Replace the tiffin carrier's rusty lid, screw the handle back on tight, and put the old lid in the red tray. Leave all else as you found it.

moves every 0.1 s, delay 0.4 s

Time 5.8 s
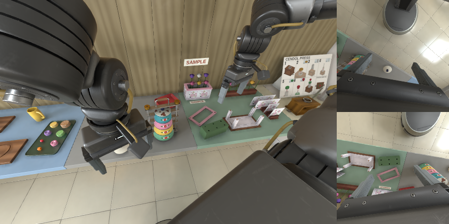C543 R564583361500600500416500446110e610499322 L474579292500600500416500446110e419489265

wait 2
R501500499
R503502498500501501500
R505503498500502502500
R506505497499503503500
R508507496499503504500e514510493
R508509495499504505500e516513492
R508511493499504505500e518517492
R506513492498504506500e520521493
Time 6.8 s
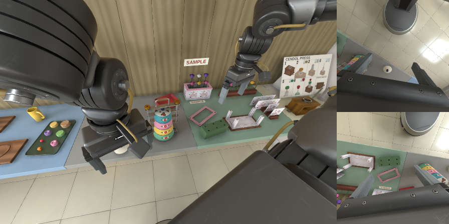C543 R565584360498600500415498448110e613502321 L474579292500600500416500446110e420489265

R504516492498504507500e520524494
R501518491497504508500
R498521489496503509500
R493522489496501509500
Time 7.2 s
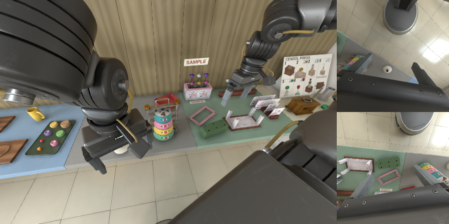C543 R568588358491600498413491452110e621509317 L474579292500600500416500446110e419489265

R488523488496500510500e514539501
R482524488496499510500e512543504
R476524487496498510500e507544508
R470523487496496510500e502543512
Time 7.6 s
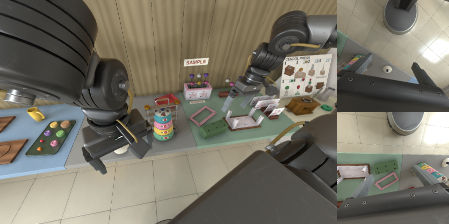C543 R568596354479598494412478457110e628522316 L474580292500600500416500446110e419489265

R465520487496494510500e497542516
R460518486496492509500e491541522
R457514486497490508500
R455512485497488507500e481532528
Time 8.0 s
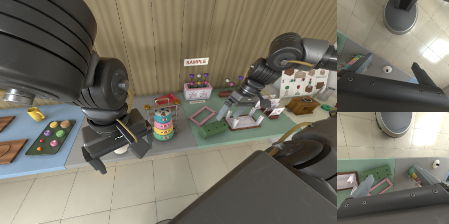C543 R560606349465593488417464457110e632539319 L474579292500600500416500446110e419489265

R455508484498487506500e476526529
R455504484500486505500e472519530
R458502484501485503500e468513531
R461499484503484502500e465506532
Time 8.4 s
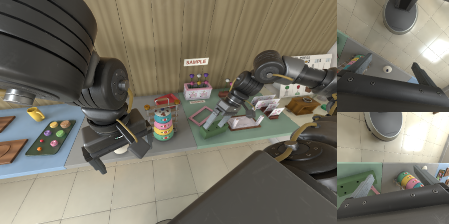C543 R544613343456587479428452450110e626555329 L474579292500600500416500446110e419489265

R464497485504484500500e462496532
R469496486505484499500e462489529
R474496488506485498500e462485528
R479495489507485496500e461480524
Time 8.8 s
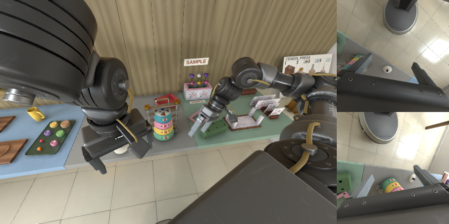C543 R526615337457585469443448437110e613560342 L474579292500600500416500446110e419489265

R484495492508486495500e463474520
R488494495510487494500e464471517
R492494498510488494500e467468512
R495494501510490493500e469466509
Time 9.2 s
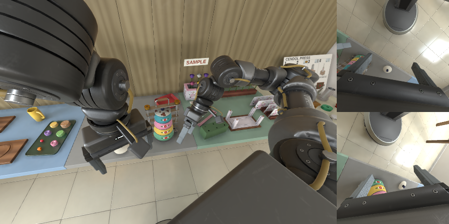C543 R514614331466588467458454422110e597555353 L474580292500600500416500446110e420489265

R498494503510491493500e471466505
R501493505510492493500e474466502
R503493506510493493500e478468500
R504493507509495494500e481470497
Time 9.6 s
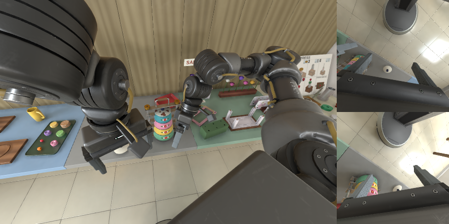C543 R510611330479594474470469410110e583542358 L474579292500600500416500446110e420489265

R504493508509496494500e483474497
R504493508508496495500e484476495
R504494507506497495500e488480496
R504495506505498496500e491481495
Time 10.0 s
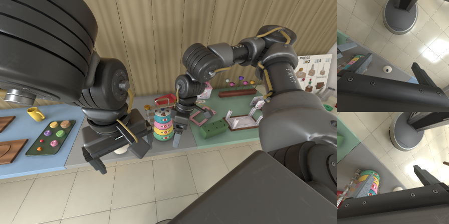C543 R510609332491599487478485404110e573529358 L474580292500600500416500446110e420489265

R503496504504499497500
R502497502503499498500
R501498501
hold
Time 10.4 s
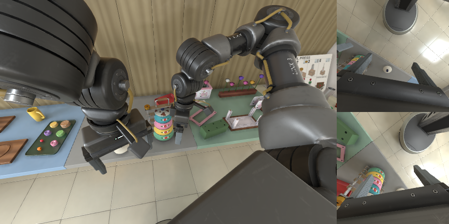C543 R512606335498600496482496402110e568520357 L474579292500600500416500446110e420489265

hold
hold
B500500497
B500500489
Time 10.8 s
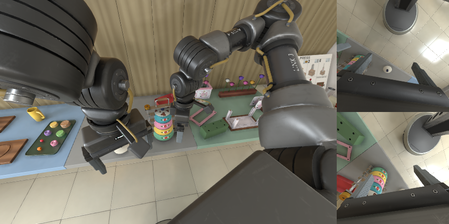C543 R512605336500600500483500401110e567518356 L474579292500600500416500446110e420489265

B501500475
R502500500 B501500460
B502500448
B502500437
R502500500 L502500500 B502500430
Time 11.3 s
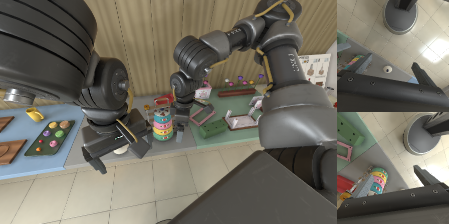C543 R513605336500600500483500401110e569518355 L474579292500600500416500446110e420489266

B502500424
B502500422
B502500422
B502500426
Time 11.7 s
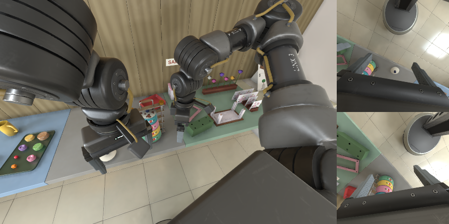C543 R513605336500600500483500401110e571518354 L474579292500600500416500446110e421489267

B502500432
B502500439
B502500451
B501500463
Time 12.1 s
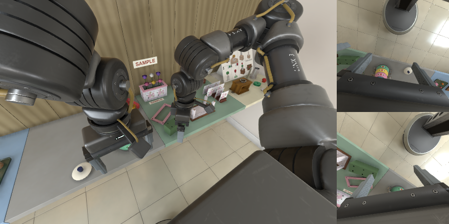C543 R513605336500600500483500401110e571518354 L474579292500600500416500446110e421489267

R498500500 B501500477
L498500499 B502500492
B509500507
R498500500 B522500523
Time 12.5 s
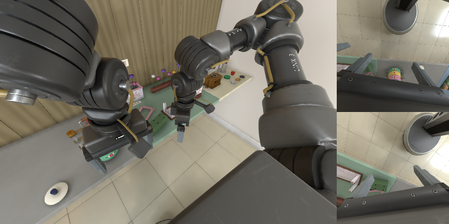C543 R513605336500600500483500401110e569518355 L474579292500600500416500446110e420489266

R497500501 L497500501 B538501538
R495502504 L495501504 B551502550
L494502505 B559503558
R496501502 B562503561
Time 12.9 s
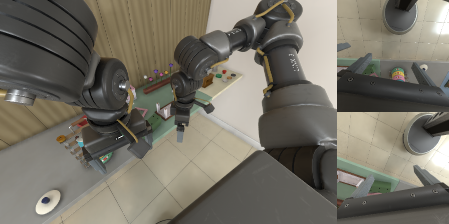C543 R512605336500600500483500401110e564518359 L474579292500600500416500446110e417489266

B561503560
B555503554
B546502545
B533501531
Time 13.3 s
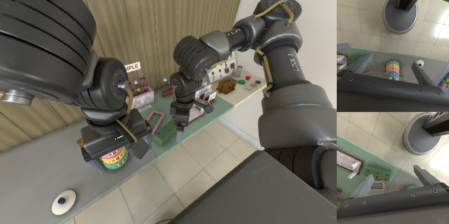C543 R512605336500600500483500401110e562518359 L474579291500600500416500446110e416489265

B519501517
R504499497
L505498496
hold
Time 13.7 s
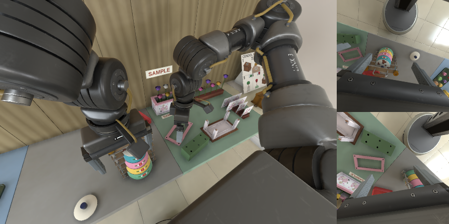C543 R513605336501600500483500401110e566518357 L474580291500600500416500446110e419489264

hold
hold
hold
hold
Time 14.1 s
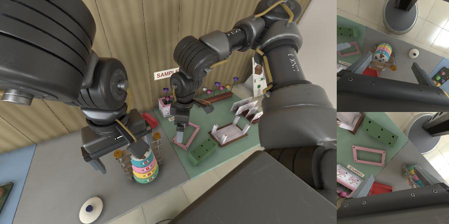C543 R512605336500600500483500401110e567518356 L474579292500600500416500446110e419489265

hold
L499501501500492500460
R499500500500500500460 L495503505500483500460
R495498499500500500460 L489506509500468500460
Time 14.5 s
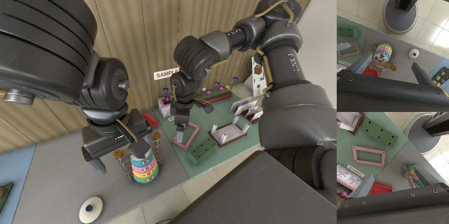C543 R513605336500600500483500401110e567518356 L474579292500600500416500446110e420489264

R490494496500500500460e491488497 L486508511500455500460
R484489492500501500460e483478493 L485509513500446500460
R480486490500501500470e478473490 L485509513501444500473
R475484488e474476490 L484509513501444500500
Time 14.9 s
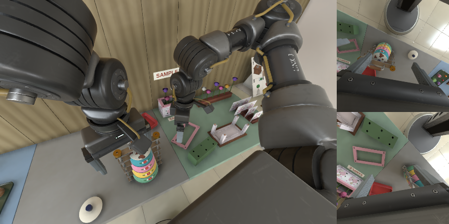C543 R512605336500600500483500401102e566518356 L473580293500600500425500433099e418491266

R472482487500501500500 L484510514500443500500
R471481487 L484510514500443500500
R472482487 L485509514500446500500
R477485489 L487508511500453500500
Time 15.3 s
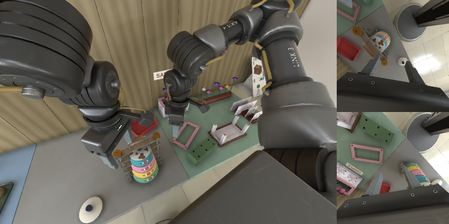C543 R506600333500600500482500402050e558508353 L467584298500600500492500400063e413496269

R483489491500501500500 L490506508500464500500e495507502
R488492494 L494504505501477501500e499500499
R492494496 L497502503501488501500e501497498
R495496498 L500500501500495500500
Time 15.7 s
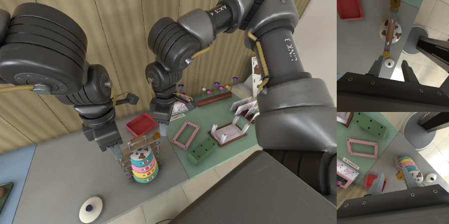C543 R494593327500600500481500402050e547502349 L460588304500600500565500424050e409503272

R497498498
R498499499
hold
hold
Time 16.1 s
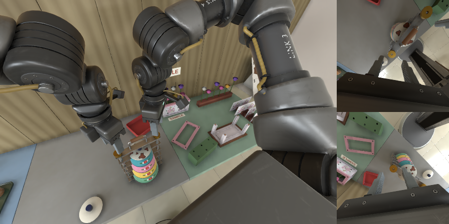C543 R489589325500600500480500402050e544500347 L458589306500600500584500446050e408503272

hold
R500502500500501500496 L500502500500500500495
R500505501500503500488 L499506500500500500487
R500510501500504500500 L498510501
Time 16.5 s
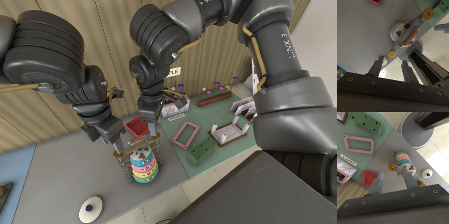C543 R489589325500600500480500402050e543500347 L458589306500600500585500447050e408502272

R499514501500505501496 L498514501500500500497
R499518501500505500500 L499517501
R500518501500505500500 L500518500
R500517500500505500500e494508505 L500518500
R500515500500505500500 L500516500
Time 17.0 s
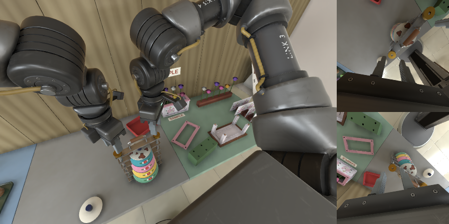C543 R489592325500600500476500403034e542502349 L457592306500600500585500447035e408505273

R500512499500504500500 L500512499
R500508500500503500500 L500507499
R500503500 L500503500
hold
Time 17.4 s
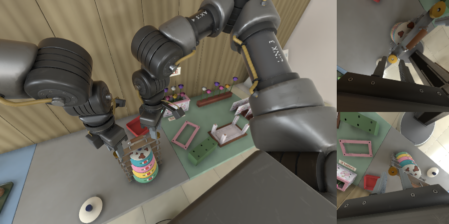C543 R488599325500600500469500405034e539506351 L457599306500600500585500447035e407510276

hold
R500500500500500500480 L500499500500500500479
R500500500
hold
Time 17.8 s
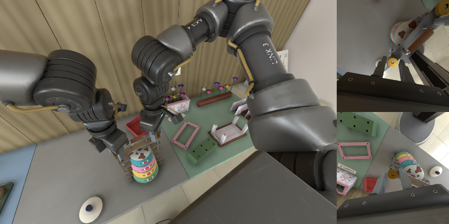C543 R489602325500600500466500406034e538508351 L457602306500600500585500447035e407511276

L500500499
R500500499500498500500 L500500499500499500500
R500500499500491500500 L500500499500492500500
R500499499500482500500 L500500499500481500500
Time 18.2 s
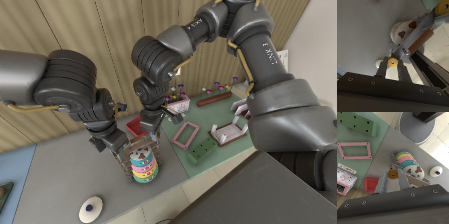C543 R489602325500600500466500406026e539508351 L457602306500600500585500447025e407511276

R500499499500466500500 L500500499500465500500
R500499499500451500500e501499499 L500500499500451500500e499504502
R500500499500444500500 L500500499500445500500e502496499
R500500499500442500500 L500500499500443500500e501495498
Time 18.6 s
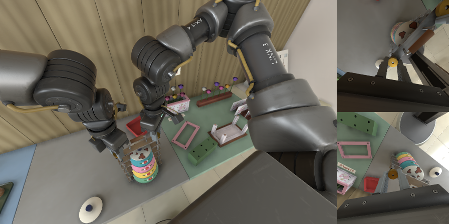C543 R489602325500600500473500404026e538508351 L457602306500600500588500453025e407512276

R500500499500443500500 L500500499500443500500
R500500499500442500500 L500500500500442500500e499505502
R500500499500443500500 L500500500500443500500e502497499
R500500499500443500500 L500500499500442500500
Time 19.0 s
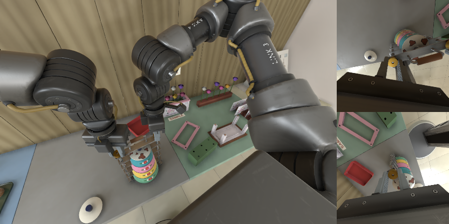C543 R489602326500600500540500408026e539508351 L457602306500600500598500519025e407512276

R500500498500442500500e499498499 L500500499500442500500e500503501
R500500499500442500500 L500500500500443500500e501499500
R500500499500442500500 L500500500500443500500e503496499
R501500498500443500500 L500500499500442500500
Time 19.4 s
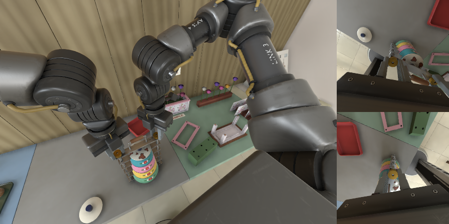C543 R489602326500600500594500467026e539508352 L457602306500600500553500585025e407512276

R501500498501443500500 L500500499500442500500e498505502
R501500499500442500500 L500500499500442500500e502497500
R500500499500441500500 L500500499500442500500e502496499
R501500499501444500500 L500500499500445500500
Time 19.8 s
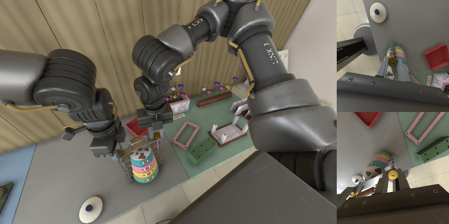C543 R488602326500600500589500546026e539508351 L457602306500600500474500597025e407512277

R501500499501457500500 L500500499500457500500
R500500500500474500510 L500500499500473500510
R500500500500494500509 L500500499499493500500
R501500500501513500500e499496498 L500500499499513500500e502496499
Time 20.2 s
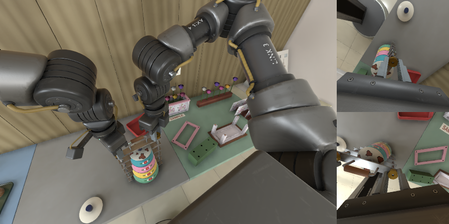C543 R488602325500600500527500596026e539508351 L457602306500600501412500547025e406512277

R501499500501533500500 L500500499500534500500
R500499500500549500500 L500500499500549500500
R499500500500556500500 L500500500500556500500e504491497
R500501500500557500500 L500500501500557500500
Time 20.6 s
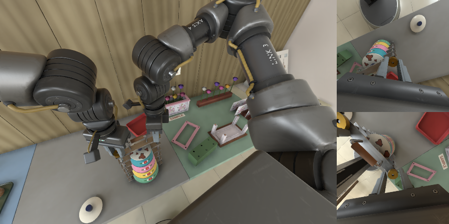C543 R488602325500600500499500600035e539508351 L457602306500600500402500520034e406513277

R500500500500558500500e500498499 L500499500500558500500
R500500499500559500500 L500499499500558500500
R500499499500557500500 L500500499500557500500e506490497
R500500500500557500500 L500500500500557500500
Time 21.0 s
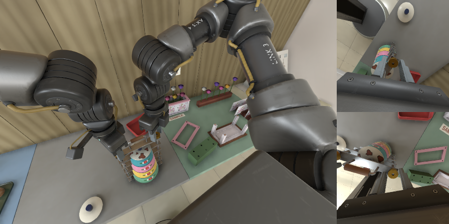C543 R488602325500600500562500579035e538508352 L457602306500600500437500577035e408510276

R500500501500558501500e501499499 L500500501500558500500
R500500500500558501500 L501500501500558500500
R500499500500558500500 L500500500500558500500
R500500499499558500500e500499500 L500499499500558500500e506490496
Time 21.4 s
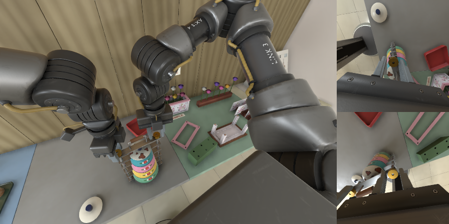C543 R489602325500600500600500509035e538508352 L457602306500600500513500599035e410506275

R500500500500558500500 L500499499500558500500
R500500500500558500500 L500500500500558500500
R500500499500557500500 L500500500500557500500e507491496
R500500500500555500500 L500500500500555500500
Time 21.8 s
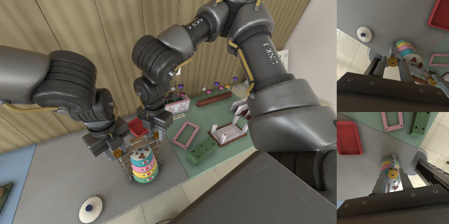C543 R488602325500600500574500433035e539508351 L457602306500600500582500558035e412503273

R500500500500543500500e501498499 L500500500500543500500
R500500500500527501479 L500500499500527500480
R500499500500505500500 L500499500500505499500
R500499500500487500500 L500500500500487500500
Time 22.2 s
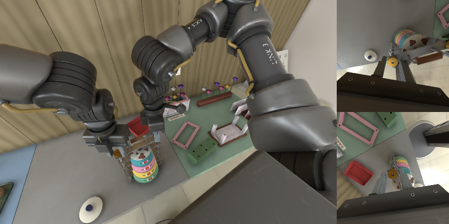C543 R488602325500600500501500400035e538508351 L457602306500600500598500480035e415499272

R500499500500466500500 L499500500500466500500e496503502
R500499500500451500500 L500500499500451500500
R500499500500444500500e500499499 L500500499500444500500
R500499500500442500500 L500500499500442500500
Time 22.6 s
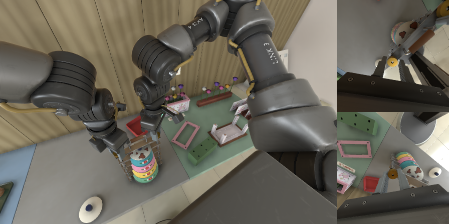C543 R488602325500600500473500404024e539508351 L457602306500600500588500453027e415499272

R500499499500443500500 L500500499500442500500e494508503
R500499499500442500500 L500500500500442500500
R500499499500442500500e499498499 L500500500500442500500
R500499499501442500500 L500500500500442500500
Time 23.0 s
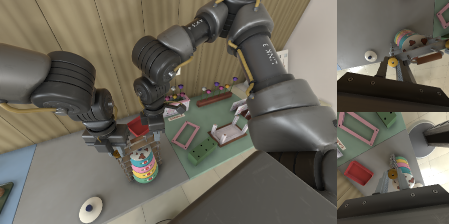C543 R489602325500600500540500408024e539508351 L457602306500600500598500519026e413502273

R500500499501442500500 L500500500500442500500e495508503
R500500499500442500500 L500501500500443500500
R500500499500443500500e500499499 L500501499500443500500
R500500499500442500500 L500501500500442500500
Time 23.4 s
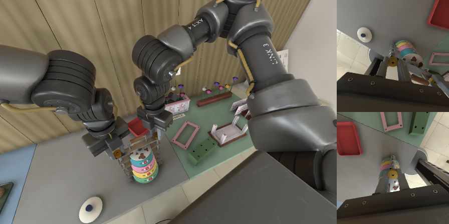C543 R488602325500600500594500467024e539508351 L457602306500600500553500585026e410505274

R501500499500442500500 L500501499500442500500e496508503
R501500499500442500500 L500501499500441500500
R501500499500442500500 L500501499500442500500
R501500499500445500500e499499499 L500501500500445500500
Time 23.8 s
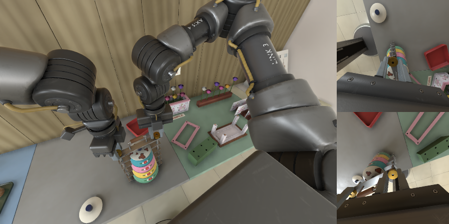C543 R488602325500600500589500546024e539508351 L457602306500600500475500597026e408509275

R501500500500456500500 L500501500500456500500
R501500499501471500500 L500501499500471500500
R501500500501486500500 L500501499500486500500
R501500500500495500500
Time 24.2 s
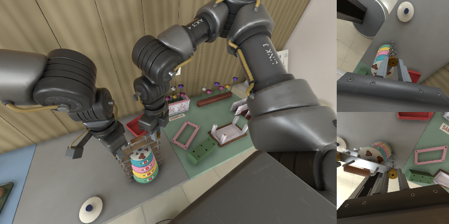C543 R488602325500600500528500596024e539508352 L457602306500600500412500548026e407512277

hold
hold
R501500500500509500510 L500501499500509500510e502496498
R501500500500519500500 L500501499500519500509
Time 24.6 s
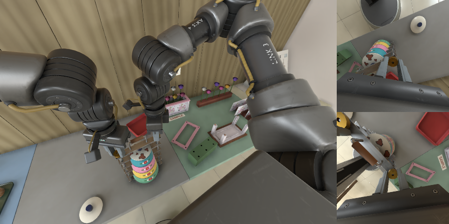C543 R488602325500600500491500600024e539508352 L457602306500600500401500513026e406514277

R500499499500535500500 L500501499500536500500
R499499500500549500500e498498499 L500501499500550500500
R499500500500557500500 L500500499500557500500
R500500500500558500500 L500500499500558500500
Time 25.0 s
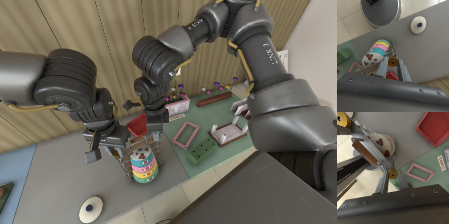C543 R489602325500600500499500600034e539508352 L457602306500600500402500520026e406513277

R500500499500558500500e500499499 L500500500500558500500e505490496
R500500500500558500500 L500500500500558500500
R500500500500557500500 L500500500500558500500
R500500500500558500500e501499500 L500500500501558500500e505490497
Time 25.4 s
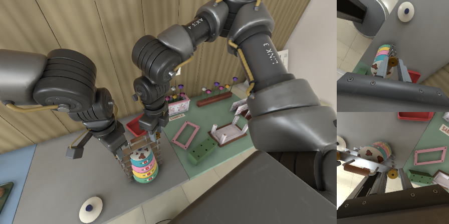C543 R488602325500600500562500578034e539508352 L457602306500600500436500577035e407510276

R500500500500558500500 L500500500500558500500
R500500500500557500500 L500500500500557500500
R500500499500557501500e501500500 L500499500500557500500
R500500500500558501500 L500500500500558500500
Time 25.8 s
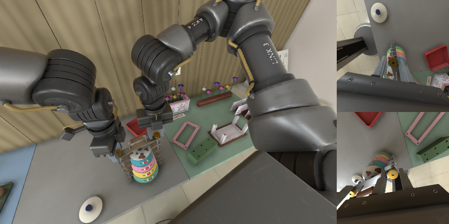C543 R488602326500600500600500508034e539508351 L457602306500600500514500599035e410506275

R500499500500557500500 L500500500500557500500e507489496
R500499500499558500500 L500500500500558500500
R500500499499558500500e500499500 L500499500500558500500
R501501500500555500500 L500500499500555500500
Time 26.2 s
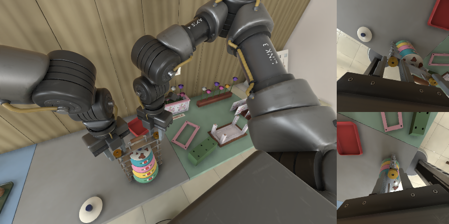C543 R488602325500600501574501433034e539508351 L457602306500600500581500558035e412503273

R500500500500543500500 L500500499500543500500
R500500499500528500480 L500500500500528500479
R500499500500506500500 L500499500500506499500
R500500500500486500500 L500499500500486500500
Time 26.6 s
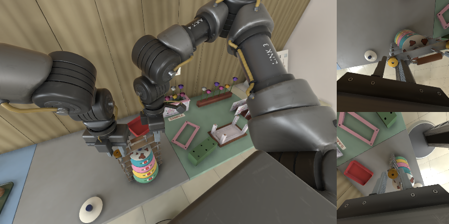C543 R488602325500600500502500400034e539508351 L457602306500600500598500480035e415499272

R500500500500466500500e501498499 L500499499500466500500e497503501
R500500500500451500500 L500500499500451500500
R500500500500443500500 L500500500500443500500
R500500500500442500500e500500500 L500500500500442500500e494507503
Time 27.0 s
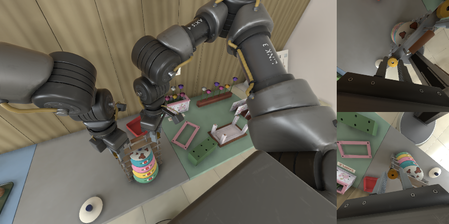C543 R489602325500600500473500404027e539508352 L457602306500600500588500453025e415499272

R500500499500442500500 L500500500500442500500
R500500499500443500500 L500500500500443500500
R500500499500442500500e500499499 L500500500500442500500
R500500499500443500500 L500500500500443500500
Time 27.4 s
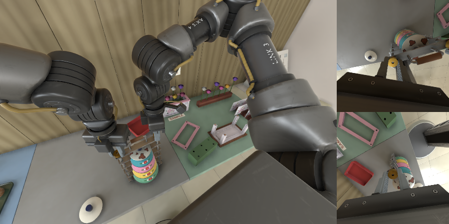C543 R489602326500600500540500408026e539508352 L457602306500600500598500520024e413502273

R500500499501443500500 L500500499500443500500e496507502
R500500499501442500500 L500500500500442500500
R500500499500442500500 L500500499500442500500
R500500499500442500500e499499499 L500500500500442500500
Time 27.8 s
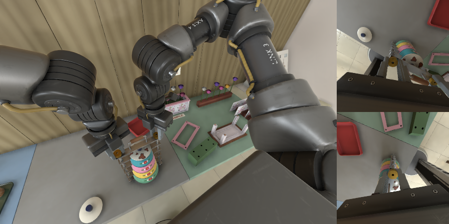C543 R489602325500600500594500467026e539508351 L457602306500600500553500585024e410506274

R500500499500442500500 L500500499500442500500
R501500499500441500500 L500500499500442500500e496506502
R501500499500441500500 L500500500500442500500
R501500499501445500500 L500500500500445500500
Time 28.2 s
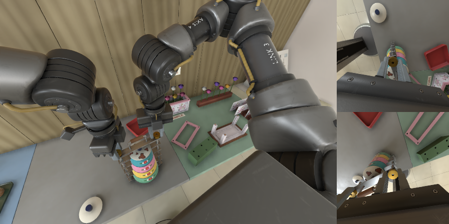C543 R488602325500600500589500546026e539508351 L457602306500600500474500597024e408509275

R501500499501457500500e499498499 L500500499500456500500
R501500500501473500510 L500500499500472500510
R501500500501494500509 L500500499500494500500
R501500500500513500500 L500500499500514500500
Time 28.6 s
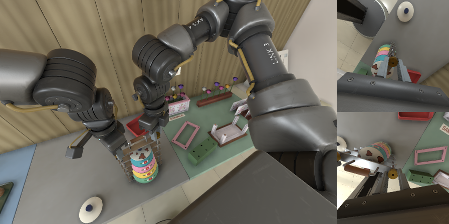C543 R488602325500600500527500596026e539508352 L457602306500600500412500548024e407512277

R500500500500534500500 L500500499500534500500e503493497
R500500500500550500500 L500500500500549500500
R500500500500557500500e498498498 L500499500500557500500
R500500500500558500500 L500499500500558500500
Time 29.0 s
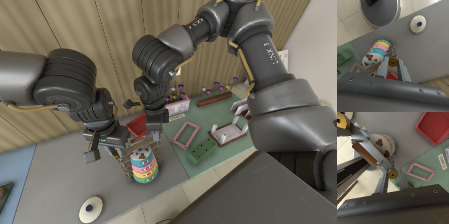C543 R489602325500600500499500600034e539508352 L457602306500600500402500520034e406513277

R500499500500557500500 L500500500500558500500
R500500499500558500500 L500500500500558500500e506490496
R500500500500558500500 L500500500500558500500
R500500500500558500500e499498499 L500500500500557500500
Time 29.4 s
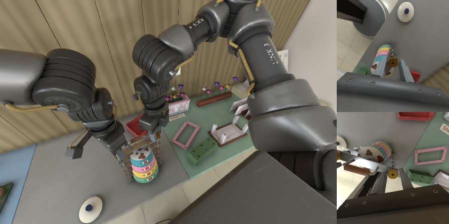C543 R489602325500600500562500578035e539508351 L457602306500600500437500578034e408510276

R500499500500557500500 L501500499500557500500
R500500500500558500500 L500499500500558500500
R500500500500557500500e500500500 L500500500500558500500e506490496
R500500500499558500500 L500500500500558500500
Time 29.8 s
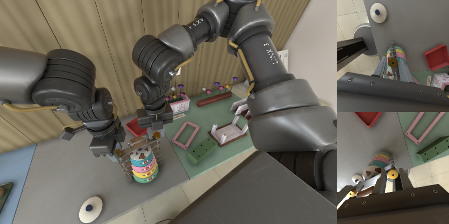C543 R489602325500600500600500508035e539508351 L457602306500600500514500599034e410506275

R500500500499558500500e500498499 L500500500500557500500
R500500499500558500500 L500499500500558500500
R500500500500558500500 L500500500500558500500
R500500499500556500500 L500500499500556500500e507491495
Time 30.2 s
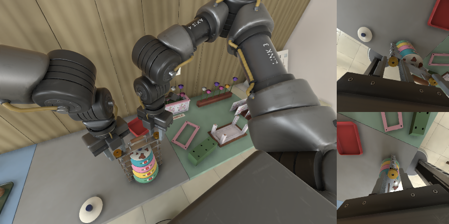C543 R489602325500600501574500433035e539508351 L457602306500600500582500558034e412502273

R500500500500543500500 L500500500500543500500
R500499500500528500500 L500499500500528500500
R500499500500514500500 L500499500500514499500
R500500500500505500500
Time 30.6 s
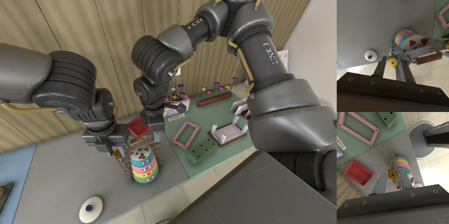C543 R489602326500600500501500400035e539508352 L457602306499600500598501480034e415499272

hold
hold
R500500499500491500479 L500500499500492500480
R500500499500481500500e499497499 L500500499500481500500
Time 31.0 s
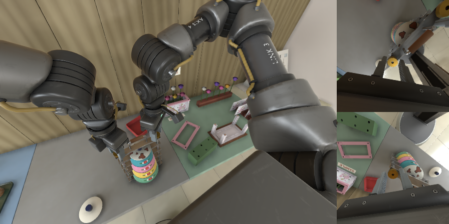C543 R489601325500600500466500406035e539508352 L457601306500600500585500447034e415498271

R499500500500465500500 L500501500500465500500
R499500500500451500500 L500500500500451500500e497506503
R499500500500443500500 L500500500500444500500
R499500500500442500500e500499499 L500500500500443500500
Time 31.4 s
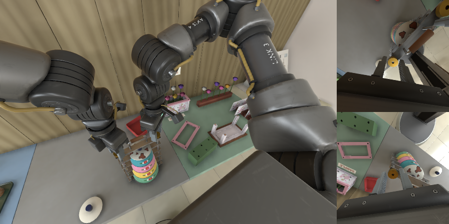C543 R488602325500600500473500404026e539508351 L457601306500600500588500453034e415499271

R499500500500443500500 L500501500500442500500
R499500500500443500500 L500501500500442500500
R499500500500442500500e499499500 L499501500500442500500e496507504
R499500500500442500500 L499501500500443500500
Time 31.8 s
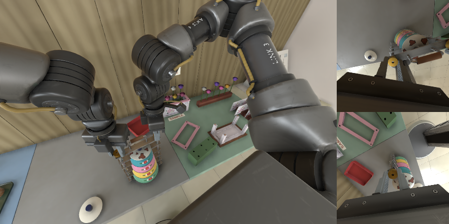C543 R488602325500600500540500408024e539508351 L457601306500600500598500519026e412502273

R499500500501443500500 L499501500500443500500
R499500500501442500500e499500499 L499501500500442500500
R499500500500442500500 L499501499500442500500
R499500500500442500500 L499501499500442500500e496508503
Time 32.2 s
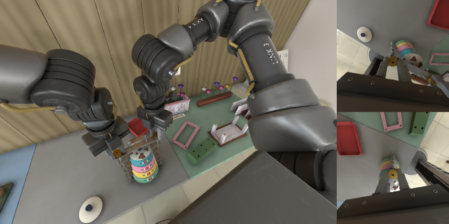C543 R488602325500600500594500467024e539508351 L457602306500600500553500585026e410505274

R500500500501443500500 L499501499500442500500
R500500499501443500500e499498499 L499501499500442500500
R500500500500443500500 L499501499500443500500
R500500500500444499500 L499501499500445500500e496507502
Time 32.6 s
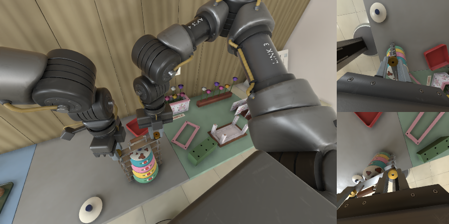C543 R488602325500600500589500546024e539508351 L457602306500600500474500597026e408509276

R500500500501457500500 L499501499500457500500
R500500500501473500510 L499501499500473500510
R500500500500494500500 L500501499500494500509
R500500500500513500500e499497498 L500501499500513500500
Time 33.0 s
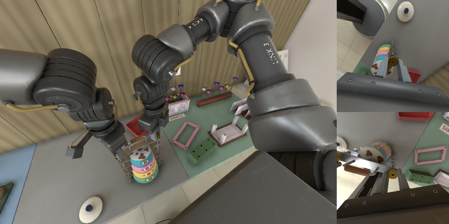C543 R488602325500600500527500596024e539508352 L457602307500600500412500547026e407512277

R500500499500534500500 L500501499500534500500
R500500499501549500500 L500499499500549500500
R500500499500556500500 L500499499500557500500e504490496
R500500500500557500500 L500500500500557500500
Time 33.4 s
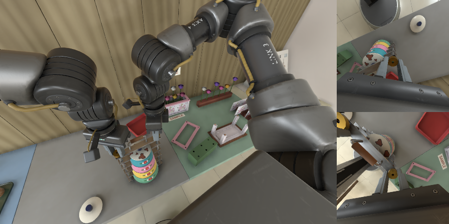C543 R488602326500600499499501600034e539508352 L457602306500600500402500520033e406513277

R500500500500558500500e500498499 L500500500500558500500
R500500500500557500500 L500500500500557500500
R500499500500558500500 L500500500500558500500e506489496
R500499500500558500500 L500500500500557500500
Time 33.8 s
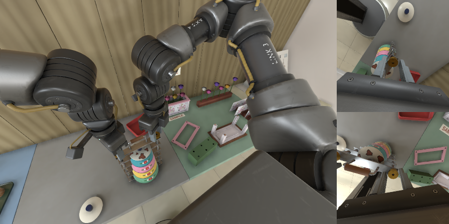C543 R488602325500600500562500578034e539508352 L457602306500600500437500578035e408510276

R500500500500557500500e500499500 L500499500500557500500
R500500500500557500500 L500500500500557500500
R500500500500558500500 L500500500500558500500
R500500499500558500500e500499499 L500500499500558500500e507491496
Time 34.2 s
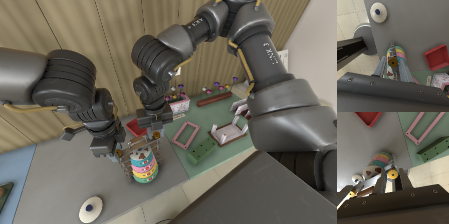C543 R488602325500600500600500507034e539508351 L457602306500600500514500599035e410506275

R500500500500557500500 L500499500500557500500
R500500500500558500500 L500499500500558500500
R500500500500557501500e501500500 L500500500500557500500
R500500500500555500500 L500500500500556500500
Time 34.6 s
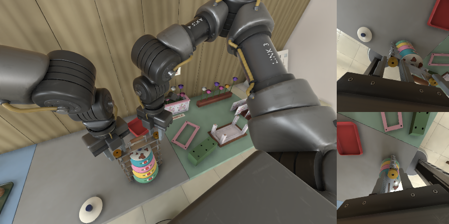C543 R488602325500600500574500433034e539508351 L457602306500600500581500558035e412503273

R500500500500543500500 L500500500500543500500e506492497
R500500499500528500480 L500500499500528500479
R500500499500506500500 L500500499500506500500
R500499500500487500500 L500500500500487500500
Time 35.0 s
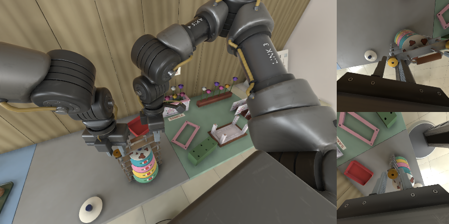C543 R488602326500600501502501400034e539507351 L457602306500600500598500480035e415499272

R500499500499466500500e502499499 L500500500500466500500
R500499500500451500500 L500500500500451500500
R500499499500443500500 L500500500500443500500e493507503
R500499499500442500500 L500500500501442500500
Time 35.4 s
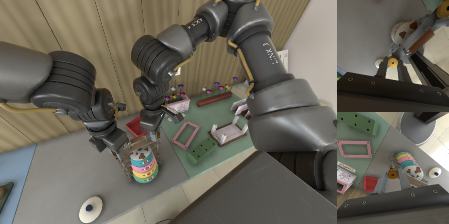C543 R488602325500600501473501404026e538508351 L457602306499600500588501453025e415499272

R500499499500443500500e500498499 L500500500501443500500
R500499499500442500500 L500500500500442500500
R500499499500442500500 L500500500500442500500
R500499499500442500500e499499500 L500500500501442500500e494508502
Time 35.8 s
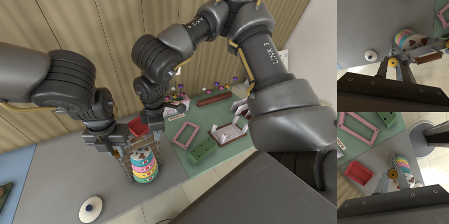C543 R488602325500600500540500408026e539508351 L457602306500600500598500519025e413501273

R500499499500442500500 L500500500501442500500
R500500499500442500500 L500500500500442500500
R500500499500442500500e499499499 L500500500500442500500e495507502
R500500499500442500500 L500500500501442500500
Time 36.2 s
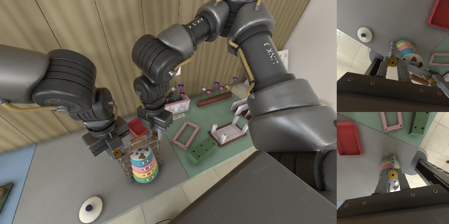C543 R488602325500600500594500467026e539508351 L457602306500600500553500585025e410505274

R500500499501442500500 L500500500501443500500
R500500500501443500500 L500500500500443500500
R500500500500443500500e500499499 L500500500500442500500e497507502
R500500500500445500500 L500500499500444500500
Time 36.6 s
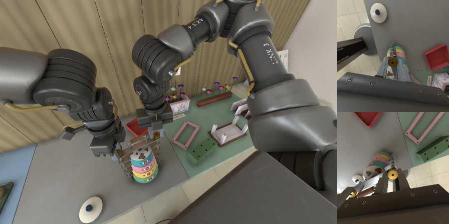C543 R488602325500600500589500546026e539508351 L457602306500600500474500596025e408509275

R500500500501457500500 L500500499500457500500
R500500500500471500500 L500500499500472500500
R500500500500486500500 L500500500500486500500
R500500500501495500500
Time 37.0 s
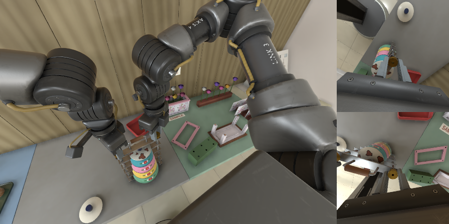C543 R488602325500600500527500596026e539508351 L457602306500600500412500547025e406512277

hold
hold
R500500500500508500510 L500500499500508501510
R500500500500519500509 L500500499500519501500
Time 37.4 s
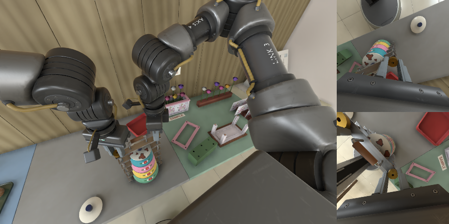C543 R488602325500600500492500600026e539508352 L457602306500600500401500513025e406514277

R500500500501536500500e498497498 L500500500500536500500e503492498
R500499500501549500500 L500499500500549500500
R500499499500556500500 L500499500500556500500
R500500499499558500500e500500500 L500500499500558500500
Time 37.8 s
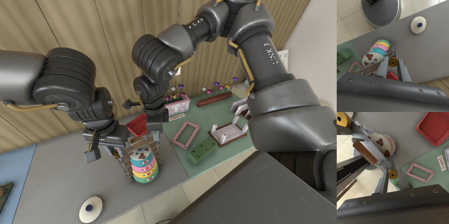C543 R488602325500600499499501600030e539508352 L457602306500600500402500520032e406513277

R500500500500558500500 L500500500500558500500
R500500501500558500500 L500500500500558500500e505490496
R500500500500557500500 L500500500500557500500
R500500500500558500500 L500499500500558500500
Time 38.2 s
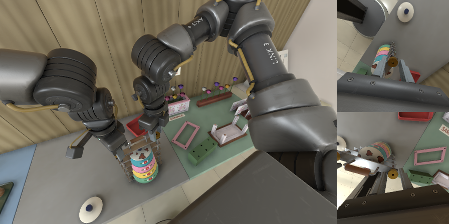C543 R488602325500600500562500578035e539508352 L457602306500600500437500578035e408510276

R500499499500558500500e500498499 L500499500500558500500e505490496
R500500499500558500500 L500500500500558500500
R500500500500557500500 L500500500500557500500
R500500500500557500500e500499500 L500500499500557500500e506491497
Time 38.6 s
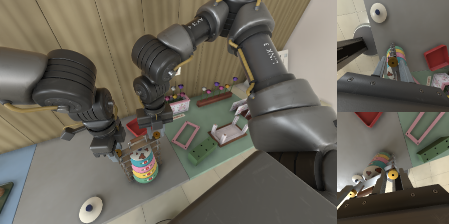C543 R488602326500600500600500508035e539508352 L457602306500600500513500599035e410506275

R500500500500558500500 L500500500500558500500
R500500500500558500500 L500500500500558500500
R500500500500558501500e501500500 L500500500500558500500e507491496
R500500500500555501500 L500499500500555500500
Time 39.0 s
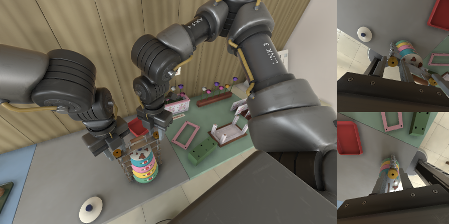C543 R488602326500600500574500433035e539508351 L457602306500600500582500558035e412503273

R500499499500543500500 L500499500500543500500
R500499499499527500479 L500500499500527500479
R500500500500507500500 L500500499500506500500
R500500500500487500500 L500500500500487500500
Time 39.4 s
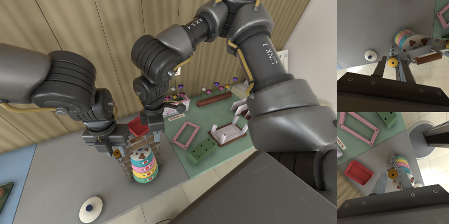C543 R488602326500600501501501400035e539508351 L457602306500600500598500480035e415499272

R500500500500466500500e500498498 L500500500500466500500
R500500500500451500500 L500500500500451499500e494506502
R500500500500443500500 L500500500500443500500
R500500500500442500500 L500500500500443500500
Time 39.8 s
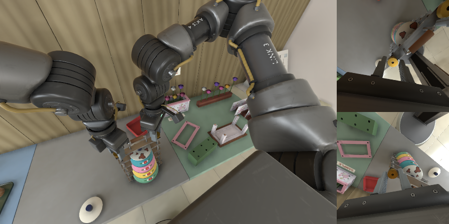C543 R488602325500600500473500404025e539508352 L457602306499600500588501453026e415499272

R500500500500443500500e499499499 L500500500500443500500
R500500500501442500500 L500500500500442500500
R500500500501442500500 L500500500500442500500e494507502
R500500500500443500500 L500500500500442500500
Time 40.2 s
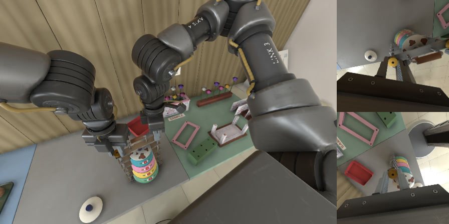C543 R488602326500600500540500408025e539508352 L457602306500600500598500519025e413502273

R500500500500443500500 L500500500500442500500
R500500500501442500500e499498499 L499500500500443500500
R500500500501442500500 L499500500500442500500
R500500500501443500500 L499500500500443500500e496507502
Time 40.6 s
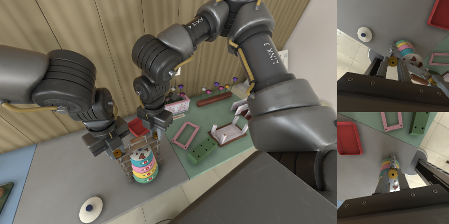C543 R488601325500600500594500467025e539508351 L457601306500600500553500585025e410505274

R500500500500442500500 L499500500500442500500
R500500500500441500500e499499499 L499500499500442500500
R500500500501442500500 L499500499500442500500
R500500500501444500500 L500500499500444500500
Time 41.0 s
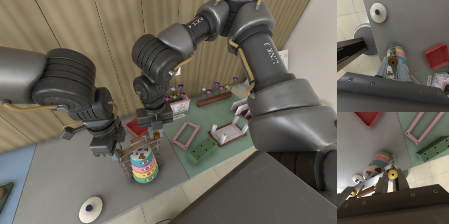C543 R488601325500600500589500546025e539508351 L457601306500600500474500597025e408509276

R500499500500457500500 L500499499500456500500e499504501
R500498500500472500500 L500498499500472500500
R500498500501486500500 L500498499500486500500
hold
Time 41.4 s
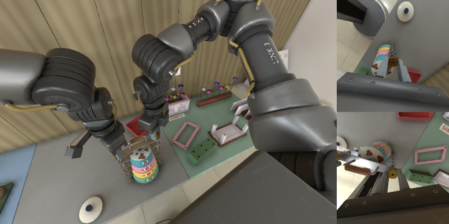C543 R488602325499600500527500596025e539508351 L457602306500600500412500547025e406513277

hold
R500499500500508500510 L500499499500509501510
R500500499500519500500e498497498 L500500499500519501509
R500501499500535500500 L500500499500535500500
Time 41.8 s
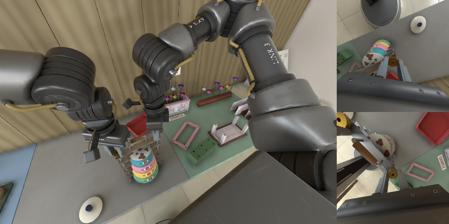C543 R489601325500600500491500600025e539508351 L457601306500600500401500513025e406513277

R500501499500549500500 L500500500500549500500
R499500500500556500500 L499500500500556500500e504491496
R500500500500558500500 L500500500500558500500
R500500500500557500500e499498498 L501500500500557500500
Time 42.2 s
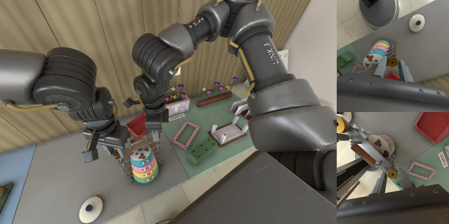C543 R488601325500600500509500600035e539508351 L457602306499600500405499530034e406512277

R500500500500557500500 L500500500500557500500
R500499500500558500500 L500500500500558500500e505490497
R500499500500558500500 L500500500500558500500
R500500500500557500500e499498499 L500500500500557500500
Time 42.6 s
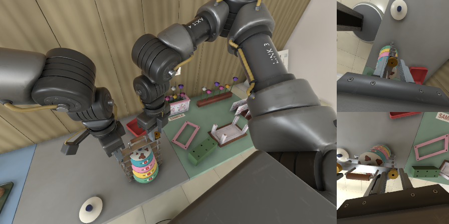C543 R488601325500600500577500564035e539508351 L457601306500600500454500589034e408509275

R500501500500557500500 L500500499500557500500
R500500500500558500500 L500499500500558500500e506490496
R500499499499558500500 L500500500500558500500
R500500499499558500500 L500500500500557500500
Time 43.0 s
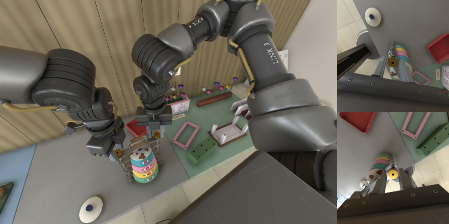C543 R488601326500600500599500488035e539508351 L457602306500600500533500594034e410506274

R501500500500557500500e500499499 L500500500500557500500e507491496
R500500500500557500500 L500499500500558500500
R500499500500555500500 L499499499500556500500
R500500499500543500500 L500500499500542500500
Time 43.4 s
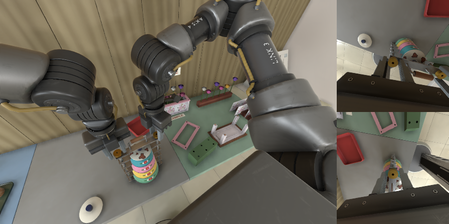C543 R488601325500600500558500419035e539508352 L457602306500600500592500539034e412502273

R500500500500527500479e500498499 L500500500500526500480
R500500500500506500500 L500500500500506500500
R500499500500487500500 L500499500500487500500
R500499499500466500500 L500500500500466500500e497503501
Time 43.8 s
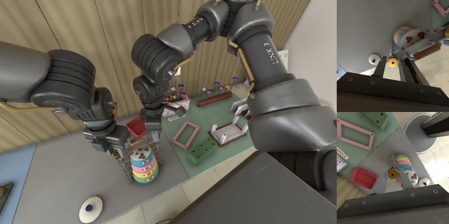C543 R488601326500600500484500401035e539508352 L457601306500600500593500463034e415499272

R500499500500451500500 L500500500500451500500
R500499500500444500500e500499499 L500500500501444500500
R500500500500442500500 L500500500501442500500
R500500500500442500500 L500500500500442500500
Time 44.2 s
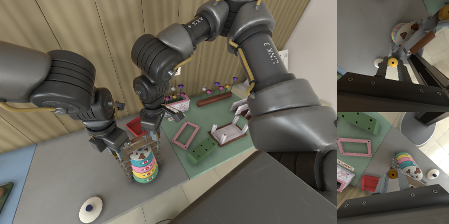C543 R488601325500600500483500401026e539508351 L457601306500600500593500462026e415499272

R500500500500442500500e499499499 L500500500500442500500e494507503
R500500500501442500500 L500500500500442500500
R500500500501442500500 L500500500500443500500
R500500500500442500500 L500500500500442500500e494508503
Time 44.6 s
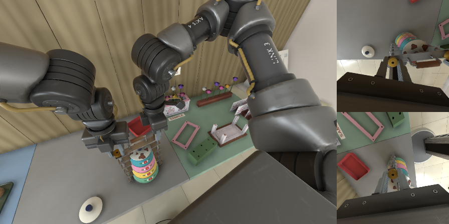C543 R488601326500600500558500418026e539508351 L457601306500600500592500539026e412503273

R500500500500443500500 L500500500500443500500
R500500500500443500500e499498498 L500500500500442500500
R500500500500443500500 L500500500500443500500
R500500500500442500500 L500500500501442500500e496507502
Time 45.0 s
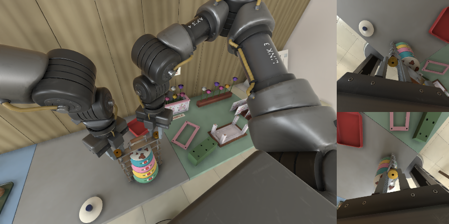C543 R488601325500600500599500487026e539508351 L457601306500600500535500594026e410506275

R500500500500443500500 L500500500500443500500
R500500499500442500500e500499500 L500500500500442500500
R500500499500444500500 L500500500500444500500
R500498500500457500500 L500499500500457500500
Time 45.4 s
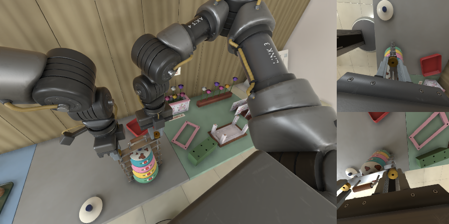C543 R488601326500600500578500563026e539507351 L457601306500600500455500589026e408510276

R500497500500472500500 L500498500500472500500
R500498500500486500500 L500498500500486500500
hold
hold
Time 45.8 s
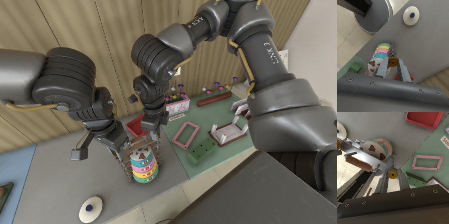C543 R488601325500600500509500600026e539508351 L457601306500600500405500530026e406513277

hold
R500494500 L500494499
R500489501 L499489499e501489495
R499487509 L491487501500499501500
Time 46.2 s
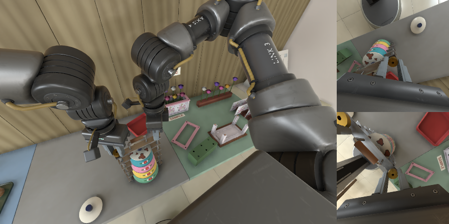C543 R488601325500600500491500600026e539507351 L457601306500600500401500513026e406514277

R498490521500501500500 L480490503500498501500
R497498538500502500500e512503502 L465499506500497500500e479495485
R495507550500502500500e509509506 L454508509500497499500e475496483
R495520550501502500500e503518510 L454522509500497500500e475508489
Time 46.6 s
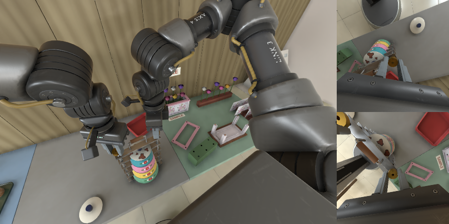C543 R488598327500600500491500600026e541506351 L456598307500600500401500513026e405511275

R496532544501502500500e497525513 L461535507500497500500e477522498
R497544532501502500500e494531514 L473547505500496500500
R498551524501502501500e491535514 L481552504501496500500e484541509
R499556515501502501500e490537513 L488555502501497501500
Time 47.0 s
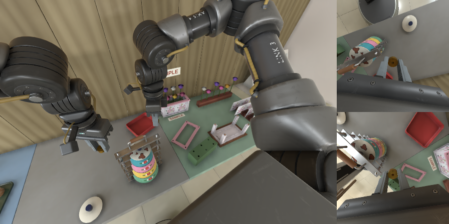C543 R487600344500600499494501600026e544509353 L439600309500600500400500508026e396510270

R499558510500502500500 L492556501500497501500
R499557506500502500500 L495555501500497500500
R500558504500502501500 L496556500500497500500
R500556502501502501500 L498554500501497500500
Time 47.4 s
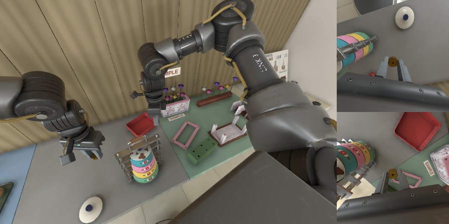C543 R486620355500600500497500600026e541523358 L430621311500600500400500503026e390526273

R499552500 L499550500501497500500e502536506
R499541499500501500500 L500538499
R500528499500501500500 L500525499500498500500
R500515500e503517502 L500514500
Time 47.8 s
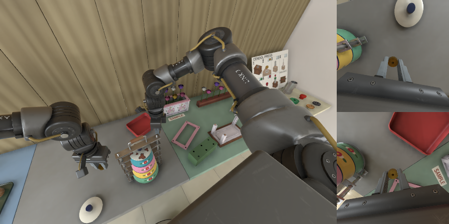C543 R486643357500600500500500600026e537540362 L429644311500600500400500499026e389544277

R500507500e504512502 L500507500
Re503507501 L500502500
R500500500
hold
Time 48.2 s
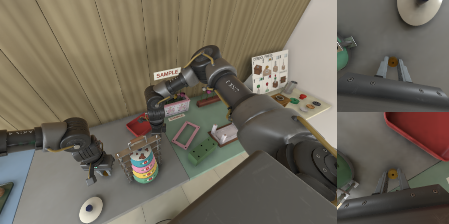C543 R485656357500600500501500600026e534550362 L429657311500600500400500496026e390553278

hold
R500500500500501500516 L500501499500500500516
hold
R500500500500500500500
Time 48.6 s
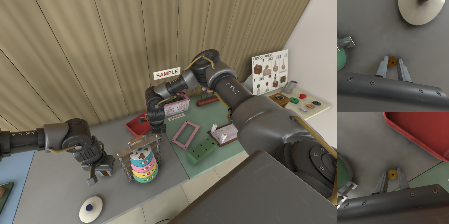C543 R485657357500600500501500600026e535552363 L429657312500600500400500496026e390553278

hold
hold
hold
R500499500 L500498500
R500494500 L500493500
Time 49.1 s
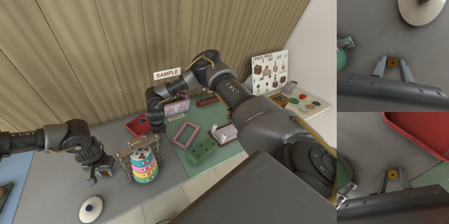C543 R485657357500600500501500600042e535552363 L429657311500600500400500496042e390553278

R500486499 L500486500500501500500
R501477499500497500500 L500475500500504500500
R501469499500493500500 L501465500500508500500
R504459498500490500500 L502454500500513500500e499462495
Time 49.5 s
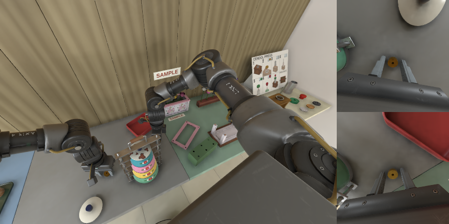C543 R485656357500600500501500600042e535552363 L429656311500600500400500496042e390553278

R506450498500489500500 L502446499500516500500e501455493
R511447496500488500500 L504442500500517500500e502454491
R514448495500487500500 L506443500500517500500e505455490
R517450494500487500500 L508443501500518500500
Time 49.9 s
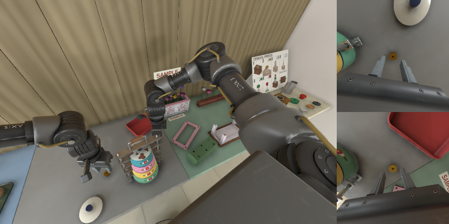C543 R486644357500600500493500600042e538543362 L429643311500600500400500507042e389542277

R519450494500488499500e524463490 L511443501499518500500
R521451493499488499500e526464488 L515444501499519500500
R523452492499487499500 L521445501500520500500
R523455492500487500500 L529451502500520500500
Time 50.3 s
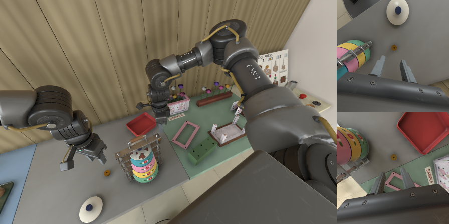C543 R491622355499600501475499597042e547527361 L431619312500600501405500532042e391523273

R521460493500488500500e526472485 L537458504500520500500
R517471495500491499500e518473485 L545470505499519500500
R512483496500493499500e511481489 L552482506500518500500
Re505492495 L554491506500517500500
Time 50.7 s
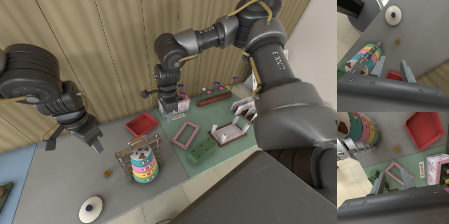C543 R500602352499600500458499591042e559514356 L440596312500600501418500557042e398507269

R501500500499498500500 L552495506500516500500
R500502500 L542499505500513500500
L528502503500509500500
L513503501500506500500
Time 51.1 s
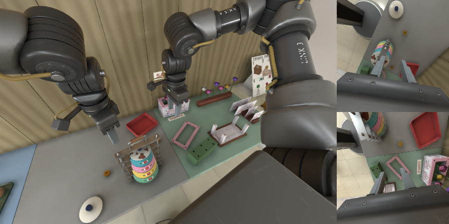C543 R506594351500600501449499586042e565507351 L460588314500600500435500576042e415501273

L504503500
L500503500
hold
hold
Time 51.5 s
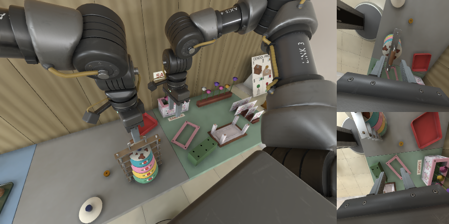C543 R506595351500600500448500586042e564507351 L472588316499600500447500585042e426501276

hold
L500507499500500500486
L499514499e498506503
L499518499e498508504
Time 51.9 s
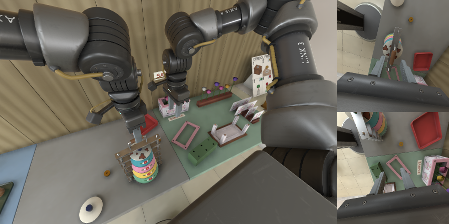C543 R506595351500600500448500586042e565507351 L473588316499600500448500585042e427501277

L500516500
L501511500
L500506499
L500502500
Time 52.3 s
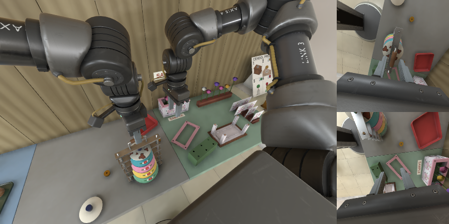C543 R506595351500600500448500586042e565507351 L473593316500600500448500585028e426503278

hold
L500500500
L500500500500500500472
hold
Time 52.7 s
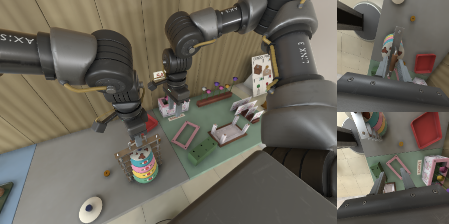C543 R506594351500600500448500586042e565507351 L473596316499600500448500585028e426505279

hold
hold
hold
hold
L500499499
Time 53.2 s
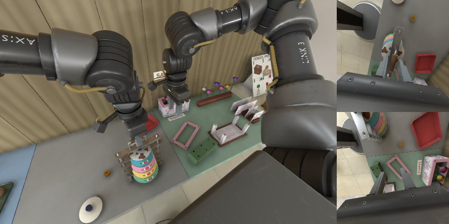C543 R506594351500600500448500586042e565507351 L473596316499600500448500585014e426505279

L500496499
L499491500
L499487500
L499485500
L492488502
R499500499 L482493507
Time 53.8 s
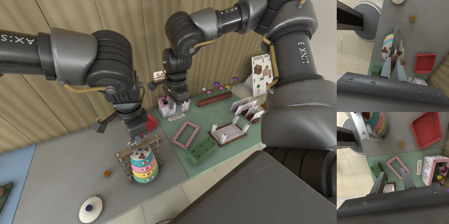C543 R506594351500600500448500586042e565507351 L473595316499600500448500585012e426505279

R495500495 L468502512
R489500489 L457511517
R479500479 L450517519e474510499
R470500470 L450519519e476511499
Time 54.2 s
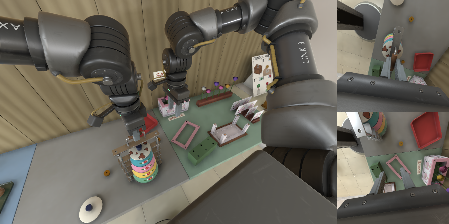C543 R506594351500600500448500586042e564507351 L471590317499600500448500585012e424502277

R466500464 L453522517501500500500e478514501
R465501462 L456528516e480519503
R464501462 L461534515
R464502462 L467541513
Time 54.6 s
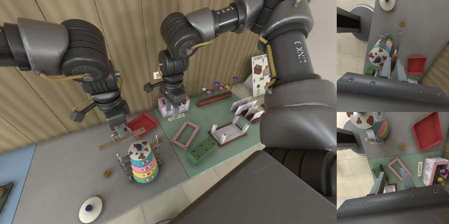C543 R500595344500600500448500586042e556505351 L453595323500600499448500585012e415506276

R466503464 L474546511
R470504467e459496487 L479550508
R477504476 L486553506
R485503485 L491554503
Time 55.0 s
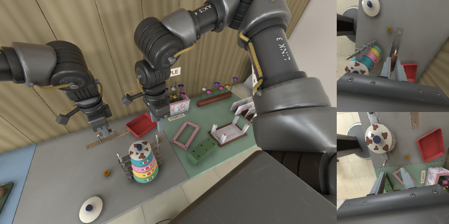C543 R485595329500600500448500586042e537502348 L436608330500600500448500585012e407516279

R494504493 L496553502
R499503498 L498548502
R501502500500499500500 L500538501
L500525500
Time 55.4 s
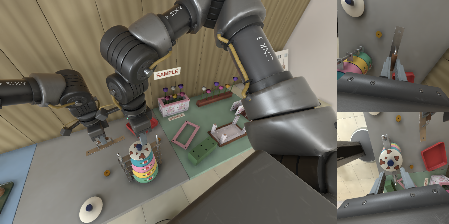C543 R474597317500600500448500586042e524502344 L428629333500600500448500585012e405532284

R500500499 L500513499
L500506499
hold
hold
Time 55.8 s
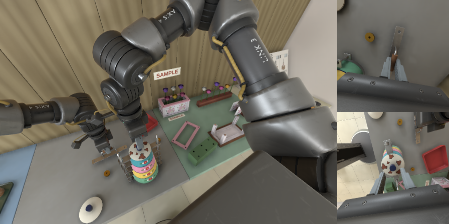C543 R473598316500600500448500585042e522502343 L427647334500600500448500585012e405544286

hold
R500505500500500500491 L500500500500500500530
R500511500 L500499500
R500517500 L500496500
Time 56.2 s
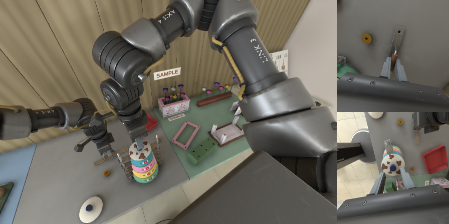C543 R473598316500600500448500585042e522502343 L427650334500600500448500585012e405545286

R500519500 L500492500
R500517500 L500488500
R500512500 L500485498500500500503
R500507500 L500484489
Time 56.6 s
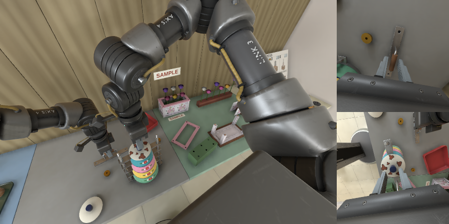C543 R473602316500600500448500585033e521505345 L427649334500600500448500585041e405545286

R500504499500500500467 L500487477
L498491462
L498495450
R499494500 L497498444
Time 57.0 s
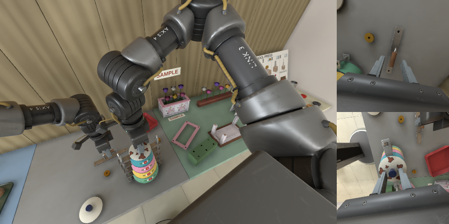C543 R473607316500600500448500585033e518509346 L427644332500600500448500585045e403541284

R500487500 L498500443
R500479504 L498501442
R499476510 L498502443e478497482
R495482525 L498503444
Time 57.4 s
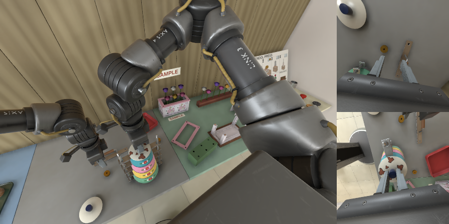C543 R473607316500600500448500585020e519509346 L426641314500600501448499585045e391536277

R491492540e511499503 L498505448
R490505550e506507507 L498506460
R489514552e501513509 L499507475
R490521552e497519510 L500506487
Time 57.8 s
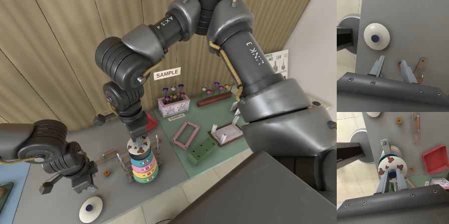C543 R472599321500600500448500585020e523504346 L425642291500600501448499585045e381535270

R490524551e494521509 L500505495
R490525549
R490526548
R490529546
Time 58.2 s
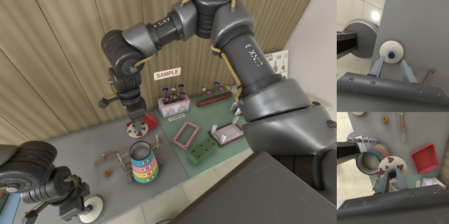C543 R468604341500600499448501585020e524510349 L425644278500600501448499585045e378538267

R491532545
R491535543e483536506
R491537540e482541505
R492542536e482548504
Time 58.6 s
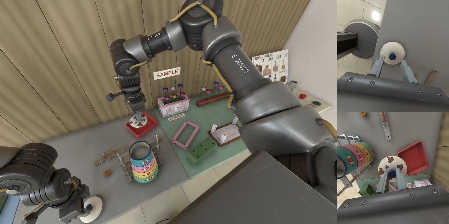C543 R463614361500600499448501585020e520519352 L425645278500600500448500585045e377538267

R493546530
R495549522
R496547514e484544497
R498538506
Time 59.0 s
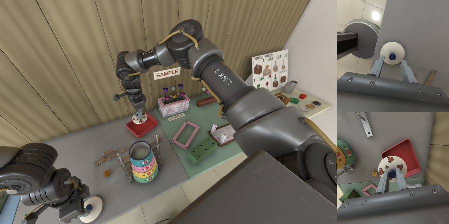C543 R460629378500600499448501585020e512535353 L425645278500600500448500585045e377538266

R499527501
R499514499
R500507499
hold
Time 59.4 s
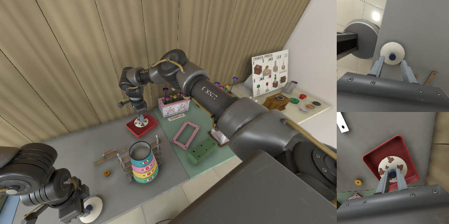C543 R459648385500600500448500585020e506553352 L425645278500600500448500585045e378538266

hold
R500500500
hold
R500500499500501500522 L500501500500500500488
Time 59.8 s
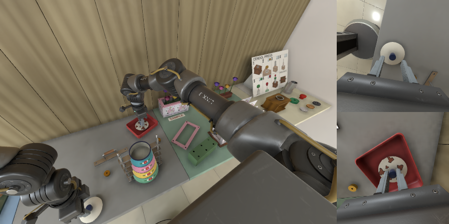C543 R458652385500600500448500585020e505556352 L425645278500600500448500585045e377539267

L500507499
R500499500500500500500 L500513499
R500496500 L500517499
R500492500 L500516499
R500486500 L500512499
R501483499500501500506 L500506500500500500467
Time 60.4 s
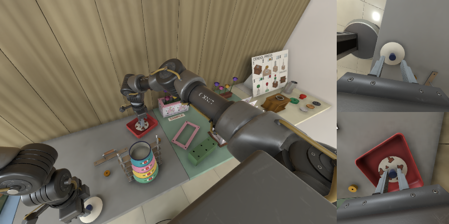C543 R458652385500600500448500586038e505556352 L425647278500600500448500585033e377541267

R506483493500505500500
R514488486500510500500
R525493476500515500500 L501495499
R532498468500519500500 L501488499
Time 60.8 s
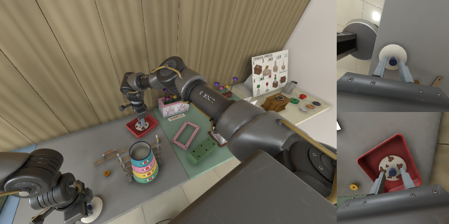C543 R459648385500600500448500585047e506552352 L425652278500600500448500585026e377546267

R536502463500520500500 L501477500
R537504462499519500500 L500468501
R535506463499518500500 L501457501e502458492
R531508467499517500500 L502449502e505451489
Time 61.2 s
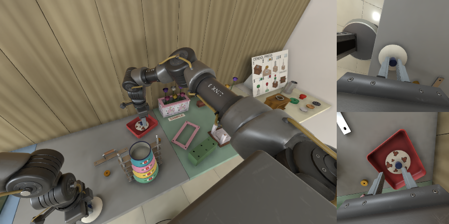C543 R466644378500600501462500593048e520548358 L425651277500600500448500585020e377544267

R524509475499514500500 L504445503e507448486
R515508485499509500500 L507446504e508452484
R506506493500505500500 L509447507e511455485
R502505498500503500500 L512447510e514457485
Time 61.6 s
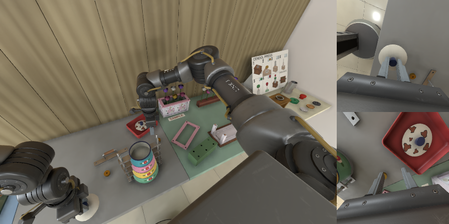C543 R480646363500600501489499599048e536550363 L425637278500600500448500585020e378529264

L517449513e518460488
L522452516e522465492
R500499500 L527457521e526471499
L531464525e530477506
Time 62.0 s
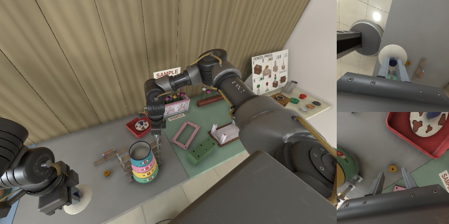C543 R485648357500600501501499600048e539552363 L428615280500600500448500585020e382510258

L535473529e535484514
L539480531e538490519
L542487533e541495522
L543492534e542500523
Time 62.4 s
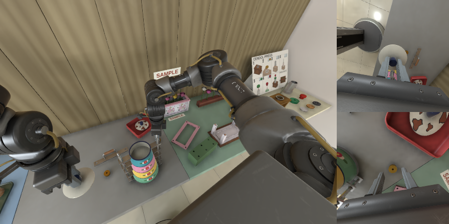C543 R485649358500600500502500600048e539552364 L437596288500600500448500585020e393497257

L543498534e544504525
L542503533e544508524
L537513529e539514523
L530522523e531519521
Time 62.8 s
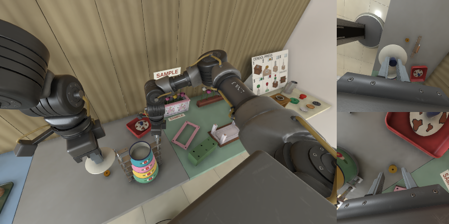C543 R485649357500600500502500600048e539552363 L454588300500600500448500585020e410494266

L517523514
L506519506
L499512501
L499507499
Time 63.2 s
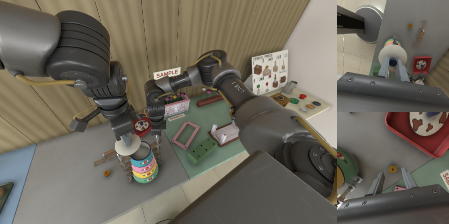C543 R485649357500600500502500600048e539552363 L470591313500600499448500585020e426500275

hold
hold
hold
hold
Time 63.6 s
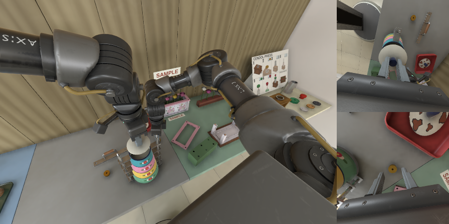C543 R485649357500600500502500600048e540552363 L473598316500600500448500585020e428504279

hold
hold
L500505500
L500510500
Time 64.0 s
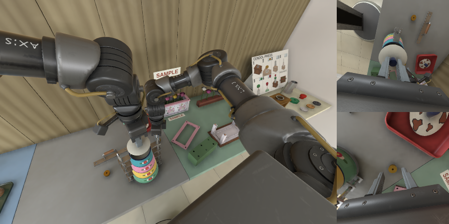C543 R485649357500600500502500600048e539552363 L473599316500600500448500585020e428504279

L500514499
L500514499
L500512500
L500509500
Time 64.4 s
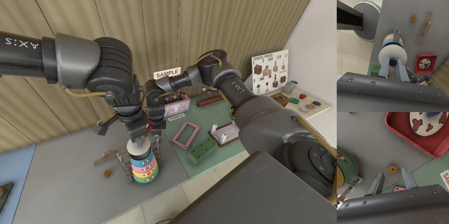C543 R485649357500600500502500600048e539552363 L473600316500600500448500585020e428505280

L500507500
L500506500
L500504499
L500503499
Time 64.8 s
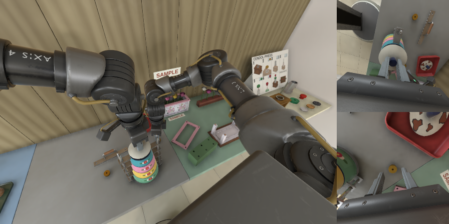C543 R485649357500600500502500600048e539552363 L473605316500600500448500585020e428509281

hold
hold
L500500500 B500500500
hold
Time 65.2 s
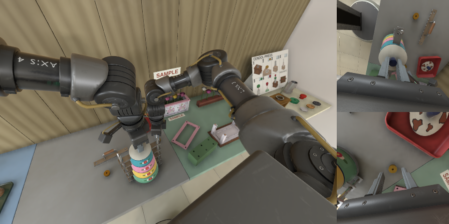C543 R485649357500600500502500600048e539552363 L473607316500600500448500585020e427510282

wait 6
L500500500500500500522
hold
hold
hold
hold
hold
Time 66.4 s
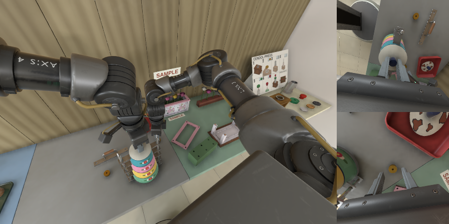C543 R485649357500600500502500600048e539552363 L473607316500600500448500585022e427510282

L500498499
L500493499
L498487500
L493482502
L485482506
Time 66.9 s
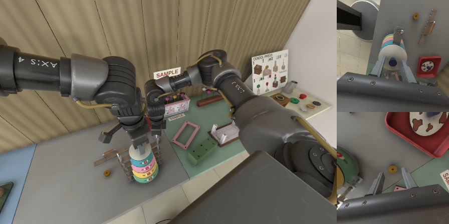C543 R485649357500600500502500600048e539552363 L473607316500600500448500585042e427510282

L471490511
L458501516
L452510518
L450515519e477509498
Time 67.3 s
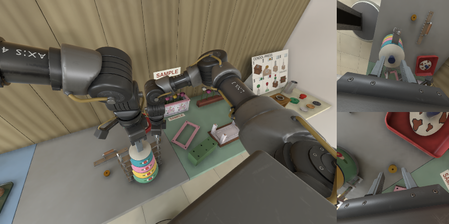C543 R485649357500600500502500600048e539552363 L470601317500600500448500585042e425506280

L452520518
L455524517
L458529516
L462534515
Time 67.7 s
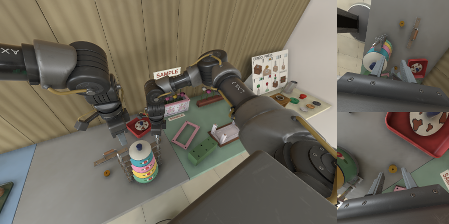C543 R485649357500600500502500600048e540552363 L452604324500600500448500585042e416508278

L469542512
L476546509
L485547506
L492545504e494537508
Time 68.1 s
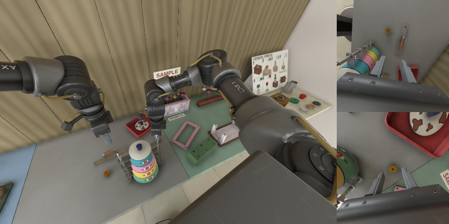C543 R485648357500600500502500600048e539552363 L434615331500600500448500585042e408517280

L497535501e496531506
L499522500e494522502
L500512500e496515501
L500506500e496510500
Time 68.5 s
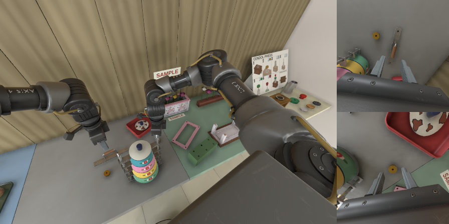C543 R485648357500600500502500600048e539552363 L427634333500600500448500585042e405532284

Le498505500
hold
hold
hold
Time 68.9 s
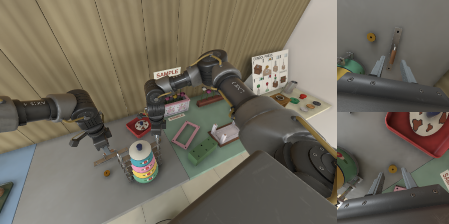C543 R485648357500600500502500600048e539552363 L427641334500600500448500585042e404540285

L501506499500500500486
L501513500
L500518500
L499517500
L500513499
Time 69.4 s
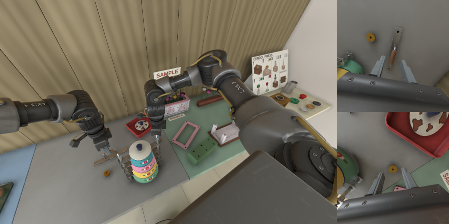C543 R485649357500600500502500600048e539552363 L426642334500600500448500585042e404541285

L500506500
L500502500
hold
hold
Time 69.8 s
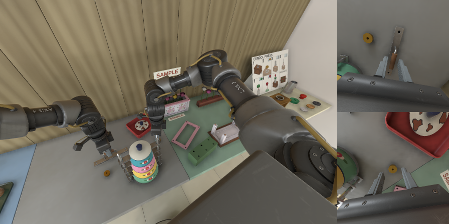C543 R485649357500600500502500600048e539552363 L427649333500600500448500585028e404546286

L500500500500500500472
hold
hold
hold
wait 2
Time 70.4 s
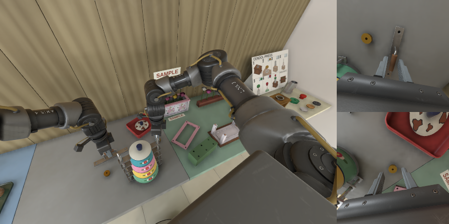C543 R485649357500600500502500600048e539552363 L426649334500600500448500585028e404546286

L500499500
L500494500
L500487500
L501477499
L501467499e497475495
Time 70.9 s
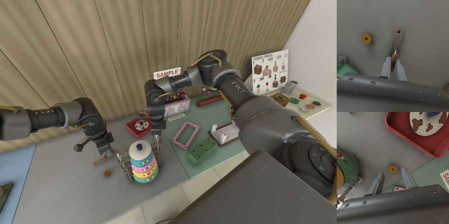C543 R485649357500600500502500600048e539552363 L426649334500600500448500585012e404546286

L504456498e500466494
L508449497e501462492
L514447496e505461492
L519448494
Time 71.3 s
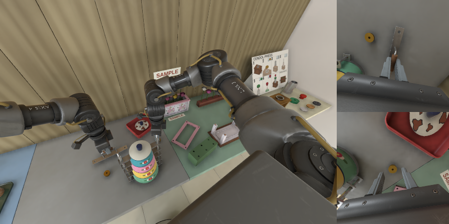C543 R485649357500600500502500600048e539552363 L427641333500600500448500585012e403540284

L525452492
L530455490
L535460488
L540463487
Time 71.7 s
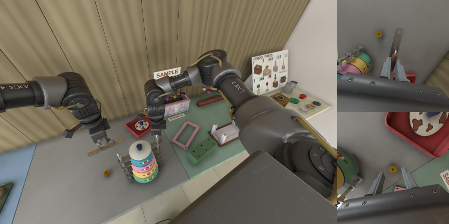C543 R485649357500600500502500600048e539552363 L432620332500600500448499585012e405524281

L544467486e523477497
L545471485e525479497
L545473486e525481497
L542475487e525484498
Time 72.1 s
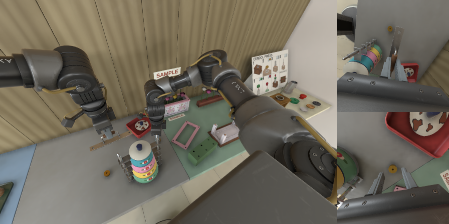C543 R485649357500600500502500600048e539552363 L446603327500600500448499585012e411513279

L533481489e520489498
L522489492e513494499
L512495496e507497500
L505499499e503499500
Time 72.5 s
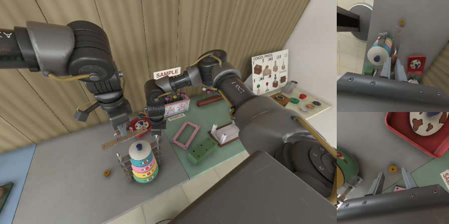C543 R485649357500600500502500600048e539552363 L464591322500600500448500585012e421505278

hold
L500500500
hold
hold
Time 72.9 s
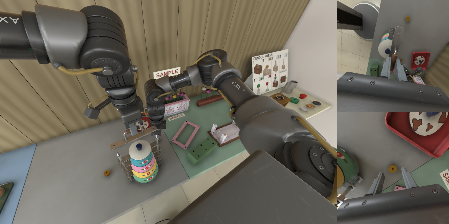C543 R485649357500600500502500600048e539552363 L470589320500600500448500585012e426504278

L503501495
L505502492
L505504490
L504505491
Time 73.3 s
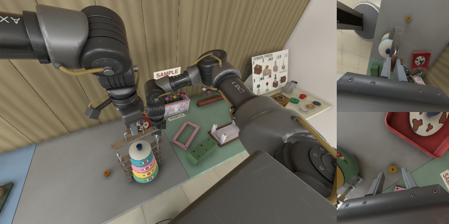C543 R485648357500600500502500600048e539552363 L470588320500600500448500585012e426503278

L503505495
L501505499
L500506500
L500507499
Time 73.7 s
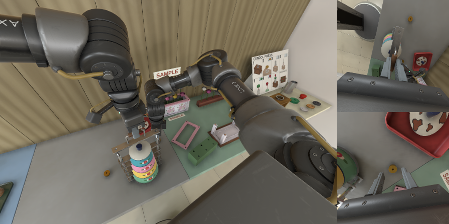C543 R485648357500600500502500600048e539552363 L472590316500600500448500585012e425504278

L500508499
L500509499
L500508500
L500506500
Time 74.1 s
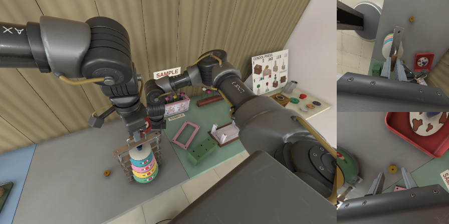C543 R485648357500600500502500600048e539552363 L473592316500600500448500585012e425506279

L500503500
L500501500
hold
hold
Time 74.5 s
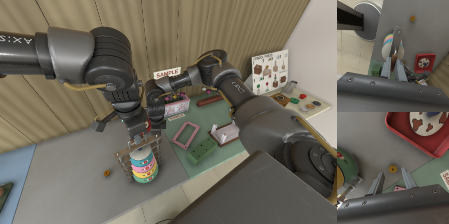C543 R485648357500600500502500600048e539552363 L473596316500600500448500585012e425508280

L500501500500500500530
hold
hold
hold
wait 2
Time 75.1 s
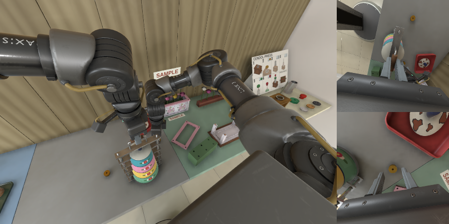C543 R485648357500600500502500600048e539552363 L473596316500600500448500585014e425508281

L500497500
L500494500
L500489500
L500486499
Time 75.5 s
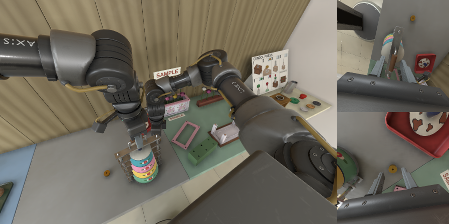C543 R485648357500600500502500600048e539552363 L473596316500600500448500585042e425508281

L496482499500497500506
L489479498500492500500
L475482497500487500500
L459492496500483500500e469489484
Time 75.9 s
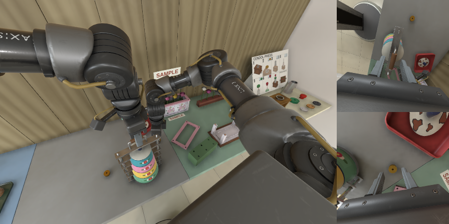C543 R485648357500600500502500600048e539552363 L473592316500600500448500585042e425506279

L447503495500482500500e462491481
L444510494500482500500e458499482
L448519494500482500500e458512488
L453529495500481500500e462521494
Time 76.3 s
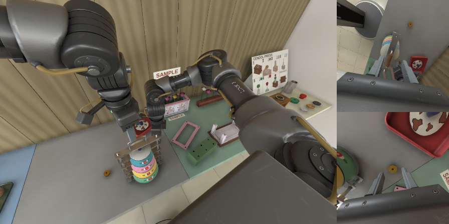C543 R485648357499600500502500600048e539552363 L463586315500600500434500575048e417502275

L461540496500481500500e467528499
L469548497500480500500e473533504
L477553498500480500500
L483554499500481500500
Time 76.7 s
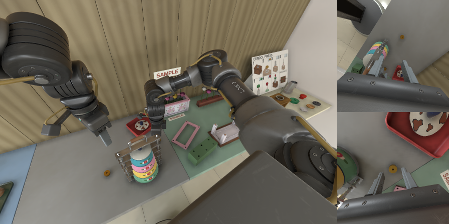C543 R485648358500600500502500600048e540552364 L442593313500600500417500556048e401505269

L488556499500482500500
L492556499500483500500
L495556499500483500500
L497555499500484501500
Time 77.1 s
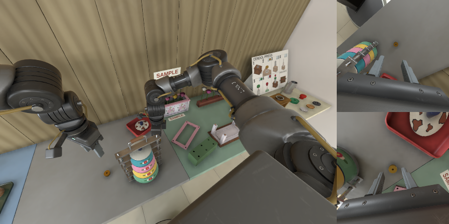C543 R485649357500600500502500600048e539552363 L431615312500600500405500530048e391521272

L500547500501486501500
L501534500501490500500
L500521500500494500500
L499510500500497500500
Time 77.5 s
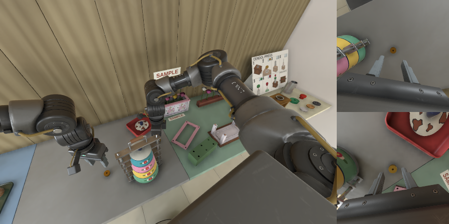C543 R485649357500600500502500600048e539552363 L429638311500600500400500507048e388539276

L500504500
L500501500
hold
hold
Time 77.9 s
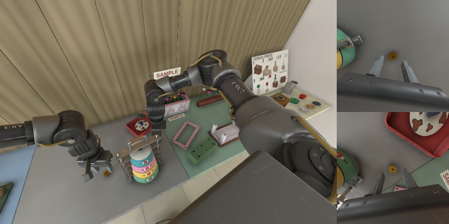C543 R485649357500600500502500600048e539552363 L429648311500600500400500496048e389548277

hold
R500507500500500500489 L500506500500500500489
R500514500 L500513500
R500518500 L500518500
R499517500 L500517500
R500512500 L501512499
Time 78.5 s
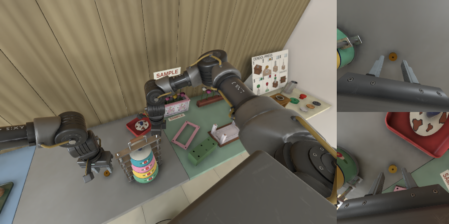C543 R485649357500600500502500600048e539553363 L429649311500600500400500496048e389549277

R500507499 L501507499
hold
R500500500
R500499500500500500463 L500500500500500500463
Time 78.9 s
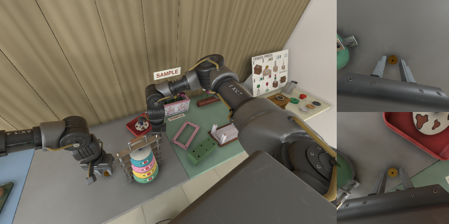C543 R485656357500600500501500600037e538557363 L429655311500600500400500496037e389554278

hold
R500500500
L500499500
R500499500 L500498500
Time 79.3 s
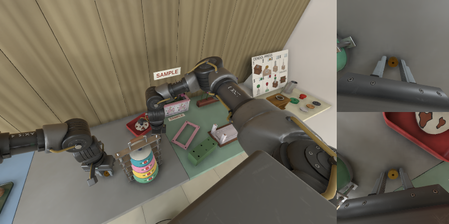C543 R485657357500600500501500600037e538558363 L429657311500600500400500496037e389555278

R500494500 L500494500
R500487500 L500488500
R500478499 L500478500e499480499
R500469498 L500470499500502500500
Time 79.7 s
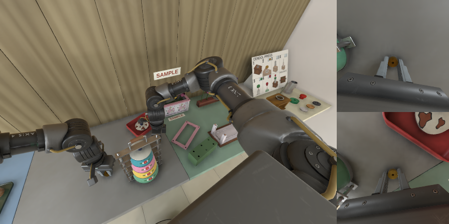C543 R485657358500600500501500600026e538558363 L429657311500600500400500496026e389555278

R500459497 L502459499500503500500
R501451496e505460498 L504452499500503500500
R501447493e503452495 L506447498500503500500
R501446489e502449492 L509447497500503500500
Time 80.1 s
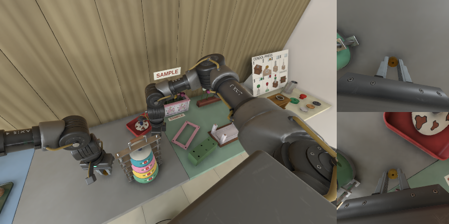C543 R485650357500600500501500600026e540552363 L429650311500600500400500496026e389548277

R502447484e501451489 L513448497500503500500
R502450481e504457489 L516451497499504500500
R503452476e504462488 L521452497499504500500
R503455472e502459484 L525454495500503500500
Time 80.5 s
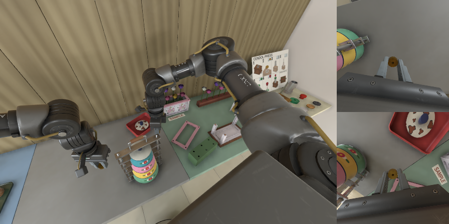C543 R485630355499600500502500600026e541534361 L431630311500600501400500501026e389533274

R503458467500499499500e501460483 L529457494500503500500
R503461463e501466483 L532460493500503500500e526465497
R503464463e501471485 L533463494500503500500e530462495
R503469466e501475486 L532468494500503500500e527469496
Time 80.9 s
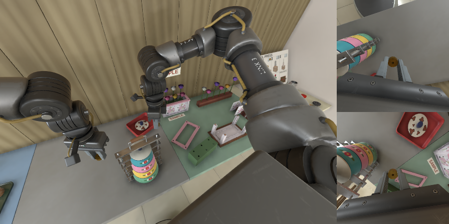C543 R486610347499600500502500600026e543517356 L438610310500600500400500506026e394519273

R503478473499500500500e500482489 L526477496500503500500e519481498
R501488481 L517488498e512491500
R499496490 L507497499499501499500
R499501496 L502501500
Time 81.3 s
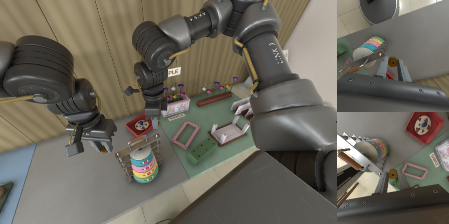C543 R488594333500600501501499600026e543504350 L451594307500600501401500510026e405504271

hold
R500501500 L500501500
hold
hold
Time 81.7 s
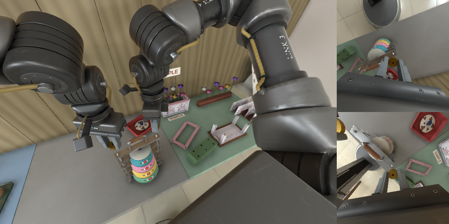C543 R488589326500600500501500600026e543501348 L457589306500600500401500513026e408503272

R500505500 L500505500
R500511500 L499511501
R500516500 L500516501
R500517500 L500517501
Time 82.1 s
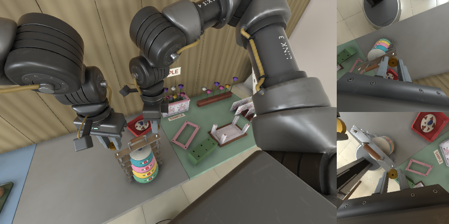C543 R488590325500600500501500600026e543501348 L457590306500600500401500513026e408503272

R500515499 L500515500
R500510499 L500511499
R500508499 L500508499
R500506500 L500506499
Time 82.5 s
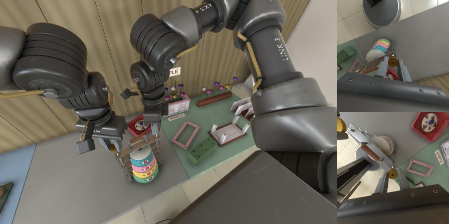C543 R488595325500600500501500600026e541505350 L457595306500600500401500513026e408507274

R500506500 L500506500
R500506500 L500506500
R500505500 L500505500
R500503500500501500500 L500503500501502500500
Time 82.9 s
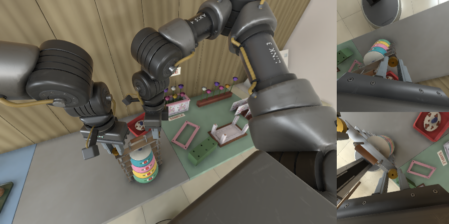C543 R488599325500600500501500600026e539508352 L457599306500600500401500513026e407509275

R500503500500508500500 L500502500501509500500
R500503500500518500500 L500502500500518500500
R500503500500534500500e499499499 L500502500500534500500e504493498
R500503500500548500500 L500502500500548500500
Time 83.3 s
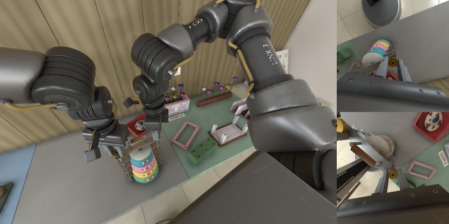C543 R488601325500600500501500600026e539509352 L457601306500600500401500513026e407511276

R500503500500555500500 L500502500500554500500
R500503500500557500500 L500502500500556500500
R500503499500556500500e499500500 L500502500500557500500e506491497
R500503499500556500500 L500502500500557500500
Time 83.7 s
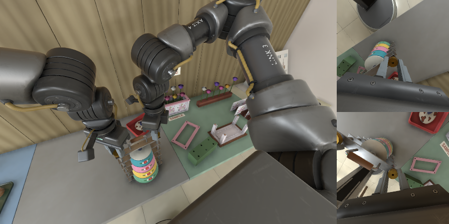C543 R488601326500600500534500594026e539509352 L457601307500600500411500546026e408508276

R500503499500557500500 L500502500500557500500
R500503499500557500500e500501500 L500502500500557500500e506492498
R500503499500557500500 L500502500500557500500
R500503499500556500500 L500502500500556500500
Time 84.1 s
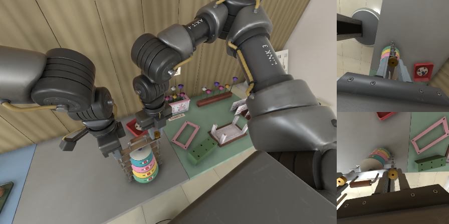C543 R488601326500600500591500542026e539509352 L457601307500600500470500595026e410505274

R500503499500557501500e500501501 L500501500500557500500e507491497
R500503499500557501500 L500501500500557500500
R500503499500557501500 L500501500500557500500
R499503499500556501500e500502501 L500501500500556500500e507492497
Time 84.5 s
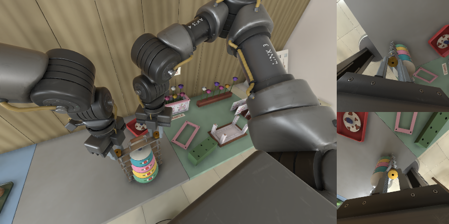C543 R488601326500600501593500464026e539509352 L457601307500600500547500588026e412502273

R499502500500556501500 L500501500500556500500
R499502500500555501500 L500501500500554500500
R499502500500543500500 L500501500500542500500e506494497
R499502500500529500500 L500501500500529500500
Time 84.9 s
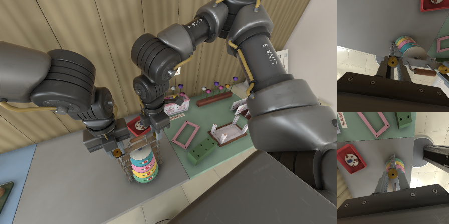C543 R489601326500600500540500408026e539509352 L457601306500600500596500528026e415498272

R499502500500515501500 L500501500500514500500
Re500499499 L500501500500505500500
hold
hold
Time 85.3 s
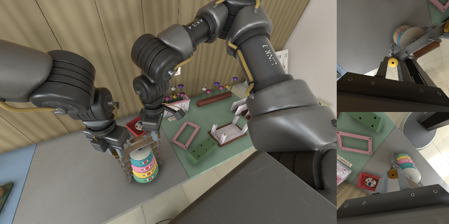C543 R488601326500600500474500403026e539509352 L457601306500600500593500462026e418496270

R499502500500492500510 L500501500500491500510
R499501500500481500509 L500500500500481500509
R499501500500465500500 L500500500500465500500
R499501500500451500500e501500500 L500500500500452500500e494505503
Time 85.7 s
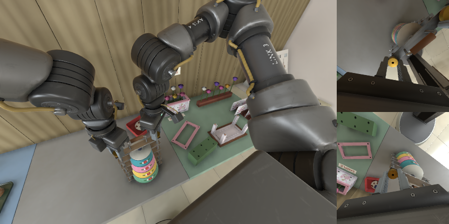C543 R488601326500600500466500406026e539508352 L457601307500600500589500454026e418495270

R500500500500443500500 L500500500500444500500
R500499500500442500500 L500499500500444500500
R500500500500442500500e500499500 L500500499500443500500e493507503
R500500500500442500500 L500500500500443500500
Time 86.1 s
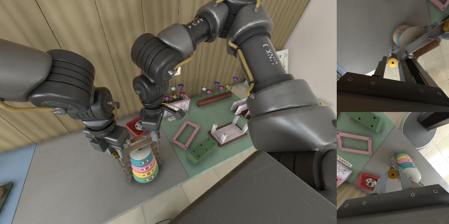C543 R488601325500600500500500400036e539509352 L457601306500600500599500487035e416497271

R500500500500443500500 L500500500500444500500
R500500499500442500500e500499500 L500500500500444500500
R500500500500442500500 L500500500500444500500
R500500500501442500500 L500500500500444500500e496507503
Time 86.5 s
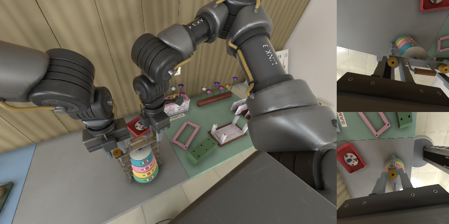C543 R488601326500600500573500432035e539509352 L457601306500600500578500562035e413500272

R500500500500442500500 L500500500500444500500
R500500500500442500500 L500500499500444500500
R500500500500443500500e500499499 L500501499500444500500e496508503
R500500500500442500500 L500500500500444500500
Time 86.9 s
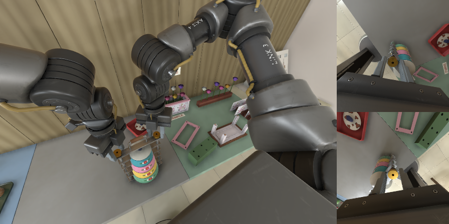C543 R488601325500600500600500507035e539509352 L457601306500600500510500599035e410504274

R500500499500442500500 L500500500500444500500
R500500499500445500500e500499500 L500500500500446500500e496508503
R500500500500457500500 L500500500500458500500
R500500500500472500479 L500500500500473500479
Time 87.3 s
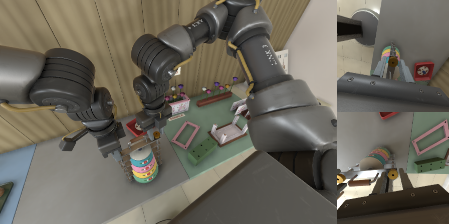C543 R488601326500600500563500577035e539509352 L457601306500600501436499577035e409507275

R500500500500494500500 L500500499500494500500
R500500500500513500500 L500500500500513500500
R500500500500534500500 L500500500500534500500e503494498
R500500500500549500500 L500500499500549500500
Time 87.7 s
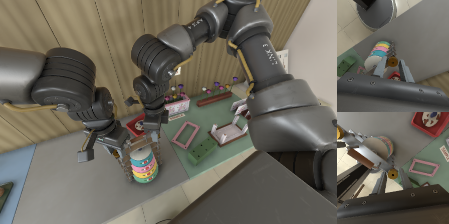C543 R488601325500600500499500600035e539509352 L457601306500600501402500521035e407510276

R500500500500557500500e500498499 L500500499500557500500
R500500500500558500500 L500500500500558500500
R500500500500558500500 L500500500500559500500e507490497
R500500500500557500500 L500500500500557500500
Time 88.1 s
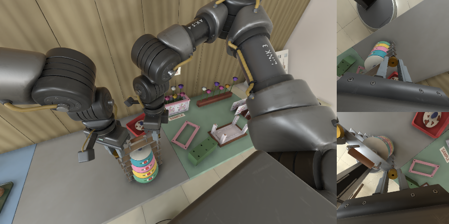C543 R488602325500600500526500597024e539509352 L457601306500600501411500546026e408508275

R500500500500558500500 L500500500500558500500
R500500500500559500500e500498499 L500500500500558500500e508491496
R500500500500558500500 L500500500500558500500
R500499500500558500500 L500500500500558501500
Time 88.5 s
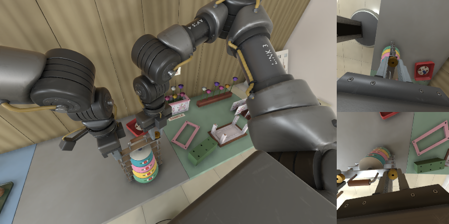C543 R488602326500600500588500548024e539509352 L457602306500600500473500596026e410505274

R500499500500557500500 L500500500500558500500
R500499500500558500500e499498499 L500500500500558500500e508490496
R500499500500558500500 L500500500500557500500
R500499500500557500500 L500500500500557500500
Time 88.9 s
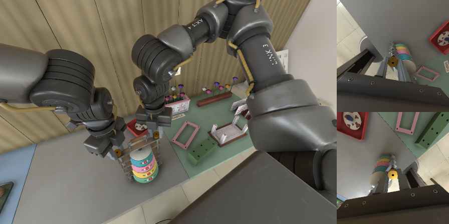C543 R488602326500600500595500468024e539509352 L457601307500600500552500586026e413501273

R500499500500558500500e500499499 L500500500500558500500
R500499500500556500500 L500500500501556500500
R500499500500544500500 L500500500501543500500e508492496
R500499500500528500500 L500500500500528500500
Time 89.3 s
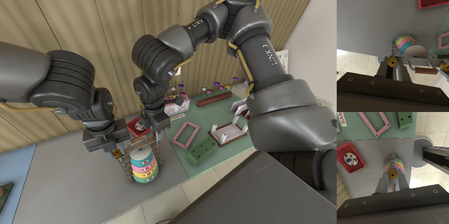C543 R488602326500600500541500409024e539510353 L457602306500600500598500521026e415498272

R500499500500514500500 L500500500500514500500
hold
L500500500500501500500
hold
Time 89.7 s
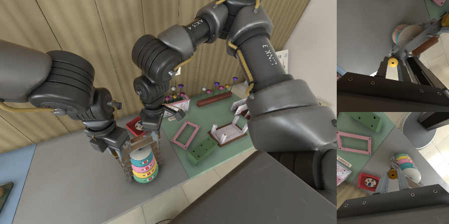C543 R489602325500600500473500404024e539509352 L457601306500600500589500454026e418495270

hold
hold
hold
hold
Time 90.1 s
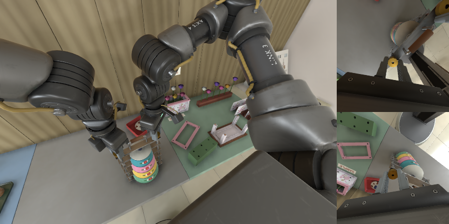C543 R489602325500600500466500406024e539509352 L457601306500600500585500447026e419495270

R500498500
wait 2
R500498500500492500510 L500500500500492500510
R500498500500481500500 L500500500500481500509
R500499500500465500500e500497498 L500500500500465500500
R500500500500452500500 L501500500500451500500
R500500500500444500500 L500500499500444500500
R499500499500442500500 L500500500500442500500e494507503
R500500500501442500500 L500500500500443500500
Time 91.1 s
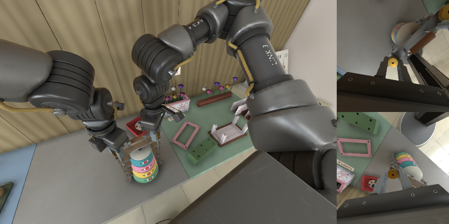C543 R488601326500600500483500401034e539509352 L457601306500600500593500462035e417496271

R500500500501442500500e499498499 L500500500500442500500
R501500500500442500500 L500500499500442500500
R500500499500442500500 L500500499500442500500
R500500500500442500500e499499499 L500500500500442500500e496507503
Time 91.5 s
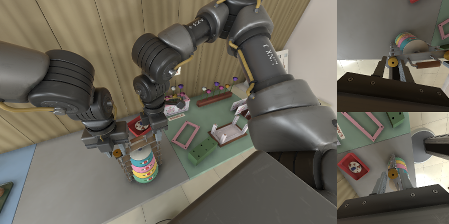C543 R488601325500600500558500418034e539509352 L457601306500600500592500539035e414499272

R500500500500442500500 L500500500499442500500
R500500500500443500500 L500500500499443500500
R500500499500443500500e499499499 L500500500500442500500
R500500500501442500500 L500500500500442500500
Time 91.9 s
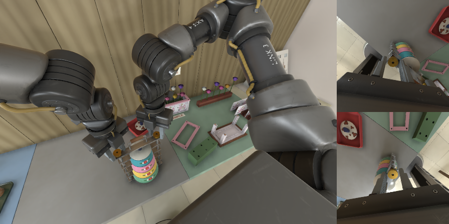C543 R488601325500600500599500487034e539509352 L457601306500600501534499594035e411503273

R500499500501442500500 L500500499500443500500e496506502
R500499500500442500500 L500500500500442500500
R500500500500445500500 L500500500500445500500
R500500500500457500500e499499499 L500500500500457500500
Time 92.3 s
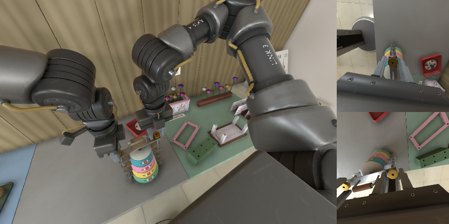C543 R488601325500600500578500563034e539509352 L457601306500600500455500589035e409507275

R500500500500473500480 L500500500500473500479
R500500500500494500500 L500500500500494500500
R500500499500514500500 L500500499500513500500
R500500500500534500500 L500500499500534500500e504492497
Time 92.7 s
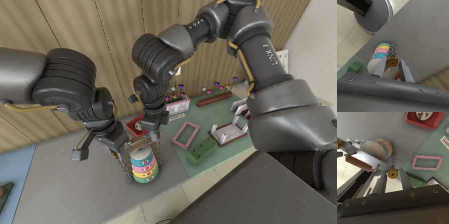C543 R488601325500600500510500600034e539509352 L457601306500600500405500531035e407510276

R500500500500549500500 L500500499500549500500
R500500500500556500500e500499499 L500500499500557500500
R500500500500557500500 L500500499500558500500
R500500500500558500500 L500500499500558500500e506491497
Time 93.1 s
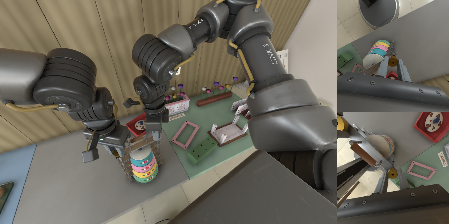C543 R488601325500600500509500600026e539509352 L457602306500600500404500529024e408510276

R500500500500558500500 L500500500500557500500
R500500500500559500500 L500500500500558500500
R500500500500557500500e501499499 L500500500500557500500e507490496
R500500500500558500500 L500500500500558500500
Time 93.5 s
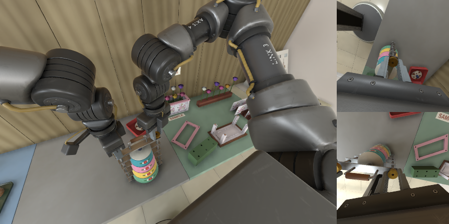C543 R488601325500600500576500565026e539509352 L457601306500600500454500589024e410506275

R500500500500557501500 L500500500500558500500
R500500500500558501500e501499500 L500500500500558500500
R500500500500558501500 L500500500500557500500
R500500500500558501500 L500499500500558500500e508490496
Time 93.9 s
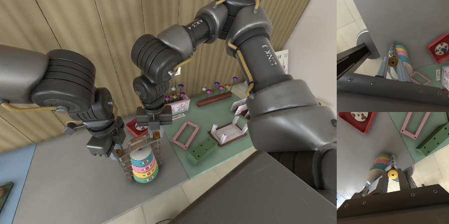C543 R488601325500600500599500488026e539509352 L457601306500600500533500594024e412502273

R500500500500558501500 L500499500500558500500
R500500500500557501500 L500499500501558500500
R500500500500555500500e500498499 L500499500500555500500e508491496
R500500500500544500500 L500499500500543500500
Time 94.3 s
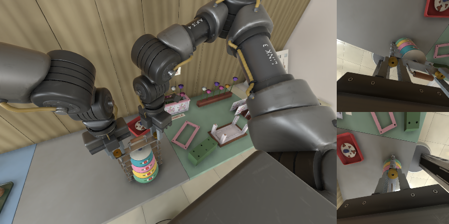C543 R489601326500600500558500419026e539509352 L457602306500600500592500540024e415499272

R500500500500528500500 L500499500500528500500
R500499500500514500500 L500499500500514500500
hold
L501499500500501500500
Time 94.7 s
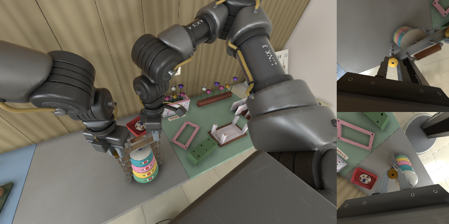C543 R488601325500600500484500401026e539509352 L457602306500600500593500463024e418496271

hold
hold
R500500500500492500510 L501499500500492500510
R500500500501481500509 L501500500500481500500
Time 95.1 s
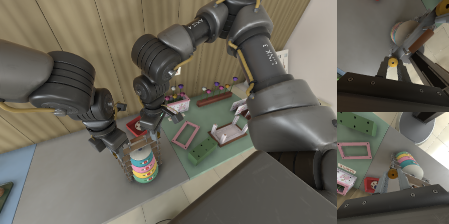C543 R489601325500600500466500406026e539509352 L457602306500600500585500447024e418495270

R500500500501465500500 L501500500500465500500
R500500500500451500500e500499499 L499500500500451500500e494505502
R500500500500445500500 L499500500500444500500
R500500500500442500500 L499500499500442500500
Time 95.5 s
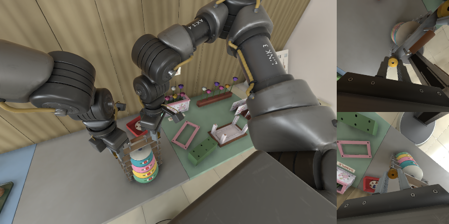C543 R488601326500600500478500403035e539509352 L457602306500600500590500457033e418496271

R500500499500442500500e501499500 L500500499500442500500
R500500500500442499500 L500500500500442500500
R500500500500443500500 L500500500500443500500e495507503
R500500499500442500500 L500500500500442500500
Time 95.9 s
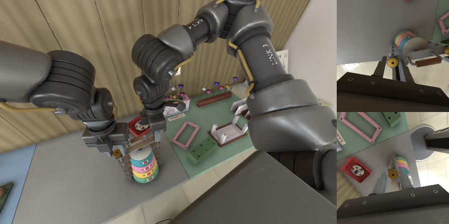C543 R488601326500600500549500413035e539509352 L457602306500600500596500529034e415499272

R500499500500442500500 L500500500500442500500
R500499500501442500500e499498499 L501500500500442500500e495508503
R500500500500443500500 L500500500500443500500
R500500499500442500500 L500500499500442500500
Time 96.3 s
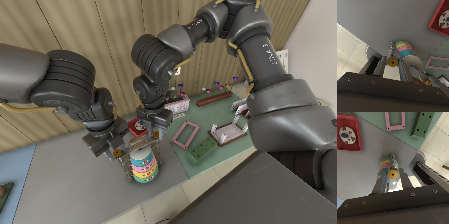C543 R488602325500600500597500476035e539509352 L457602306500600500544500590034e412502273

R500500500500442500500e500499499 L500500499500442500500e495508503
R500500500501442500500 L500500500500443500500
R500500500500443500500 L500500500500443500500
R500500499500446500500 L500500500500445500500e496507503
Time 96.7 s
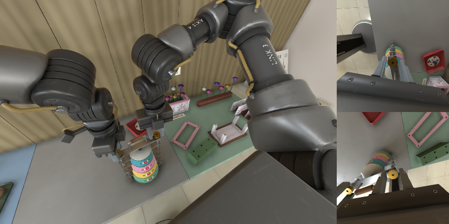C543 R488601325500600500583500555035e539509352 L457602306500600501464499593034e409506275

R500500500500458500500 L500500500500457500500
R500500500500472500479 L500500500500473500480
R500500500500493500500 L500500499500494500500
R500500500500513500500e500497498 L500500500500513500500
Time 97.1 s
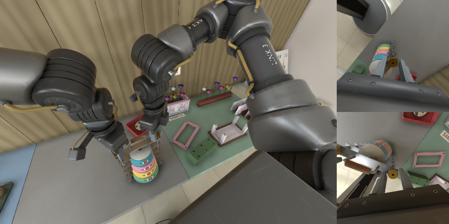C543 R488601325500600500518500598035e539509352 L457602306500600500408499538034e408510276

R500500500500534500500 L500500500500534500500
R500500500500549500500 L500500500500549500500e504492497
R500500500500556500500 L500500500500556500500
R500500500500558500500 L500500500500558500500
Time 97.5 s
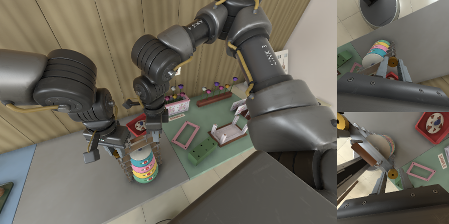C543 R488602325500600500503500600035e539509352 L457602306500600500403499524026e408510276

R500500500500558500500e501499499 L500500500500558500500e506490496
R500500499500557500500 L500500500500557500500
R500500499500557500500 L500500500500557500500
R500500500500557500500e500499500 L500500500500558500500
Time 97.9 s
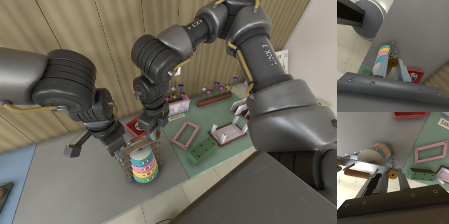C543 R488602326500600500570500571026e539510352 L457602306500600501445499584026e409507275

R500500500500559501500 L500500499500559500500
R500500500500558501500 L500500499500557500500e508489496
R500500500500558500500 L500499500500557500500
R500499500500557501500e500498498 L500499500500557501500
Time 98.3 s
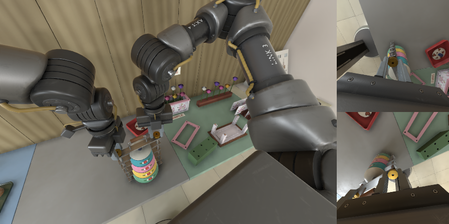C543 R488601325500600500600500498026e539509352 L457602306500600500524499597026e411504273

R499499500500557501500 L500499500500558501500
R499499500500557500500 L500499500500557500500
R499499500500558501500 L500499500500558500500e509491496
R499499500501556501500 L500499499501556500500
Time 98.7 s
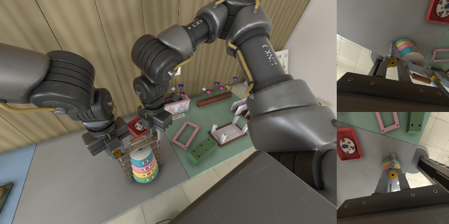C543 R489602325500600500566500425026e539509352 L457602306500600500587500549026e414500272

R499499500501544500500 L500499499501544500500
R499499500500529500500e500497499 L500499500500528500500
R500499500500514500500 L500499500500514500500
hold
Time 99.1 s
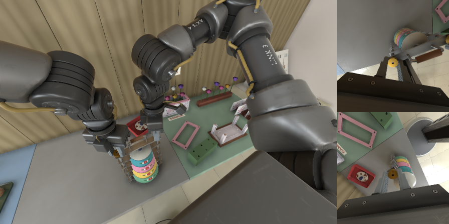C543 R489602325500600500492500400026e539509352 L457602306500600500596500471026e417497271

hold
hold
hold
hold
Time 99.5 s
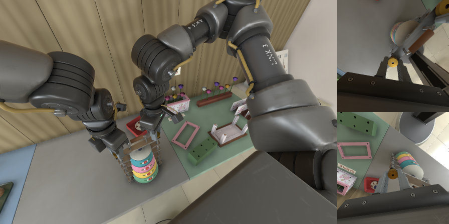C543 R488602326500600500466500406026e539509352 L457602306500600500584500446026e418496270

L501498500
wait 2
R500499500501492500510 L501498500500492500510
R500500499501481500509 L500498500500481500509
R500500500500465500500 L500499500501465500500e497503501
R500500500500451500500 L500500499500451500500
R500500500500444500500e500499499 L500501499500444500500
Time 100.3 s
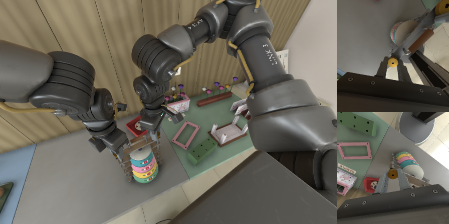C543 R489602325500600500469500405026e539509352 L457602306500600500586500450026e418496270

R500500500501442500500 L500500500500442500500
R500500500501442500500 L499500499500442500500
R500499499500442500500e500499500 L500500499500442500500e495507503
R501500500500443500500 L500500500499443500500
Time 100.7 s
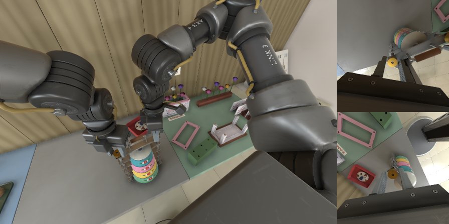C543 R488602325500600500530500405035e539509352 L457601306500600501600500509035e415498271

R501500500500442500500 L500500500499442500500
R500500500500442500500e499499499 L500500500500442500500e494508503
R499500500501443500500 L500500500500443500500
R500500500501442500500 L500500500500442500500
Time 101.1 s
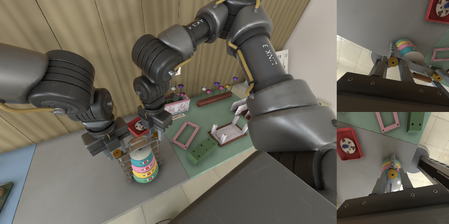C543 R489602326500600500590500457035e539509352 L457602306500600500561500579035e413501273

R500499499500442500500 L500500500500442500500e496508503
R500499500500442500500 L500500500500442500500
R500500500500443500500e499498499 L500500500500443500500
R500500500500443500500 L500500500500443500500
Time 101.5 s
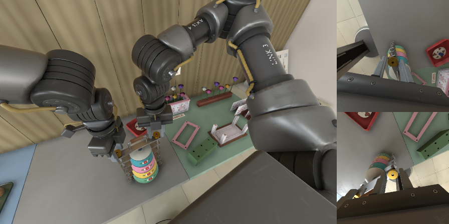C543 R489602326500600500593500537035e539509352 L457602306500600500484500599035e410505274

R500500500500444500500 L500500500500444500500
R500500500500456500500 L500500499500456500500e498506502
R500500500501473500479 L500500500500473500479
R500500500501494500500 L500499500500494500500
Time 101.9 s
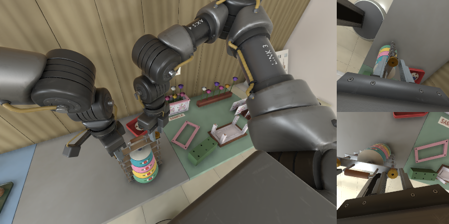C543 R488602325500600500537500593035e539509352 L457602306500600501417500556035e408509276

R500500499500513500500 L500500499500513500500
R500500499499534500500e500498499 L500500499500534500500
R500500500500550500500 L500500499500550500500
R500500499500557500500 L500500499500557500500e505490496
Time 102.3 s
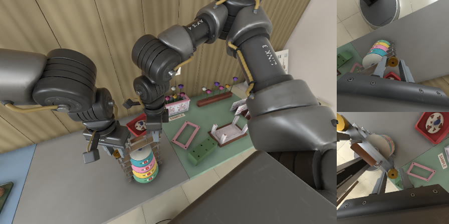C543 R488602326500600501496499600028e539509352 L457602306500600500402500517034e407510276

R500500500500558500500 L500500499500558500500
R500500500500557500500e500499499 L500500499500558500500
R500500500500558500500 L500500500500558501500
R500500500500558500500 L500500500500557501500e508490497
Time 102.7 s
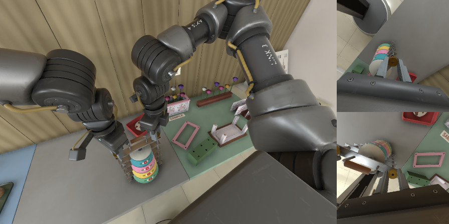C543 R488602326500600500554500584024e539509352 L457602306500600501429500571025e408508275

R500500500500555500500 L500500500500555500500
R500500500500542500500 L500500500500543500500
R500500500500528500500 L500500500500529500500
R501500500500521501500e502498499 L500500500500521500500
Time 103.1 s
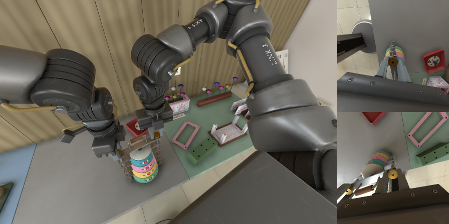C543 R488602326500600500598500518024e539509352 L457601306500600500503500600025e411504274

R501500500500519501500 L500500500500519500500
R501500500500519500500 L500500500500518500500e504495498
R501500500500522500500 L500500500500521500500
R501500500500534500500 L500500500500534500500
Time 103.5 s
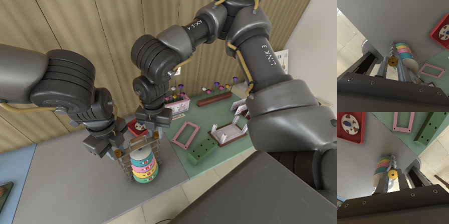C543 R488602326500600500595500470024e539509352 L457602306500600500550500587025e412503273

R501500500500548500500 L500500500500548500500
R501500500500556500500e499498499 L500500500500556500500e508491496
R501500500500558500500 L500500500500558500500
R501500500500558500500 L500500500501558500500
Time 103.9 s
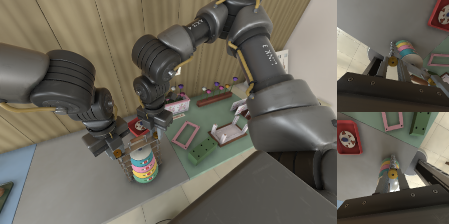C543 R488602326500600500579500439024e539509352 L457602306500600500576500565025e413501272

R501500500500555500500 L500500501501555500500
R501500500500544500500e500498499 L501500500500544500500e508493497
R501500499500529500500 L501500500500529500500
R501499499500514500500 L501500500500514500500
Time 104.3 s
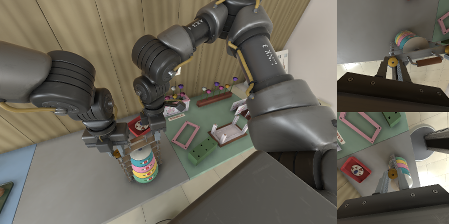C543 R488602326500600500512500401024e539509352 L457602306500600500600500490025e416497271

L501500500500505500500
L501500500500501500500
R500499500500500500500
R500499500500499500510 L501500500500499500510
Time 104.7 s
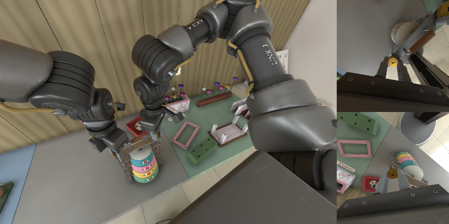C543 R489602325500600500467500406024e539509352 L457602306500600500585500447025e418495270

R500500500500492500500 L501500500500492500500
R500500500500481500500 L501500500500481500500
R500500500500465500500 L500500500500465500500
R500500500500451500500e500499499 L499500500500451500500e494506502
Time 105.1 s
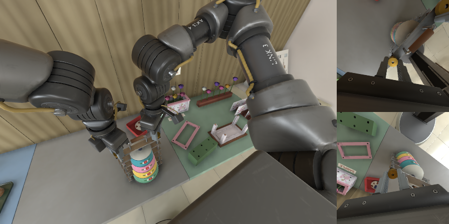C543 R489602326500600500466500406024e539509352 L457602306500600500585500447025e418495270

R500500499500445500500 L499500500500444500500
R500500499500442500500 L500500499500442500500
R500499499500442500500 L500500499500443500500
R500500500501442500500e498498499 L500500500500443500500e495507503
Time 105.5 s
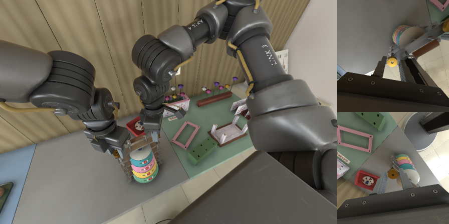C543 R488602326500600500511500401034e539509352 L457602306500600500599500489035e416497271

R500500501501442500500 L500500500500442500500
R500500500500442499500 L500500500500441500500
R500500500500443499500e499499499 L500500500500442500500e495508504
R500500500500442500500 L500500500499442500500
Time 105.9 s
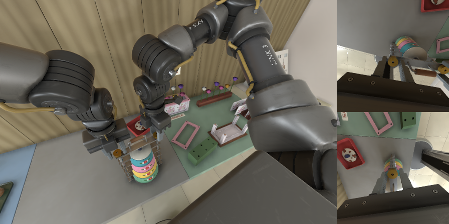C543 R488602325500600500580500440034e539509352 L457602306500600500576499564035e413501272

R500500500500443500500 L500500500499443500500
R500500499500442500500 L500500499500442500500e496508503
R500500500500442500500e500498499 L500500500500443500500
R500500500500442500500 L500500500500442500500
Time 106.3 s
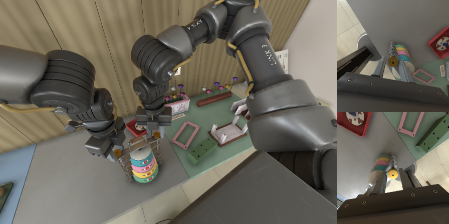C543 R488602326500600500599500517034e539509352 L457602306500600500504500600035e411504274

R500499500500443500500 L500500500500442500500
R500500500500445500500 L500500500500445500500
R500500500500457500500e501499499 L500500500500457500500e498505502
R500500500500473500480 L500500500500473500479
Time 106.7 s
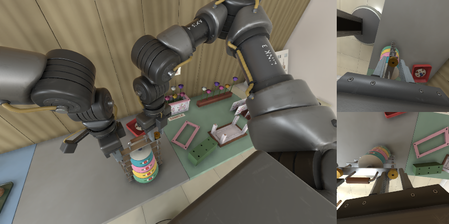C543 R488602326500600500554500584034e539509352 L457602306500600500429500571035e408508275

R500499499500494500500 L500500499500494500500
R500499499500513500500 L500500499500513500500
R500500500500534500500 L500500500500534500500
R500500499500549501500e500499500 L500500500500549500500e505491497
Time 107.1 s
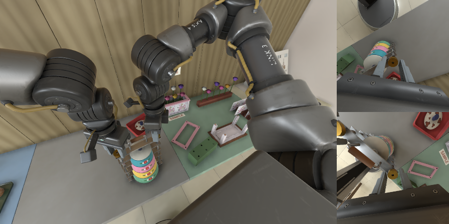C543 R488602325500600500496500600031e539509352 L457602306500600500402500518035e407510276

R500500499500556500500 L500500500500556500500
R500500499500557500500 L500500500500558500500
R500500499500558500500e500499499 L500500500500559500500
R500500499500557500500 L501500499500557500500
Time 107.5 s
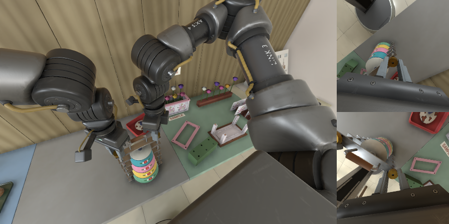C543 R489602326500600500536500593026e539509352 L457602306500600500416500555026e408509276

R500500499500558500500 L501500499500558500500e507489496
R500500499500558500500 L501499499500558500500
R500500499500558500500 L501499499500558500500
R500499499500558500500e500499499 L501499499500557500500
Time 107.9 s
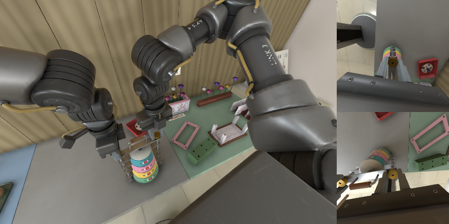C543 R489602326500600500592500538026e539509352 L457602306500600500483500599026e410506274

R500499499500558500500 L500499499500558500500
R500499499500558501500 L501499499500558500500e509489496
R500499499500558501500 L500499499500559500500
R500499500500558501500e500498499 L500499499500558500500
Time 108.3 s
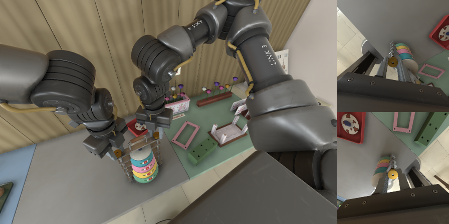C543 R489602325500600500591500458026e539509352 L457602306500600500560500580026e412502273

R500499500500559500500 L500499499500558500500
R500499499500556500500 L500499499500555500500
R500499500500543500500 L500499499500543500500e507493496
R500499500500529500500 L500499499500529500500
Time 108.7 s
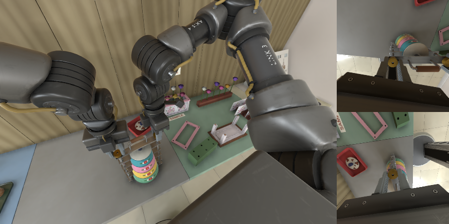C543 R489602325500600500532500405026e539509352 L457602306500600500599500510026e415498271

R500499499501514500500 L500499499500514500500
hold
R500499500500501500500 L500499499500501500500
hold
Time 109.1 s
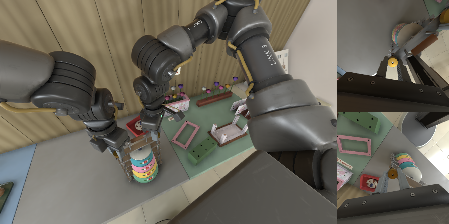C543 R489602325500600500470500405026e539510352 L457602306500600500587500451026e418496270

hold
R500499500500491500510 L500499499500492500510
R500499499501481500509e499496498 L500499499500481500509
R500499499501465500500 L500499499500464500500
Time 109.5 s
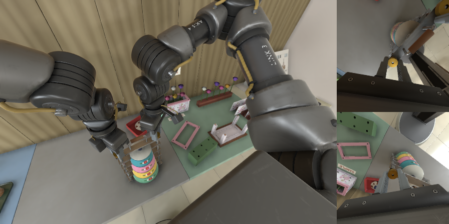C543 R489602325500600500466500406026e539510352 L457602306500600500584500446026e418496270

R500500499500451500500 L500500499500450500500
R499500500500443500500e501500500 L500501500500443500500e493507503
R500500501500443500500 L500500501500443500500
R500500500500442500500 L500500500500442500500
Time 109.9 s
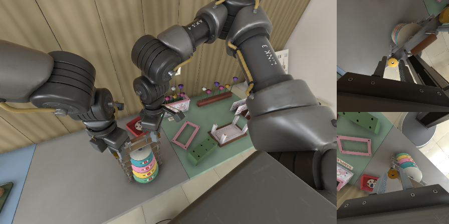C543 R489602325500600501491501400035e538509352 L457602306500600500595500470035e417497271

R500500499500442500500e500500500 L500500499500442500500
R500500500500442500500 L500500499500442500500
R500500500500441500500 L500500500500442500500e496506503
R500500500500442500500 L500500500500443500500
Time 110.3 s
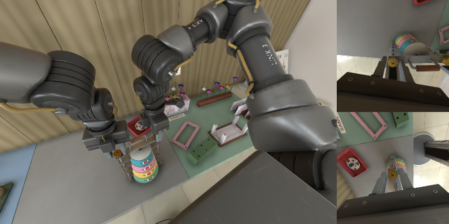C543 R488602325500600500565500424035e539509352 L457602306500600500588500548035e414500272

R500500500501443500500e498498498 L500500500500442500500
R500500500501443500500 L500500500500442500500
R500499499500443500500 L500500500499443500500
R500499499500442500500e500499500 L500500500499443500500e497507503
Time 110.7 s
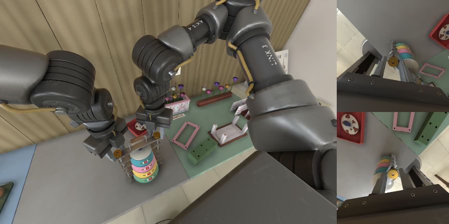C543 R488602325500600500600500497035e539510353 L457602306500600500525499597035e411504274

R500500500500442500500 L500500500500443500500
R500500500500442500500 L500500500500442500500
R500500500500445500500e500499499 L500500499500444500500
R500500500501457500500 L500500500500456500500
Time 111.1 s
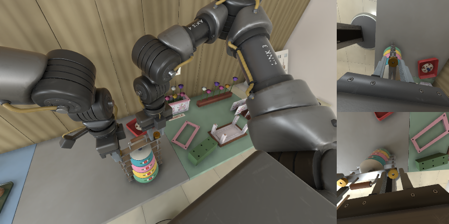C543 R488602325500600500571500571035e539509352 L457602306500600500446500584035e409507275

R500500500500473500479 L500500500500473500480
R500500500500494500500 L500499500500494500500
R500500500500512500500 L500500500500512500500e502495498
R500500500500525500500 L500500500500526500500
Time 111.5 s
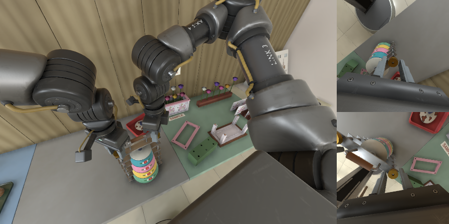C543 R489602325500600500504500600035e539509352 L457602306500600500403500525035e407511276

R500500499500532500500 L500500500500532500500
R500500499500535500500 L500500500500535500500
R500500499500535500500 L500500500500535500500
R500500499500535500500e500498499 L500500500500535500500
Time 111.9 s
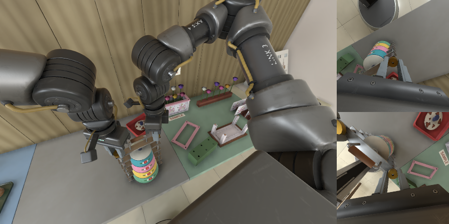C543 R488602326500600500513500599025e539509352 L457602306500600500406500534026e408510276

R500500499500535500500 L500500500500535500500
R500500499500535500500 L500500500500535500500e505492498
R500500500500536500500 L500500500500536500500
R500500499500536500500 L500500500500536500500
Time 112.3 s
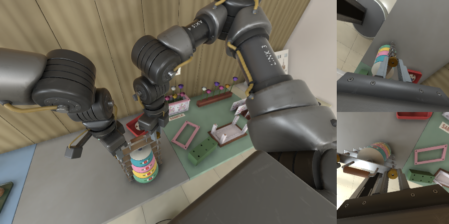C543 R488602325500600500559500581025e539509352 L457602306500600500433500575026e408508275

R500500499500536500500 L500500500500536500500
R500500499500535500500e501498499 L500500499500535500500
R500499499500535500500 L501500499500535500500
R500499499500535501500 L501500499500535500500e505493497
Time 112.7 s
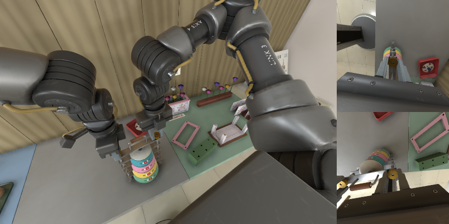C543 R488602326500600500591500543025e538510352 L457602306500600500478500598026e410506275

R500499500500535501500 L500500499500535500500
R500499500500535501500 L500500499500535500500
R500499500500535501500 L500500499500535500500
R500499500500535500500e500498499 L500500499500535500500
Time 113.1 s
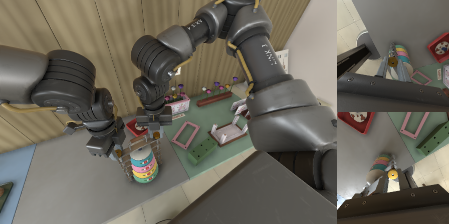C543 R489602325500600500600500493025e539509352 L457602306500600500528500596026e412503274

R500499500500536500500 L500500499500536500500
R500499499500536500500 L500500499500535500500e505493497
R500499500500536500500 L500500499500536500500
R500499499500535500500 L500499499500535500500
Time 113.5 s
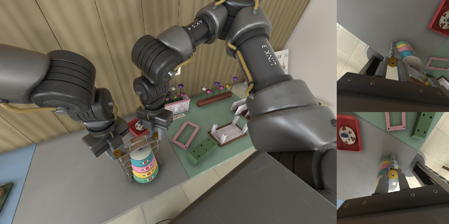C543 R489602325500600500584500446025e539509352 L457602306500600500571500571026e413502273

R500499499500535500500e500498499 L500499499500536500500
R500499500500535500500 L500499499500535500500
R500499499500535500500 L500499499500535500500
R500499500500536500500 L500499499500536500500e506493497
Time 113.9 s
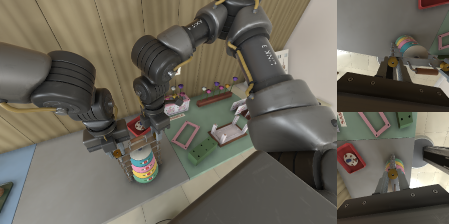C543 R488602325500600500548500412025e539510352 L457602306500600500596500528026e415499272

R500500500500488500500 L500500499500489500500
hold
hold
hold
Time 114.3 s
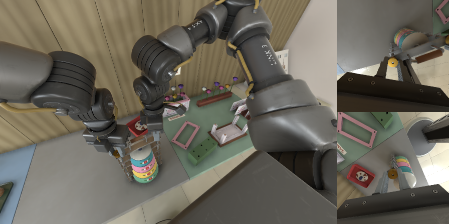C543 R489602325500600500500500400025e539510352 L457602306500600500598500479026e417497271

R500500499500500500500
R500500499500508500500 L500500500500506500500
R500500499500525500500e500497498 L500500500500522500500
R500500500500531500500 L500500500500529500500
R499500500500520500500 L500500500500520500500
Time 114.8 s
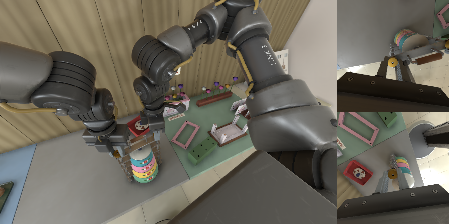C543 R488602326500600500522500403024e539510353 L457602306500600500600500500024e416498272

hold
R499500501
hold
R499500501500504500500
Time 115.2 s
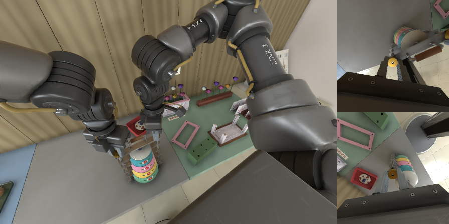C543 R489602325500600500494500400024e539509352 L457602307500600500597500476024e416497271

R499500501500509500500
R499500501500511500500
hold
hold
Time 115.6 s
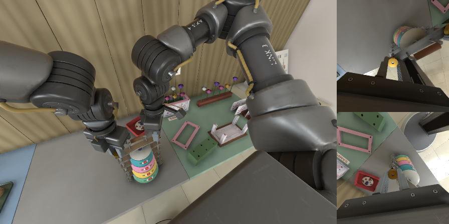C543 R489602325501600500491500400024e539509352 L457602307500600500597500474024e416497271

hold
R500500500500500500500
hold
hold
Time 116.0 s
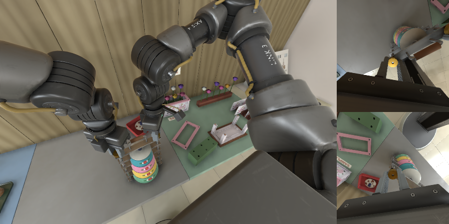C543 R489602325501600499483500402024e539509352 L457602307500600500596500474024e416497271

hold
R500500500500500500518 L501500499500501500518
hold
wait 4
R500498500 L499497500
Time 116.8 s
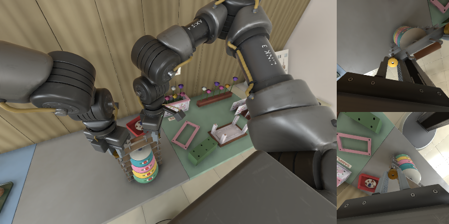C543 R489602325501600499483500401040e539509352 L457602306500600500596500473040e417497271

R499492501500502501500 L500491500
R501485501501501501518 L499485498500499500518
R510479499501495500500 L497480491500494500500
R521477497500489500500 L493478480500489500500
R533476497500485500500 L488477468500484500500
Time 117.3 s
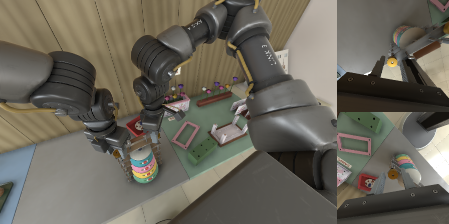C543 R489601325501600499483500402042e539509352 L457601306500600500596500472042e417496270

R541479496500483500500 L486479461500483500500
R539482496500484500500 L487482464499485500500
R532485497500487500500e538487487 L489485469499488500500e485486474
R525487498500489499500e532466470 L491487476499489500500
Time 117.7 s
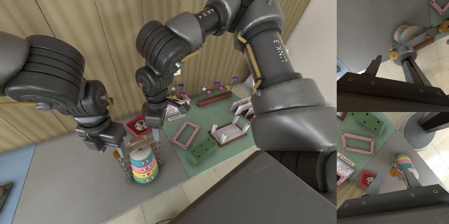C543 R494593325500600500491500400060e550503350 L455593301500600501598500483060e412490263

R519488499500491499500e523450454 L493488482500491500500
R512488499500494499500e513454455 L495489488500493500500
R506491498500497500500 L497492493
R502495500 L499496499499498500500
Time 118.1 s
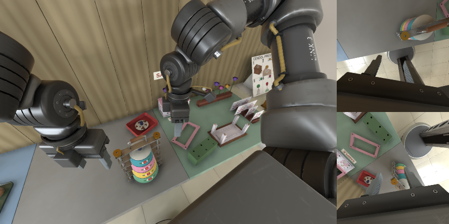C543 R509586324499600500512500401060e566496344 L450586287500600500600500503060e404485252

L500499502
hold
hold
hold
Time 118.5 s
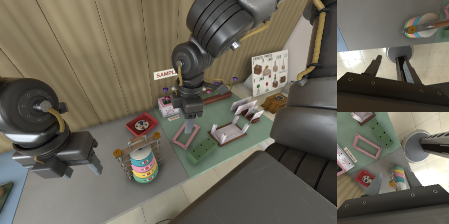C543 R513582324500600500520501402060e571485333 L448582283500600501599500511060e403483249

hold
hold
R500501501
R500501500 L500501501
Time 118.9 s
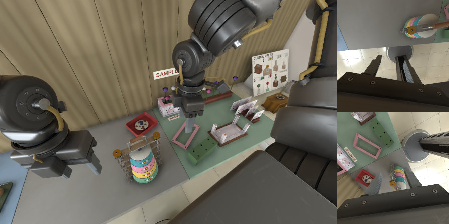C543 R513582323500600500520500402060e571485332 L448582283500600500599500512060e403483248

hold
hold
hold
hold
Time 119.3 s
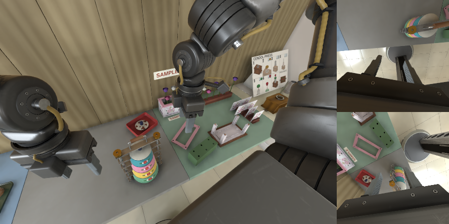C543 R513582324500600500520500402060e571485332 L448582283500600500599500512060e403483248

hold
hold
hold
hold
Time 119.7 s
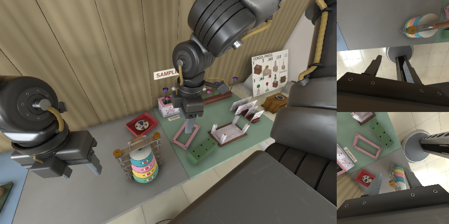C543 R513582323500600500520500402060e571485332 L448582283500600500599500512060e403483248

hold
hold
hold
hold
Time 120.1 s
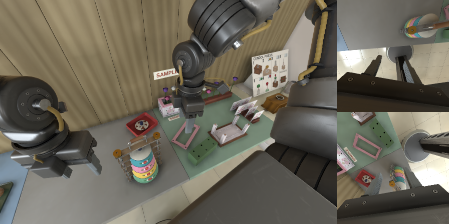C543 R513582323500600500520500402060e571485332 L448582283500600500599500512060e403483248

hold
hold
hold
hold
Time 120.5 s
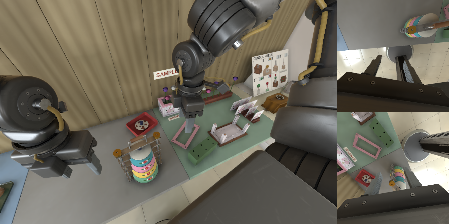C543 R513582323500600500520500402060e571485332 L448582283500600500599500512060e403483248

done
